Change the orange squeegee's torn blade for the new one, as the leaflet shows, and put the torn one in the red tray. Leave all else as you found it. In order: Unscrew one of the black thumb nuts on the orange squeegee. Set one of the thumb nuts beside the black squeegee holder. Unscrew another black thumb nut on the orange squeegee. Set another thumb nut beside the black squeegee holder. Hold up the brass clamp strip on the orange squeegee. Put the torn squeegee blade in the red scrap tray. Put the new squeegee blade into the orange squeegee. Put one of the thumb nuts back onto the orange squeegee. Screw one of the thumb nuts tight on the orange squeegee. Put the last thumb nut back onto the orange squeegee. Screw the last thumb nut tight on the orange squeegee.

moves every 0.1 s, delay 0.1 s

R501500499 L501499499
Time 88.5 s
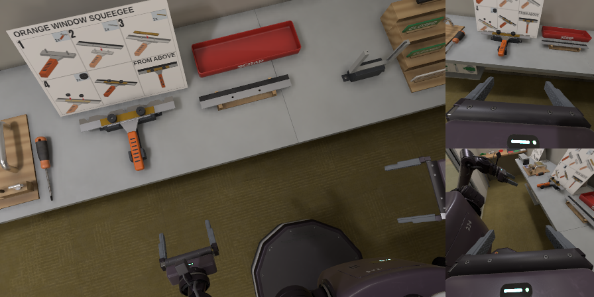C577 R599699267415552488487503599110e712716267 L476726247477557579596500528110e503735139

R501498499 L501498499
R501494499e500494500 L501494499e500494500
R500489499e500489500 L500488499e500489500
R500484499e500484500 L500483499e501484500
R501479499e500480500 L501480499e500479500
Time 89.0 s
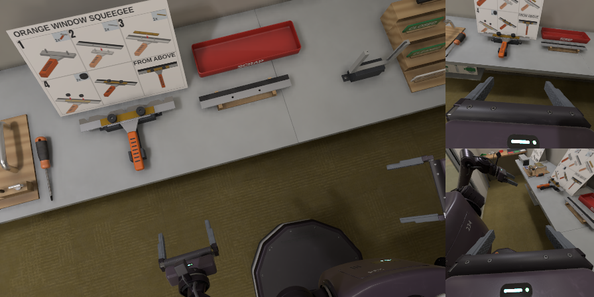C577 R598695267415552488487503599110e712711267 L476722247477558579596500528110e503731140

R501475499e499477501 L501475499e498476500
R501474499e498477502 L501474499e496476501
R501477499e498480502 L500477499e497479501
R501481499e499482501 L500481499e499482501
R501481499e500482500 L501481499e500482500
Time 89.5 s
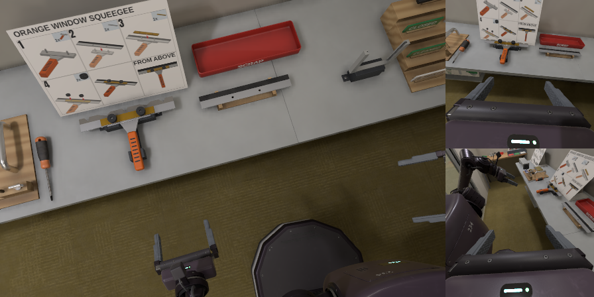C577 R599682267415552488487503599110e711699268 L476709247477558579596500528110e502719140

R501483499e501483499 L501482499e501483500
R501480499e500481500 L501480499e500480500
R500480499e500480500 L501479499e500480500
R500480499e500480500 L501479499e500480500
R501481499e501481499 L501481500e500480500
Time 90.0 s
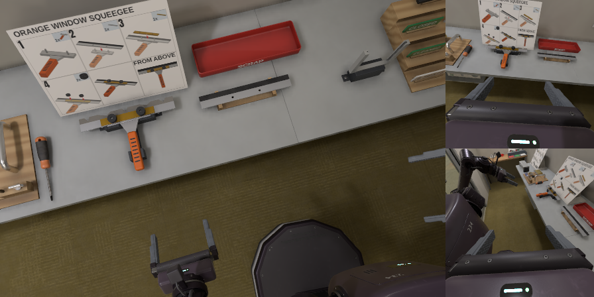C577 R598671267415552488487503599110e711689268 L476698247477558579596500528110e502708140

R501480499e500481500 L501480499e500481500
R501479498e500480500 L501479499e500480500
R501480499e500480500 L500479499e500480500
R501480499e500480499 L500480499e500480500
R501479499e500480500 L501479499e500480500
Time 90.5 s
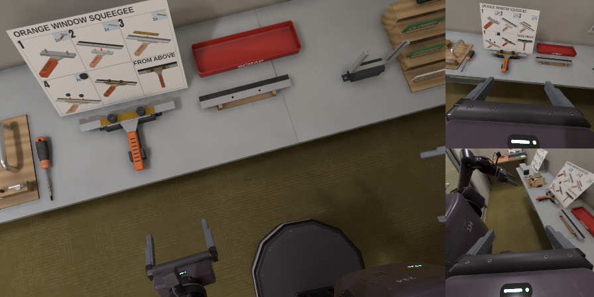C577 R599660267415552488487503599110e712677268 L476687247477558579596500528110e502697140

R501478499e500479500 L501478499e500479500
R501478499e500479500 L501478499e500478500
R501481499e501480499 L501480499e501480499
R501486499e503483497 L501485499e503484499
R501491498e502489497 L501491499e503490499
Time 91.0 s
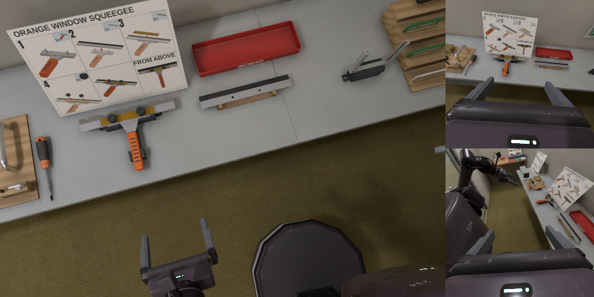C577 R599649267415552488487503599110e712666267 L476676247477557579596500528110e503686140

L501496499
hold
hold
hold
hold
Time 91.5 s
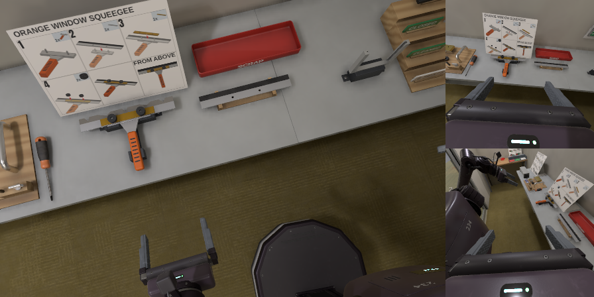C577 R599649267415552488487503599110e712665267 L476676247477558579596500528110e503685139

hold
R501499499 B503504502
B507511505
B512519508
B517527511
B522534515
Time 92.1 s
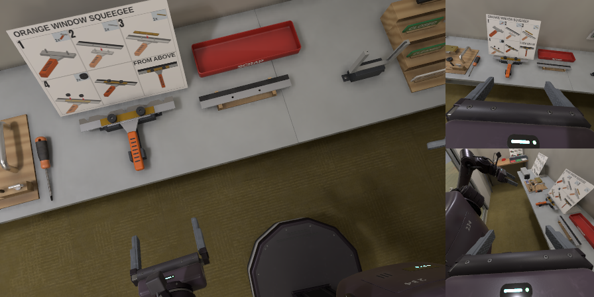C577 R587649271416551485485503599110e702665273 L465675248475557578595500531110e496685141

L496501500 B526540517
B529545519
B532550521
B534553523
B535555524
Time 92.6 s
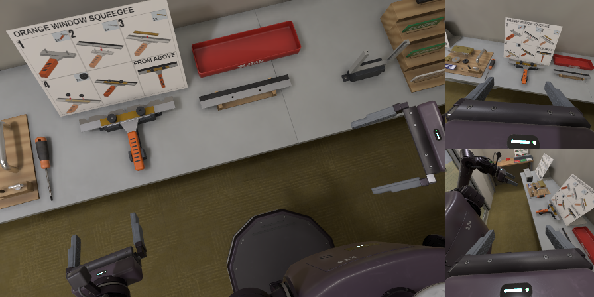C577 R554649280417552479478503597110e667665292 L434676248469558576593500537110e472685144

B535557525
B536558525
B535556524
B534553523
B532551521
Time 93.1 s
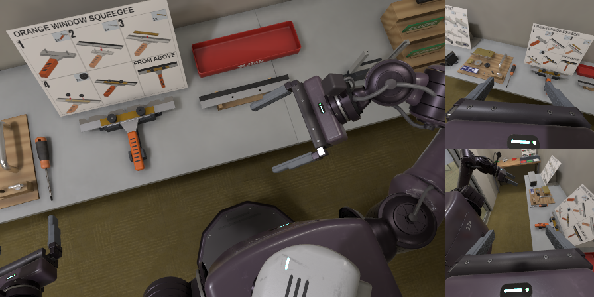C577 R510649288419552472468503595110e622665310 L394676245463558573589500546110e442685145

B529546520
B526541518
B523535515
B518528512
B513521509
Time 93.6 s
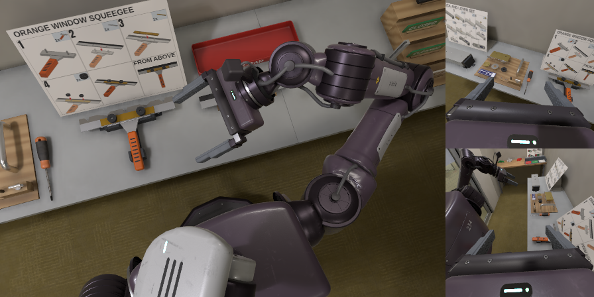C577 R480649291421552466462503593110e591665321 L367676241458558570586499552110e422685144

B509513506
hold
hold
hold
hold
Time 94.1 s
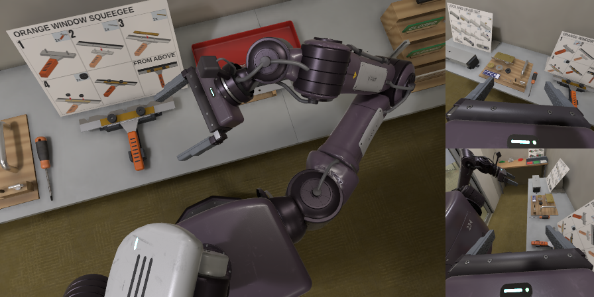C577 R477648292422552466461503592110e586665322 L364675240457557570585500552110e419685144

hold
hold
hold
hold
hold
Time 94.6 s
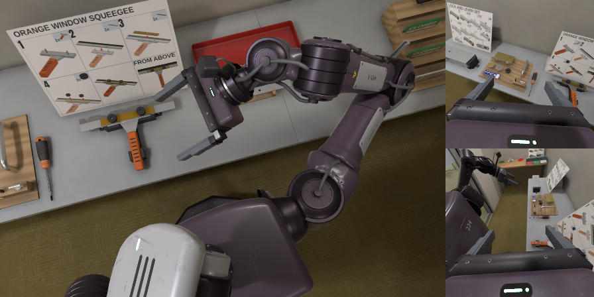C577 R476649292422552466461503592110e586665322 L363676240457558570585500552110e419685144

R501506502500501500460 L503503507499503495460e494488498
R498516507500501499460 L503509518499507489460e487475498
R494529514501502497460 L503516533499513481460e475463502
R492540520501504496460 L505522545499519474500e457462514
R491546523501505496460 L508525551499522473460e445474528
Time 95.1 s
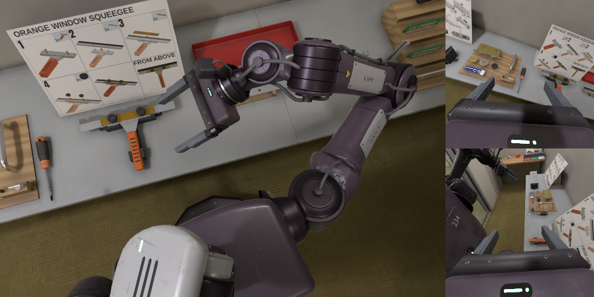C577 R474661298422555469465504594078e588669321 L365683254489567574590476535093e406670146

R490549524502505496468 L511524552499522476460
R491550524502505496500 L516524550497522484468
R493550523502505496500 L520524548494522493500
R494550523502505496500 L525525546492523503500
R493550523502506496500 L528525545492524510500
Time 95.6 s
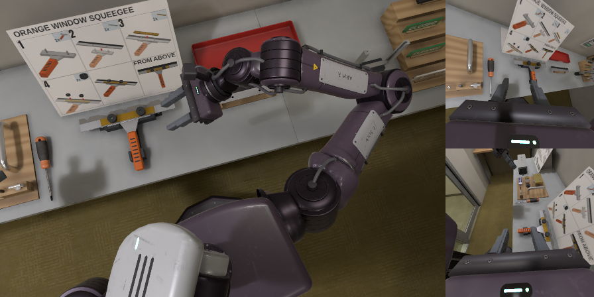C577 R468689311425562477474503596046e589676319 L374697282536572560590456500046e378662172

R492550524502506496500 L528526544494527515500
R491550524502506496500 L527526543496529517500e477497570
R491550524502506496500 L527527543498532519500e485493572
R492549524502506497500 L527526542500534521500e493488571
R493546523502505497500 L530527540500536521500e501479570
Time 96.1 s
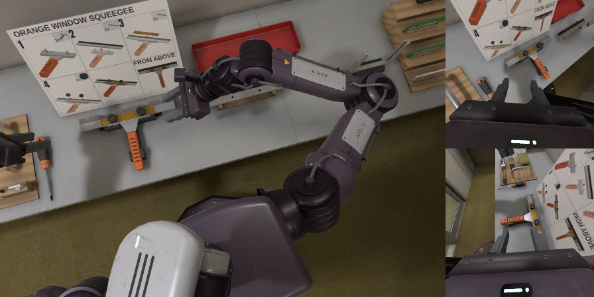C577 R463718325428568487485502599046e585685319 L388713307536588532584484449046e367659211

R493542520502505497500 L531528538500538521500e509472569
R495531515502504498500 L533529533499540521500e519471571
R497518509501503499500 L536529529498541521500e528476572
R499507504 L537528524496541521500e536483570
L537527520495538519500e544483565
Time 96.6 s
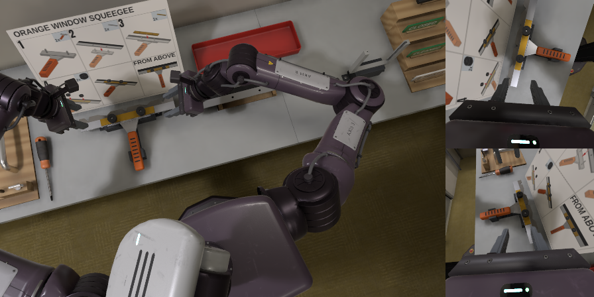C577 R460733333430571493490501600046e581690320 L407730325513599508525504403046e379646249

L528519514496528513500e539488548
L517511508497518508500e528495530
L507505502498509503500
hold
hold
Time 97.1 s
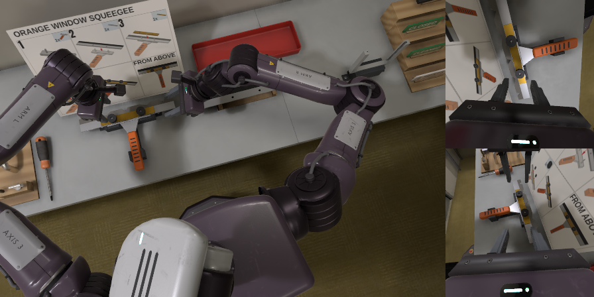C577 R460733333429571493490500600046e581690320 L416736330500600500493500400046e392642263

hold
hold
hold
R501499498 L501499498
hold
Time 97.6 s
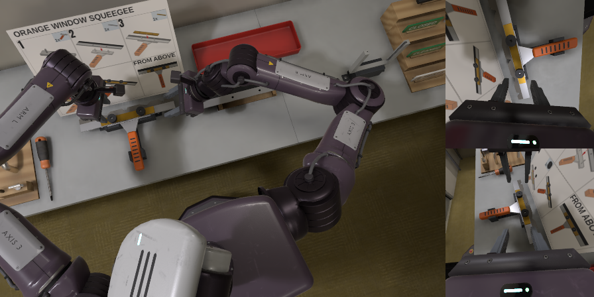C577 R460733333429571493491500600046e581690319 L416736330500600500494500400046e392642263

hold
hold
R500499499 L501506498500500500496
L501515498
L500523499
L500527499501500501500
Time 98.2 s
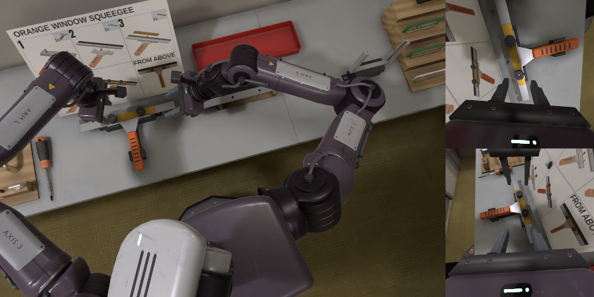C577 R460733332429571493491500600046e581690319 L416740329501600500494500400042e392645264

L500523499
L500516498
L500512498500500500500
L500510499
L500506499
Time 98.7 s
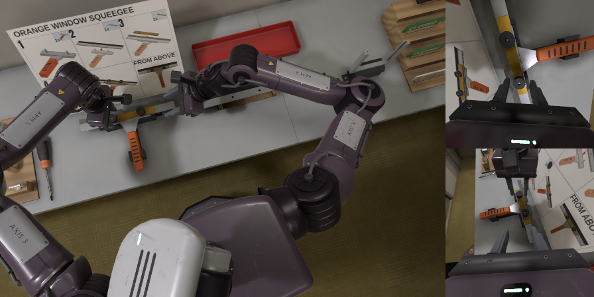C577 R460732332429571493491500600046e581690319 L416751329500600500494500400042e392650266

hold
hold
L500499498500500500460
L500499499500500500460
L500499499500500500460
hold
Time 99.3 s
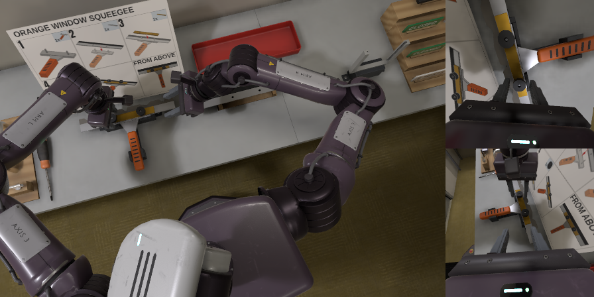C577 R460733332429571493491500600046e581690319 L416752330500600500494500400034e392651266

L500499498500500500466
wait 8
L499499498
hold
hold
hold
L500499499500476500500
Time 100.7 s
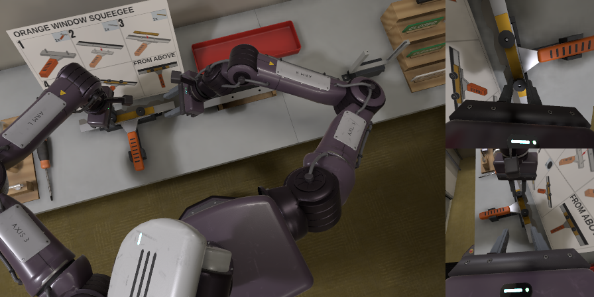C577 R460733333429571493491500600046e581690319 L416752329500600500494500400026e392651266

L500499499500452500500
L500499498500444500500
L500499498500443500500
L500499498500443500500e500506501
L500499497500444500500e502501502
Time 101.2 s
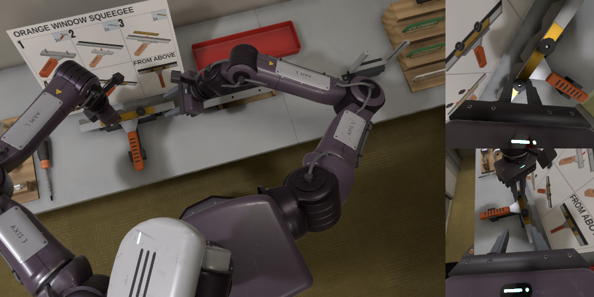C577 R460732333429571493491501600046e581690319 L416752330500600500582500443026e390656265

L500499497500444501500e502500502
L501499497500443501500e502501502
L501499497500443500500e503501503
L501499497500444500500e502499502
L502499497500444500500e503501503
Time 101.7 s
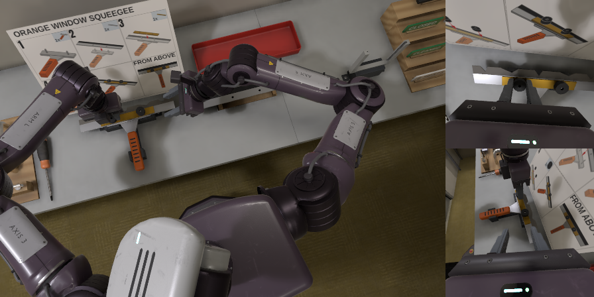C577 R460733333430571493490500600046e581690319 L415752330500600500583500555026e390656265

L502499497499443500500e503500503
L501500497499444500500e504502504
L502500497499444500500e503501503
L501500497499443500500e503501503
L502500498499443500500e503500503
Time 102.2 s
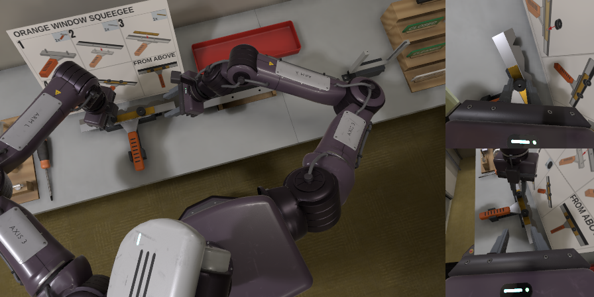C577 R460732332430571493491500600046e581690319 L415752329500600500500500600026e390656265

L502500498499443500500e503501503
L501500498499444500500e501504502
L501500499499444500500e501502502
L501500499499443500500e504502504
L501500499500443500500e502501502
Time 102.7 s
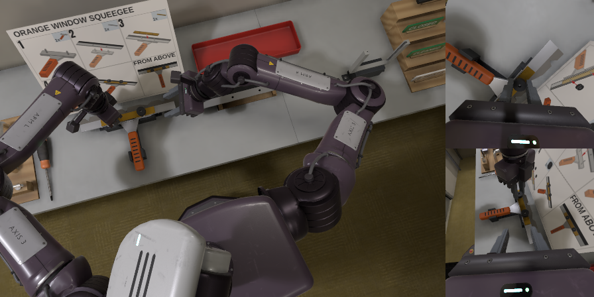C577 R460733332430571493491500600046e581690319 L416752329500600500411500546026e390656265

L501500499500444500500e502503502
L500500499500443500500e502501502
L500500500500447500510
L500500500500468500509
L500500499500489500500
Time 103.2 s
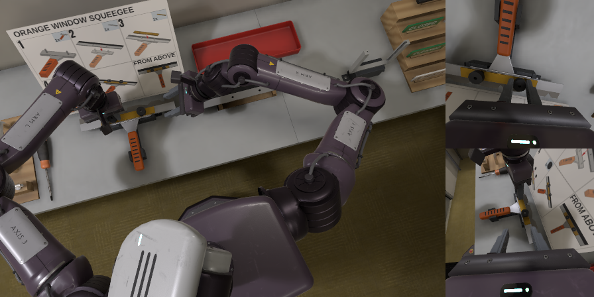C577 R460732332429571493491500600046e581690319 L416752329500600500410500457027e390658265

hold
L500499498501504500500
L500499498501525500500e503491502
L499499498500546500500
L500499499500555499500
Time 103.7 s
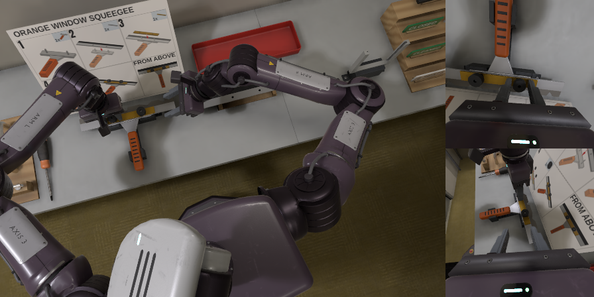C577 R460732332429571493491500600046e581690319 L416752329500600500400500491035e390655265

L501499499500556499500
L500499499500556500500e509487506
L500499498500557500500
L500499498501557500500e509486505
L500499498501557500500e507491504
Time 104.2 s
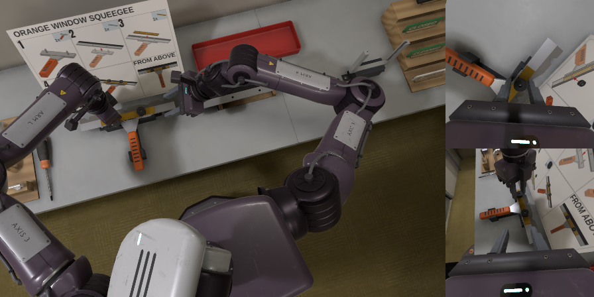C577 R460732333429571493491500600046e581690319 L416752329500600500446501584035e393648267

L499499499500556500500e504499503
L500500499500556500500e503502503
L500499499500557500500e501503502
L500499498500556500500e500503501
L500500498501556500500
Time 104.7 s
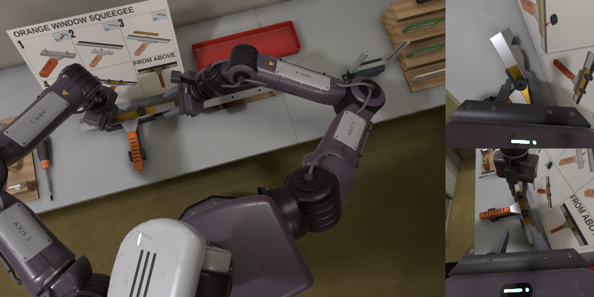C577 R460732333429571493491500600046e581690319 L416752329500600499549501587035e394647267

L500500499501557500500e502501502
L500498499500557500500e501503502
L500499499500556500500e502501502
L500500499500557500500e502501502
L500500498500557500500e502501502
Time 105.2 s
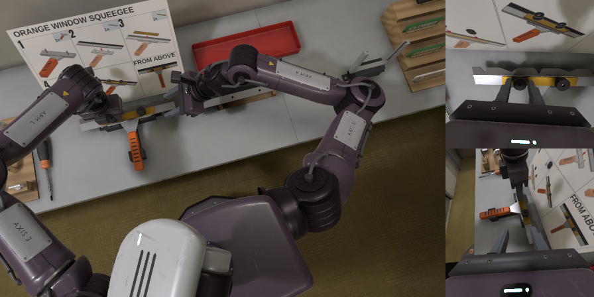C577 R460733333430571493491501600046e581690319 L416752329499600500600501496035e394646267

L500499499500556500500e501501501
L500499499500556499500e501501501
L500499499500557499500e500503501
L500499499500557500500e501501501
L500499498500556500500e502501502
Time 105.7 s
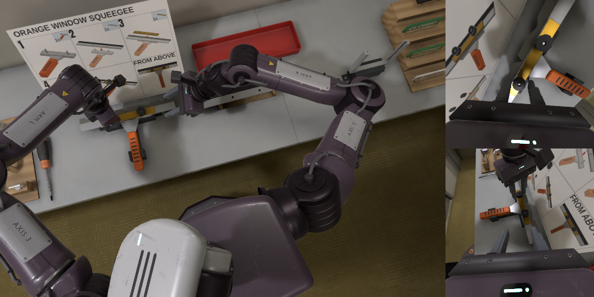C577 R460732333429571493491500600046e581690319 L416752329500600500543500410035e394646267

L500499498500552500465
L500499499500533500500
hold
hold
hold
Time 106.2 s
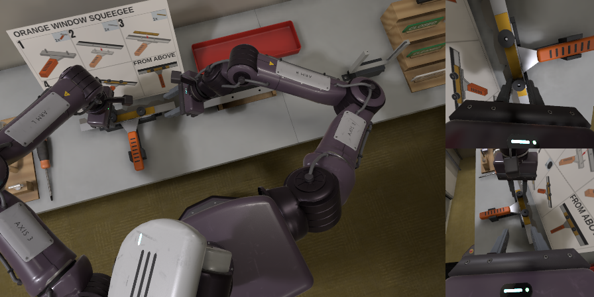C577 R460732333429571493491500600046e581690319 L416752329500600500494500400026e395645267

hold
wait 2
L499500498500476500500
L499500498500452500500
L499500498500444500500
L499500498500443500500
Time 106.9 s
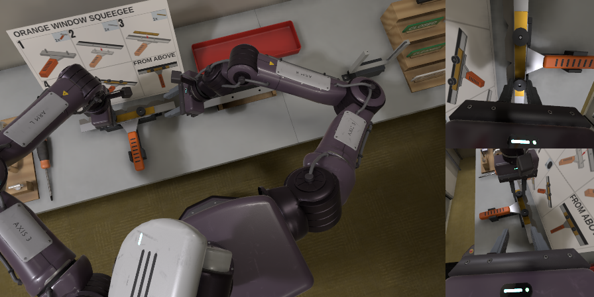C577 R460733333429571493491500600046e581690319 L416752330500600500550500413026e393649266

L500500498500443500500
R500499498 L500500498500444500500
L500500498500444500500
L500500498500443501500e499511501
L500500497500443501500e502502502
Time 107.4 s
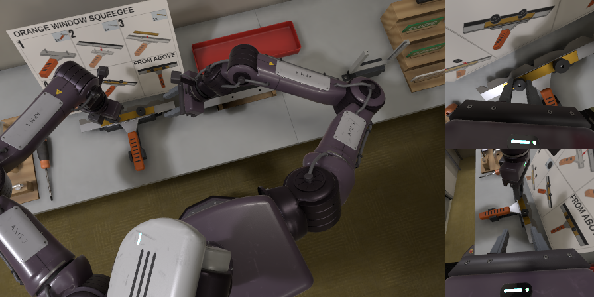C577 R460732332429571493491500600046e581690319 L416752330500600500600500493026e390657265

L500500497500443500500e502499502
L500500497500444500500e503502503
L500500497500444500500e503500503
L500500498499443500500e504502504
L501500498499443500500e504501504
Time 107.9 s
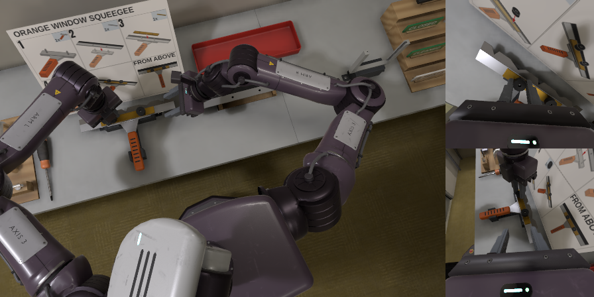C577 R460732332429571493491501600046e581690319 L416752330500600500552500585026e390656265

L501500498500444500500e503501503
L501500498499444500500e504502504
L500500498499443500500e503500503
L500500498500443500500e503503503
L500501498499444500500e503501503
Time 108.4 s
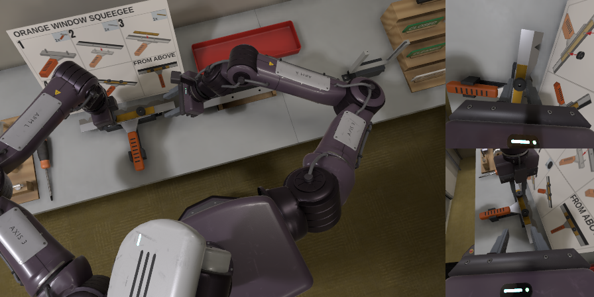C577 R460732332429571493491500600046e581690319 L416752329500600500448500585026e390656265

L500501498499444500500
L500501498500443500500e502501502
L500501499500443500500e502498502
L500501499500443500500e502500502
L500501499500447500510
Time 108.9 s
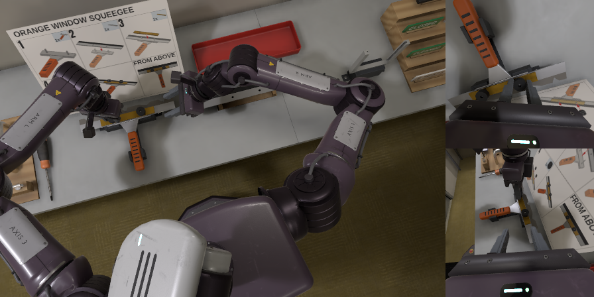C577 R460732332429571493491500600046e581690319 L416752329500600500400500494026e390656265

L500501499500468499509
L499501499500489499500
hold
L501499499500505500500
L501499498500525500500
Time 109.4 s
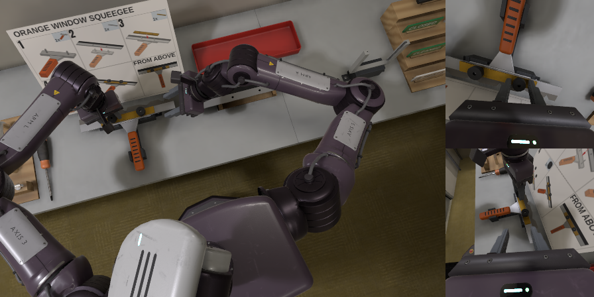C577 R460733332429571493491500600046e581690320 L415752329501600500410500456035e389658265

L501499498500546500500e505489504
L500499499501555500500
L500498499501556500500
L499499499500556500500e508487505
L500499499500557500500
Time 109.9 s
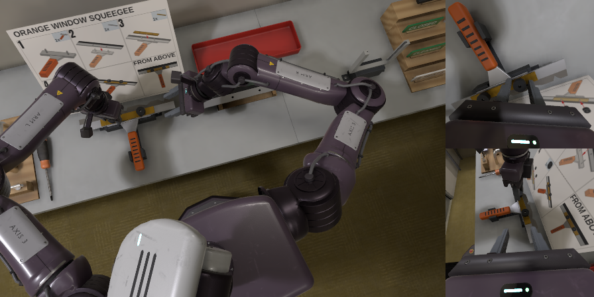C577 R460733332430571493491500600046e581690319 L416752329500600500410500543035e392651266

L500499499500557500500e510485505
L500499498500556500500e507492504
L499499499500556500500
L500500498500557500500e502500502
L500499499501557500500e500503501
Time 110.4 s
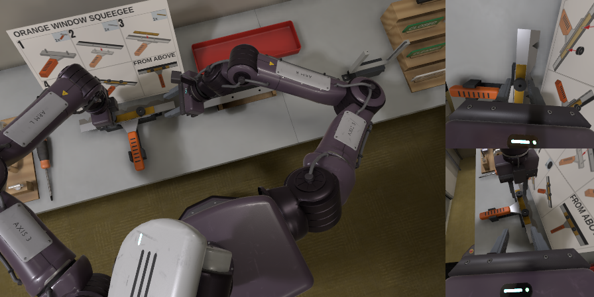C577 R460732332429571493491500600046e581690319 L415752329500600499497501600035e394646267

L500500499500556500500e501502501
L500499499500557500500e502501502
L500499499500557500500e500503501
L500499498500556500500e500503501
L500500498500556499500
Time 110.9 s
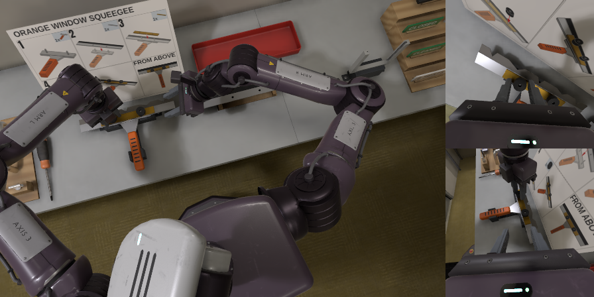C577 R460732332429571493491500600046e581690319 L416752329499600500587501549035e394647267

L500499499500557499500e501501501
L500499499501557500500e499506501
L499500499501556500500e500503501
L500499498500557500500e502500502
L500499498500557500500e502501502
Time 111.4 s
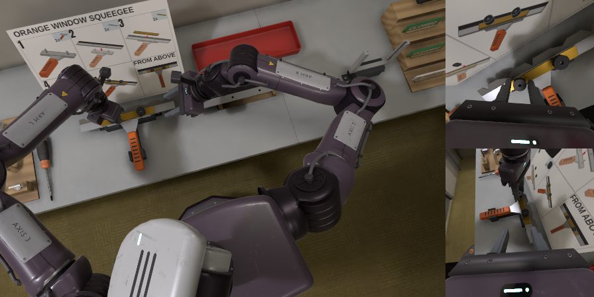C577 R460732332429571493491500600046e581690319 L415752329500600500584500445035e394646266

L500499499500556500500e502501502
L500499499500556500500e502501502
L500499499500553500465
L500500499500533500500
L500499499500511500500
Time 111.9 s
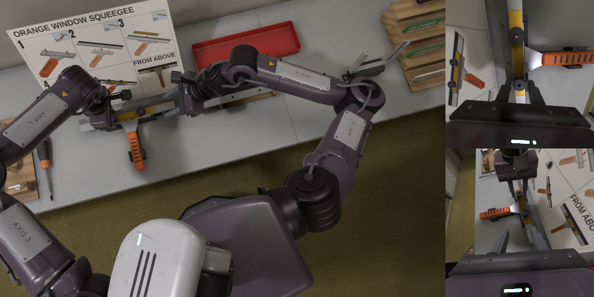C577 R460732332429571493491500600046e581690319 L416752329500600500498500400035e395645267

hold
hold
hold
hold
hold
L500499498500476500500
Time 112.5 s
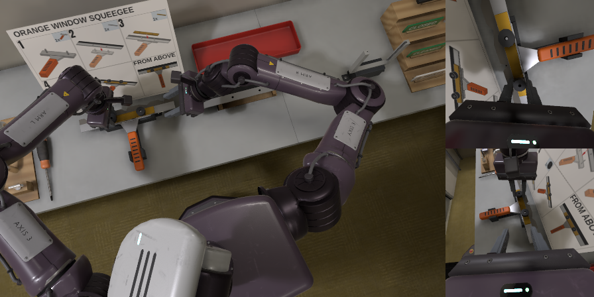C577 R460732332429571493491500600046e581690319 L416752329500600500494500400026e395645267

L500499498500451500500
L500499498500444500500
L500499498500444500500
L500499498500443500500
L500499498500443500500
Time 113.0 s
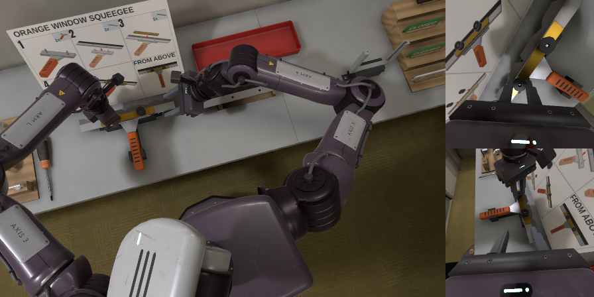C577 R460732332429571493491500600046e581690319 L416752329500600500582500442026e391653265

L500499498500443500500
L500499498500443500500e500507501
L500499498500443500500e502502502
L500499498500444500500e503500503
L500499498500444500500e503500503
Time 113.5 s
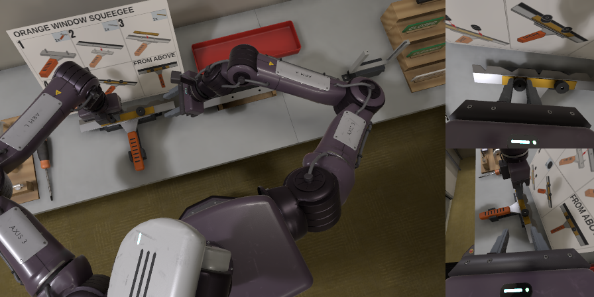C577 R460732332429571493491500600046e581690319 L416752329500600500589500546026e390656265

L500499498500444500500e503500503
L500499498500443500500e503501503
L500499498500443500500e503501503
L500499498500443500500e503502503
L500499498500443500500e502503502
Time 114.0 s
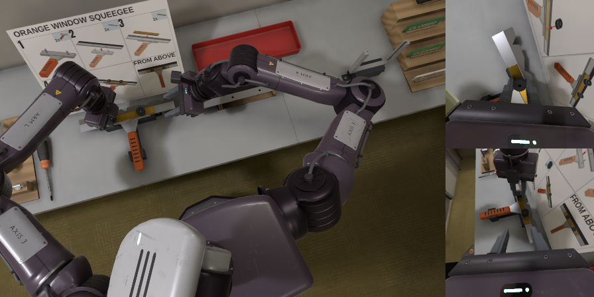C577 R460733332430571493491500600046e581690319 L416752329500600500500500600026e390656265

L500499498499443500500e503501503
L500499498499444500500e501503502
L500499498500444500500e502500502
L500499498499443500500e503500503
L500499498499443500500e502501502
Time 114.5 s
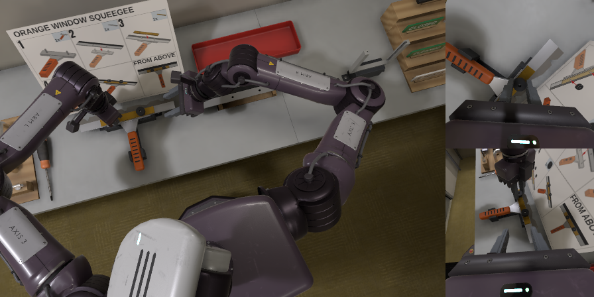C577 R460733332430571493491501600046e581690319 L416752329500600500411500546026e390656265

L500499498500443500500e502500502
L500499498500443500500e502501502
L500499498500447500510
L500499498500468500509
L500499498500489499500
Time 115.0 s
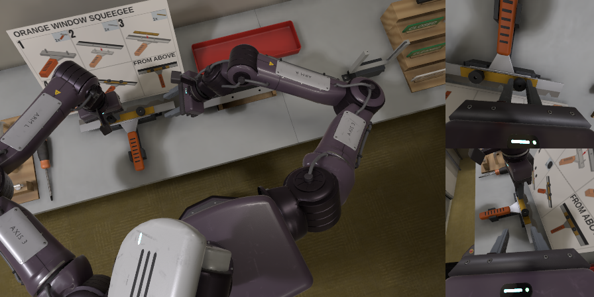C577 R460732332429571493491500600046e581690319 L416752329500600500410500456026e389658265

hold
L500499499500504500500
L501499499500525500500
L501499499500546500500e506489505
L500499499500555500500
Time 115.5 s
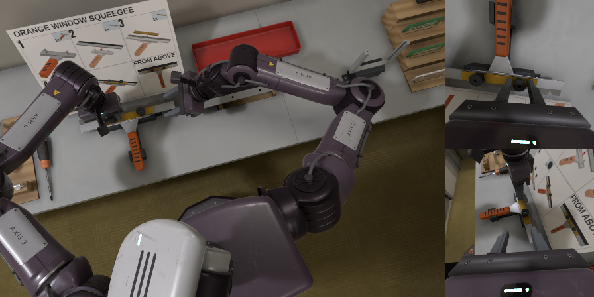C577 R460732332430571493491500600046e581690319 L416752329500600500401500490035e390655265

L500499499500557500500
L500499498501557500500e507487504
L500499499501556500500
L500499499500556500500
L500499499500557500500
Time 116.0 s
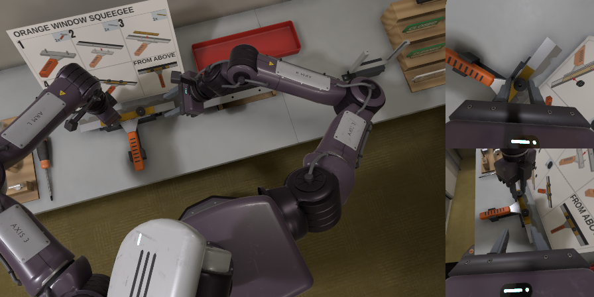C577 R460732332429571493491500600046e581690319 L416752329500600499445500583035e393648266

L500499499500557500500e505495503
L500499498500557500500e502501502
L499500498500556500500e500503501
L499500499500556499500e501501501
L500499499500557499500e502501502
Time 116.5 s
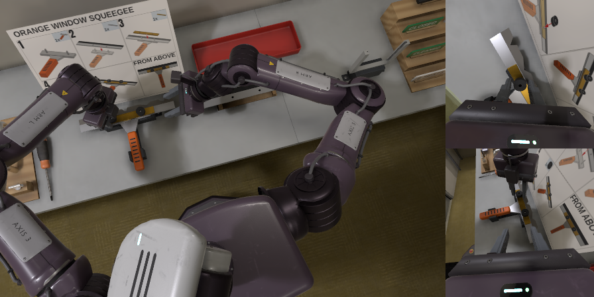C577 R460732332429571493491500600046e581690319 L415752329500600499549501587035e394647267

L500499499501557500500e502501502
L500499499501557500500e502500502
L500499498500556500500e502501502
L501499498500556500500e501501501
L500500499500557500500e501501501
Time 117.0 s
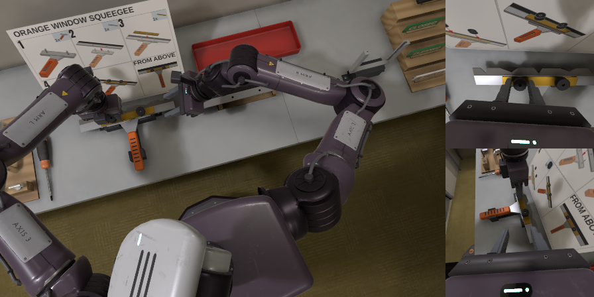C577 R460733332429571493491500600046e581690319 L416752329500600500600500497035e394646267

L500499499500557500500e501500501
L500499499500557499500e500503501
L500499499500557499500e500503501
L500500498500556500500e502501502
L500500498501556500500e502501502
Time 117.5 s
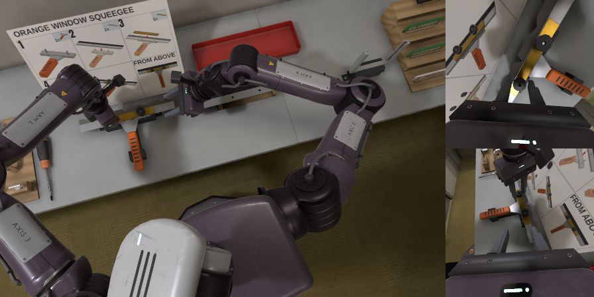C577 R460732332429571493491500600046e581690319 L416752329500600500544500410035e394646267

L500499499500553500465
L500499499500533500500
L500499499
hold
hold
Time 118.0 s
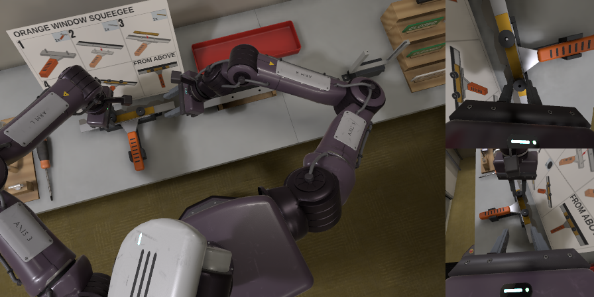C577 R460732332429571493491500600046e581690319 L416752329500600500494500400026e395644267

hold
L499499498500500500500
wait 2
L500499498500476500500
L500499498500451500500
L500499498500444500500
L500499498500444500500
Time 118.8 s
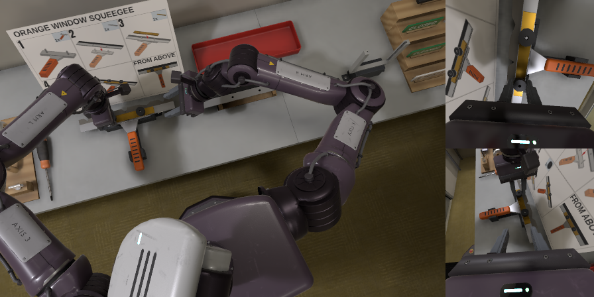C577 R460733333429571493491501600046e581690319 L416752330500600500550500413026e392649266

L500499498500443500500
L500499498500443500500
L500499498500444500500
L500499498500444500500e500508501
L500499498500443500500e500504501
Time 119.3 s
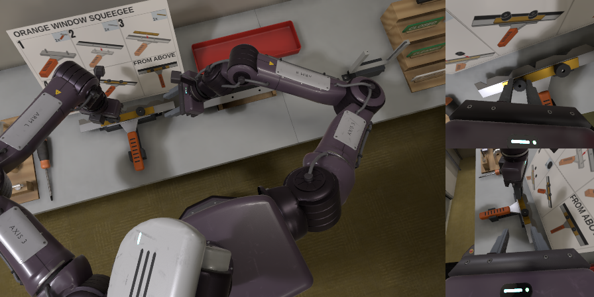C577 R460733332430571493491500600046e581690319 L415752330500600500600500504026e390656265

L500499498500443500500e502501502
L500499498500443500500e502501502
L501499498500444500500e503501503
L501499498500444500500e503500503
L501499498500443500500e503501503
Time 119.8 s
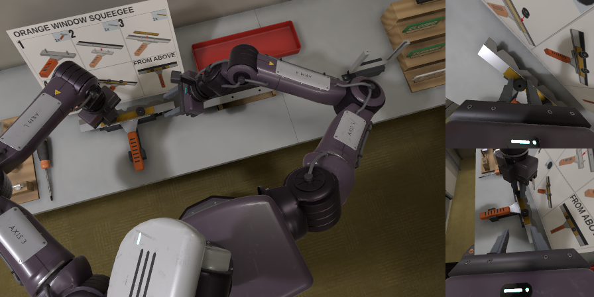C577 R460732332429571493491500600046e581690319 L415752329500600500543500590026e390656265

L501499498500443500500e503500503
L501499498500443500500e503501503
L501499498500443500500e503500503
L500499498500444500500e503500503
L500499498500443500500e503500503
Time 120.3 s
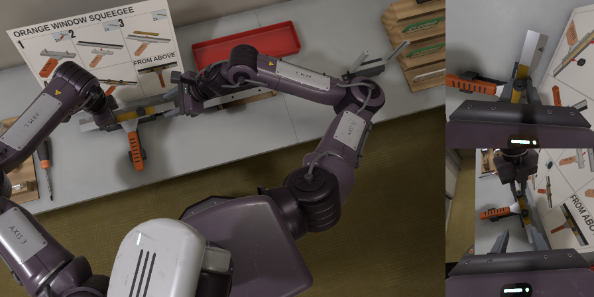C577 R460732332429571493491500600046e581690319 L415752329500600500439500580026e390655265

L500499498500443500500e503501503
L500499499500444500500e502502502
L500499499500444500500e502502502
L500499499500443500500e501505502
L500499499500447500510
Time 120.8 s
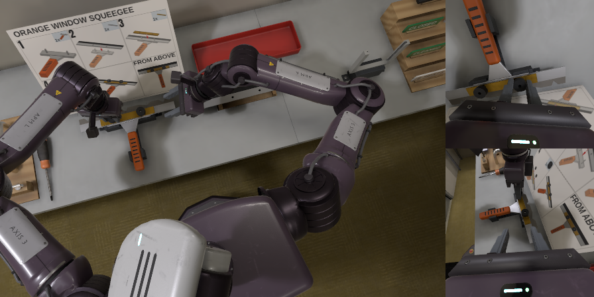C577 R460732332429571493491500600046e581690319 L416752329500600500401500483026e390656265

L500499499500467499509
hold
L500499498500499500500
hold
hold
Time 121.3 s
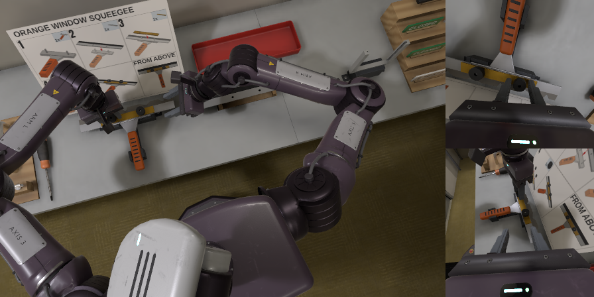C577 R460732332429571493491500600046e581690319 L416752329500600500411500455035e389658264

L500499499500504500500
L500499499500524500500e505492504
L500499499500546500500
L500499498500555500500
L500499498500556500500e507489505
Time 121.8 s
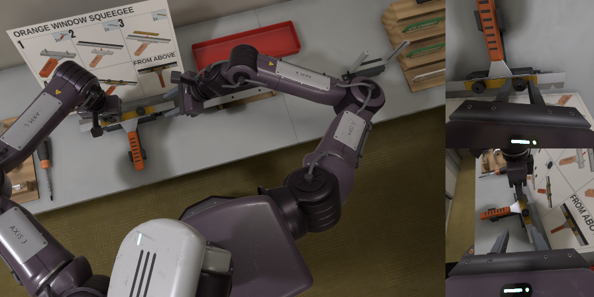C577 R460732332429571493491500600046e581690319 L416752329500600500401500512035e390654265

L500499499500556500500
L500499499500557499500e509485505
L500500499500557499500
L500499499501557500500
L500499498501556500500e504494502
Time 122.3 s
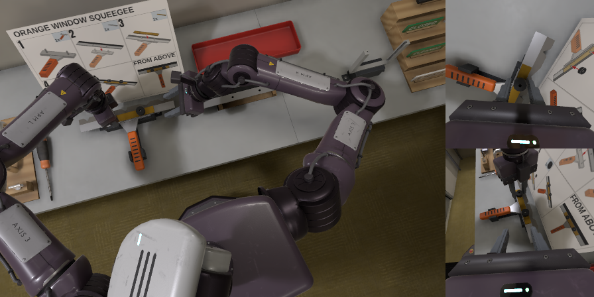C577 R460733332429571493491500600046e581690319 L416752329500600500465500594035e394646266

L500499498500556500500e501503502
L500500499500557500500e501504502
L499500499500557500500e502501502
L500499499500557500500e502501502
L500499499501556500500e500503501
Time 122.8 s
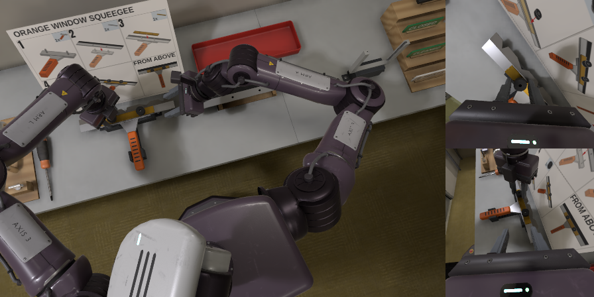C577 R460732332429571493491500600046e581690319 L415752329500600499567501574035e394646267

L500499498501556500500e501501501
L500499498500557500500e502501502
L500499499500557500500e501503502
L500499499500556500500e501503502
L500500498500556500500e502501502
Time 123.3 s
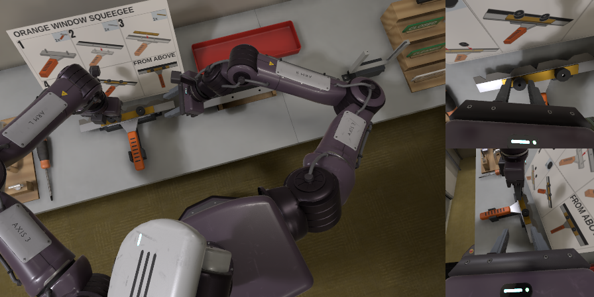C577 R460732332429571493491500600046e581690319 L416751329499600500597501476035e394646266

L500500499500557499500e502500502
L500499499500557499500e502500502
L500499499500557500500e502501502
L500499498500557500500e501504502
L500499499500552500465
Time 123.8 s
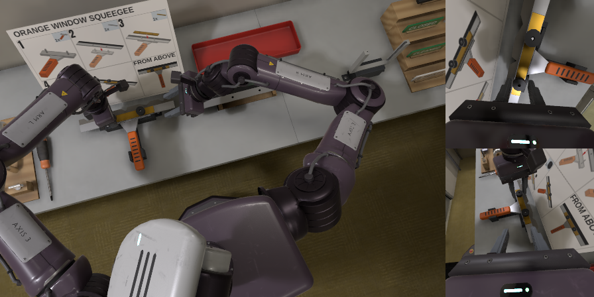C577 R460733332429571493491501600046e581690319 L416751329500600500522500403035e394646266

L500500499500532500500
L500499499500511500500
L500499498
hold
hold
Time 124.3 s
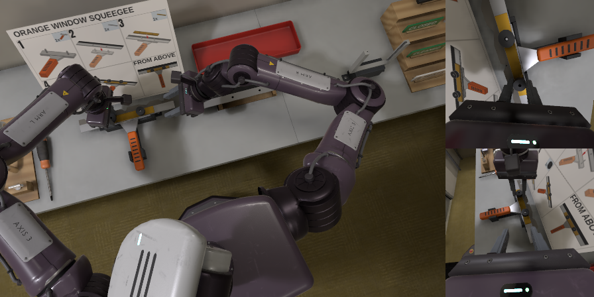C577 R460732332429571493491500600046e581690319 L416751329500600500494500400026e395645267

hold
hold
L500500498500476500500
L500500498500452500500
L500500498501444500500
L500500498500443500500
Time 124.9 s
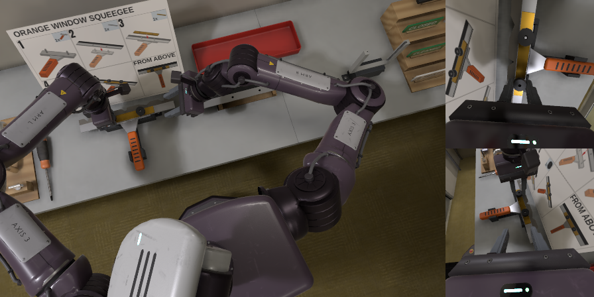C577 R460733333429571493491500600046e581690319 L416751329500600500550500413026e392649266

L500500498500443500500
L500499498500444500500
L500499498500444500500
L500499498500443501500e500506501
L500499498500443500500e503501503
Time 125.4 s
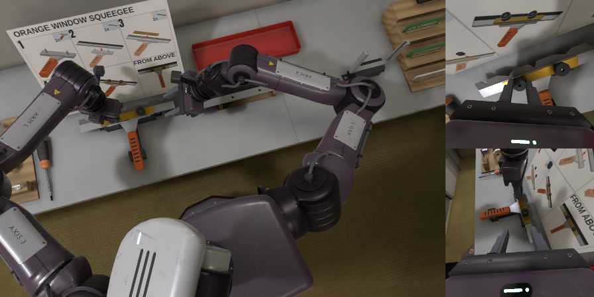C577 R460732332430571493491500600046e581690319 L415751330500600500599500515026e389656265

L500499498500443500500e503500503
L500499498499443501500e504500504
L500499498499443500500e503501503
L500499498499444500500e503500503
L500499498499444501500e503500503
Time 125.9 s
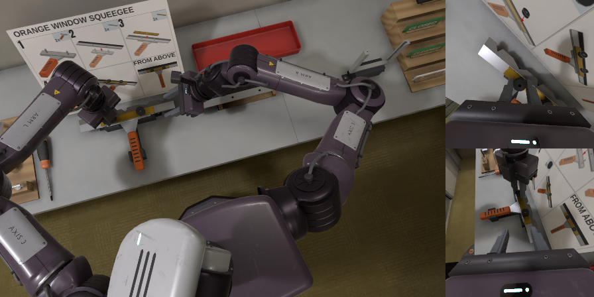C577 R460732332429571493491500600046e581690319 L415751329500600500542500591026e390656265

L501499498499443500500e504500504
L501499498499443500500e503500503
L501499498499443500500e503500503
L501499498499443500500e503500503
L500499498499443500500e503501503
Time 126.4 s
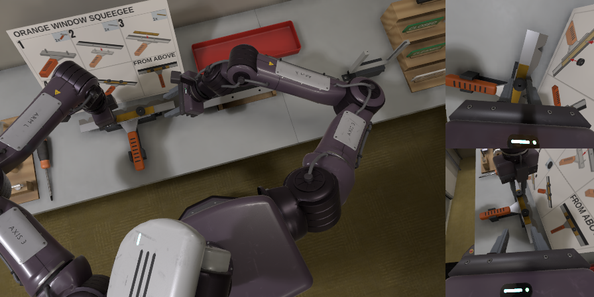C577 R460732332430571493491500600046e581690319 L415751329500600500439500579026e390655265

L500499498499444500500e501504502
L500499498499444500500e501505502
L500499498500443500500e502501502
L500500499500443500500e501501501
L500499499500446500500
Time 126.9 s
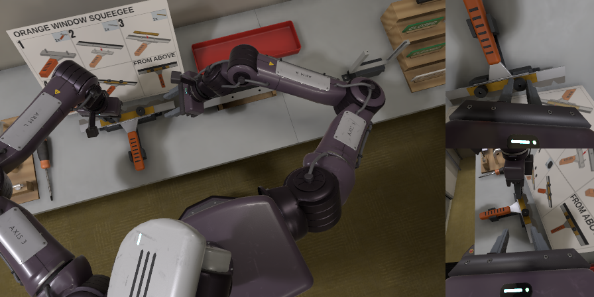C577 R460733332429571493491500600046e581690319 L416751329500600500402500482026e390656265

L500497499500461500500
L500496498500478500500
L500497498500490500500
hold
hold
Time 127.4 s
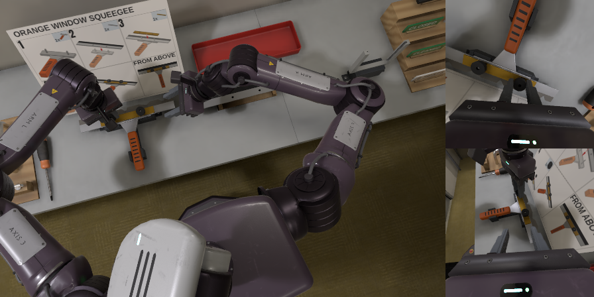C577 R460732332429571493491500600046e581690319 L416750329500600500417500444026e389658264

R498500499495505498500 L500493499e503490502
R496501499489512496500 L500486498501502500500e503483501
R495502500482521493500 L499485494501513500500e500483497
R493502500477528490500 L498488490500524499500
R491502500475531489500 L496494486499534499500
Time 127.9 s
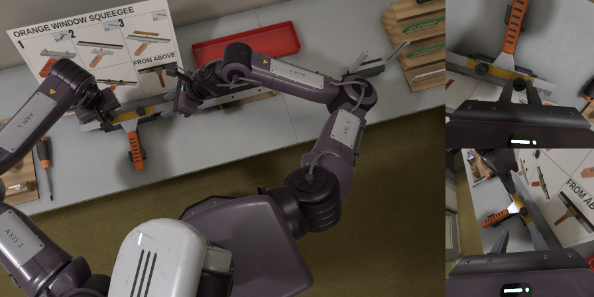C577 R458734333435576494521526594046e575692322 L415745327500600500408500462027e388651262

R491503500475533489500 L495499484500540500500
R492503499476534490500 L496502483500542500500
R492502499477534490500e476490512 L496502483500542500500
R493503500478535489500e477479515 L497502483500543500500
R493503501479536490500e477477514 L497502483500543500500
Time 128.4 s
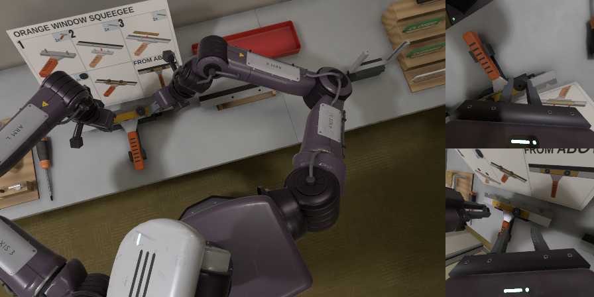C577 R453736333449586495580549535046e561689328 L413746318500600499412500548026e384647257

R492503500480537490500e477479512 L497502484500543500500
R492502500481537490500e476476511 L496502484500542500500
R493502500482538490500e475473510 L496502484500542500500
R493502500484538490500e475476508 L496502483500543500500e495497491
R493502500485538491500e474478505 L496502483500543500500e494499490
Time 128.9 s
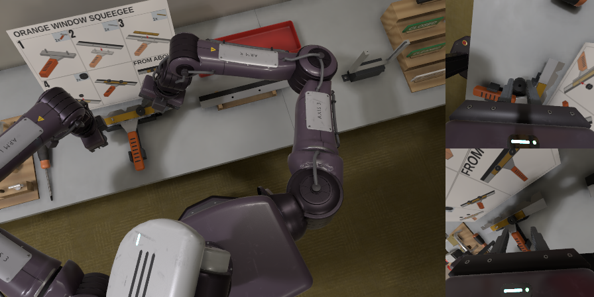C577 R449738334461592496587535464046e549676334 L410747310500600499467501595026e382643251

R493502499486539491500e473477504 L497502484500543499500e492503490
R493502500487540491500e472476502 L497502484500543499500e492505489
R493503500488540491500e471474500 L497502483500543500500e494503490
R493502500490541491500e470472498 L497503484501543500500e493505489
R493501500491541491500e469476495 L497505484501542500500e493507490
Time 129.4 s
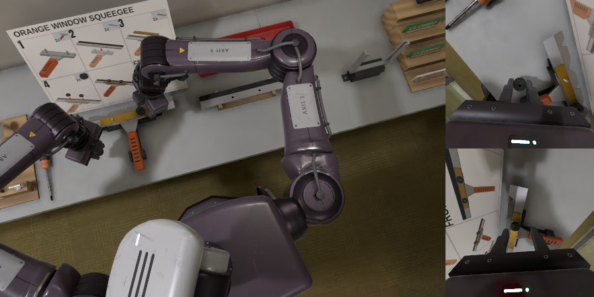C577 R444739334476597498538507408046e534662335 L408749302500600500548500588026e377644244

R493502500492541491500e469479493 L497511483500542500500e493513492
R494502501493541492500e469482491 L497517486500539500500e494512494
R493502501495542492500e469486490 L499523491500524500500e497516500
R494502500496542492500e468489488 L500524497500508500500e498521504
R494502500497542492500e468490486 L501518499e499516505
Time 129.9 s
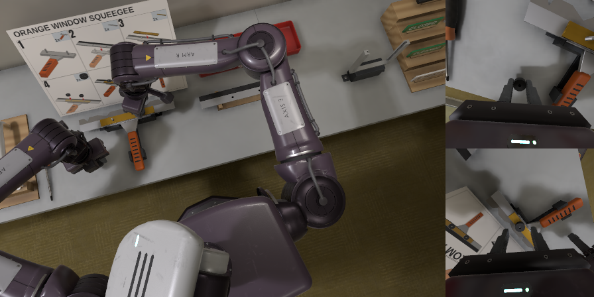C577 R440741335491600499460496408046e518653330 L406759296500600499586500551026e374652241

R494501501498540493500e470495486 L501510499
R496501500499531495500e476498488 L502504499
R498500499500521496500e483497490
R500500500500511498500
hold
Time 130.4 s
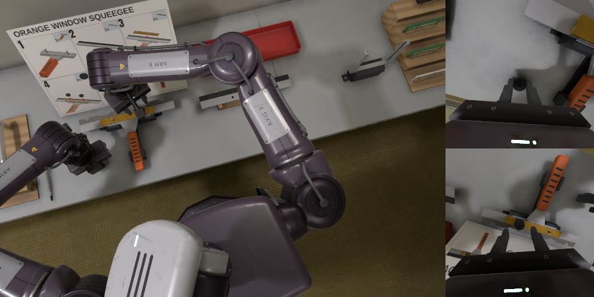C577 R437742335500600500420500440046e507650325 L406762296500600500586500551026e374654242

hold
R502499499
L501500500500501500514
hold
hold
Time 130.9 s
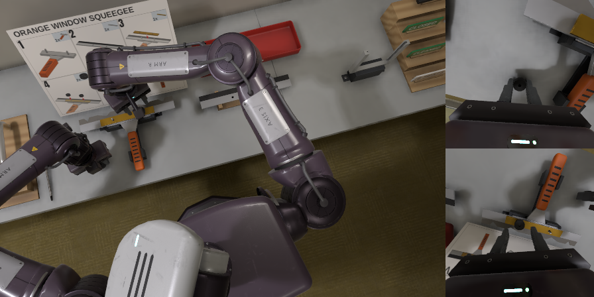C577 R437742335500600499420500440046e508650325 L406762296500600500586500550026e374654242

hold
hold
hold
L501497499
L501491499
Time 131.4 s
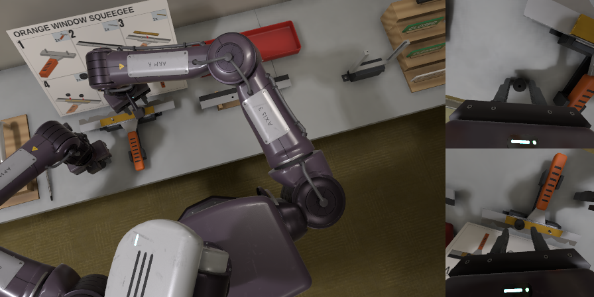C577 R437742335500600499420500440046e508650325 L406762296500600500586500550040e374654242

L501484500501501500506
L500475503502508497500
L498469507504517493500
L497473510508526490500
L496482513511533488500
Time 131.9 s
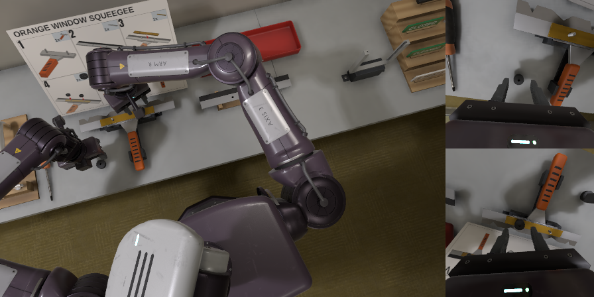C577 R437742335500600499420500440046e508650325 L405750299510599506596489527046e371649233

L495487514513535488500
L494489515516535489500
L494488515518535490500
R502501499500500500496 L495488514520534491500
R502507499 L495488514522533491500
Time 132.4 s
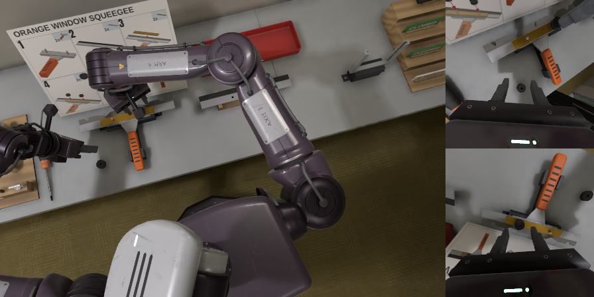C577 R437742335500600499420500440046e508650325 L401743308542589520582473450046e369651223

R502514499 L494488513524531492500
R502517499 L494487514526529494500
R502517499501500501500 L495488513526527495500e499511501
R502515499 L496491509521521496500e499511503
R502511499500500500460 L498493506514513498500e500505505
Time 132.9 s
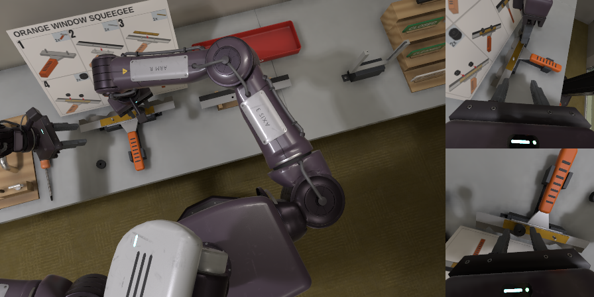C577 R437751335500600500420500440042e507655325 L398737314562573529548495412046e368655221

R502506499500500500460 L500495503507506499500e500504504
R502501499500500500472 L502498500e499501503
hold
hold
hold
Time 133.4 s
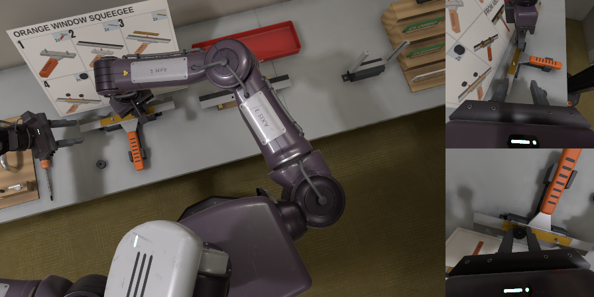C577 R437752335500600500420500440026e506656325 L398736315564571530543500410046e368656221

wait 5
L502499501
L503499501
hold
hold
hold
R502501499500476500500
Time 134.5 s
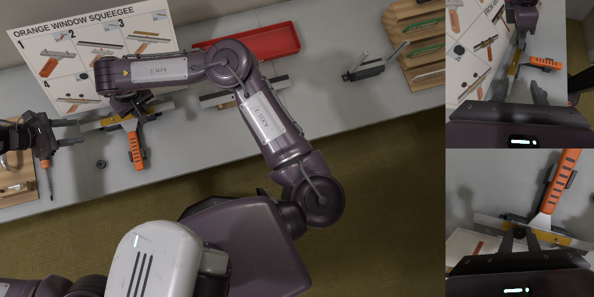C577 R437752335500600500420500440026e506656325 L398736316564571530543500410046e368656222

R502501499500451500500
R502501499500443500500e494486494
R502501499500443500500
R502501499500443500500e491485491
R502501499500442500500e492488492
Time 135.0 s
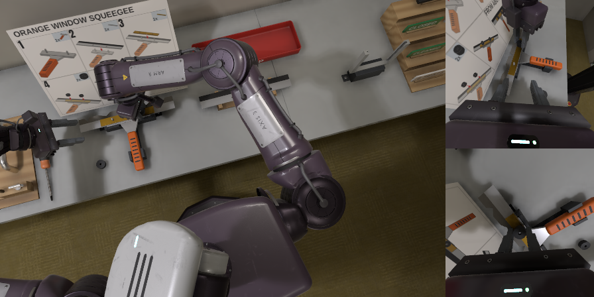C577 R437752335500600500508500400026e504648322 L398736315564571530543500410046e368656222

R502501499500442500500e495497496
R502501499500443500500e496502498
R502501499500443500500e497504499
R502501499500443500500e497504499
R502501499500443500500e496502498
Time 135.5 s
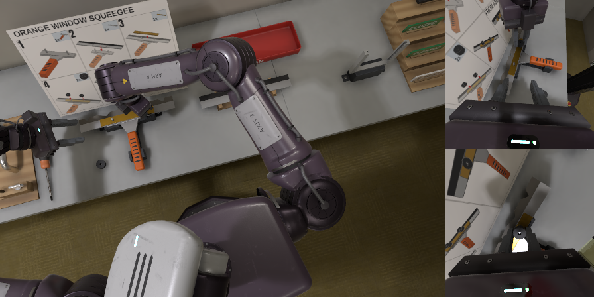C577 R437752335500600500588500452026e503646321 L398736316564571530543500410046e368656222

R502501499500442500500e496502498
R502501499500442500500e497504499
R502502499500442500500e497504499
R502502499500443500500e497504499
R502502499500443500500e497501498
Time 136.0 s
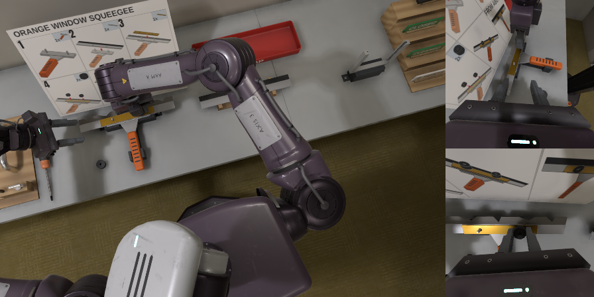C577 R437752335500600500577500564026e503646321 L398736315564571530543500410046e368656222

R502502499500442500500e497501498
R502502499500442500500e498502499
R502502499500443500500e498502499
R502502499500443500500e498502499
R502502499500442500500e497504499
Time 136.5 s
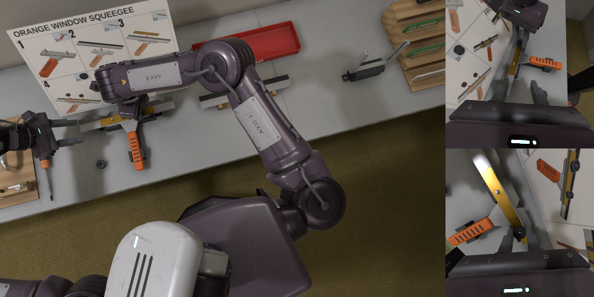C577 R437752335500600500490500599026e503645321 L398736315564571530543500410046e368656222

R502502499500442500500e498503499
R502502499500443500500e498502499
R502502499500446500510e498504500
R502502499500467500509
R502502499500489500500
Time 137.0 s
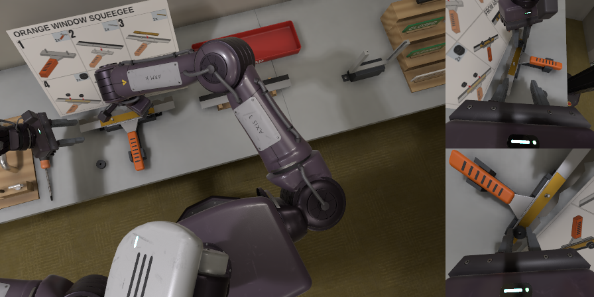C577 R437752335500600500410500543026e503645321 L398736315564571530543500410046e368656222

hold
R502499499500503500500
R502498499500524500500
R501498499500546501500
R502499500500555500500
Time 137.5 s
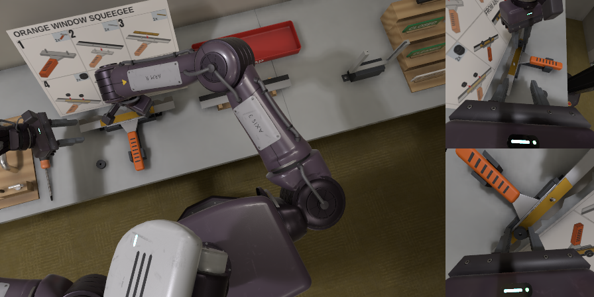C577 R437752335500600500421500561035e504648322 L398736315564571530543500410046e368656222

R502500500500556500500
R501500500501556500500
R502500499500557500500
R502499498500557500500
R502499499500556500500e499509500
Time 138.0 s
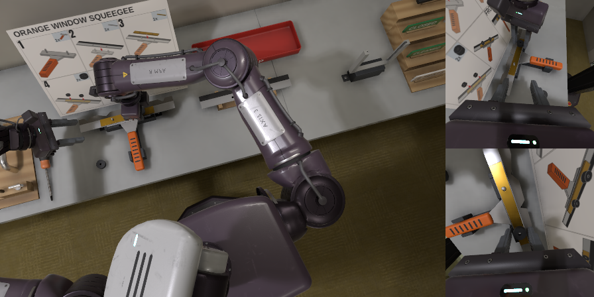C577 R437752335500600500529500596035e507657325 L398736316564571530543500410046e368656222

R501499500500556500500e498503499
R501499500500556500500e497503499
R502499499500557500500e497502498
R502500499500557500500e498502499
R501500499500556500500e498503499
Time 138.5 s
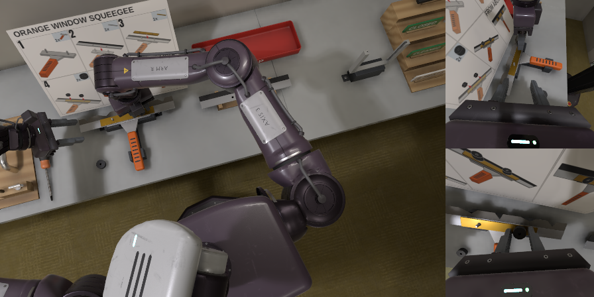C577 R437753335500600499595500530035e507658326 L398737316564571530543500410046e368656222

R501499499501557500500e496499498
R502499499500557500500e496500497
R502499499500556500500e498503499
R502500499500556500500e498503499
R501499499500557500500e495500497
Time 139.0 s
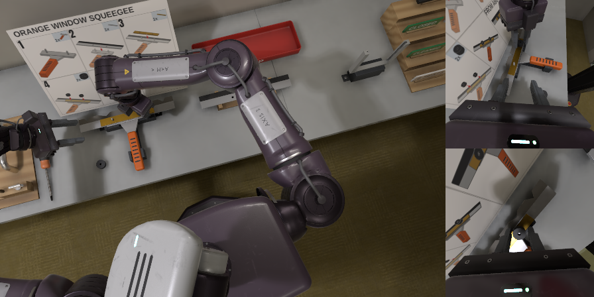C577 R437752335500600500563500422035e507658326 L398736316564571530543500410046e368656222

R501499500500557500500e496502498
R502500499500557500500e498501499
R502500499500557500500e498500499
R501499500500556500500e497503499
R502499500500556500500e498503500
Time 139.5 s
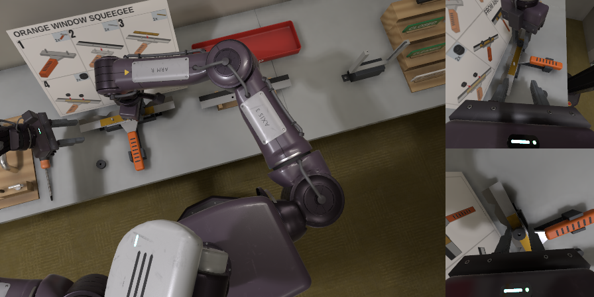C577 R437752335500600500470500405035e507658326 L398736316564571530543500410046e368656222

R502499499500553500465
R502499499500533500500
R502500499
hold
L501499499
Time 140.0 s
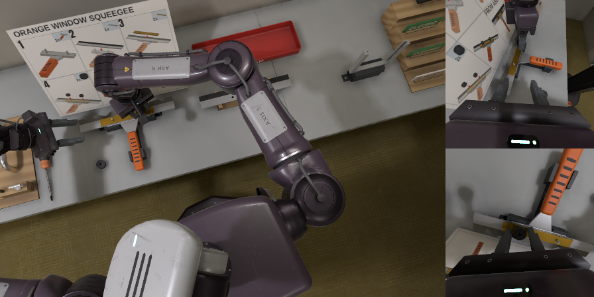C577 R437752335500600500420500440027e507660326 L398736316564571530543500410046e368655222

hold
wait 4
R503499499
hold
hold
hold
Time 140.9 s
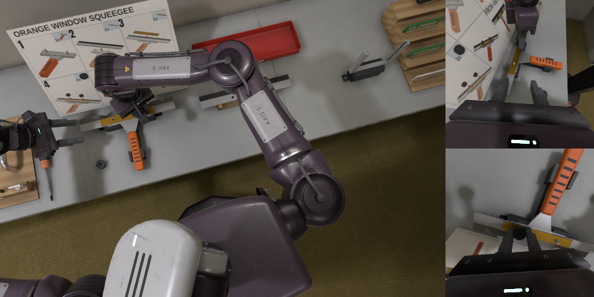C577 R438752335500600500420500439026e508660326 L398736316564571530543500410046e368655222

R501499499500476500500e495493497
R501499499500452500500
R502499499500444500500e494485495
R502499499500444500500
R502499499500444500500
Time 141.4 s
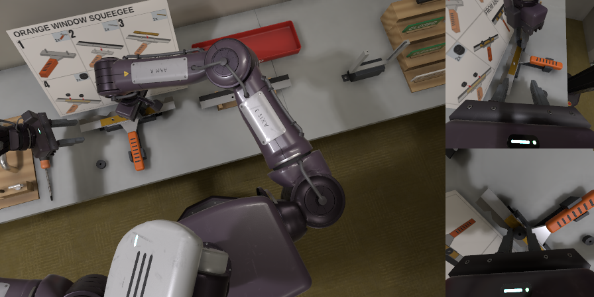C577 R438752335500600500487500401026e506654325 L398737315564571530543500410046e368656222

R501499499500443500500e491486492
R501499499500443500500
R501499499499444500500
R502499499499444500500
R502499499500443500500e496498497
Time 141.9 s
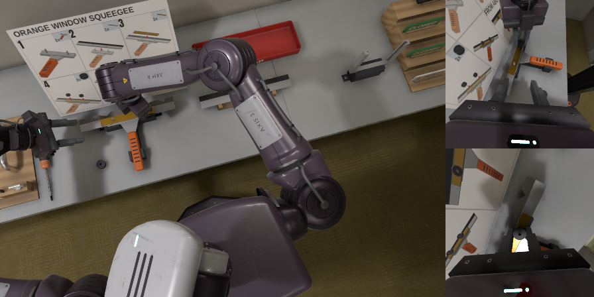C577 R438752335500600500582500443026e503646321 L398736316564571530543500410046e368656222

R502499499500443500500e498504500
R502499499500444500500e497504499
R502499499500444500500e496502498
R502499499500444500500e496502498
R502499499500443500500e496502498
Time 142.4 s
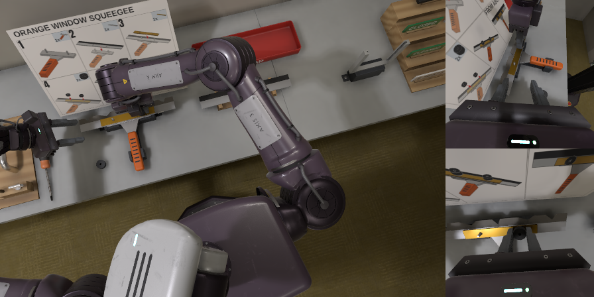C577 R437752335500600500583500556026e503646321 L398737316564571530543500410046e368656222

R502499499500443500500e496502498
R502499499500443500500e496502498
R502499499500444500500e497504499
R502499499500444500500e497504499
R503499500500443500500e497503499
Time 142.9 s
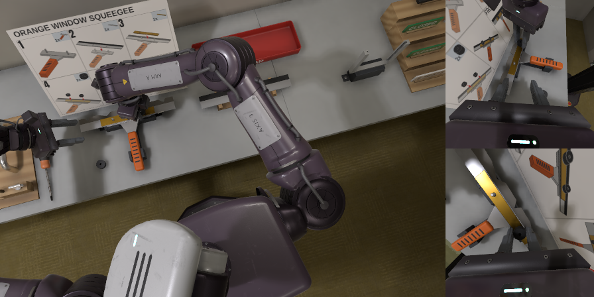C577 R437752335500600500500500600026e503646321 L398737316564571530543500410046e368656222

R502499500500443500500e496502498
R502499500500444500500e497501498
R502499500500443500500e497500498
R502499500500447500510
R501499500500468500509
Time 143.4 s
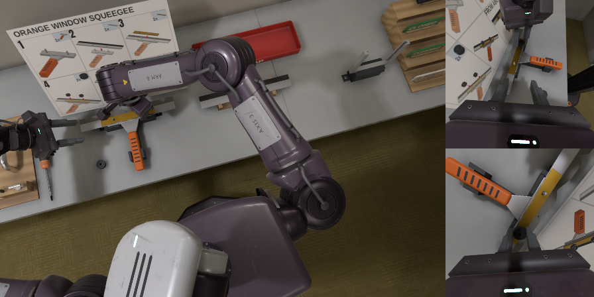C577 R438752335500600500412500548026e503644320 L398736316564571530543500410046e368656222

R501499499500489500500
R502499499
R502499499500504500500
R502499499501525500500
R502499499501546500500
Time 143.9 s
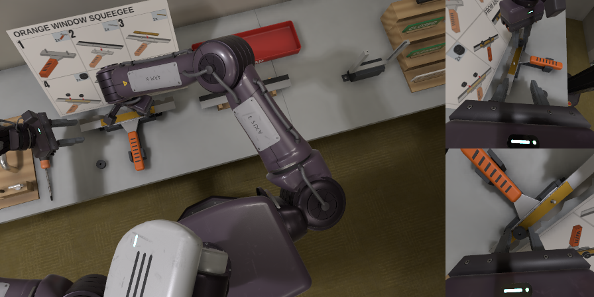C577 R438752335500600501416500554035e503644321 L398736316564571530543500410046e368656222

R501499499500555500500
R501500500500557500500
R502500500500557500500
R502499499500556501500
R502499499500556500500
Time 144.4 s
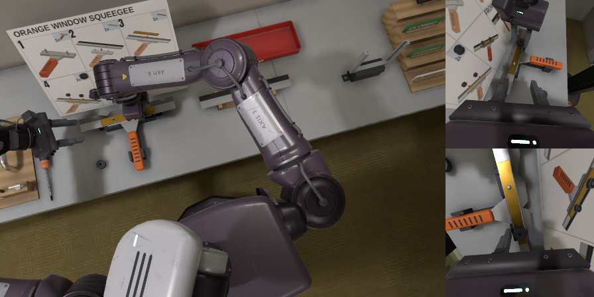C577 R438752335500600500507500600035e506653325 L398737316564571530543500410046e368656222

R502500499500556500500
R502500499500556500500e500510501
R501499499500557500500e498503499
R501499499501557500500e497502498
R501499499500556500500e495501497
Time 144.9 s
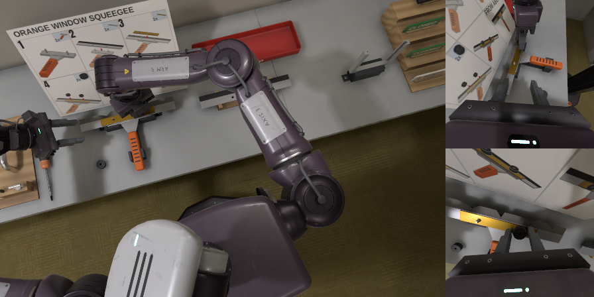C577 R438752335500600500592500539035e507658326 L398737316564571530543500410046e368656221

R502499500500556500500e498501499
R502500499500556500500e498504499
R502500499500557500500e498501499
R501498500500557500500e495498497
R501499499500556500500e498504500
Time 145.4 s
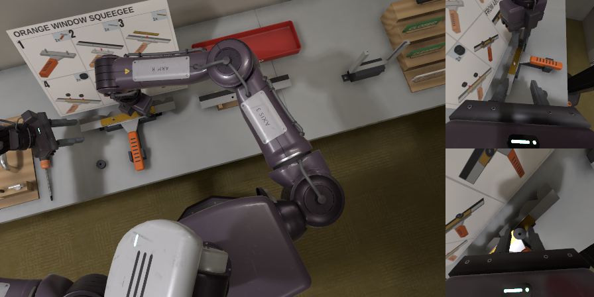C577 R438752335500600499578500437035e507657326 L398736316564571530543500410046e368656222

R501500499500557500500e499504500
R502500499500557500500e497501498
R502498499500556500500e497501498
R501498499500556500500e498501499
R502500499500557500500e498501499
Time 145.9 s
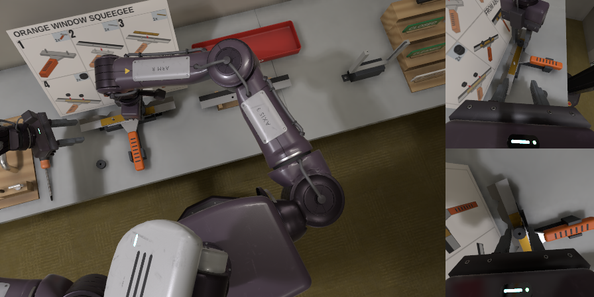C577 R438752335500600500480500402035e508658326 L398736316564571530543500410046e368656222

R502500499500557500500e498503500
R501499500500553500465
R502500500500532500500
R502500499500511500500
hold
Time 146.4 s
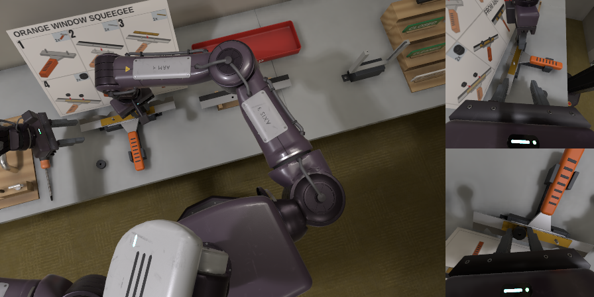C577 R438752335500600500420500440027e508660326 L398737316564571530543500410046e368655222

hold
hold
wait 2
R502498499500475500500
R502498499500451500500e496487497
R502498499500444500500
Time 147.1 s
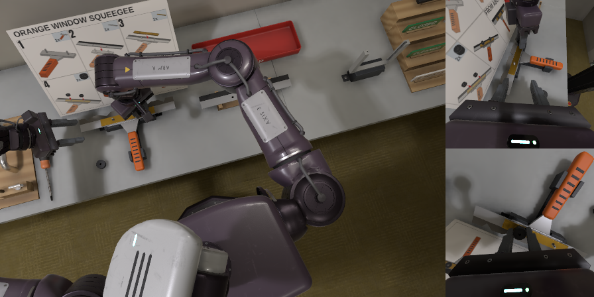C577 R438752335500600500447500415026e507658326 L398737316564571530543500410046e368656222

R501498499500444500500
R501498499500444500500e492485493
R502499499499443500500
R502498499500443500500
R502498499500444500500e491485491
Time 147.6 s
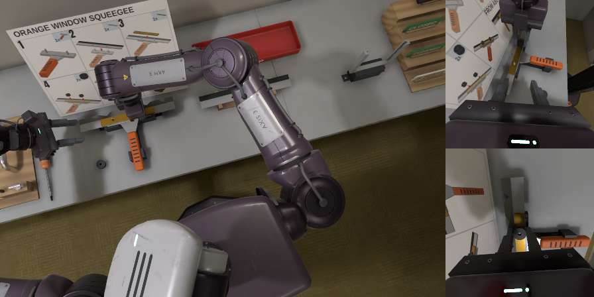C577 R437752335500600500551500414026e505649323 L398736316564571530543500410046e368656222

R502498499500444500500e491489492
R502498499500443500500e495497496
R502499499500443500500e496502498
R502499499500444500500e496502498
R502499499500444500500e496502498
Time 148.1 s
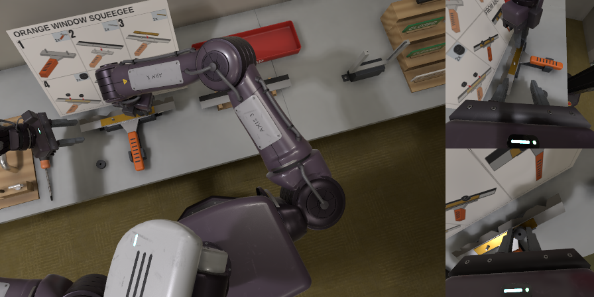C577 R438752335500600500600500505026e504646321 L398737316564571530543500410046e368656222

R502499499500443500500e496502498
R502499499500443500500e497503499
R502499500500443500500e497503499
R502499500500444500500e497503499
R502498500500444500500e497503499
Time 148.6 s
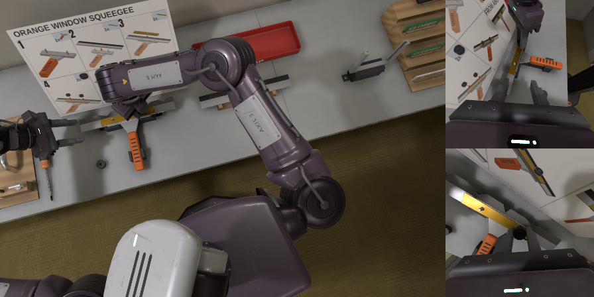C577 R438752335500600500532500595026e503646321 L398736316564571530543500410046e368656222

R502498499500443500500e498502499
R501498499500443500500e496500497
R501498499500444500500e497498497
R501499499500443501500e498501499
R501499499500443501500e499502500
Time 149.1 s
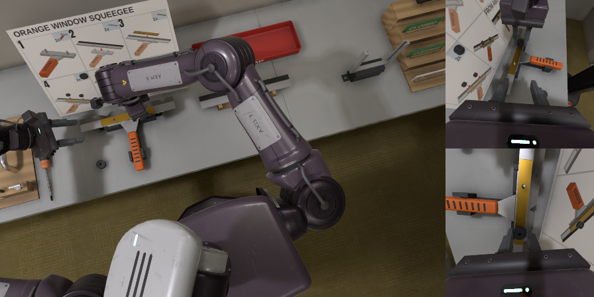C577 R438752335500600500430500572026e503645321 L398736316564571530543500410046e368656222

R502498499500447500510
R502498499500468500508e496498497
R501498499500489501500
hold
hold
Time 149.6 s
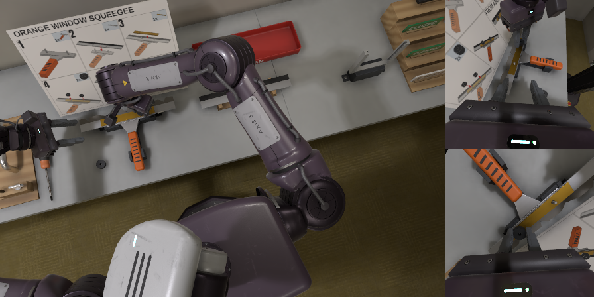C577 R437752335500600500408500539034e503644321 L398736316564571530543500410046e368656222

hold
R502500500500504500500
R502500500500525500500
R502499499500546500500
R502499499500555500500
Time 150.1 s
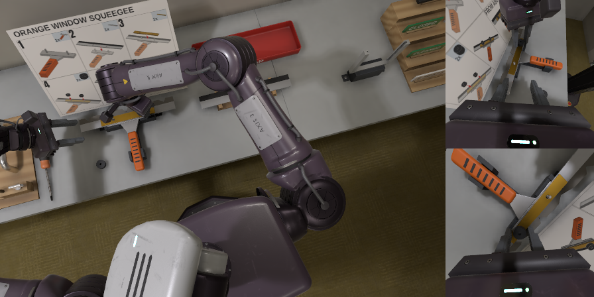C577 R438752335500600500428500570034e504647322 L398737315564571530543500410046e368656222

R501500500500556500500
R502500500500556500500
R502499499500557500500
R501499499500557500500
R502500500500556500500e498513500
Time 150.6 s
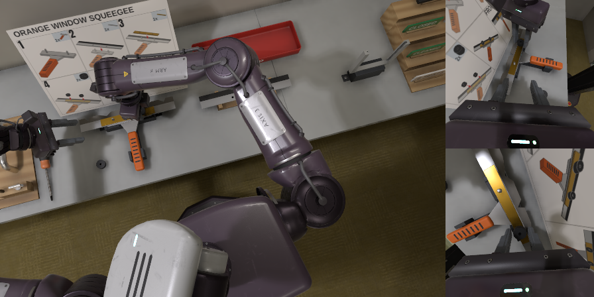C577 R437752335500600500529500596034e507656325 L398736316564571530543500410046e368656222

R502500499500556500500e499507500
R501499499500557500500e495502497
R502499499500556500500e497500498
R502499499501556500500e498502499
R502499499500557500500e497501498
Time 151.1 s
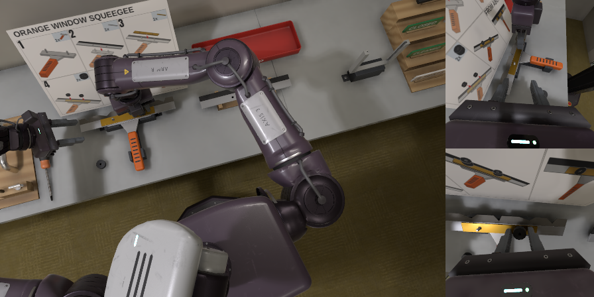C577 R438752335500600500598500519034e507657326 L398737315564571530543500410046e368656222

R501499499500557500500
R501499499500556500500e497506499
R501499500500557500500e496499498
R502500499500557500500e497498498
R502500499500556500500e499502500
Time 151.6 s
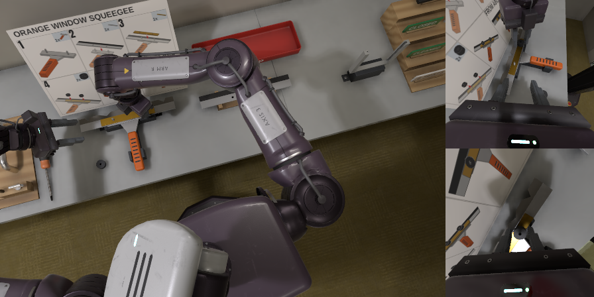C577 R437752335500600500562500422034e507657326 L398737316564571530543500410046e368656222

R502499500500556500500e498500499
R501499499500557500500e496500498
R502499499500557500500e498502499
R502499499500557500500e498502499
R502500499500556500500e498502499
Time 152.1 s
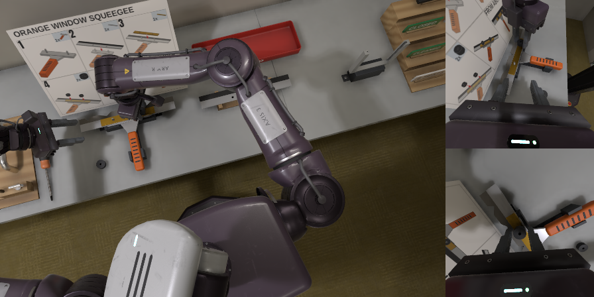C577 R438752335500600500450500414034e508658326 L398737316564571530543500410046e368656222

R501499499500552500465e496503498
R501499499500533500500
hold
hold
R502499500
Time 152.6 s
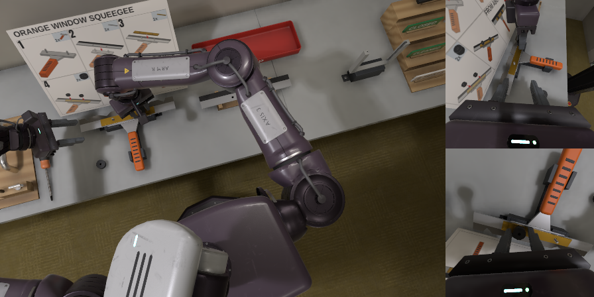C577 R437752335500600500420500440027e507658326 L398737316564571530543500410046e368656222

hold
hold
hold
R502499500500476500500
R502499500500452501500e495488496
R501499499500444501500
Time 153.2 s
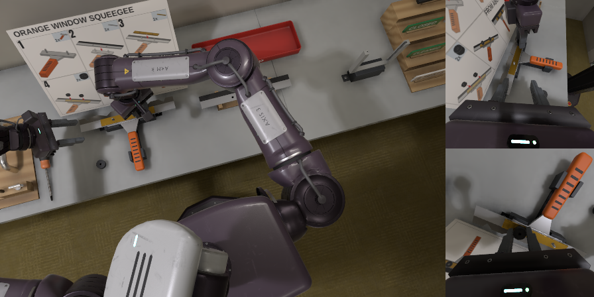C577 R438752335500600500456500410026e507656325 L398736316564571530543500410046e368656222

R501499499500443500500
R501499499500443500500e493486493
R502499499500444500500
R502499499500444500500
R502499499500443500500
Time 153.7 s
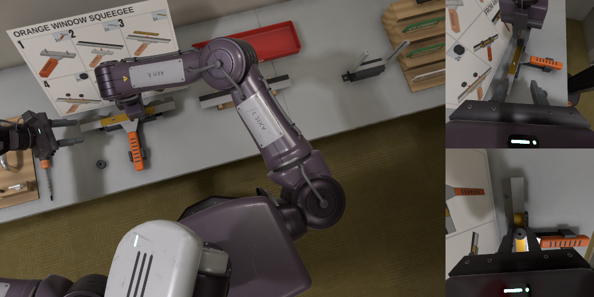C577 R438752335500600500550500414026e504647322 L398736316564571530543500410046e368656222

R502499499500443500500e493494494
R502499499500444500500e495500497
R502499500500444500500e496502498
R502499500500444500500e497504499
R502499500500444500500e496505499
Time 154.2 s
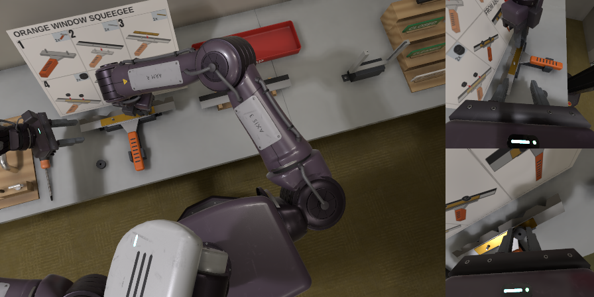C577 R438752335500600500600500505026e503645321 L398737316564571530543500410046e368656222

R502499500500443500500e497503499
R502499500500443500500e497503499
R502499500500444500500e497503499
R501499500500444500500e496502498
R501499500500443500500e495501497
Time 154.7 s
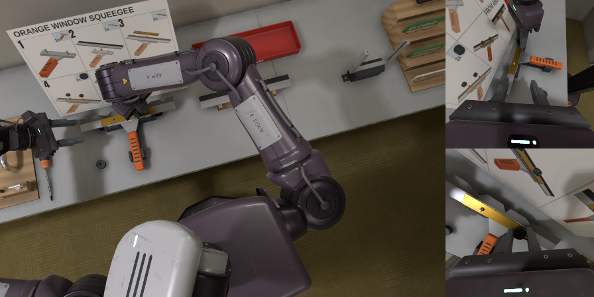C577 R438752335500600500542500591026e503645321 L398736315564571530543500410046e368656222

R502499500500443500500e496500497
R502499500500443500500e497501498
R502499499500443500500e497502499
R502499499500444500500e497503499
R502499499500444500500e497503499
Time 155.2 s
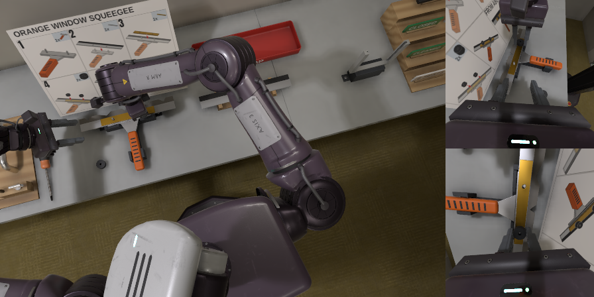C577 R438752335500600500439500579026e503645321 L398736316564571530543500410046e368656222

R501499500500447500510
R501499500500467500508e497498497
hold
hold
hold
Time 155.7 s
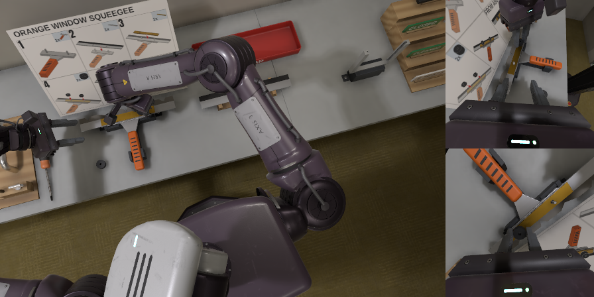C577 R437752336500600500408500539036e503644320 L398737316564571530543500410046e368656222

R502499499
R502499499500504500500
R502499499500524500500
R501499499501545500500
R502500499500555500500
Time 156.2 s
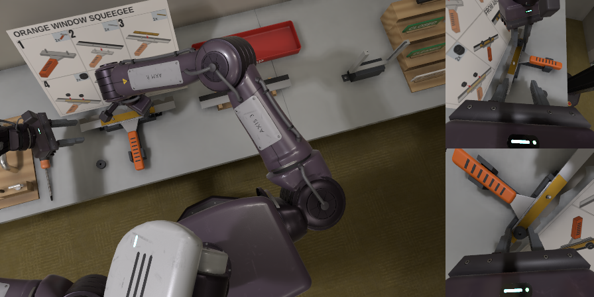C577 R437751335500600501428500569034e504647322 L398736315564571530543500410046e368656222

R502500500500557500500
R502499500500556500500
R501499499500556500500
R502499499500557500500
R502500499500557500500e501512502
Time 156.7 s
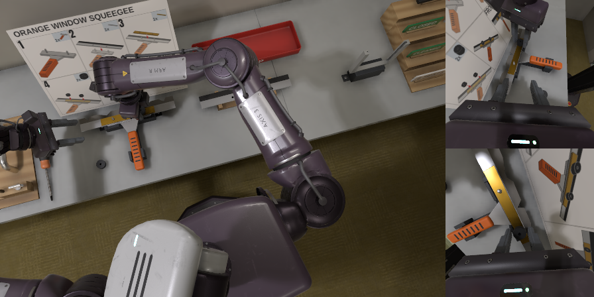C577 R437751336501600500529500596034e507656325 L398736316564571530543500410046e368656222

R502500499501556500500e499506500
R501499499501556500500e496503498
R501499499500557500500e496502498
R501499499500556500500e498501499
R502500499500556500500e498501499
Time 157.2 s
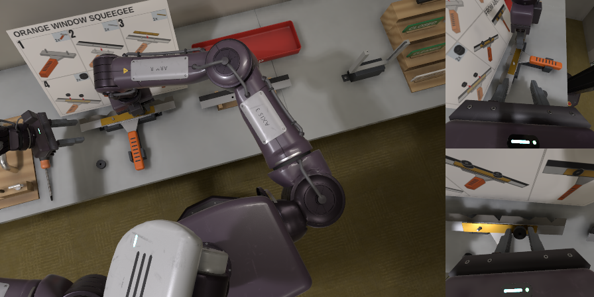C577 R437752335500600500600500509034e507657325 L398737315564571530543500410046e368656222

R502499499500557500500e498500499
R501499499500557500500e499503500
R502499499500557500500e498502499
R502499500500557500500e498501499
R501499500500556500500e498501499
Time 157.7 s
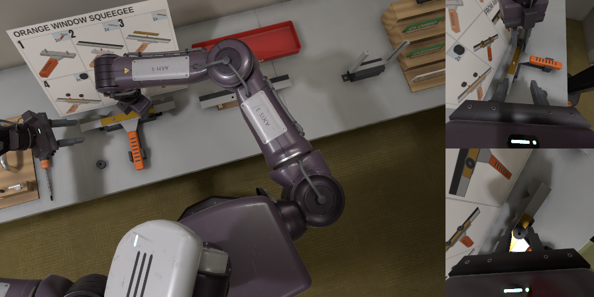C577 R438751336500600499562500422034e507657326 L398736316564571530543500410046e368656222

R501500499500556500500e498502499
R501499499500556500500e498501499
R502499499500557500500e498501499
R502499499500557500500e498500499
R502499499500557500500e498502499
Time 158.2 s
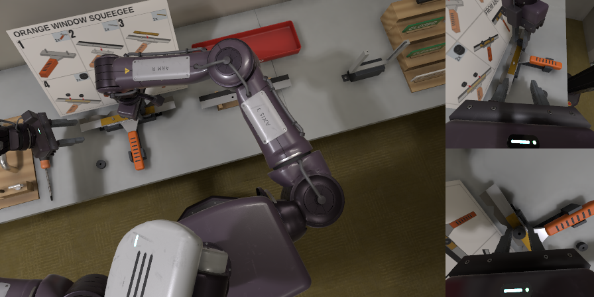C577 R437752335500600500459500409034e508657326 L398736316564571530543500410046e368656222

R502499500500552500465e496504498
R502500500500532500500
R501500499500511500500
hold
hold
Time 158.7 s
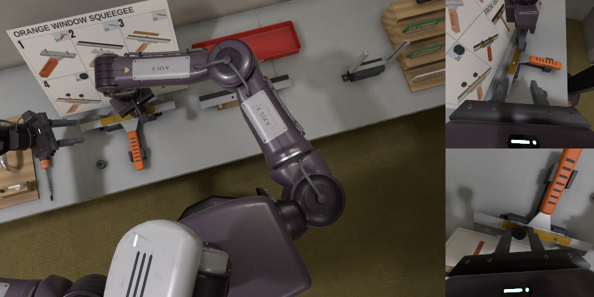C577 R437752336500600500420500440027e507658326 L398737316564571530543500410046e368656222

hold
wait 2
R502498499500476500500
R502498499500452500500e495488496
R501498499500444500500
R501498499500443500500e494485494
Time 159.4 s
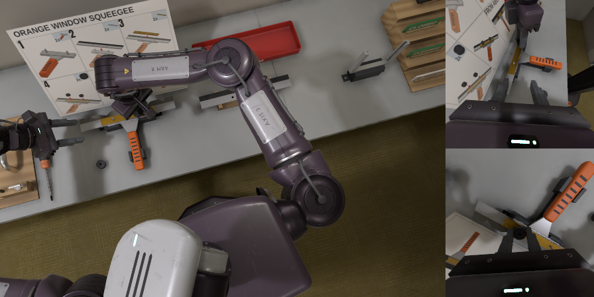C577 R438752336500600500456500410026e506654325 L398737316564571530543500410046e368656222

R501499499500444500500
R502498499500444500500e492485492
R502498499500443500500
R502498500500443500500
R502498500500444500500e496496496
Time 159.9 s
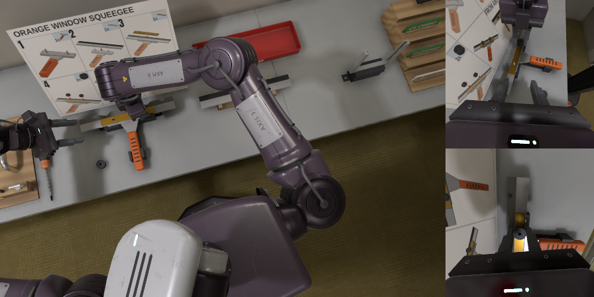C577 R437752335500600500560500420026e504645321 L398736316564571530543500410046e368656222

R502498499500444500500e496502498
R502499499499443500500e497501498
R502499499499443500500e496502498
R502498499500444500500e497503499
R502498499500444500500e497503499
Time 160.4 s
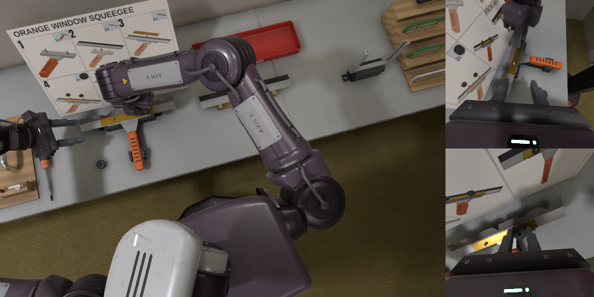C577 R438752335500600500599500516026e503645321 L398736316564571530543500410046e368656222

R502499500500443500500e497503499
R501499500500443500500e497501498
R501499500500444500500e497501498
R502498499500444500500e497503499
R502498499500443500500e498502499
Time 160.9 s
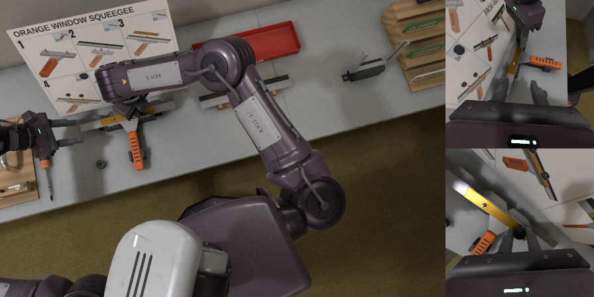C577 R437751335501600500532500595026e503645321 L398736315564571530543500410046e368656222

R502499500500443500500e497501498
R502499500500443500500e497500498
R501498499500443500500e498501499
R501499499500444500500e498504500
R502499499500447500500
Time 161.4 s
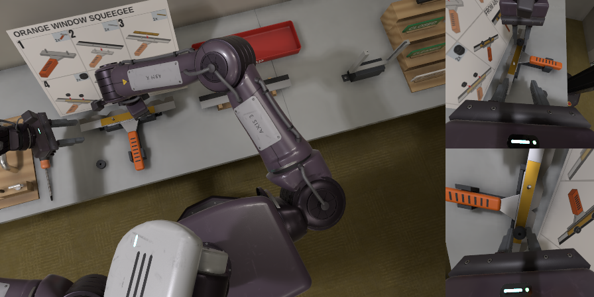C577 R437751335500600501430500572026e503645321 L398736315564571530543500410046e368656222

R502498500500461500500
R501496499500477500500
R501496499500490500500
R502498500500497500500
hold
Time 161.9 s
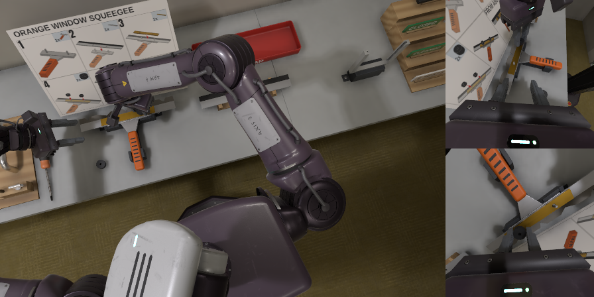C577 R438750335500600501404500528026e502641319 L398736315564571530543500410046e368656222

hold
R501492499 L507501503501502500497
R502486498 L513503508501503500497
R508486495500504500500 L522507515500505501500
R516489489500508500500 L531511521500507501500
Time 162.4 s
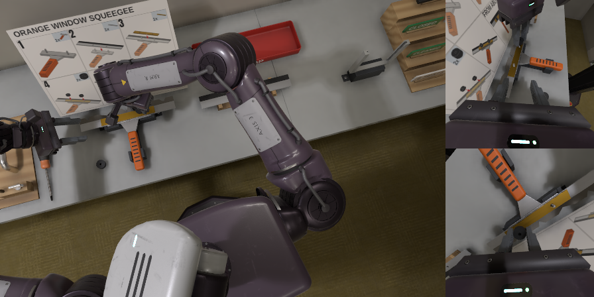C577 R439746334500600501405500530026e504638319 L403738319565571528538500408043e369656228

R528497480500514500500 L535512525500508500500
R538505472499520500500 L534511524500508500500
R543508467500524500500 L526508517500506500500
R544510465500525500500 L516504509500503500500
R540517468500522500500 L507501503
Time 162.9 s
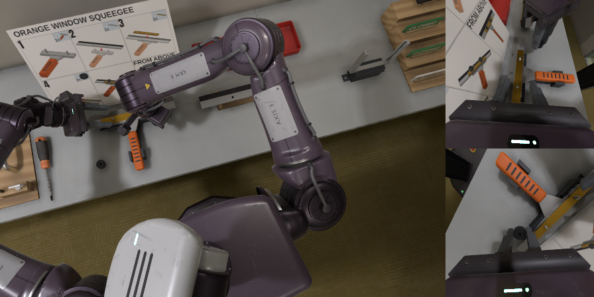C577 R458748320500600501423499564026e521637327 L418744330568570519527500404043e375659244

R533525474500518500500
R519527485499510500500
R506524495499503500500
R501518500 L500499500500501500500
R501510500 L501499499
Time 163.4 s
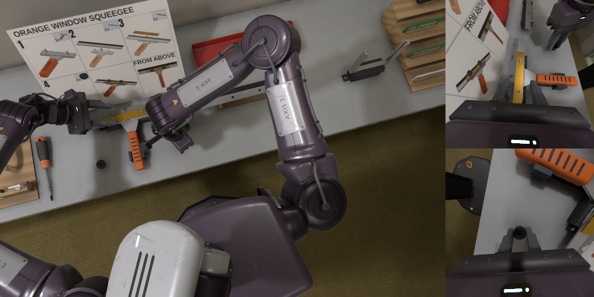C577 R467761313500600500435500576026e523646330 L418744330568570519527500404043e375659245

R501504499
hold
hold
hold
hold
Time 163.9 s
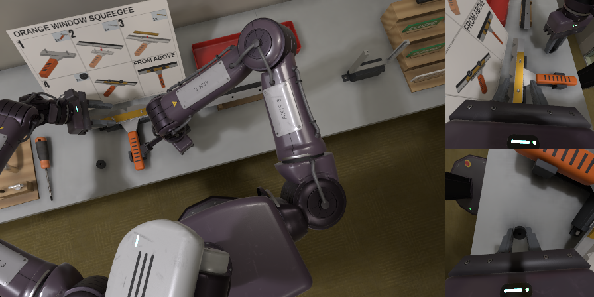C577 R467763312500600500435500576026e523647331 L418744330569570519526500403043e375659245

hold
hold
R501499500
hold
hold
hold
R501500500500500500514
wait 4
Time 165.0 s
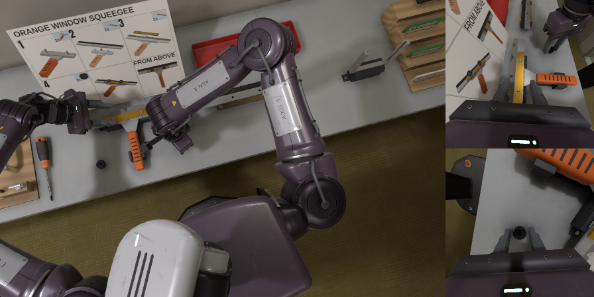C577 R467763313500600500435500576040e523647331 L418744330569570518526500403043e375659245

hold
R501495499
R501486499
R500476503500504504519 L504500500500500501490
R498467509499509511500 L510502502
R496465517495515520500 L518505504
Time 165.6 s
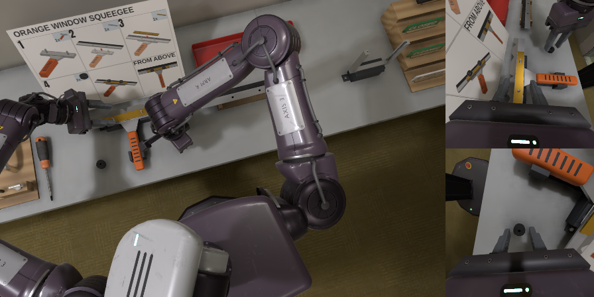C577 R466755314495600500438497578040e531642331 L419744331568571519526500403043e375660245

R493471525492521528500 L525508506
R492476529488525532500 L523510507
R491478529484524533500 L515511503
R492479526485520529500 L506511500
R494484519488514521500 L501510499
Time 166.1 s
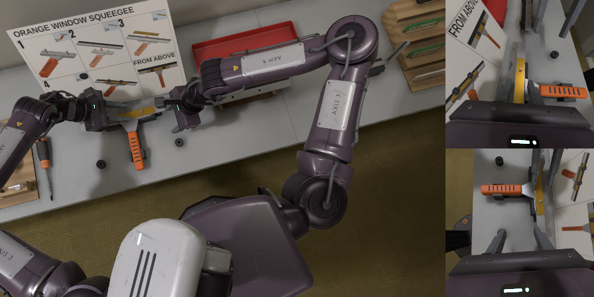C577 R462740328443582494479493598059e573654329 L429750333568571518526500403033e377664250

R496490510492508512500 L499507499501499500467
R498496504497503505500 L499503499
L499501498500500500500
hold
hold
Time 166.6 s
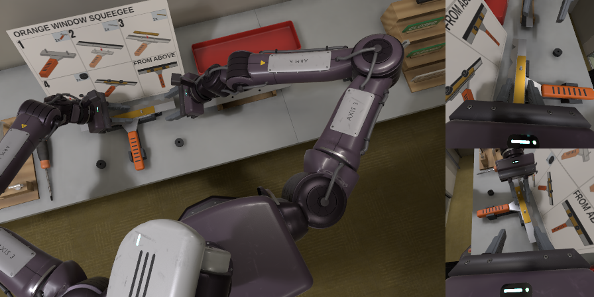C577 R460737333430571493490500600059e578657327 L429753333568571519526501404031e378665250

hold
hold
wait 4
R500499498
R499499498
R499499498
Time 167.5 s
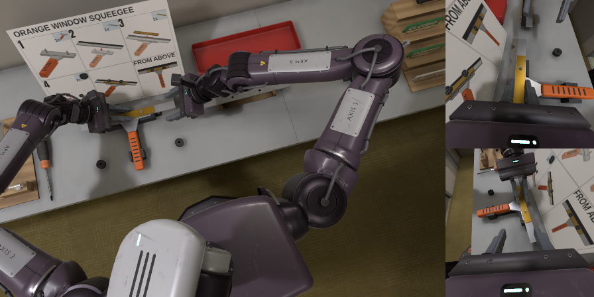C577 R460737332430571493490500599059e578657327 L429753333568571519526501404021e378665250

hold
hold
L501496499
L501492499
L500489500
L500488499
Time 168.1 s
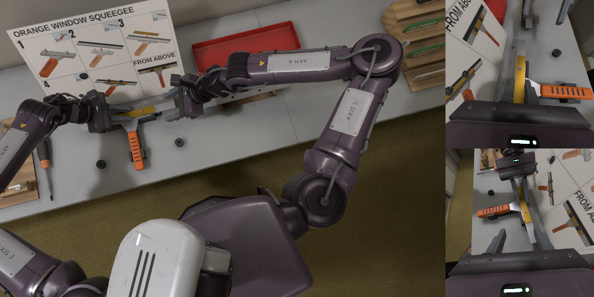C577 R460737332430571493490500599059e578657327 L429751333568571519526500404021e377664249

L501488499
L501490499
hold
hold
L500499499
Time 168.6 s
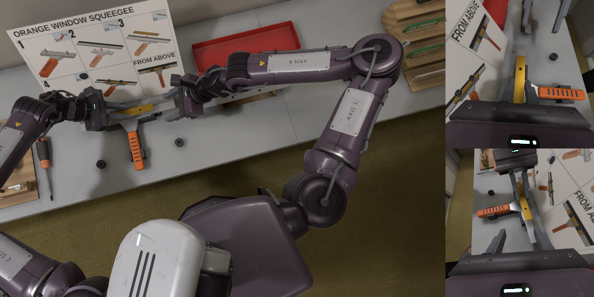C577 R460737332430571493490500599059e578657327 L429747333568571519526500404021e377662248

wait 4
L499499498
hold
L500499499
hold
hold
R494501500500499500500 L496498493500499500500
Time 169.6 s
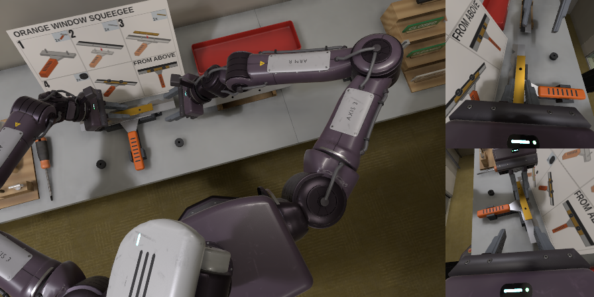C577 R460737332430571493490500599059e578657327 L428747333568571519526500404021e377662248

R486504501500498500500 L490497486500497500500
R473508503500495499500 L480496476500494500500
R462511505501492498500e452499517 L472495466500492500500
R457512505501492498500 L466495460500491500500
R458511505500492499500 L465494458500490500500
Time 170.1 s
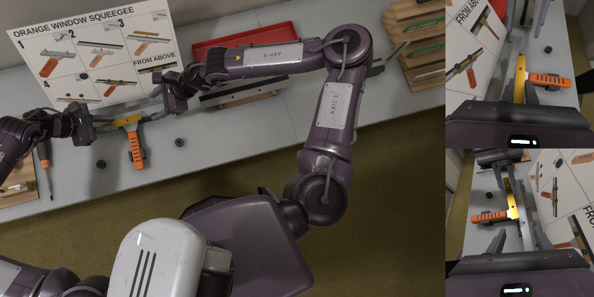C577 R443742335433573486479500598059e558657334 L416745319565571527538501408021e369659229

R470508503500494499500 L466494457499490500500
R483504502501497500500 L467493458499490500500
R495501502 L469493460500490499500
R501499501 L473494464500491499500
R502499500500500500500 L480496473500494499500
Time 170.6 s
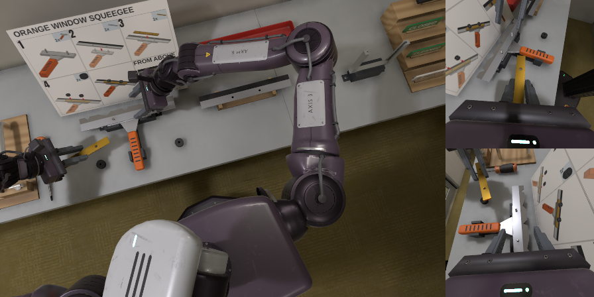C577 R434744337434573482473500596059e548659335 L397742297559571539555500417021e368661199

L487497484500497500500
L494498494
L500499499500500500500
L502499500
hold
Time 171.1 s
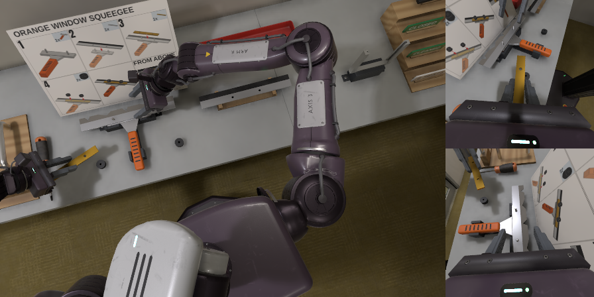C577 R434744337435573482473500596059e547659335 L393742293558571541558500418021e369661194

hold
hold
hold
R502499500 L502499500
hold
L502498499
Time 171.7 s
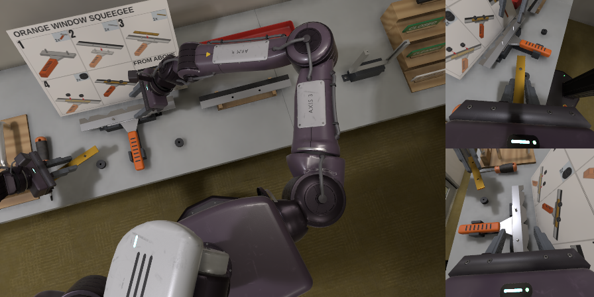C577 R434744337434573482473500596059e547659335 L393742293558571541558500418021e369661194

hold
hold
R496502498500500500494
R489505496
R482508495
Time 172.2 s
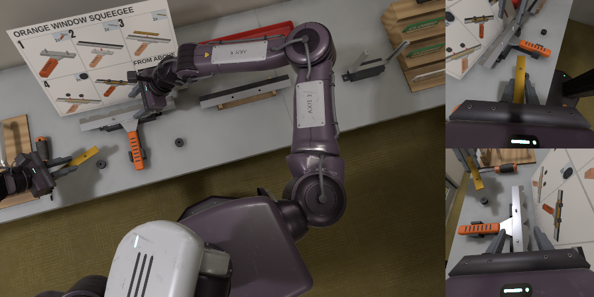C577 R432746336435573482473500596059e545660335 L394741293558571541558500418021e369661194

R479511494
R485512495500501501500
R494511497
R499510499
R501509499
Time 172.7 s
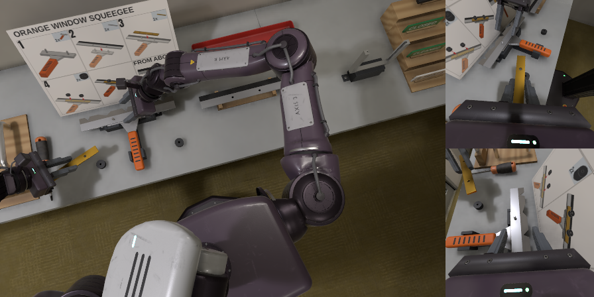C577 R424752334434573482474500597053e537665335 L394741293558571541558500418021e369661194

R502505500
hold
hold
R501499499500500500460
R501499499500500500460
R501499499500500500460
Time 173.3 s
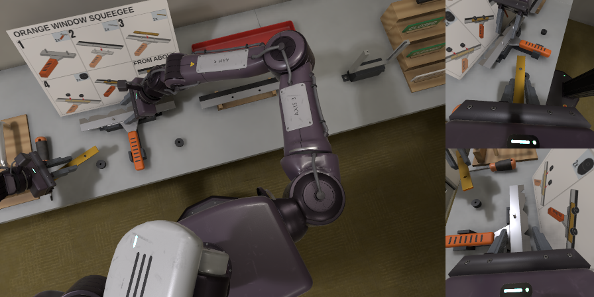C577 R424754334434573482474500597053e537666335 L394741293558571541558500418021e369661194

hold
R502499500500500500460
R502499500500500500490
R501499499500500500490
R501499499500500500490
hold
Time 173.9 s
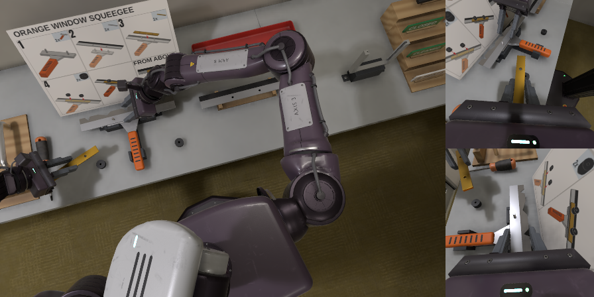C577 R424754334434573482474500597041e537666335 L394741293558571541558500418021e369661194

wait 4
R502495499
R502490499
R501487500
R501486500
R501487499
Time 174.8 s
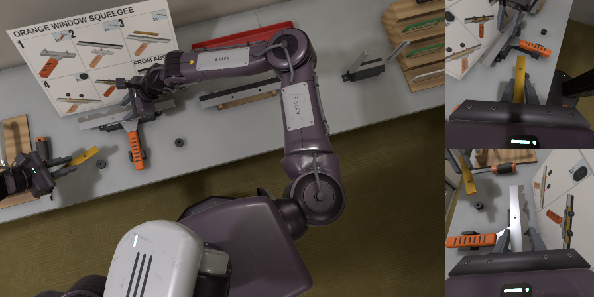C577 R424749334434573482474500597041e538664335 L394741293558571541558500418021e369661194

R501489499
R501493500
hold
hold
R508494501
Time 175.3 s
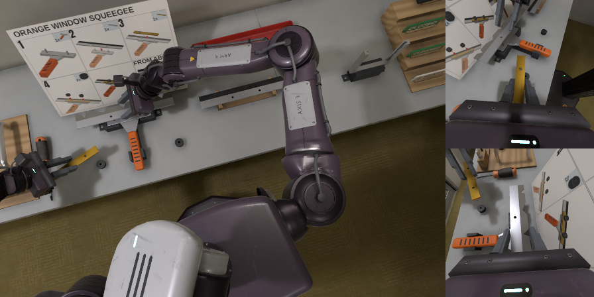C577 R424746334434573482474500597041e539662335 L394741293558571541558500418021e369661194

R516488503501500501500
R529482507
R541480510
R550485514
R554493515e540491492
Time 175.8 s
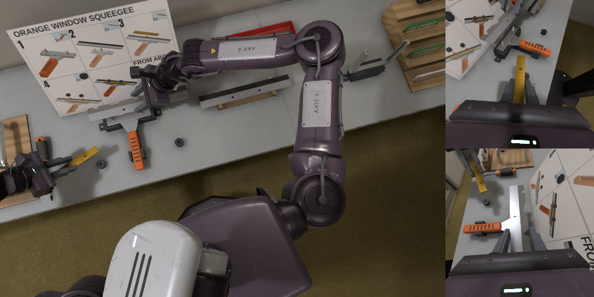C577 R442738339434573483474499597041e557657334 L394741293558570541558500418021e369661194

R555498516
R556499516
R556500516
R556500515
R556500516
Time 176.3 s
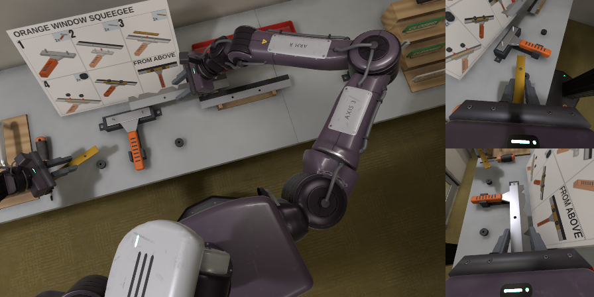C577 R472738348433573483474499597041e580655325 L394741293558571541558500418021e369662194

R557500516
R555500520
R552500524500499499500e518505488
R547500532e505507495
R541500539e496501504
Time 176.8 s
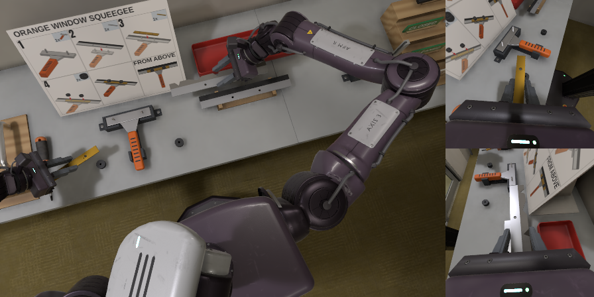C577 R501738361434573482473499596041e593657316 L394741293558571541558500418021e369661194

R533500546499500502500
R526498550499500504500
R522499549499500504500
R518499545499500505500
R513498533499500505500
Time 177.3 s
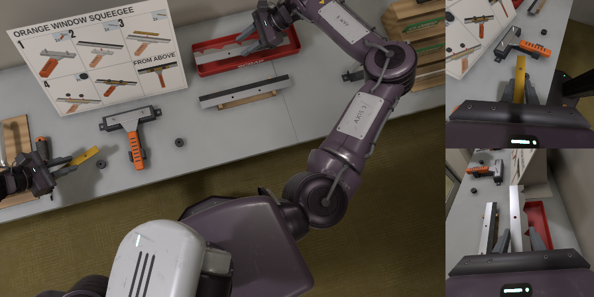C577 R516738387429567480473500596041e580658326 L394741293558571541558500418021e369661194

R508497519499500505500
R504498508
hold
hold
hold
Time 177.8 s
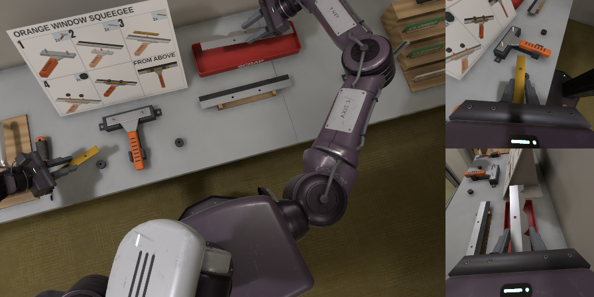C577 R518737393426564479473500596041e576660328 L394741293558571541558500418021e369661194

hold
hold
hold
R499499498
hold
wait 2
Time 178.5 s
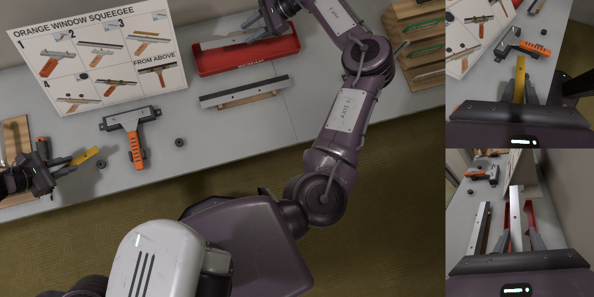C577 R518737393426564479473500596041e576660328 L394741293558571541558500418021e369661194

R502510499501501497500
R502521499502501493500
R501531498503501492500
R501536498502501493500
R502535498501500496500
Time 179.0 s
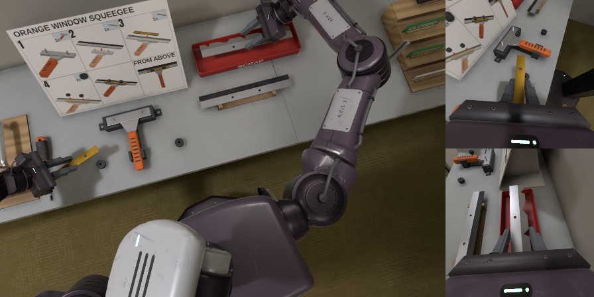C577 R518750392433572482474500597041e573664329 L394741293558571541558500418021e369661194

R501529499
R501520499
R501511499
R501504499
hold
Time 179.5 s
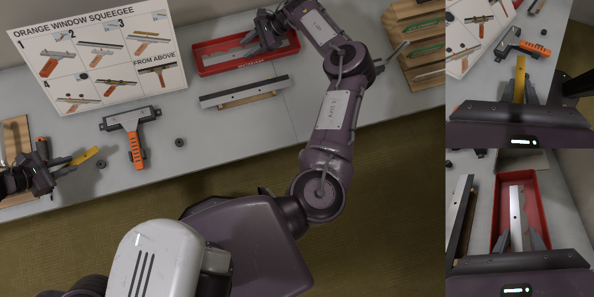C577 R518761392434573482474500597041e570670330 L394741293558571541558500418021e369661194

hold
hold
R500499499500500500511
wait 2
R500499498
hold
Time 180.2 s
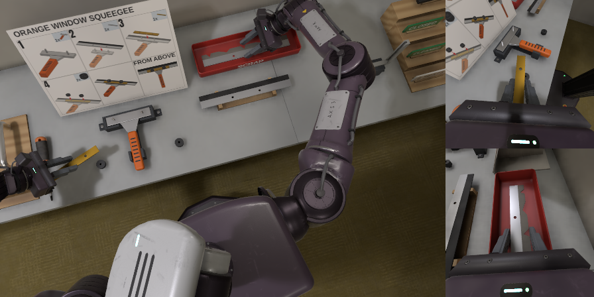C577 R518761392434573482474500597051e569670330 L394741293558571541558500418021e369661194

hold
R501494499
R502486499
R503475500
R505463499
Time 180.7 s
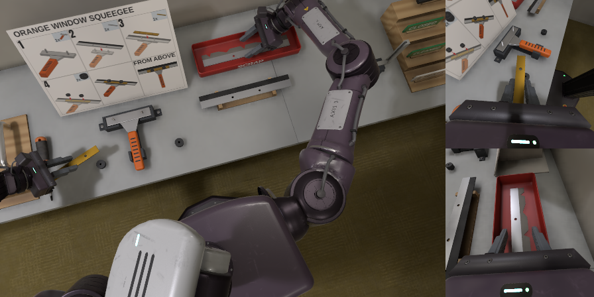C577 R519755393434573482474500597052e572666330 L394741293558571541558500418021e369661194

R507462490500500500510
R511471473
R514483457500500501500
R516492446499500502500
R516498442e544509464
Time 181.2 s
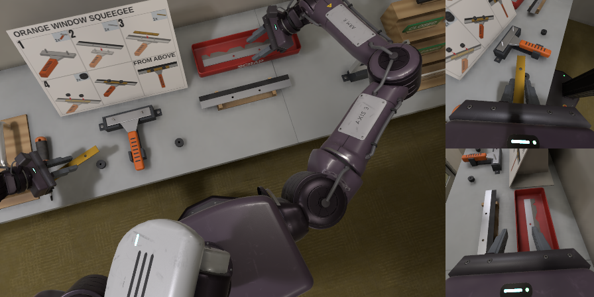C577 R525742376433572483475499597059e592657317 L394741293558571541558500418021e369661194

R515499444499499501500
R513499453499499501500
R508499468
R504500482
R502500493
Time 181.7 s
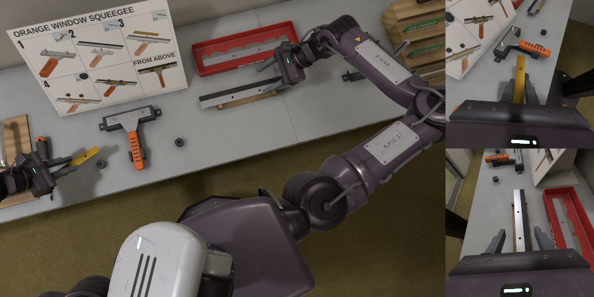C577 R530742355432571482474500597062e607662301 L394741293558571541558500418021e369661194

R501500498500500501500
hold
hold
R494504498500500500496
R486510498
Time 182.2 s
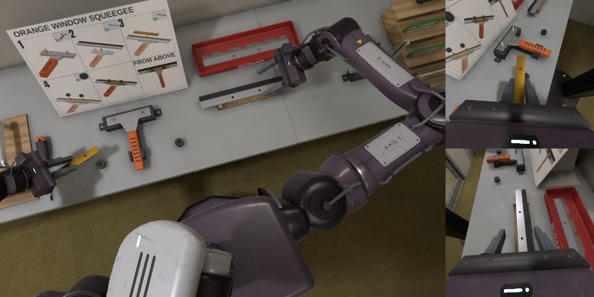C577 R529743354431571482474499597062e607662301 L394741293558571541558500418021e369661194

R476517498
R471522498
R478520498500500500500
R489516499
R496513499
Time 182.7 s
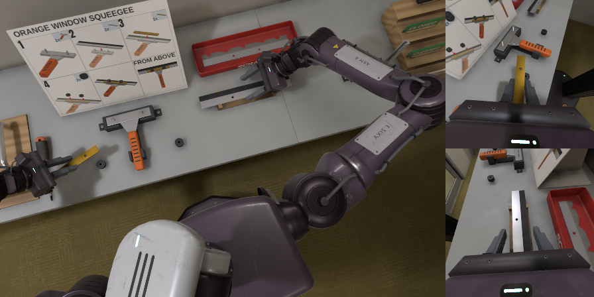C577 R517754354432571481474500596058e601662309 L394741293558571541558500418021e369661194

R500511499
R501506499
hold
hold
R500499499500500500460
R500499499500500500460
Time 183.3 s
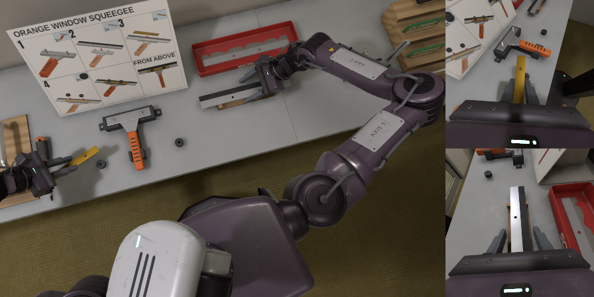C577 R517756354432571481474500597058e600663310 L394741293558571541558500418021e369661194

R500499499500500500460
hold
R501500499500500500460
R501500499500500500490
R501500499500500500490
R501500499500500500490
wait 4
R501494499
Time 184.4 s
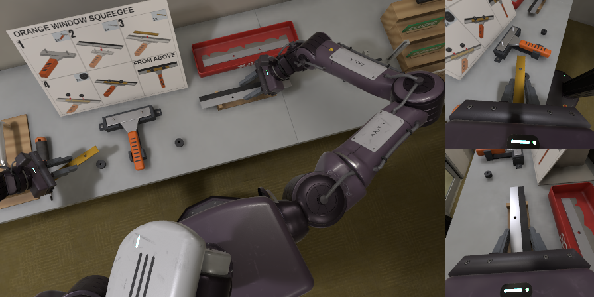C577 R517756354432571481474500597041e599663311 L394741293558571541558500418021e369661194

R501488499
R500480497
R501476495
R502478495
R501484496
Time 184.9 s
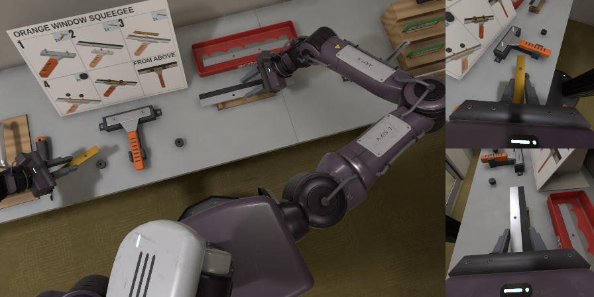C577 R518747352432571482474500597041e603662306 L394741293558571541558500418021e369661194

R500492497
hold
hold
R501499499
R499499499
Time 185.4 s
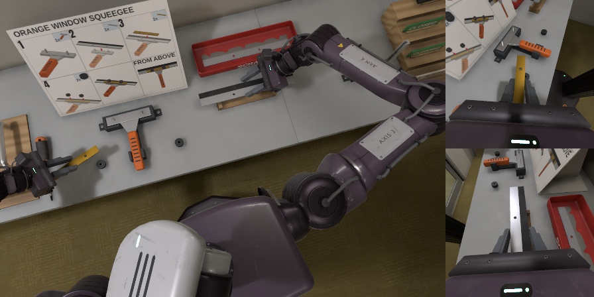C577 R518745352432571481474500597041e604662305 L394741293558571541558500418021e369661194

R492499497
R481499495
R465499493
R451498490
R444498488501500500500
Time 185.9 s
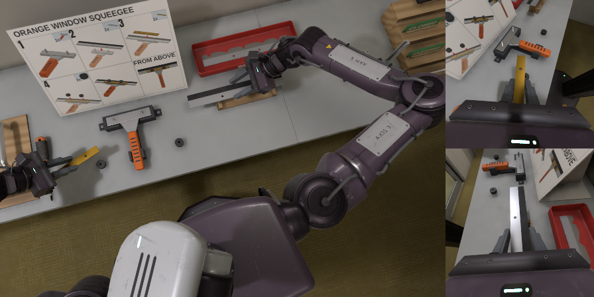C577 R503745349432571481474501596041e599662311 L394741293558571541558500418021e369661194

R441498487
R441498487
R441498487e462501527
R441498487e458501526
R441498488e455503524
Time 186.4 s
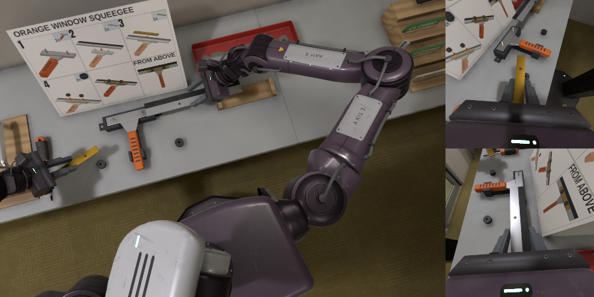C577 R470745343432571481474500596041e580662326 L394741293558571541558500418021e369661194

R441499488e452506521
R441499488e449506518
R441498488
R443498488
R451498490
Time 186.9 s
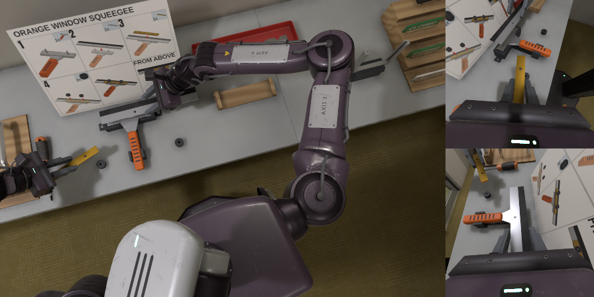C577 R436745336432571481474500596041e553665335 L393741293558571541558500418021e369662194

R461500492
R477505495
R491507498
R499505500
hold
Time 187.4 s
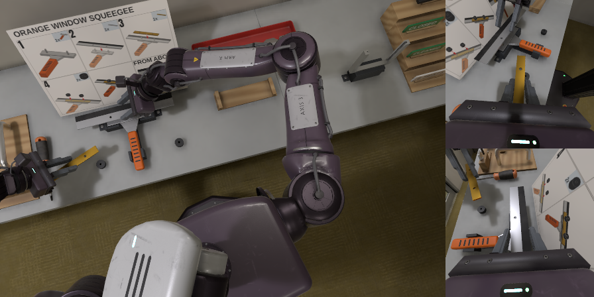C577 R424747334432571482474500597041e541668335 L394741293558571541558500418021e369662194

hold
hold
hold
hold
R502498500
R503498501
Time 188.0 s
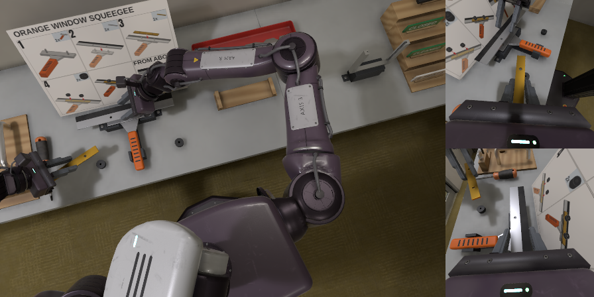C577 R424747334432571482474500597041e541668335 L393741293558571541558500418021e369662194

hold
hold
hold
R501500499
R501501499
R501502499
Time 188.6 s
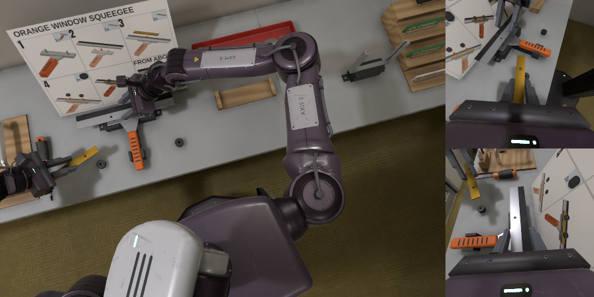C577 R424747334432571482474500597041e541668335 L394741293558571541558500418021e369662194

R501503499
R501504499
R502504499
R502503499
R501503499
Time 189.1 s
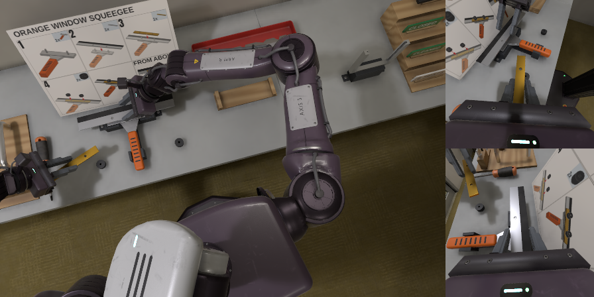C577 R424750334432571482474500597041e541670335 L394741293558571541558500418021e369662194

R501504499
R501504499
R502504500
R502504500
R502504500
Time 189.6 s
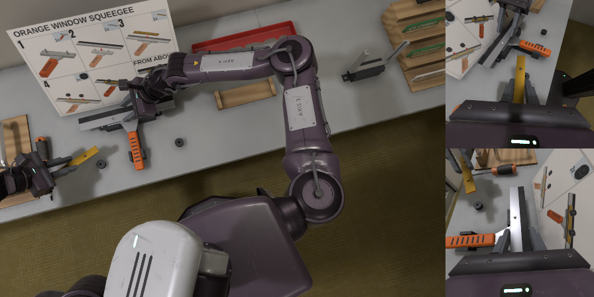C577 R424753334432571482474500596041e540671335 L394741293558571541558500418021e369662194

R501504499
R501502499
hold
R502500500
hold
hold
R502500500500500500511
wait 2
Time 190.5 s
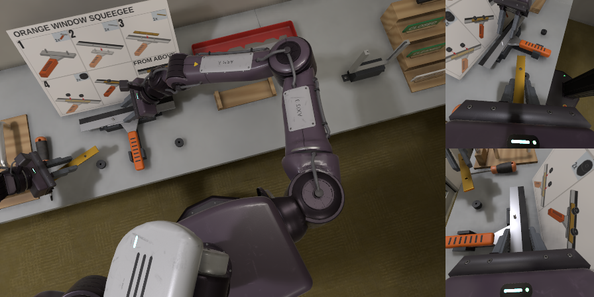C577 R424754334432571481474500596041e540672335 L394741293558571541558500418021e369662194

hold
R501499499
hold
R502495499
R503489500
R510484498502499498494 L505499503
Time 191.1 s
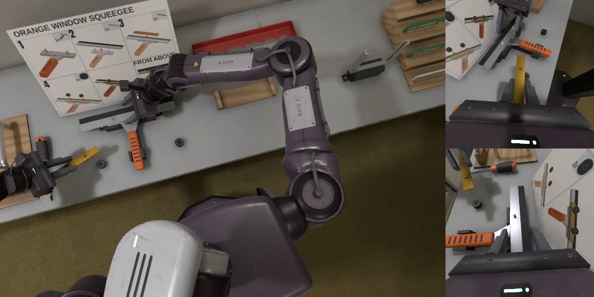C577 R424753334432571482474500597052e541671335 L394741293558571541558500418021e369662194

R521481492505497493500 L510499510500502501500
R532486485509493487500 L519500520500505501500
R543498478513489480500e495466500 L529501532500508501500
R550507473514487475500e485464498 L536501542500510501500
R552508472514486474500 L539501545500511501500
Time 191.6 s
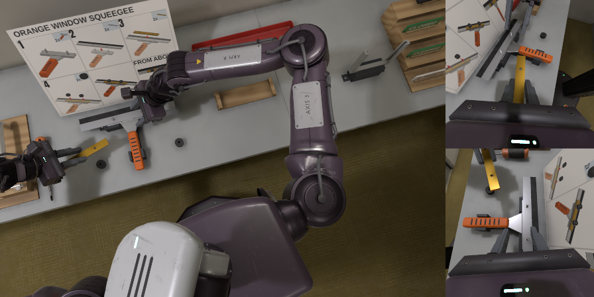C577 R443748325458590488458492591046e542655335 L406742307562571533548500412021e367660213

R551507473513485475500 L541501545500511500500
R549506475510486475500 L541500545500511500500
R541504479507489479500 L537500541501510500500
R528502486505492486500 L531502533501508499500
R516500492503495492500 L521505522500505499500
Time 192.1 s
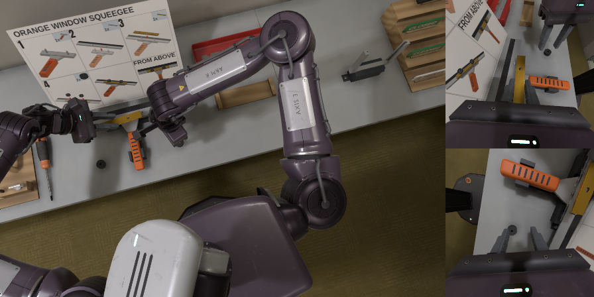C577 R464751314495600499438498578046e530645332 L425743329567571521530500405021e374661244

R506500496501498496500 L510508511501502500500
R502500498 L504508503501501500500
hold
R501499499
hold
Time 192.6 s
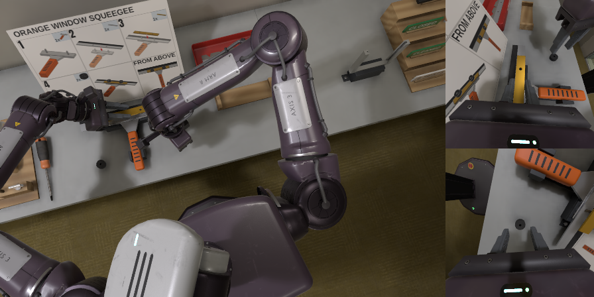C577 R467751313500600500435500576046e528644332 L429747333568570519527500404021e377663248

hold
L501500499
L500501499
L500502499
L501503499
L501503499
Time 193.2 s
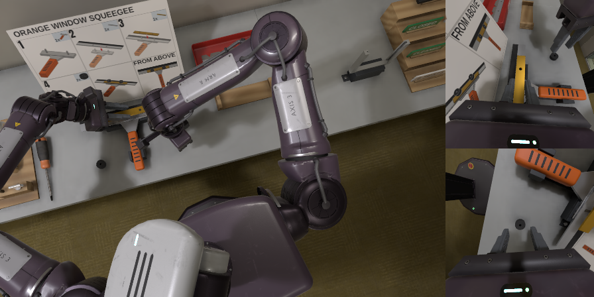C577 R467751313500600500435500576046e528644331 L428748333568570519527500404021e377664249

L501504499500500501500
L501504499
L502504499
L502504499
L501504500
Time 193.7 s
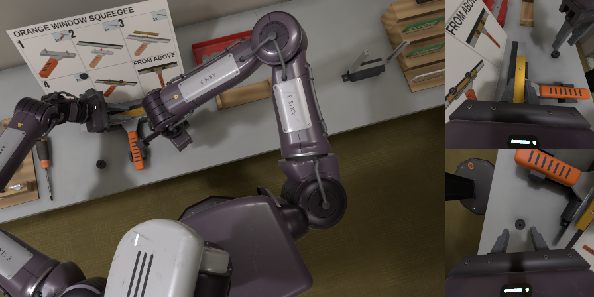C577 R467751313500600500435500576046e528644331 L429751333568571519527500404021e377665249

L501503500
L501503499
L501502499
L501501499
hold
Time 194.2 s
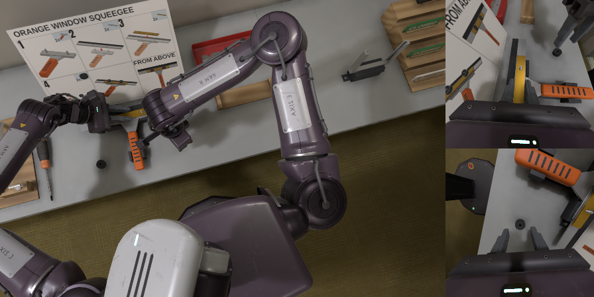C577 R467751313500600500435500576046e528644331 L429753333568571519527500404021e378666250

hold
L501500499500500500512
hold
hold
hold
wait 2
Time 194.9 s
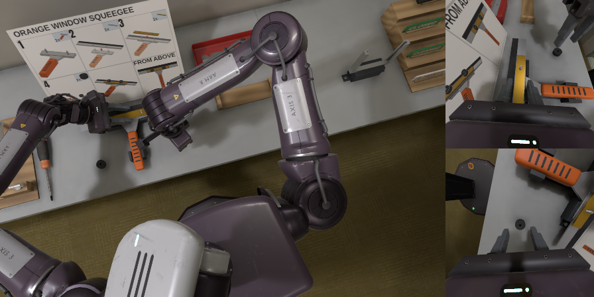C577 R467751313500600500435500576046e528644331 L428753333568571519527500404033e378666250

L501495499
L499487498
L492480495500499500513
L482475489500497500500
R501504499 L470476481499495500500
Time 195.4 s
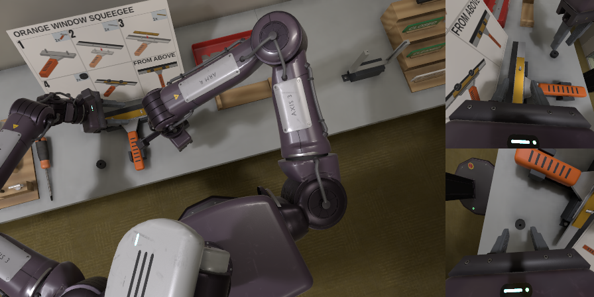C577 R467751313500600500435500576046e528644332 L424745331567571521529500404046e375662244

R500512499 L460481474500493500500
R500517500 L456486471500492500500
R500518500 L457487473500493500500e491490467
R501516500 L466490478500494500500
R502514500 L478493485500496500500
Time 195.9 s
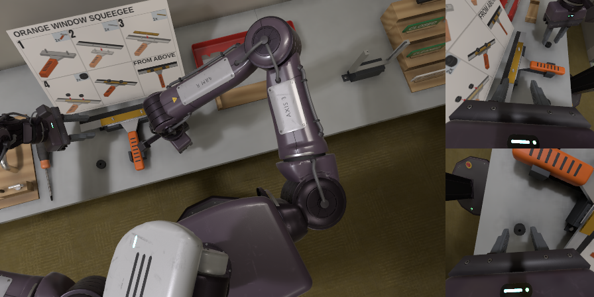C577 R466760313500600500435500576046e526649332 L401737317564571530542501409046e368657224

R502510500500500501460 L489496491499498500500
R502504500500500501460 L496498497
R502500499500500500460
R501499499500500500460
R501499499500500500471
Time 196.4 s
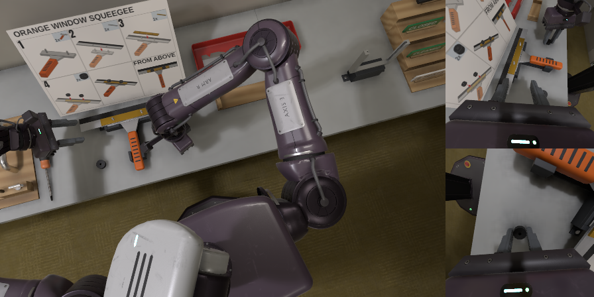C577 R467763313500600500435500576027e525651332 L398737316564571530543500410046e368656222

hold
R501499500
hold
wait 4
R501493499500499500500
R501484499500497500500
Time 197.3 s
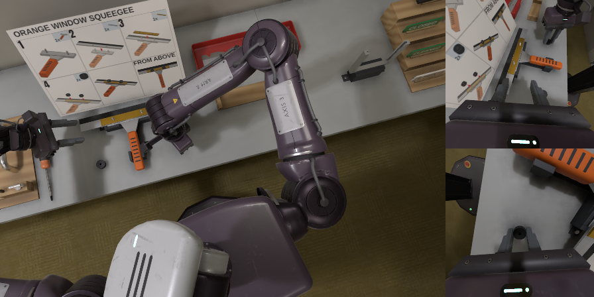C577 R467762313500600500435500576026e525650332 L398737315564571530543500410046e368656222

R500471501500494500500
R496461504500490500500
R484468515500487500500e494478493
R470481527500486500500e480487491
R463491533500485500500e472496490
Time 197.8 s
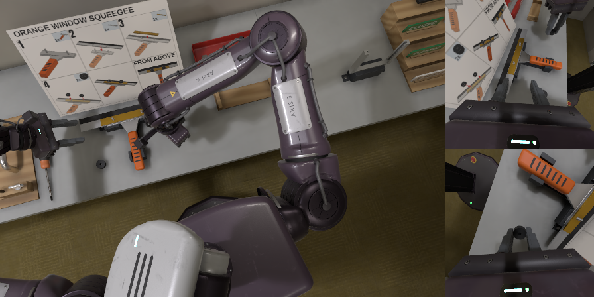C577 R461747318500600500423500564026e523640329 L398736315564571530543500410046e368656222

R461496534500485500500
R464497533501487501500
R468498529501488501500
R478498521501491501500
R487498512500495501500
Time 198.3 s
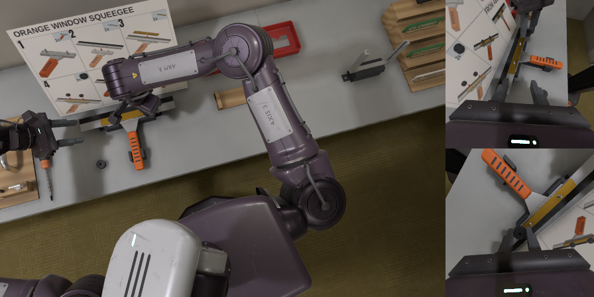C577 R441745335500600500409500542026e508642323 L398737315564571530543500410046e368656222

R495499506500498500500
hold
hold
hold
hold
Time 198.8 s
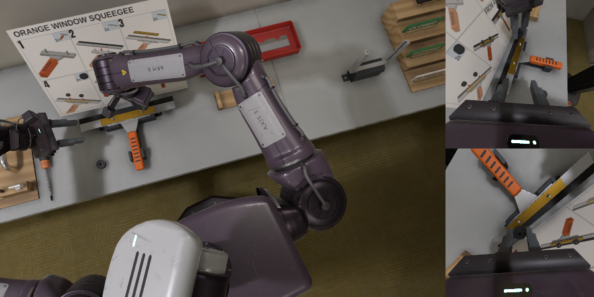C577 R438745338500600500408500539026e506642322 L398737315564571530543500410046e368656222

hold
R501501498
R501502497
R501503497
R500503497
R500503497
R501503496
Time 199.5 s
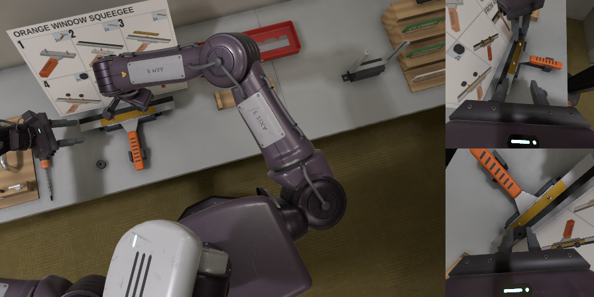C577 R438747337500600500408500539026e505643322 L398737315564571530543500410046e368656222

R501503496
R501503497
R501503498
R501503499
R502503500
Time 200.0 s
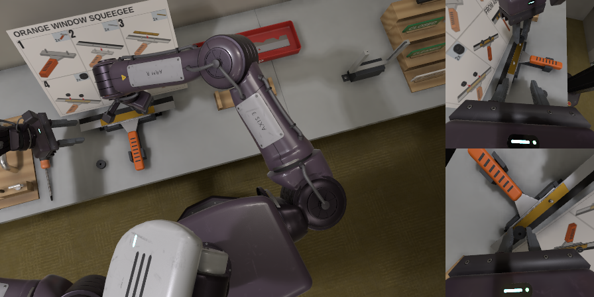C577 R437749336500600500408500539026e504645322 L398737315564571530543500410046e368656222

R502503499
R502503499
R502503499
R501504499
R501504499
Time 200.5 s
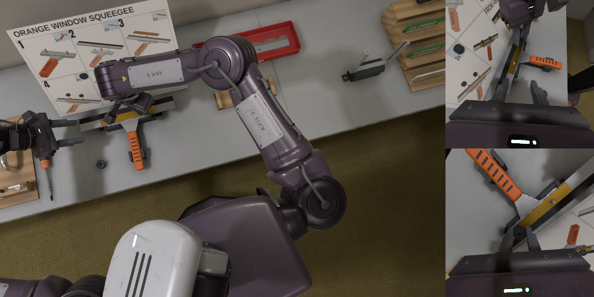C577 R438751336500600500408500539026e504646322 L398737315564571530543500410046e368656222

hold
hold
R502500500500524501500
R502500500500548501500
R502500500500556501500
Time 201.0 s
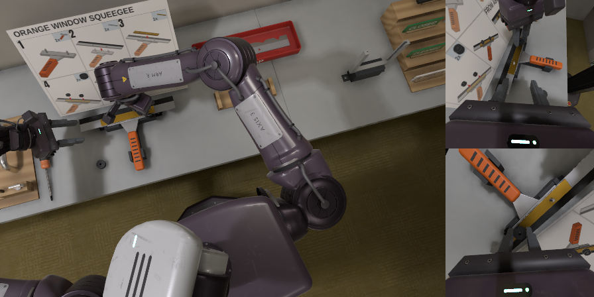C577 R438752336500600500421500561026e505649323 L398737315564571530543500410046e368656222

R501500500501557501500
R501500500501557500500
R501500500501557500500
R502500499501557501500e500513500
R502500499501557501500e500505500
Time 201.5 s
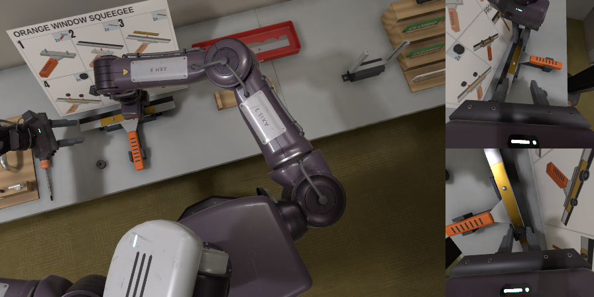C577 R438752336500600500517500598026e507657326 L398737315564571530543500410046e368657222

R502500499501557500500e496502498
R502500500500556500500e495500497
R502501500500556500500e496501498
R502500499501557500500e496503497
R502500499500557500500e496503497
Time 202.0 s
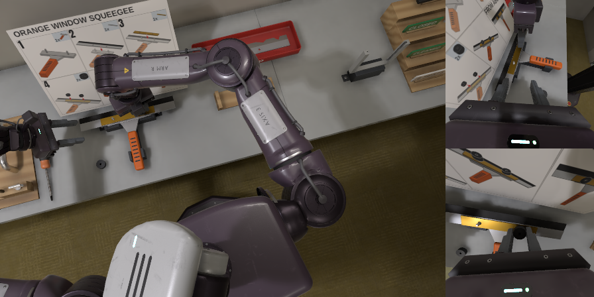C577 R438752335500600500595500530026e507657326 L398737315564571530543500410046e368656222

R502500499500557500500e496503497
R502501499500557500500e495502497 Le501500504
R502501499500556500500e496501498
R502501499500556500500e496501498
R502501499500557500500e496504497
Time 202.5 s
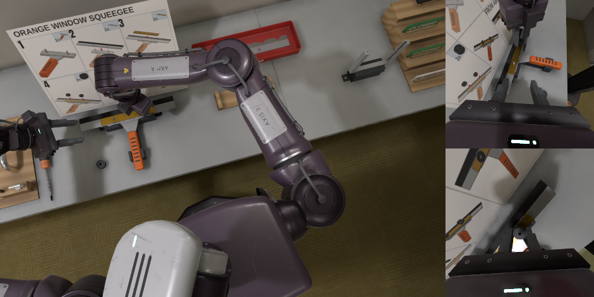C577 R437752336500600500571500429026e507657326 L398736315564571530543500410046e368656222

R502501499500557500500e497502498
R502501499500557500500e497500498
R502501499500557500500e497502498
R502501499500556500500e498503500
R502501499500556500500e498504500
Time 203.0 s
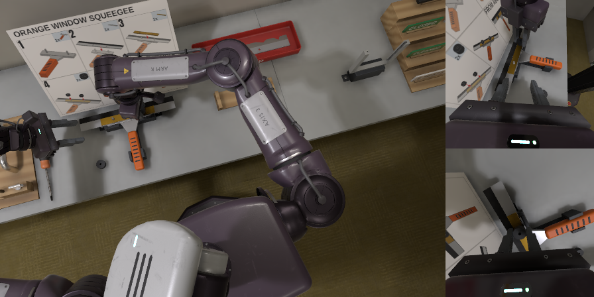C577 R437752336500600500470500405026e507658326 L398737315564571530543500410046e368656222

R502501499500553500510e498503500
R501501499500532500509
R501501499500511500500
hold
L501499499
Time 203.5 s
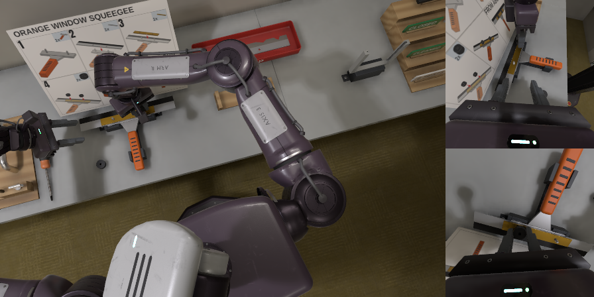C577 R437752336500600500420500440036e507659326 L398737315564571530543500410046e368656222

hold
R502498499500495500500
R502498499500475500500
R502499499500454500500e495487496
R501499499500445501500
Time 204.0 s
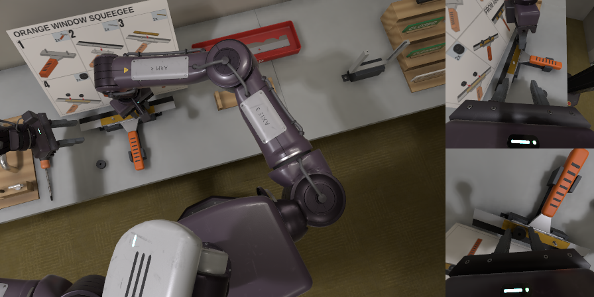C577 R437752335500600500438500421035e506656325 L398737315564571530543500410046e368656222

R501498500500444500500
R502499500500444500500
R502499499500443500500e491486492
R502499499500444500500
R502499500500444500500
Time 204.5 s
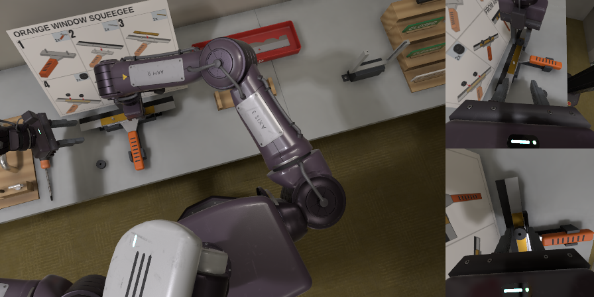C577 R437752336501600500541500409035e504647322 L398737315564571530543500410046e368656222

R502499499500443500500e495498496
R501499500500443500500e498503499
R502500500500444500500e499503500
R502499500500444500500e498501499
R501499499500444500500e498502499
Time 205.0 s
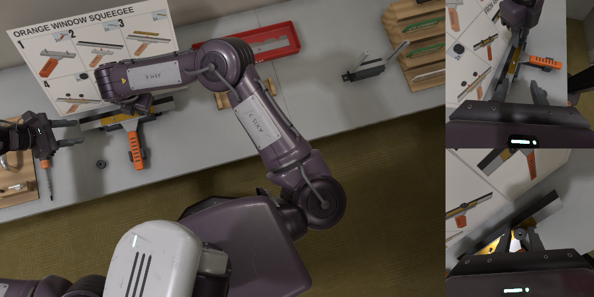C577 R438752336501600500600499494035e503646321 L398737315564571530543500410046e368656222

R501499499500443500500e498502499
R502499499500443500500e498501499
R502499499500444500500e498502499
R502499500500444500500e499503500
R501499500500443500500e499503500
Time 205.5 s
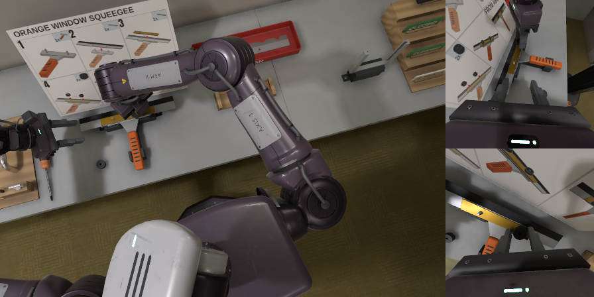C577 R437752336500600501551499586035e503646321 L398737315564571530543500410046e368656222

R501499499500443500500
R501500499499443500500e497498497
R501499499500444500500e499503500
R502499499500444500500e499503500
R502499500500443500500e499503500
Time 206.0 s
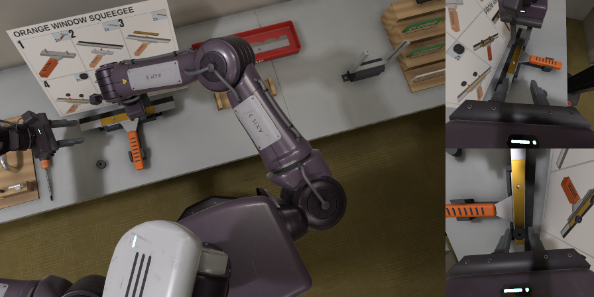C577 R437752335500600500448500585035e503645321 L398737315564571530543500410046e368656222

R501499500500447500465
R501499499500468500500
R501499499500489500500
hold
hold
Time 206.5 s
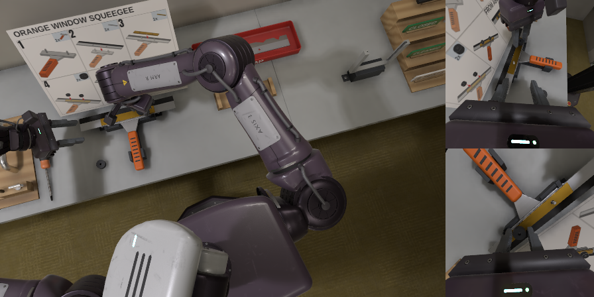C577 R437752336500600500408500538027e502643320 L398737315564571530543500410046e368656222

hold
hold
hold
R502499500500525501500
R502499500500549501500
R501499500500556500500
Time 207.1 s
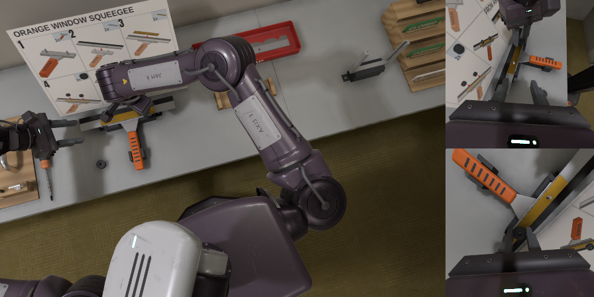C577 R437752336500600500428500569026e504646322 L398737315564571530543500410046e368656222

R501499500500557500500
R501499499500557501500
R502499499500556501500
R502499500500556501500
R501499500500556500500
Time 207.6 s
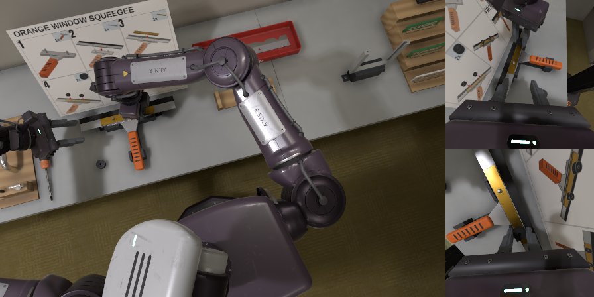C577 R437752336500600500528500596026e507655325 L398737315564571530543500410046e368656222

R502499499500557500500e499508500
R502499499501557500500e498501499
R501499499500556500500e497503499
R501499499500557500500e496504498
R502499499500557500500e497500499
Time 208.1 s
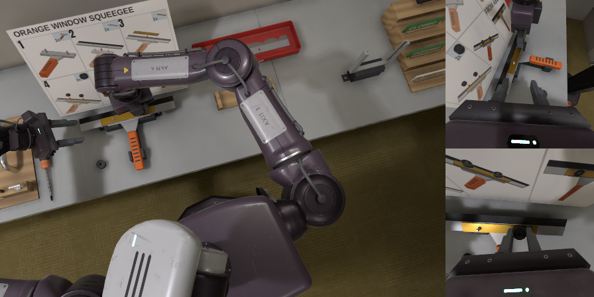C577 R437752336500600500598500519026e507658326 L398737315564571530543500410046e368656222

R502499499500556500500e496500497
R501499499500556500500e497501499
R501499499500557500500e497501499
R501499499500557500500e496500498
R501499499500556500500e498502499
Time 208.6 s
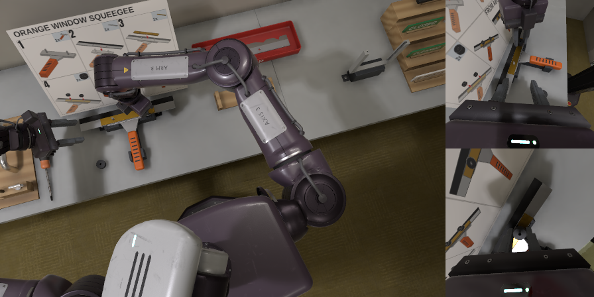C577 R437752336500600500562500422026e507657326 L398737315564571530543500410046e368656222

R502499499500557500500e497501498
R502499499500557500500e496500497
R501499499500557500500e497502499
R502499499500557500500e497503498
R502499499500556500500e497500498
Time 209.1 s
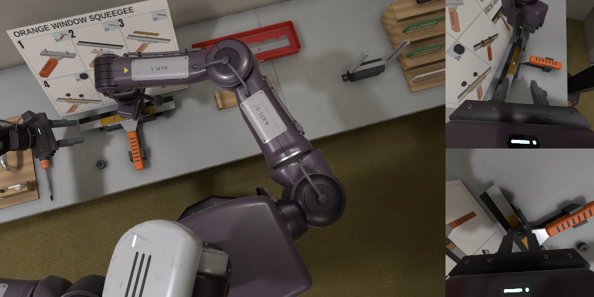C577 R437752336500600500459500409026e507658326 L398737315564571530543500410046e368656222

R502498500500553500510
R502498500500533500509e498504499
hold
hold
R502500499500496500500
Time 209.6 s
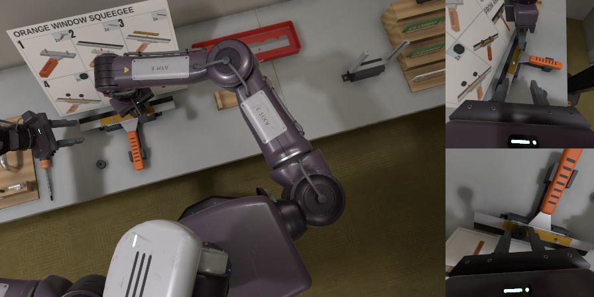C577 R437752336500600500420500440036e507658326 L398737315564571530543500410046e368656222

R501500499500476500500
R501499499500454500500
R501499499500445500500e492487494
R502499499500444500500
R502499499500444500500
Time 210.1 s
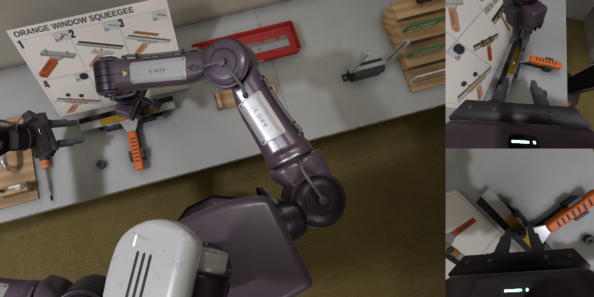C577 R437752336500600500487500401035e505652324 L398737315564571530543500410046e368656222

R502499499500443500500e491486492
R501499500500443500500
R502499500500444500500
R502499499500444500500e496498497
R502499499500444500500e499503500
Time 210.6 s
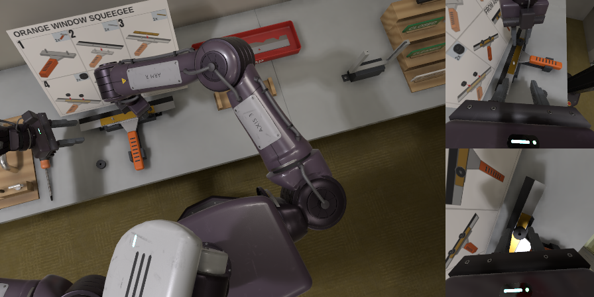C577 R437752336501600500588500452035e503646321 L398737315564571530543500410046e368656222

R502500500500443500500e498503499
R501499500500443500500e497501498
R501499499500444500500e497500498
R502499499500444500500e498501499
R502499499500443500500e498502499
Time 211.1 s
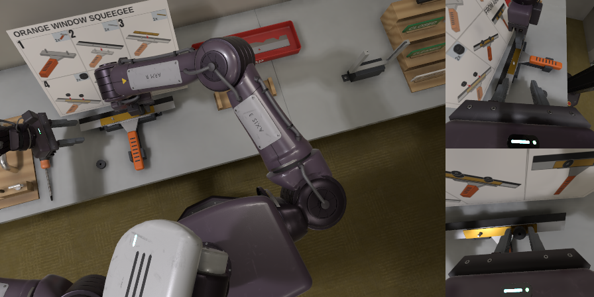C577 R438752336500600501589499546035e503645321 L398737315564571530543500410046e368656222

R501499499500443500500e498502499
R501499500500444500500e498502499
R501500500500444500500e498502499
R502500499500443500500e498501499
R502499499500443500500e498501499
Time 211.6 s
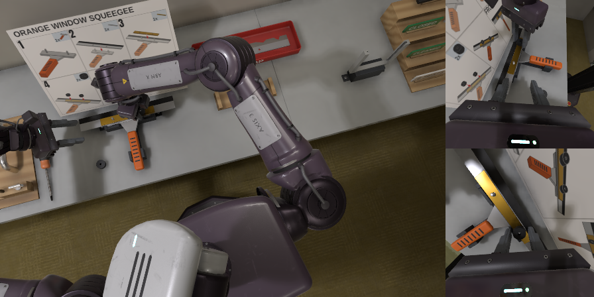C577 R437752336500600501499499600035e503645321 L398737315564571530543500410046e368656222

R501499500500444500500e498502499
R501499500499444500500e498502499
R502499499499443500500e497503499
R502499499500447500465
R502499499500468500500e496499497
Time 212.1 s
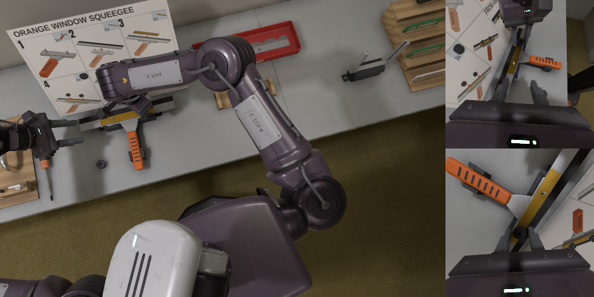C577 R437752336500600500412500548035e503644321 L398737315564571530543500410046e368656222

R501499499500489500500
hold
hold
hold
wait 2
R502500499500525500500
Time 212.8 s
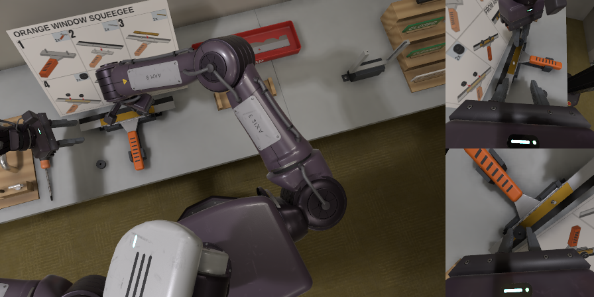C577 R437752336500600500408500539026e503644321 L398737315564571530543500410046e368656222

R502500499500549500500
R502500499500556500500
R501500500500557500500
R501500500500557500500
R502500499500557500500
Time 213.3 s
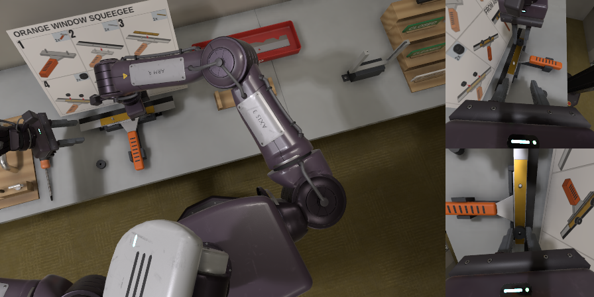C577 R437752336500600500496500600026e506652324 L398737315564571530543500410046e368656222

R502500499500557500500
R502500500500556500500
R502500500500556500500e498509499
R502500499500557500500e497501499
R502500499500557500500e496500497
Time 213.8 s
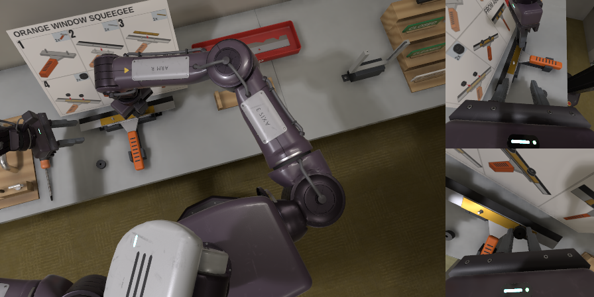C577 R437752336500600500581500558026e507658326 L398737315564571530543500410046e368656222

R501500500500556500500e496501498
R501500500500556500500e497502499
R501500500500557500500e497502499
R501500499500557500500e496503497
R502500499500556500500e497501498
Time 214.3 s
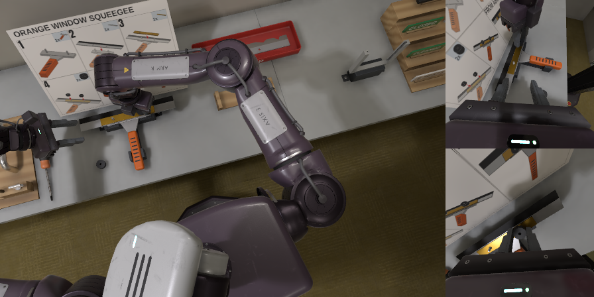C577 R437752336500600500589500455026e507658326 L398737315564571530543500410046e368656222

R502500499500556500500e497501498
R502500499500557500500e497501498
R502500499500557500500e496502497
R502500499500556500500e496502497
R502500499500556500500e497502499
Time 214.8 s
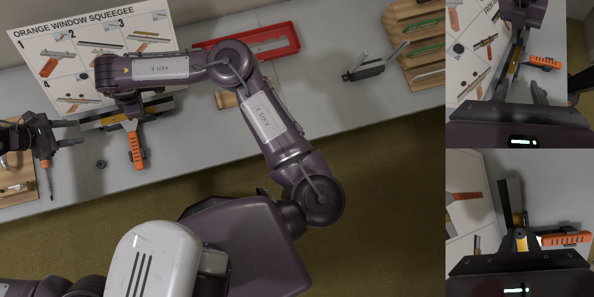C577 R437752336500600500502500400026e507658326 L398737315564571530543500410046e368656222

R502500499500557500500e497501499
R501500499500557500500e497502499
R501500499500553500510e497503499
R501500499500532500509
R501500499500511500500
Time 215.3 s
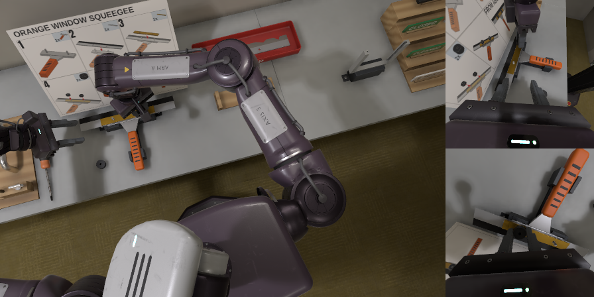C577 R437752336500600500421500439026e507658326 L398736315564571530543500410046e368655222

hold
hold
R502499500
R502499500500496500500
R502499500500476500500
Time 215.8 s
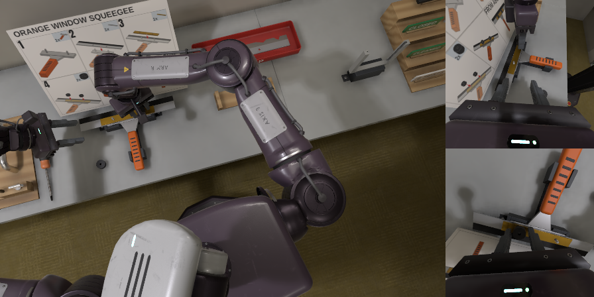C577 R437752336500600500421500439035e507658326 L398737315564571530543500410046e368655222

R502499499500454500500
R501499499500445500500e494486495
R501499499500444500500
R502499499500443500500
R502499499500443501500e493484493
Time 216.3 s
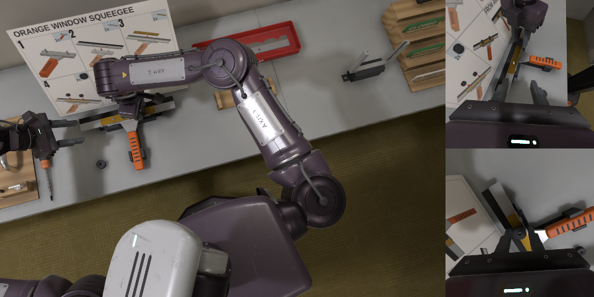C577 R437752336501600500509500400035e505651324 L398737315564571530543500410046e368656222

R502499500500443500500
R502499500500444500500e494492494
R501499499500444500500e496499497
R502499500500444500500e498502499
R502499499500444500500e498502499
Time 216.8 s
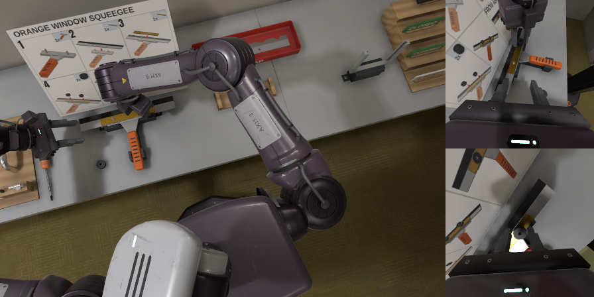C577 R437752336501600500592500462035e503646322 L398737315564571530543500410046e368656222

R502500499500443500500e497501498
R501499499500443500500e497501498
R501499499500443500500e498502499
R501499500500444500500e498502499
R502500500500444500500e498501499
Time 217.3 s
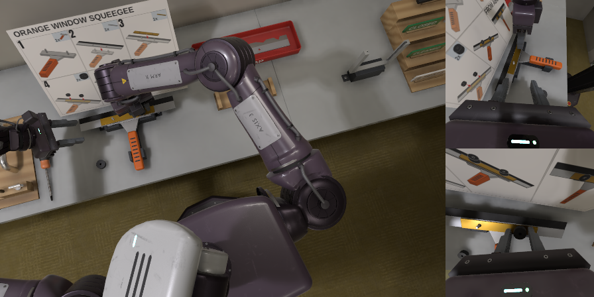C577 R437752336500600500577499564035e503646321 L398737315564571530543500410046e368656222

R502500499500443500500e498501499
R502499499500443500500e498502499
R501499499500444500500e499501499
R501499499500444500500e496502498
R501499500500443500500e497503499
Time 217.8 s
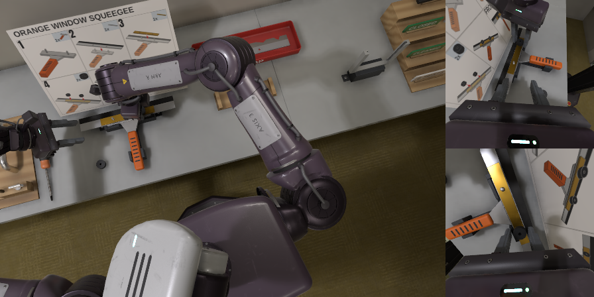C577 R437752336500600501478499598035e503645321 L398737315564571530543500410046e368656222

R502499500499443500500e498502499
R502499499499444500500e498502499
R501499499500448500465
R501499500500468500500
R502499499500489500500
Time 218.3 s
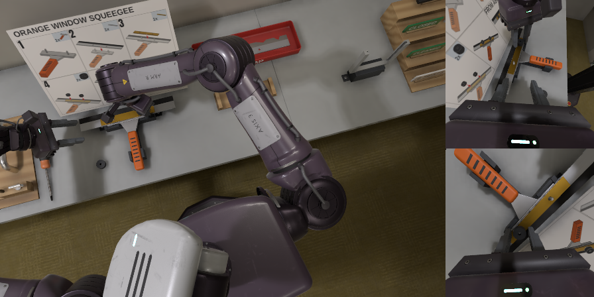C577 R437752336500600500409500541035e502644320 L398737315564571530543500410046e368656222

hold
hold
hold
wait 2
R501499500500524501500
R501500500500548501500
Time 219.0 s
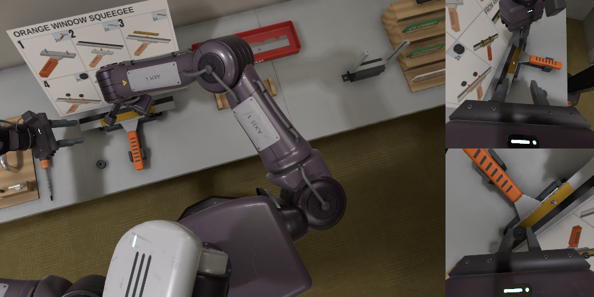C577 R437752336500600500415500553026e503645321 L398737315564571530543500410046e368656222

R501500500501556500500
R502500500501557500500
R502500500501556500500
R502500499501556500500
R502500499501557501500
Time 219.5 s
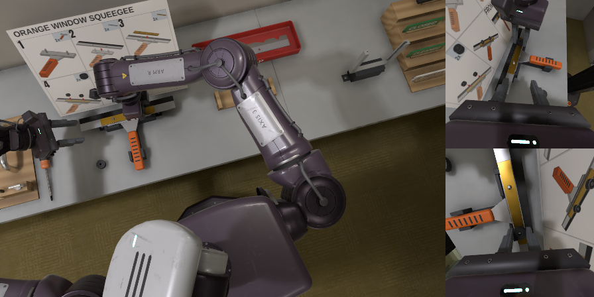C577 R437752336501600500507500600026e506654324 L398737315564571530543500410046e368656222

R502500499501557501500
R502500499500556500500e499510501
R502500499500556500500e496503497
R502500499500557500500e496500497
R501500499500557500500e496502498
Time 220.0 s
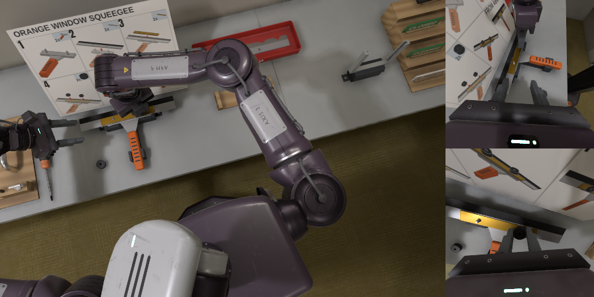C577 R437752336500600500592500539026e507657326 L398737315564571530543500410046e368656222

R501500499500556500500e496503497
R501500499500557500500e496500498
R501500499500556500500e496501497
R501500499500556500500e497502498
R501500499500556500500e497505498
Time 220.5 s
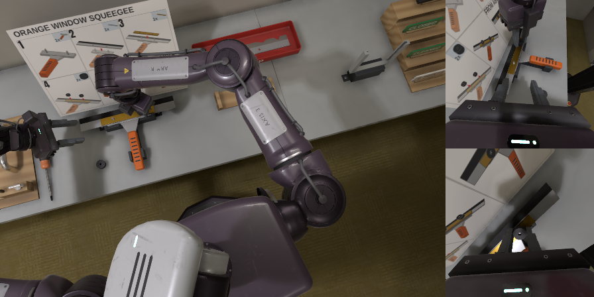C577 R438752336500600500578500437026e507658326 L398737315564571530543499410046e368657222

R501500499500557500500e498504500
R501500499500557500500e497501499
R501500499500557500500e497500499
R501500499500556500500e497502498
R501500499500556500500e496502497
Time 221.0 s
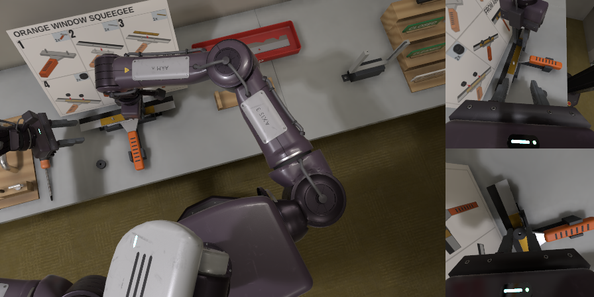C577 R438752336500600500480500402026e507658326 L398737315564571530543500410046e368656222

R501500499500557500500e498503500
R501500499500553500510e498503500
R502500500500532500509
R502500500500511500500
hold
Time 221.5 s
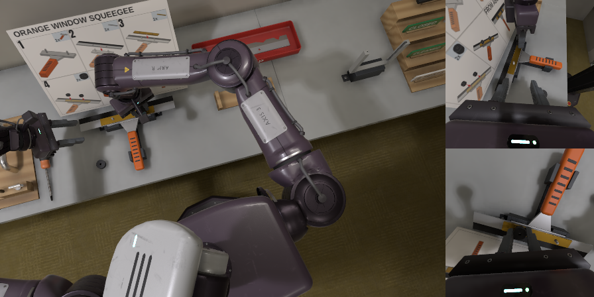C577 R437752336500600500420500440026e507659326 L398737315564571530543500410046e368656222

hold
hold
R501499499500496500500
R501499499500476500500
R502499499500454500500e493488495
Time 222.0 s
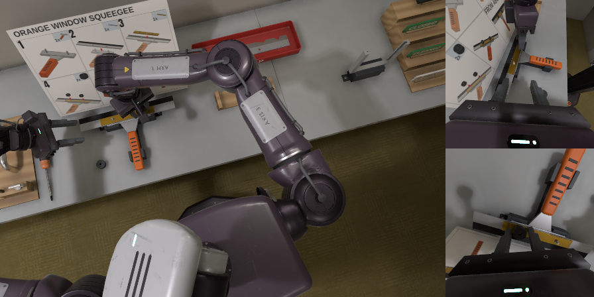C577 R437753336500600500430500428035e507658326 L398737315564571530543500410046e368656222

R502499499500445501500
R502498499500444501500
R502499500500444500500e491484492
R501499499500443500500
R501499499500443500500
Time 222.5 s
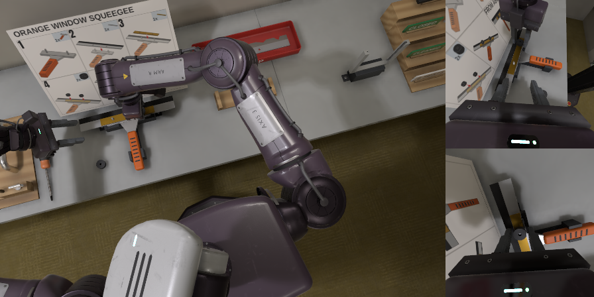C577 R437752336500600499531499405035e504649323 L398737315564571530543500410046e368656222

R502499499500444500500e494492494
R502499500500444500500e496499497
R502499500500444500500e498502499
R502500499500443500500e497504499
R501499499500443501500e497503499
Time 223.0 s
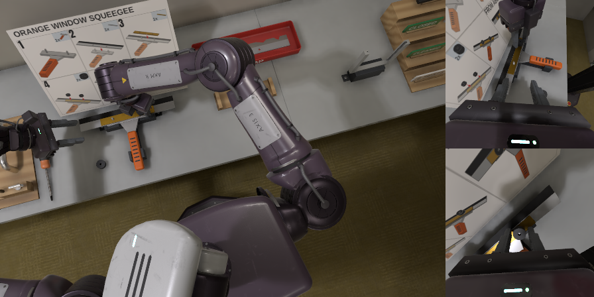C577 R438753336501600500599499483035e503647322 L398737315564571530543500410046e368656222

R501499500500443501500e497500498
R502499500500444500500e497500498
R502499499500444500500e497501498
R501499499500443500500e498502499
R501500499500443500500e498502499
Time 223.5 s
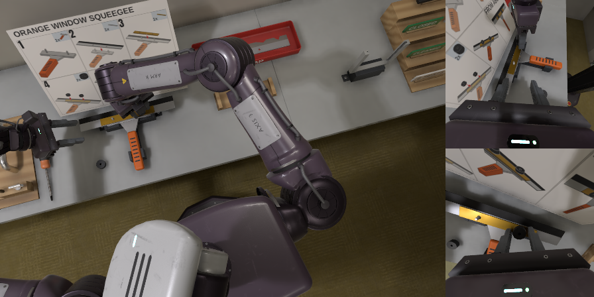C577 R437752336501600500560499580035e503646321 L398737315564571530543500410046e368656222

R502500500500444501500e498501499
R502499500500444500500e498502499
R501498499500443500500e498502499
R501499499500443500500e498502499
R502500499500444500500e498502499
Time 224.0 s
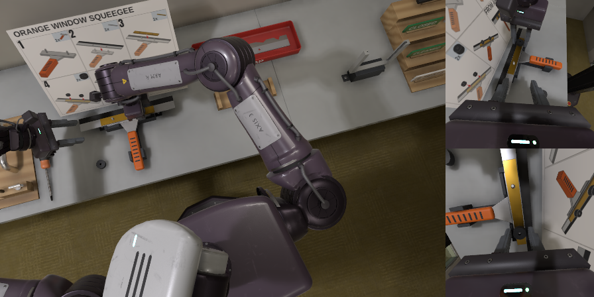C577 R437752336500600501448500585035e503646321 L398737315564571530543500410046e368656222

R502499499500444500500e498502499
R502499500500447500465
R501499500500467500500
hold
hold
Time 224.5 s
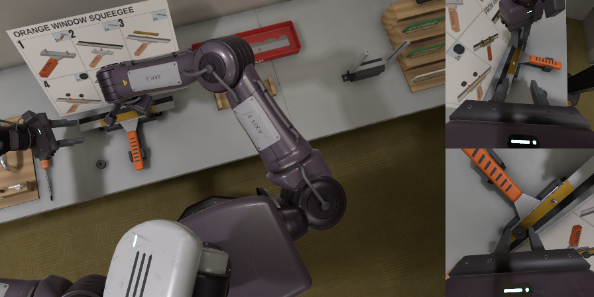C577 R437752336500600500408500539027e502644320 L398737315564571530543500410046e368656222

hold
hold
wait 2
R502499499500523501500
R502499499500547501500
R501499500500555500500
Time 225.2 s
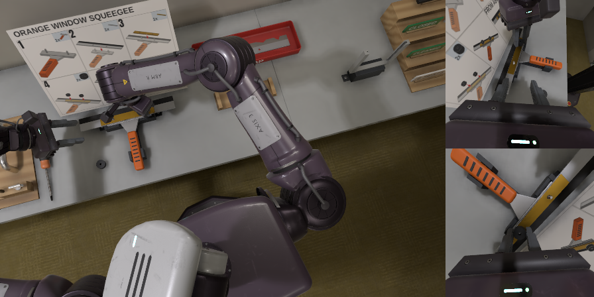C577 R437752336500600500435500576026e504647322 L398737315564571530543500410046e368656222

R501499500500555501500
R502499499500556501500
R502499500500556500500
R501499500500555500500
R501499499501555500500
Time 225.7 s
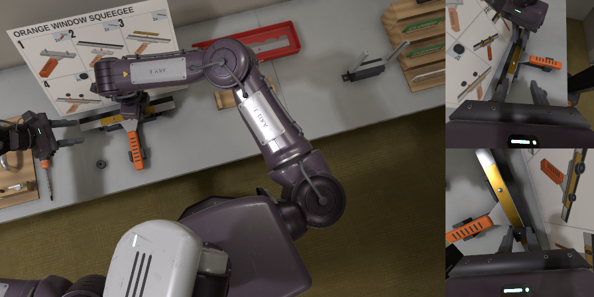C577 R437752336500600500526500597026e506656325 L398737315564571530543500410046e368656222

R502499500501556500500e499510501
R502499500500555501500e499502499
R502499500501555500500e497501498 Le501503504
R501499499501556500500e496502498
R501499499500556500500e496499498
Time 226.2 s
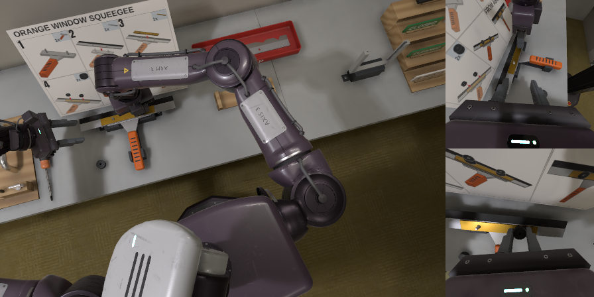C577 R438752336500600500597500524026e507658326 L398737315564571530543499410046e368656222

R501499499500555500500e496499498
R501499499500555500500e497502499
R502499499500555500500e497500498
R502499499500555500500
R502499499500556500500e498504499
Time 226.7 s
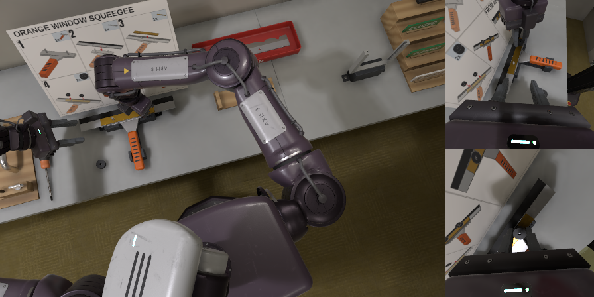C577 R437753336500600500560500420026e507658326 L398737315564571530543500410046e368656222

R502499500500556500500e496499497
R502499499500554500500e497502498
R502499499500546500500e497501498
R501499500500539500500
R501499500500535500500e497501499
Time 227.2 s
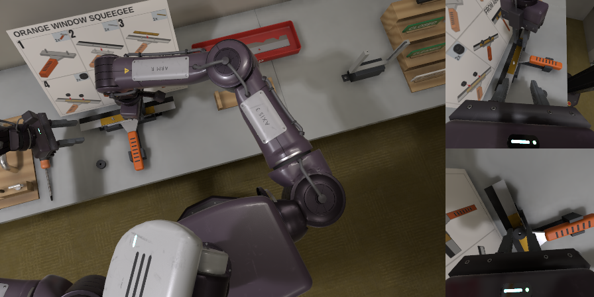C577 R437753335500600500482500402026e507659326 L398737315564571530543500410046e368656222

R501499500500535500500e497499499
R502499500500535500500
R502499500500532500500e497500498
R502499500500521500500
hold
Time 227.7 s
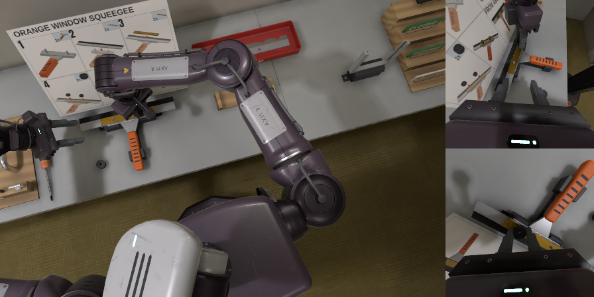C577 R437753335500600499433500426026e507658326 L398737315564571530543500410046e368656222

hold
R502499500500502500514
hold
hold
hold
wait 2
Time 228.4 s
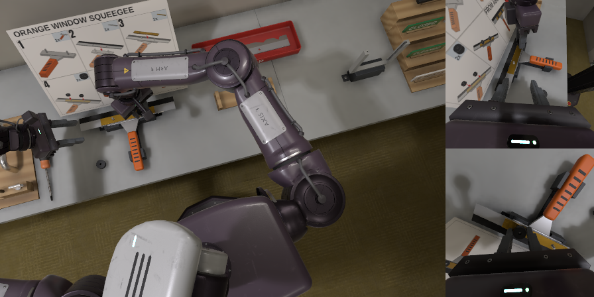C577 R438753336500600499432500427040e507658326 L398737315564571530543500410046e368656222

R501498498 L502499499499499500500
R501491498 L503501496495495501500
R502483499500498502530 L504504493489490502500
R508475499500492506500 L506507490482482503500
R515472498500485512500e542483517 L508509487476474505500
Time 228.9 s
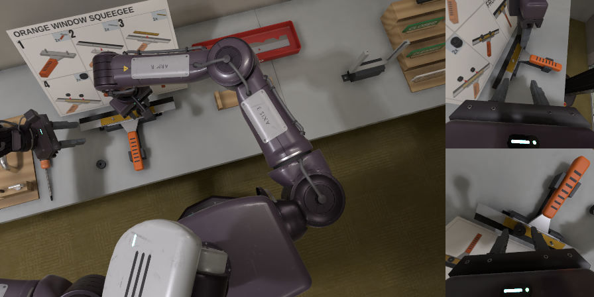C577 R438748335498600499434498425062e512654328 L399738313559576528554490416046e368656221

R521479498501477519500e563487520 L510511485474470507500
R526489497503470524500e579500518 L510511485475469508500
R527494496507468526500e583509510 L509511484477467508500
R526494496510470527500e582513500 L507510484479466509500
R526494494512471527500e579515491 L506510483481465510500
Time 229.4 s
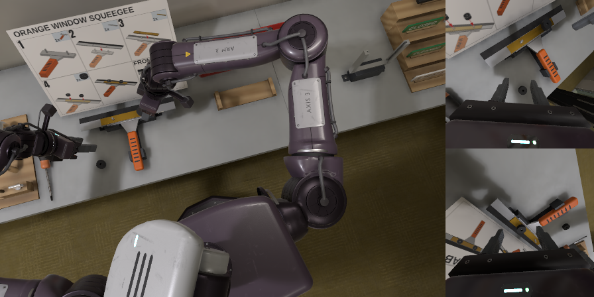C577 R450739334459591497482488402070e554654334 L403745305533593517592472471046e368655224

R525493495514474526500 L507510484483464511500
R521494497512481520500 L508511484486464513500
R514496498509487514500 L507510484488466513500
R507498499505493508500 L505506488492473510500
L503504492495481507500
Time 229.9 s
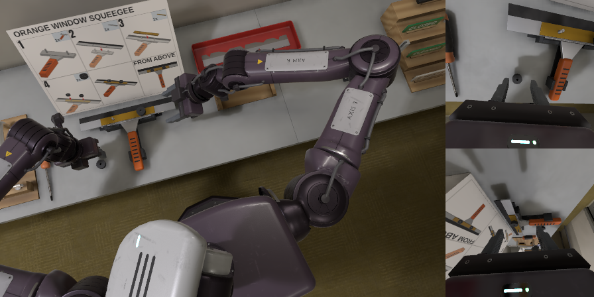C577 R461736333430571493520510402070e580660326 L406750297505600503592494540046e371655235

L501502495498490504500
hold
hold
hold
hold
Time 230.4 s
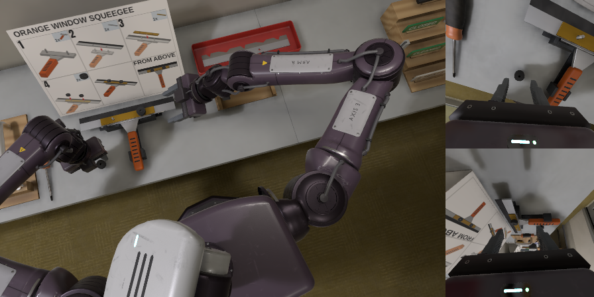C577 R461736333429571493520511403070e580660326 L407751295500600500586500551046e372655237

hold
R500500498 L500500500
R499500498
hold
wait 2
Re499505500 L500508499500500500497e502508504
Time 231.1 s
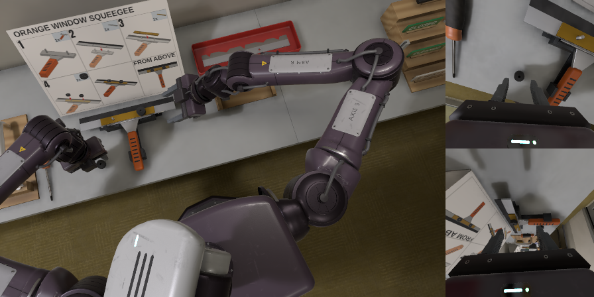C577 R460737332429571493520510403070e579660326 L407751296500600500586500551046e372655237

L499516499499500500497e500512503
L499518499e501512505
L500516499e501507505
L501515498
L501512499
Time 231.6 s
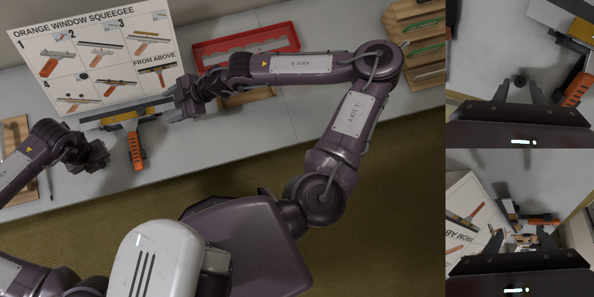C577 R460736332429571493520510403070e580661326 L407761296500600499586500551043e372660239

L500507499
hold
hold
L501499499501500500460
L500499499501500500460
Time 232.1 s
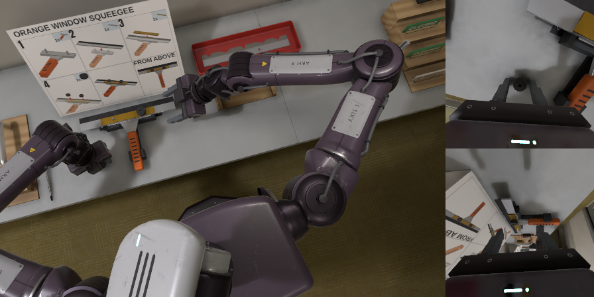C577 R460737332429571493520510403070e580661326 L406763296500600500586500551043e372661239

L500499499500500500460
L500499500500500500463
hold
hold
hold
hold
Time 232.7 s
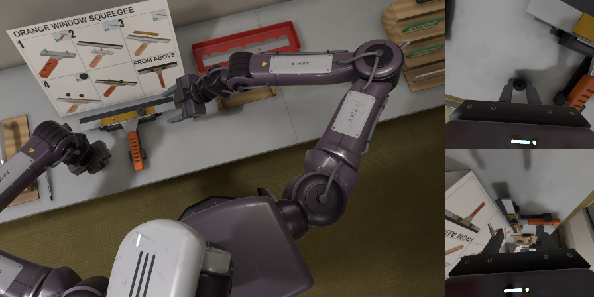C577 R460737332429571493520510403070e580661326 L406762296500600500586500551026e372661239

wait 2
L501493499500492500500
L501485499500481500500
L501477499500470500500
L501471499499461500500e501487500
L501472503499456500500e503480504
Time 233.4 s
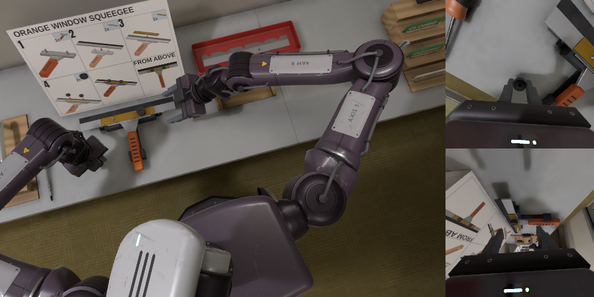C577 R460736332429571493520510403070e580661326 L407753296500600500556500583026e371658236

L502478508500455500500e505481508
L504485513500455500500e507485513
L505491518500455500500e510488520
L505495521499456500500e510497522
L505497523500456500500e511498522
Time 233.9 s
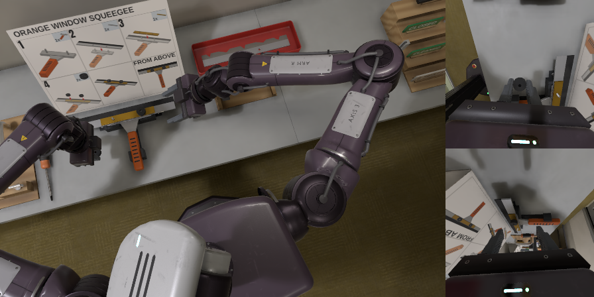C577 R460736332429571493520511403070e580661326 L408746304501600500474501596026e375651244

L506499523500456501500e513498524
L506498523500455501500e512502522
L506499523501455500500e513500521
L506499523501456500500e514500521
L506498524500456500500e514502520
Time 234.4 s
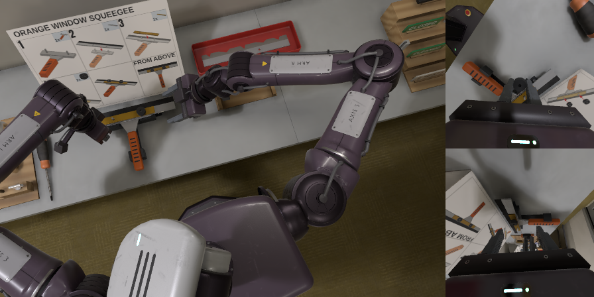C577 R460736332429571493520511403070e580661326 L412745318500600500410500543026e382650255

L506499523500455500500e516502521
L505499523501455500500e516503520
L505498522501457500500e515505518
L504499517500466500500
L503499511500477500500
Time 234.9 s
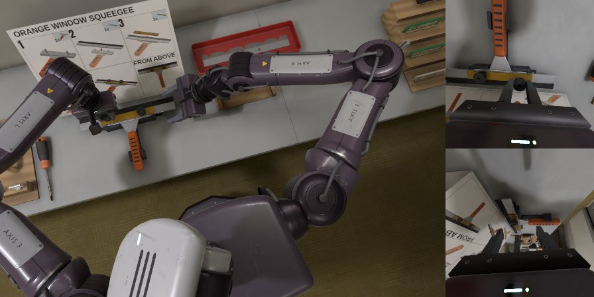C577 R460737333429571493520510403070e580661326 L415745330500600500406500466026e390652264

L502499504501488500500
L500499500
hold
hold
hold
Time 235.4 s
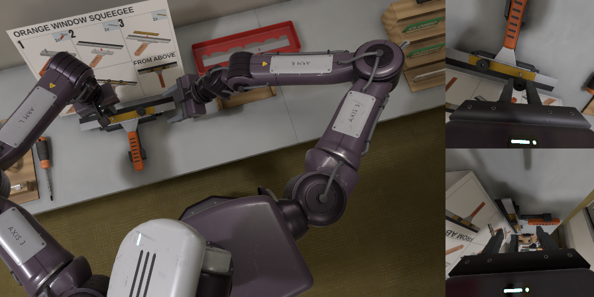C577 R460737333429571493520510403070e580661326 L415745332500600501410500456026e390653265

hold
L500500498
L501502497
L501503496
L501503496
L501503496499500500500
L501503496
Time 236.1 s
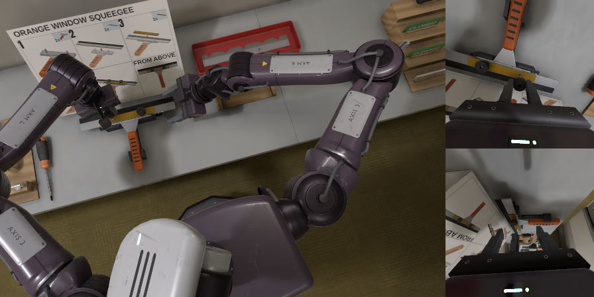C577 R460737332429571493520510403070e580661326 L415746331500600500410500456026e390654265

L501503497
L501503497
L501503497
L500503497
L500503498
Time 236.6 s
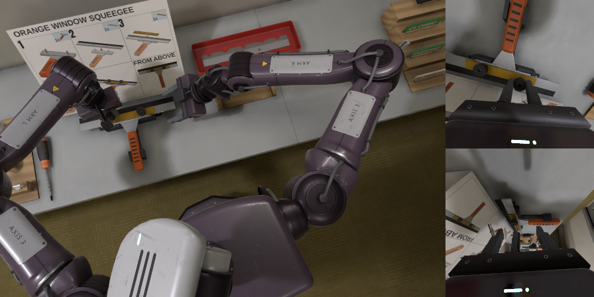C577 R460737332429571493520510403070e580661326 L416749330500600500410500456026e390655265

L500503498
L500503499
L500504499
L500504499
L500503498
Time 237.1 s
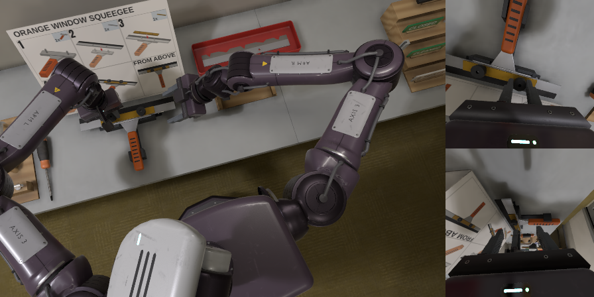C577 R460737333429571493520510403070e580661326 L416751330500600499410500456026e390656265

L500502498
L500501499
hold
hold
L500501499500524500500
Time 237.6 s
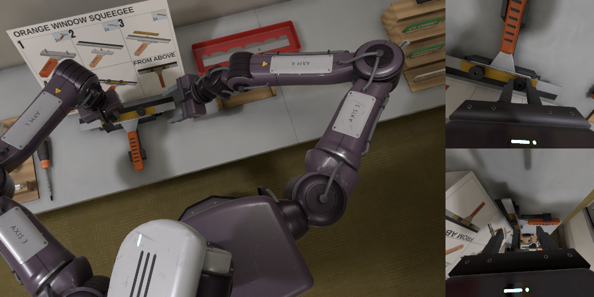C577 R460736332429570493520511403070e580661326 L416751330500600500410500456026e390657265

L500501499500548500500e506489504
L500501499500556500500
L500501499500557500500
L500501499500558499500e507487504
L500501499500558499500
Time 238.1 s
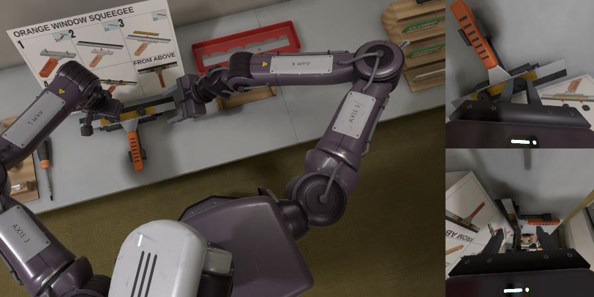C577 R460736332429570493520510403070e580661326 L416752330500600500410500543026e393650267

L500501499500557500500
L500501499500557500500e505495503
L499501499500557499500e501501501
L499501499500557499500e500504501
L499501499500557500500e502502502
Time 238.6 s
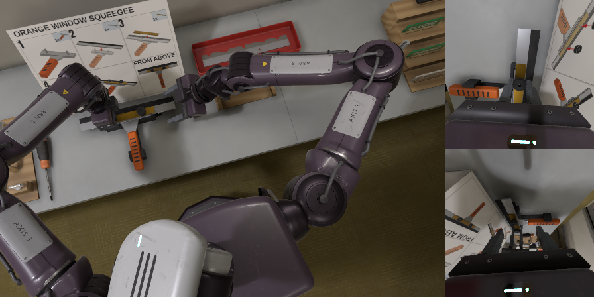C577 R460737332429571493520510403070e580661326 L416752330500600500497500600026e394647267

L499501499500557500500e502502502
L499501499500557500500e501503502
L499501499500557500500e501503502
L499501499500556500500e503501503
L500501499500556500500e501504502
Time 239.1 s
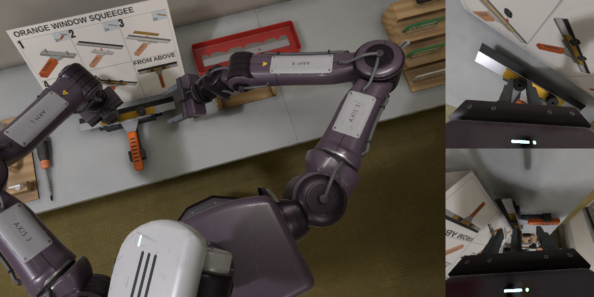C577 R460737332429570493520511403070e580661326 L416752330500600500592500539026e394646267

L500501499500557500500e501504502
L500501499500557500500e503501503
L500501499500557500500e503501503
L500501499500557500500e503501503
L500501499500557500500e503501503
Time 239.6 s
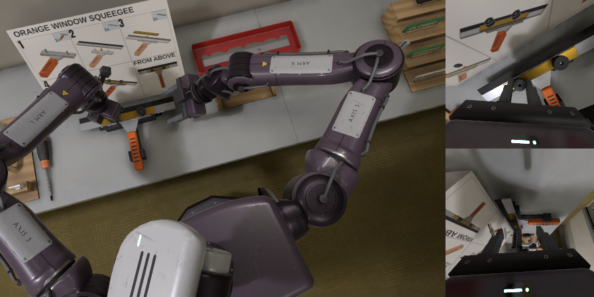C577 R460737332429571493520511403070e580661326 L416752330500600500584500445026e394646267

L500501499500557500500e502504503
L500501499500557500500e502504503
L500501499500553500510e503501503
L500501499500533500509
L500501499500512500500
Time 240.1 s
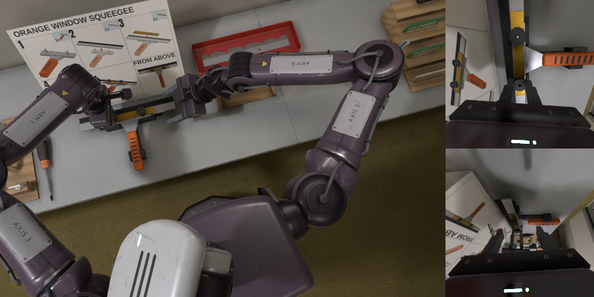C577 R460736332429570493520511403070e580661326 L416752330500600500498500400026e394646267

hold
hold
hold
L500499499500496500500
L500499498500475500500
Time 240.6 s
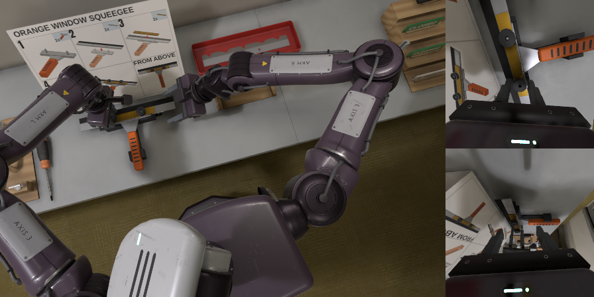C577 R460737333429571493520510403070e580661326 L416752330500600500494500400035e395646267

L500499498500454500500
L500500499500445500500
L499500499500444500500
L500499498500444500500
L500499499500443500500
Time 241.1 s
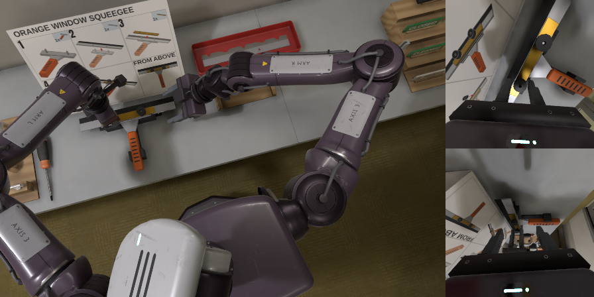C577 R460737333429571493520510403070e580661326 L416752330500600500575500433035e391654266

L500499499500443500500
L500499498500444500500e502503502
L500500498500444501500e502498502
L501499499500444501500e504501504
L501499499500443500500e503501503
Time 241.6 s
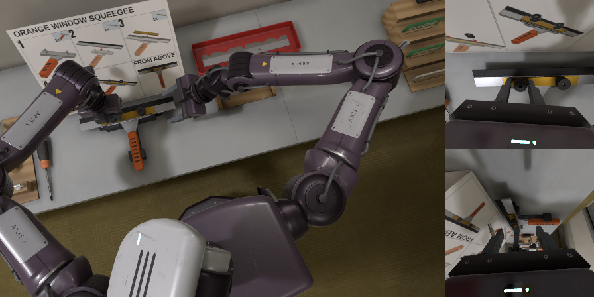C577 R460736333429570493520511403070e580661326 L416752330500600500594500535035e390656266

L500499499500443500500e502501502
L499499498500443500500e502500502
L500499498500444500500e502501502
L500499499500444500500e502501502
L500500499500443500500e502500502
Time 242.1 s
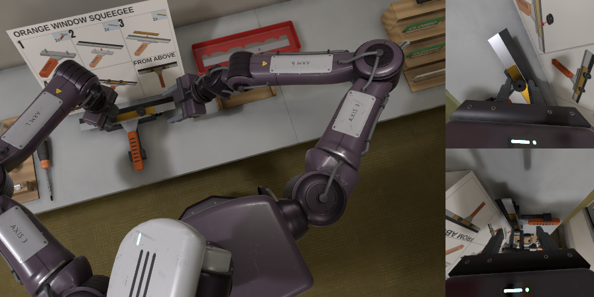C577 R460737332429571493520510403070e580661326 L416752330500600500512500599035e390656265

L500499499500443500500e503502503
L500499498500444500500e502501502
L500499498500443500500
L500499499500443500500e502502502
L500500498500443500500e502500502
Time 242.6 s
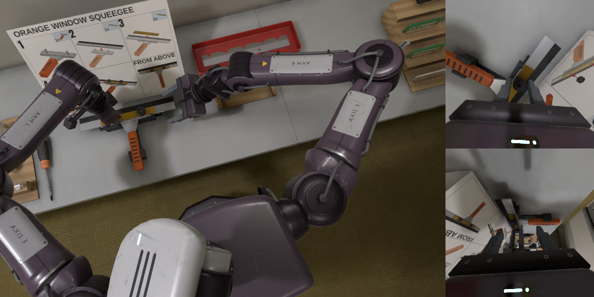C577 R460737332429571493520510403070e580661326 L416752330500600500417500556035e390657265

L500499499500444500500e502499502
L500499499500444500500
L500499499500447500465
L500500498500467500500e502506502
L500500498500489500500
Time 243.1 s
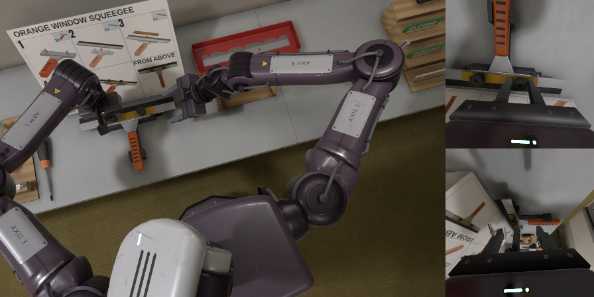C577 R460737333429571493520510403070e580661326 L416752330500600500409500459035e389659265

hold
L500499499
hold
hold
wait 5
L500499498500524500500e506486504
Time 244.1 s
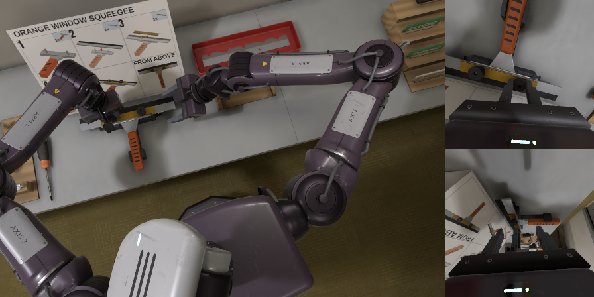C577 R460737332429571493520510403070e580661326 L416752330500600500410500456026e390659265

L500499498500549499500
L499499498500556499500
L500498499500556500500
L500498499500557500500
L500498499500557499500
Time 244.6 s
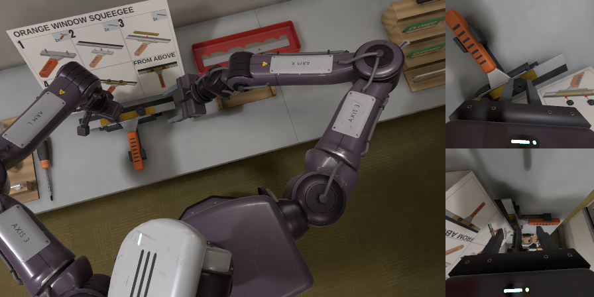C577 R460737333429571493520510403070e580661326 L416752330500600500416500554026e392651266

L500498498500556500500e509486505
L500498498500556500500
L500498498500556499500e504497503
L500499499500557499500e500504501
L499499499500557500500e501503502
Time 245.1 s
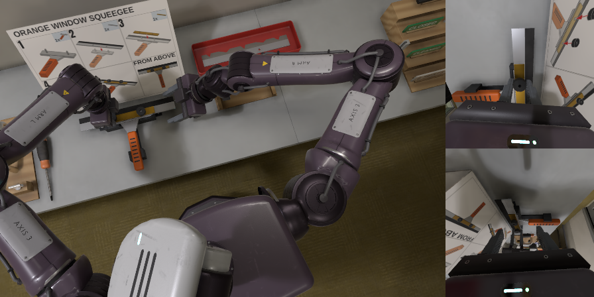C577 R460737333429571493520510403070e580661326 L416752330500600500508500600026e394646267

L499498499500557500500e502501502
L500498498500556500500e501503502
L500498499500556500500e502501502
L500499499500557499500e502501502
L500499499500557499500e501504502
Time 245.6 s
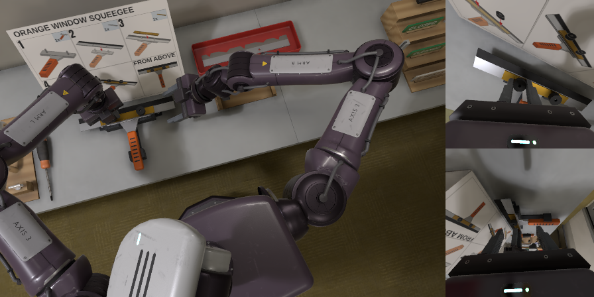C577 R460737332429571493520510403070e580661326 L416752330500600500592500538026e394646267

L500498499500556500500e501503502
L500498499500557500500e502501502
L500499499500557500500e502501502
L500499499500557500500e501501501
L500499499500557499500e502501502
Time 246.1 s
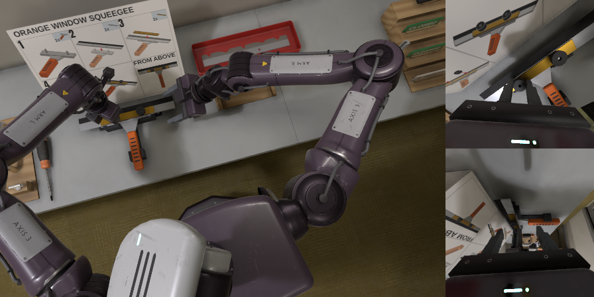C577 R460736332429571493520510403070e580661326 L415752330499600500577501436026e394646267

L500498499500557499500e502501502
L501498499500557500500e500503501
L501498499500552500510
L500498499500532500509
L500498498500511500500
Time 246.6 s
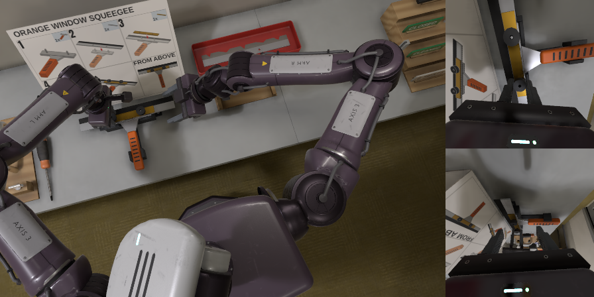C577 R460737332429571493520510403070e580661326 L416752330499600500495500400026e395645267

hold
hold
hold
L500500498500496499500
L500500499500476499500
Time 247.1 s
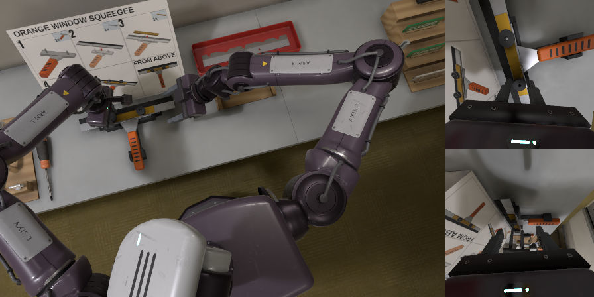C577 R460737332429570493520510403070e580661326 L416752330500600500496500400035e394645267

L500500499500454500500
L500500499500445500500
L499499498500444500500
L500499498500444500500
L500500498500443500500
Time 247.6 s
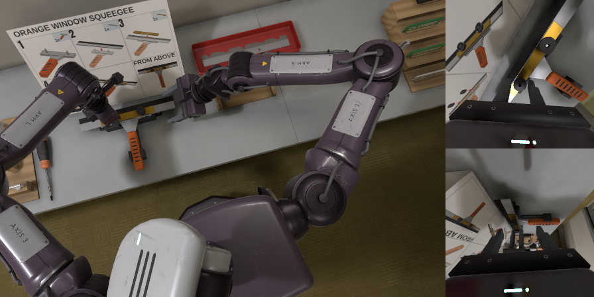C577 R460737333429571493520510403070e580661326 L416752330500600500581500442035e391653265

L500500499500443501500
L500499499500444501500e501505502
L500499498500444500500e502499502
L501499499500443500500e502500502
L500499499500443500500e502500502
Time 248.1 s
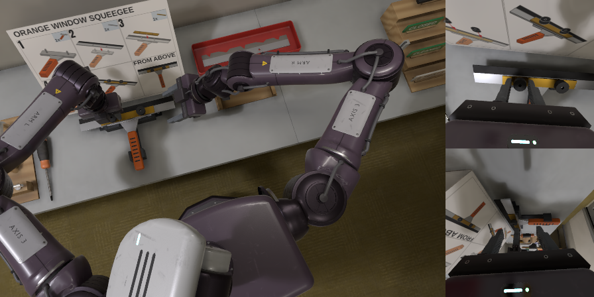C577 R460737332429571493520510403070e580661326 L416752330500600500589500546035e390656265

L500499499500444500500e502501502
L500499498500444500500e503501503
L500500498500443500500e502501502
L500499499500443500500e502501502
L500499499500444500500e502503502
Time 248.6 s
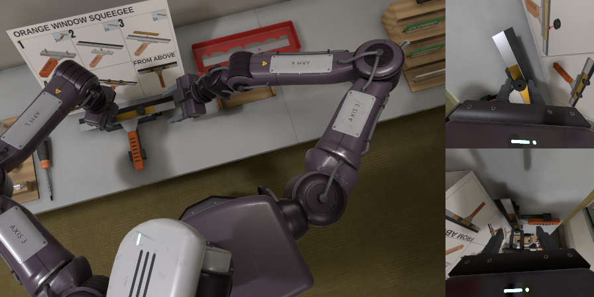C577 R460737332429571493520510403070e580661326 L416752330500600500501500600035e390656265

L500499499500444500500e502501502
L500500498500443500500e502500502
L500499498500443500500e502501502
L500499499500443500500e502501502
L500499499500444500500e502501502
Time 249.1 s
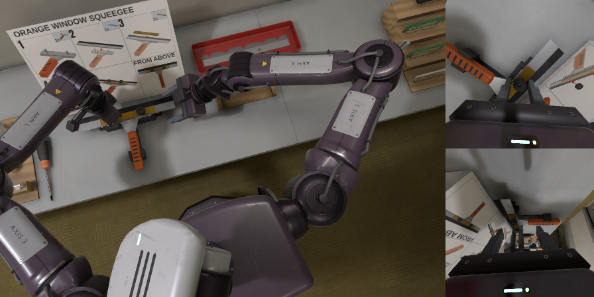C577 R460737332429571493520510403070e580661326 L416752330500600500411500546035e390656265

L500499499500444500500e502501502
L500500498500443500500
L500500498500447500465e500509501
L500500498500468500500
L500499499500490500500
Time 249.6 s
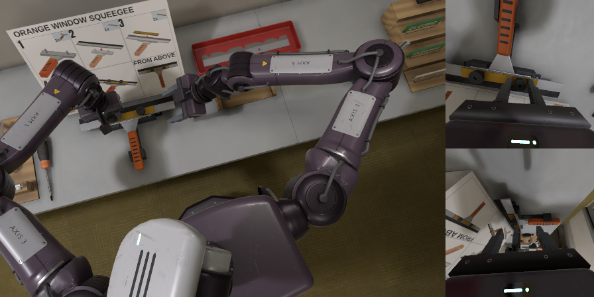C577 R460736333429571493520511403070e580661326 L416752330500600500410500457029e389658265

hold
hold
hold
L500499499500524500500
L500499499500548500500
L500499499500556499500
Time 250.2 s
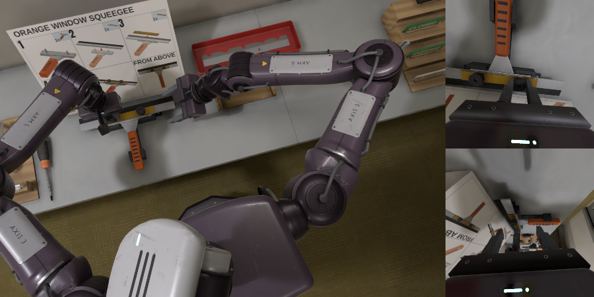C577 R460737332429571493520510403070e580661326 L416752330500600500400500491026e390657265

L500499499500556499500e507488505
L500499499500557500500
L500499498500557500500e508487505
L500499498500557500500
L500499498500556500500
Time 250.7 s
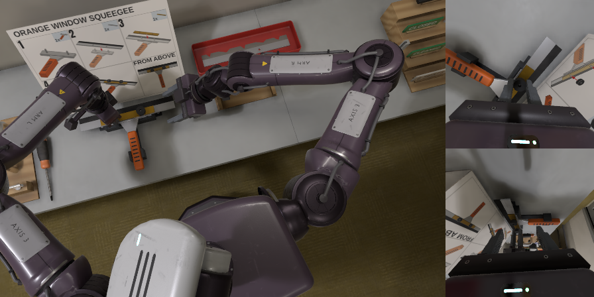C577 R460737333429571493520510403070e580661326 L416752330500600500446500584026e393649266

L500499498500556500500
L500499498499557500500e505499504
L500499499499557500500
L500500499500557500500e503502503
L500499498500557500500e500504501
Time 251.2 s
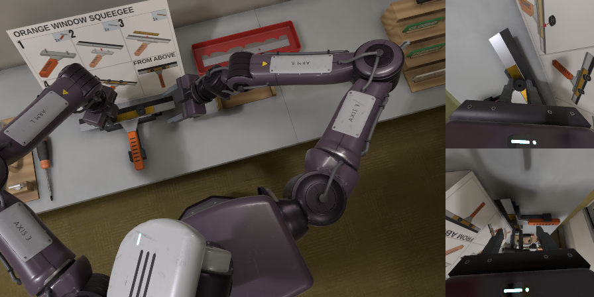C577 R460737332429570493520510403070e580661326 L416752330500600500550500587026e394647267

L500499498500556500500
L500500499500556500500e503501503
L500499499500557500500e502504503
L500499498500557500500e503501503
L500500498500557500500e503501503
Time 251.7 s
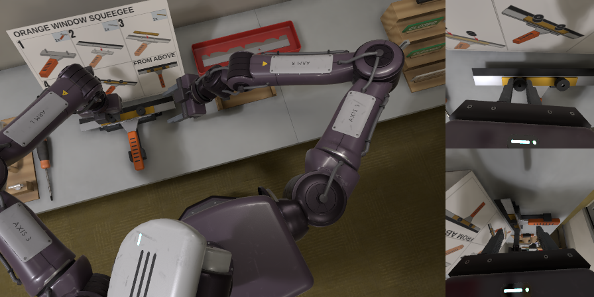C577 R460737333429571493520510403070e580661326 L416752330500600500600500496026e394646267

L500500498500556500500e501503502
L500500499500556500500e502501502
L500500499500557500500e503501503
L500500499500557500500e501504502
L499500499500557500500
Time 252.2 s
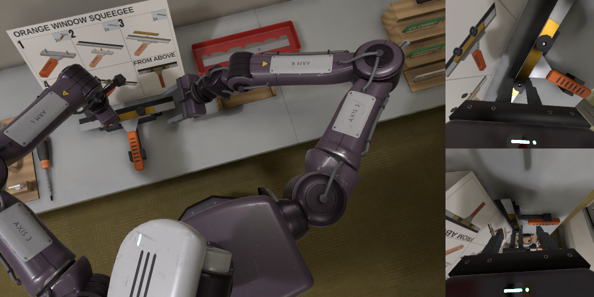C577 R460737332429571493520510403070e580661326 L416752330500600500543500410026e394646267

L499500499500553500510
L499500499500532500509
L500500499500510500500
hold
L500499498500500500500
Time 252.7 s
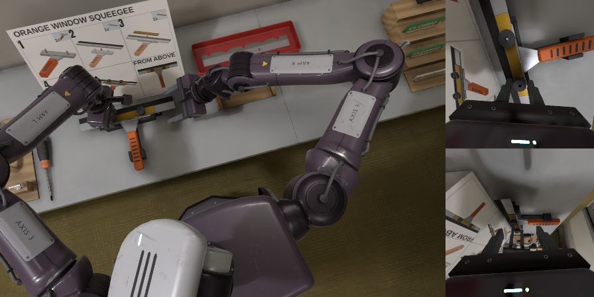C577 R460737333429571493520510403070e580661326 L416752330500600500493500400035e396644268

hold
L500499498500496500500
L500499499500476500500
L500499499500454500500
L499500499500445500500
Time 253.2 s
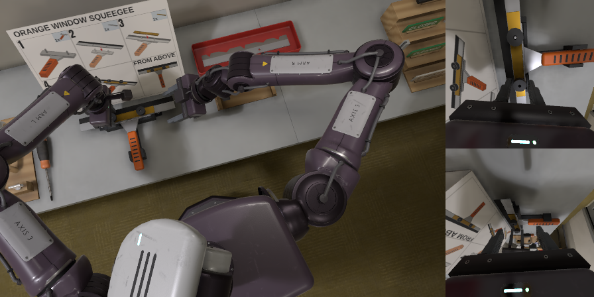C577 R460737332429570493520510403070e580661326 L416752330500600500529500404035e394646267

L499500499500444500500
L500499498500443500500
L500499498500443501500
L500500498500444501500
L500500499500444500500
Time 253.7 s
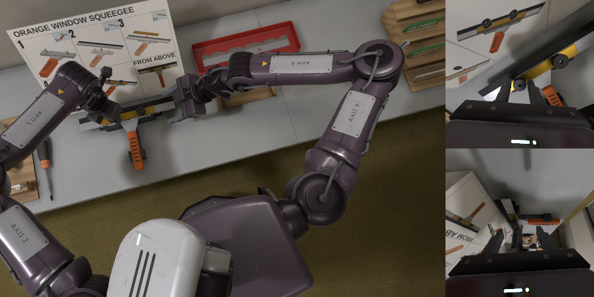C577 R460737332429571493520510403070e580661326 L416752330499600500598501482035e391655266

L500500499500443500500e500506501
L500499498500444500500e502502502
L501498499500444500500e502500502
L500499499500443500500e502500502
L500499499500443501500e503500503
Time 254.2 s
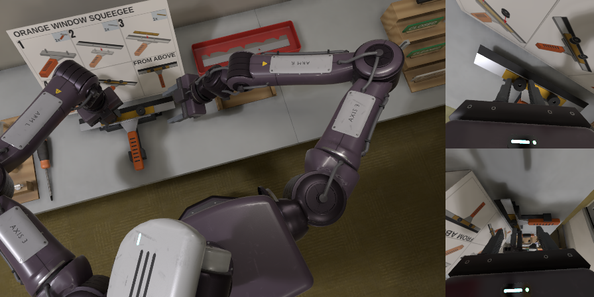C577 R460736332429570493520511403070e580661326 L416752330500600500562500579035e390656265

L500500498500443501500e502500502
L500500499500444500500e502502502
L500499499500444500500e502501502
L500499498500443500500e502501502
L500499498500443500500e502500502
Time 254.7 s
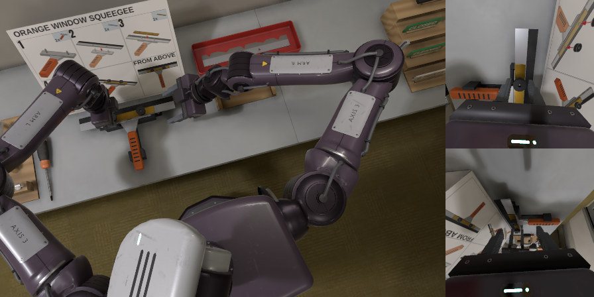C577 R460737333429571493520510403070e580661326 L416752330500600500459500591035e390656265

L500500498500443500500e502501502
L500499499500444500500e503502503
L500499499500444500500e502502502
L500499499500443500500e502503502
L500499498500443500500e502500502
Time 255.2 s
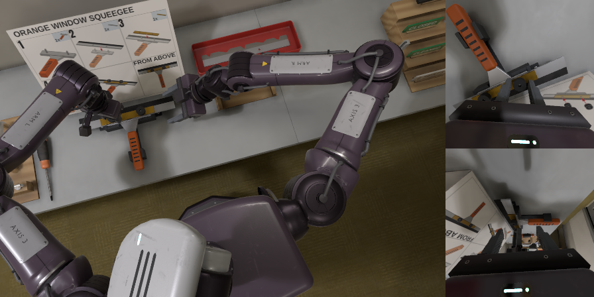C577 R460737332429571493520510403070e580662326 L416752330500600500400500505035e390657265

L500499498500447500465
L500500499500468500500
L500501499500489500500
L500499499e502498502
hold
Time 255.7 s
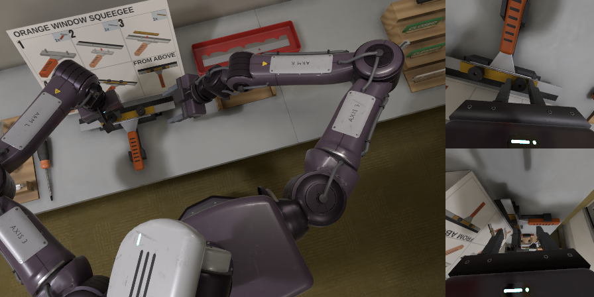C577 R460737333429571493520510403070e580661326 L415752330500600500410500456035e390657265

hold
hold
hold
hold
hold
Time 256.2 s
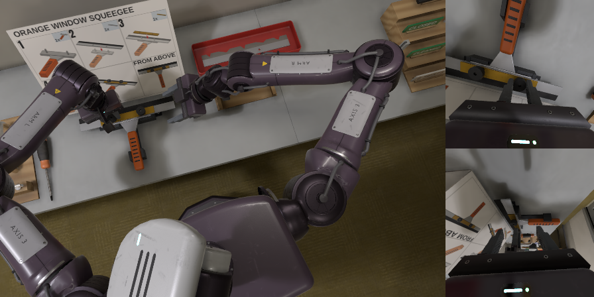C577 R460737332429571493520510403070e580661326 L416752330500600500410500456026e390657265

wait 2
L500500499500524500500
L500500499500549500500
L500500498500556499500e506488504
L500500498500556499500
L500500498500556500500e509485505
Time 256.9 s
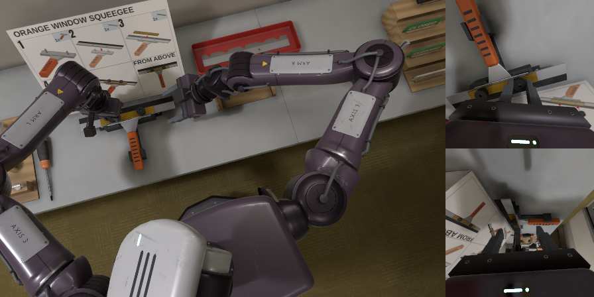C577 R460737333429570493520510403070e580661326 L416752330500600500406500534026e392652266

L500500499500557499500
L500500499500557499500
L500500498500557500500e505495503
L500500498500557500500e502501502
L500500499500556500500e502501502
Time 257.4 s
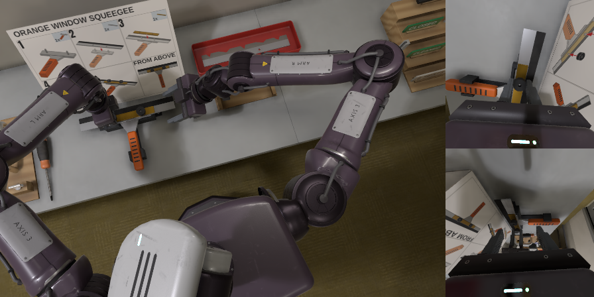C577 R460737333429570493520510403070e580661326 L416752330500600500487500599026e394647267

L500500499500556500500e503501503
L500500499500557500500e501503502
L500500499500557500500e501503502
L500500499500556500500e502501502
L500500498500556500500e502502502
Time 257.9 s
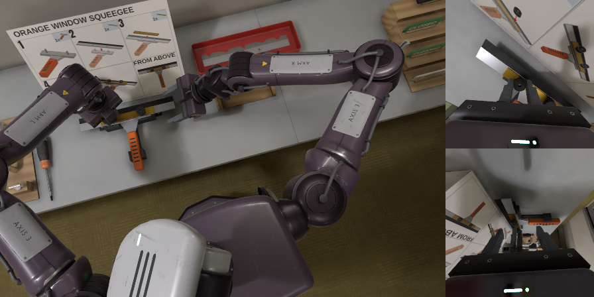C577 R460737332429571493520511403070e580661326 L416752330500600500582500558026e394646267

L500500499500557500500e501504502
L500500499500557500500
L500500499500556500500e503501503
L500500499500557500500e500504501
L500500499500557500500e501504502
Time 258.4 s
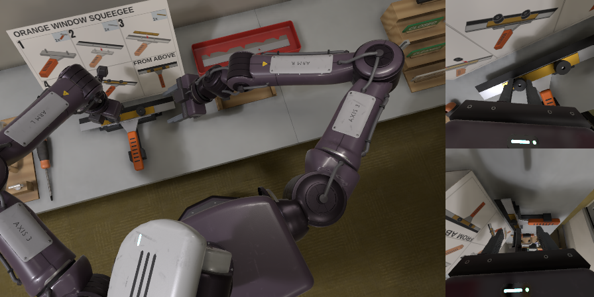C577 R460737332429571493520510403070e580661326 L416752330500600500589501454026e394646267

L500500499500557500500e502501502
L500500499500556500500e502501502
L500500499500556500500
L500500499500553500510
L500500499500533500509
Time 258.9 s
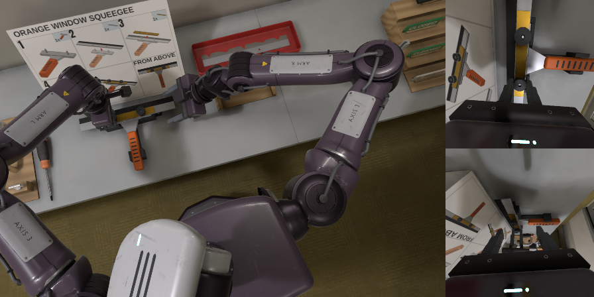C577 R460736332429571493520511403070e580661326 L416752330500600501503501400026e396644267

L500500499500511500500e501503502
hold
L499499498500496500500
L500499498500475500500
L500499498500454500500
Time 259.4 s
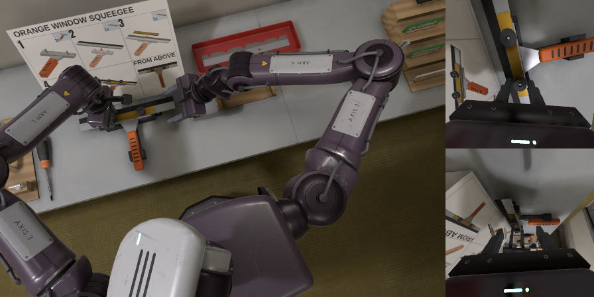C577 R460737332429571493520510403070e580661326 L416752330500600500509500400035e395645267

L499500498500445500500
L500500499500444500500
L500499499500443500500
L500499499500443500500
L500500498500444500500
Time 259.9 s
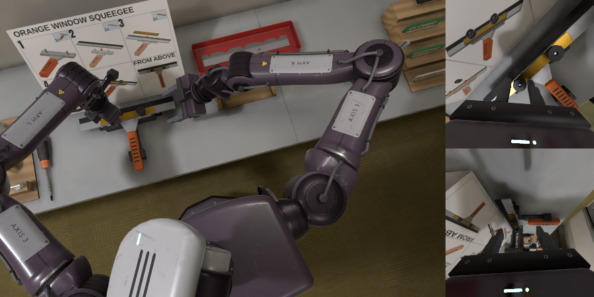C577 R460737333429571493520510403070e580661326 L416752330500600500592500461035e391654266

L500500498500444500500e501512502
L500499499500444500500e503503503
L500499499500443501500
L500499498500443501500e504501504
L500500498500443500500e502499502
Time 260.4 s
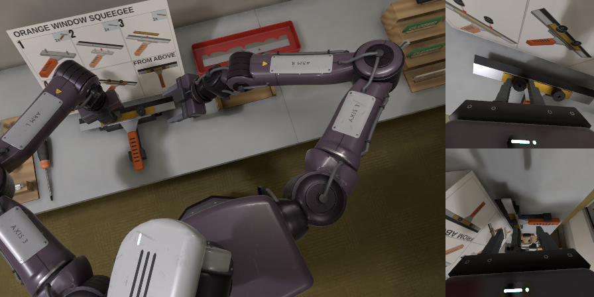C577 R460737332429571493520510403070e580661326 L415753330499600500577501564035e390657265

L501499499500444500500e502499502
L500500498500444500500e502501502
L500499499500444500500e502501502
L500499499500443500500e503501503
L500499499500443500500e503502503
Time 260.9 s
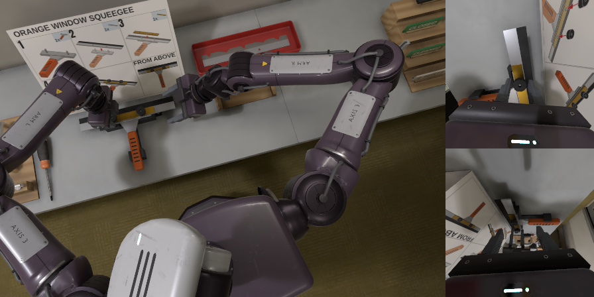C577 R460736332429571493520510403070e580661326 L416752330500600500479500598035e390656266

L500499499500444500500e502501502
L500499498500443500500e502504502
L500499498500443500500e501502501
L500500498500444500500e502501502
L500499499500444500500e502501502
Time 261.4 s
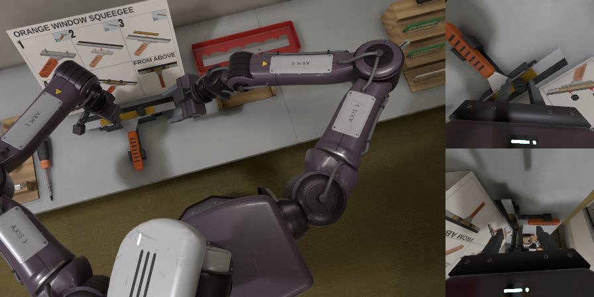C577 R460736332429570493520510403070e580661326 L416752330500600500404500527035e390657265

L500499499500443500500e502501502
L500499499500447500465e502501502
L500500499500468500500
L500500498500489500500
hold
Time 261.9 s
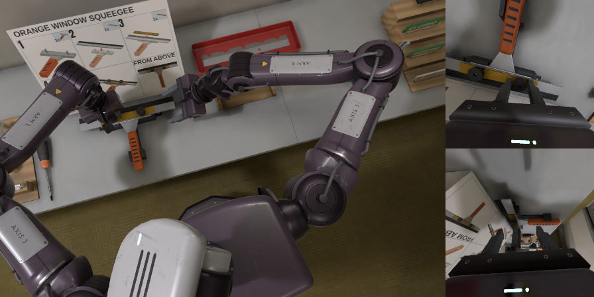C577 R460737333429571493520510403070e580661326 L416752330500600500410500456035e390657265

hold
hold
hold
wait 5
L500500498500524500500
L500500498500548500500
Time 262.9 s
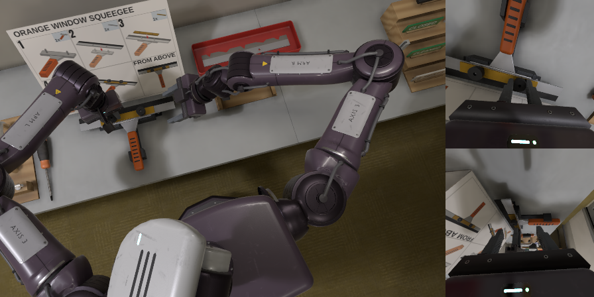C577 R460737333429571493520510403070e580661326 L416752330500600500405500470026e390656265

L500500498500555500500e506488504
L500500498500555500500
L500500498500555499500
L500500498500555499500e507488504
L500500498500556500500
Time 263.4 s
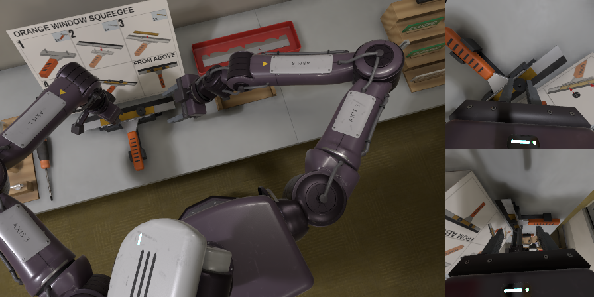C577 R460736332429570493520510403070e580661326 L416752330500600500427500568026e393649267

L500500498500556500500e507492504
L500500498500555499500e502501502
L500499498500555499500
L500499498500556500500e503501503
L500499499500556500500e501504502
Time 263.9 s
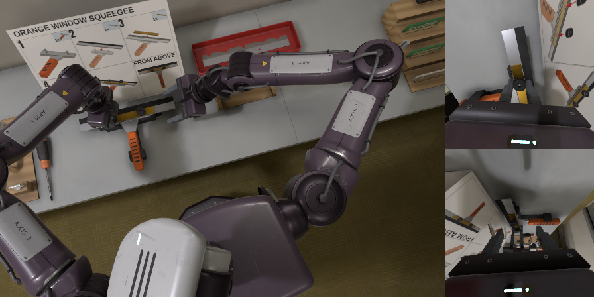C577 R460737333429571493520510403070e580661326 L416753330500600500525500597026e394647267

L500499499500555500500e503502503
L500499499500555500500e502501502
L500499499500556500500e501504502
L500499499500556500500
L500499499500555500500e502501502
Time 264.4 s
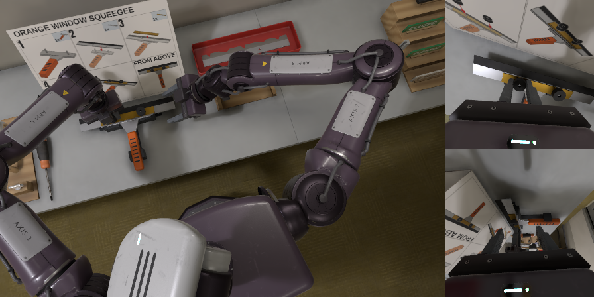C577 R460737332429571493520510403070e580661326 L416753330499600500597501524026e395646267

L500499499500555499500e499506501
L500499498500556499500e500503501
L500499498500554500500e503498502
L500499498500546499500
L500499499500538499500e502501502
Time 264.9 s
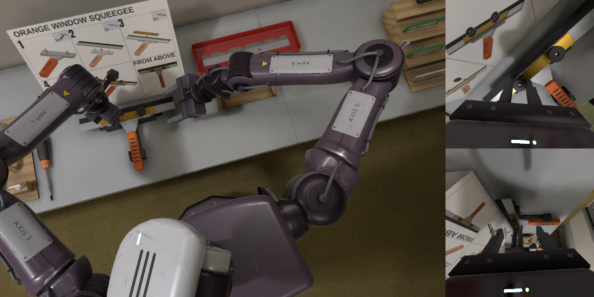C577 R460737333429571493520510403070e580661326 L416753330499600500573501432026e395646267

L500499499500535500500e501504502
L500499498500535500500e499506501
L499499498500535500500
L499499498500532500500
L499499498500521500500
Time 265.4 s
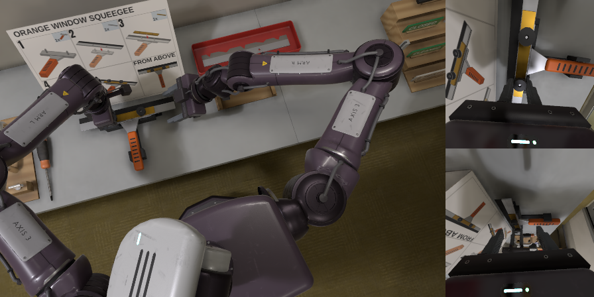C577 R460737333429570493520510403070e580661326 L416753330500600500518500402026e394646267

hold
hold
L500499498500502500514
hold
hold
hold
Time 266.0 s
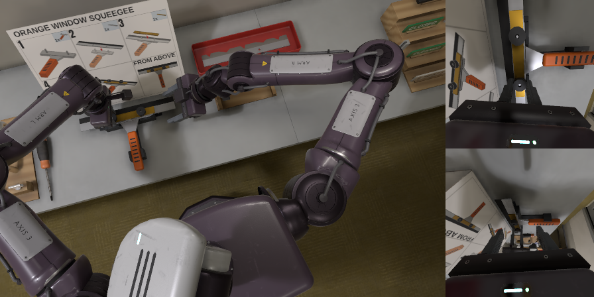C577 R460737333429571493520510403070e580661326 L416753330500600500512500401039e395645267

hold
hold
L500498499
L500492499
L499484498500500499530
L495475495502498494500
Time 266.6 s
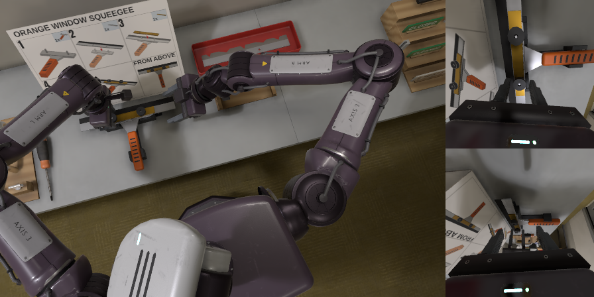C577 R460737333429571493520510403070e580661326 L416750330500600500511500401040e394643266

L490470491505495488500
L481478484508491479500e459502450
L475488478510488471500e453516435
L472492476510487466500e460527433
L472492477509487465500
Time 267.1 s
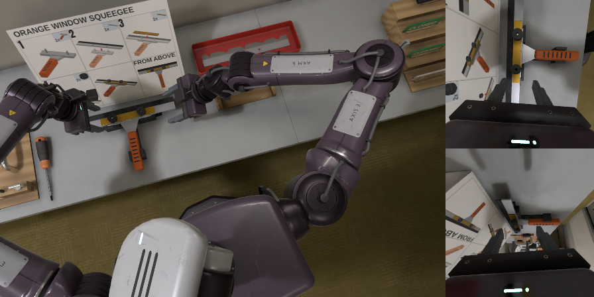C577 R460737332429570493520510403070e580661326 L407739323535592516527506404068e373647237

L477493481507490472500
L485494487504494481500
L493496494502497490500
hold
L501499499500500499500
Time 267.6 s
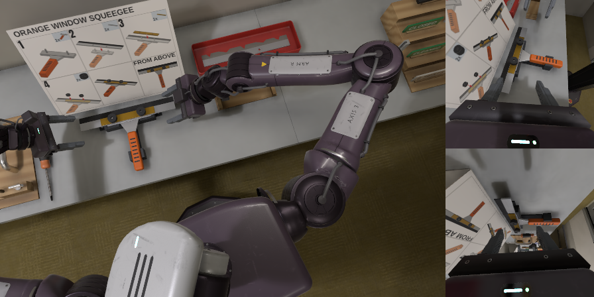C577 R460736332429571493520511403070e580661326 L397736315564571530541501409070e368656222

hold
L501500499
hold
hold
hold
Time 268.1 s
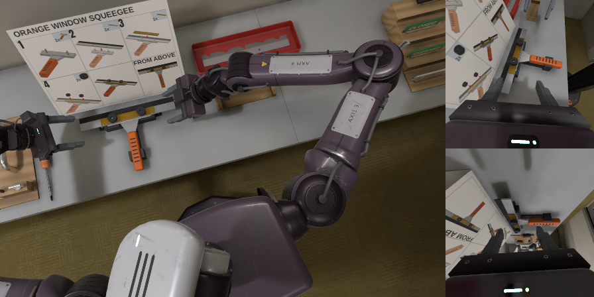C577 R460737332430571493520510403070e580661326 L397737315564570530541501409070e368656222

hold
hold
hold
hold
hold
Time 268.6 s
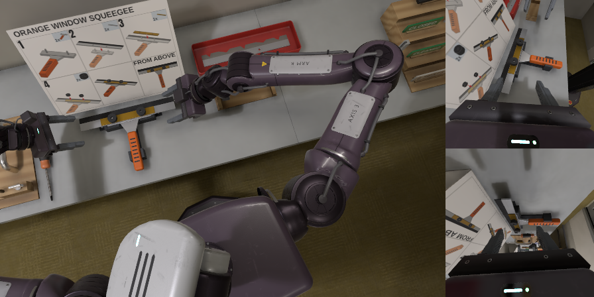C577 R460737332430571493520510403070e580661326 L397737315564571530541501409070e368656222

hold
hold
hold
hold
hold
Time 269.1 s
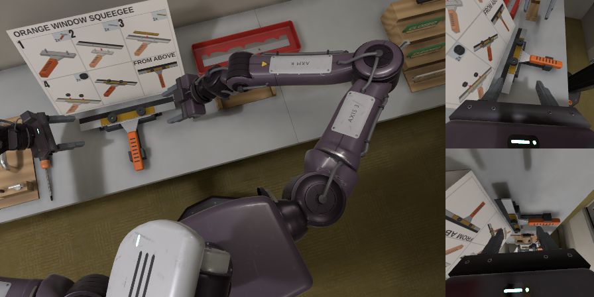C577 R460737332429571493520510403070e580661326 L397737315564571530541501409070e368656222

done
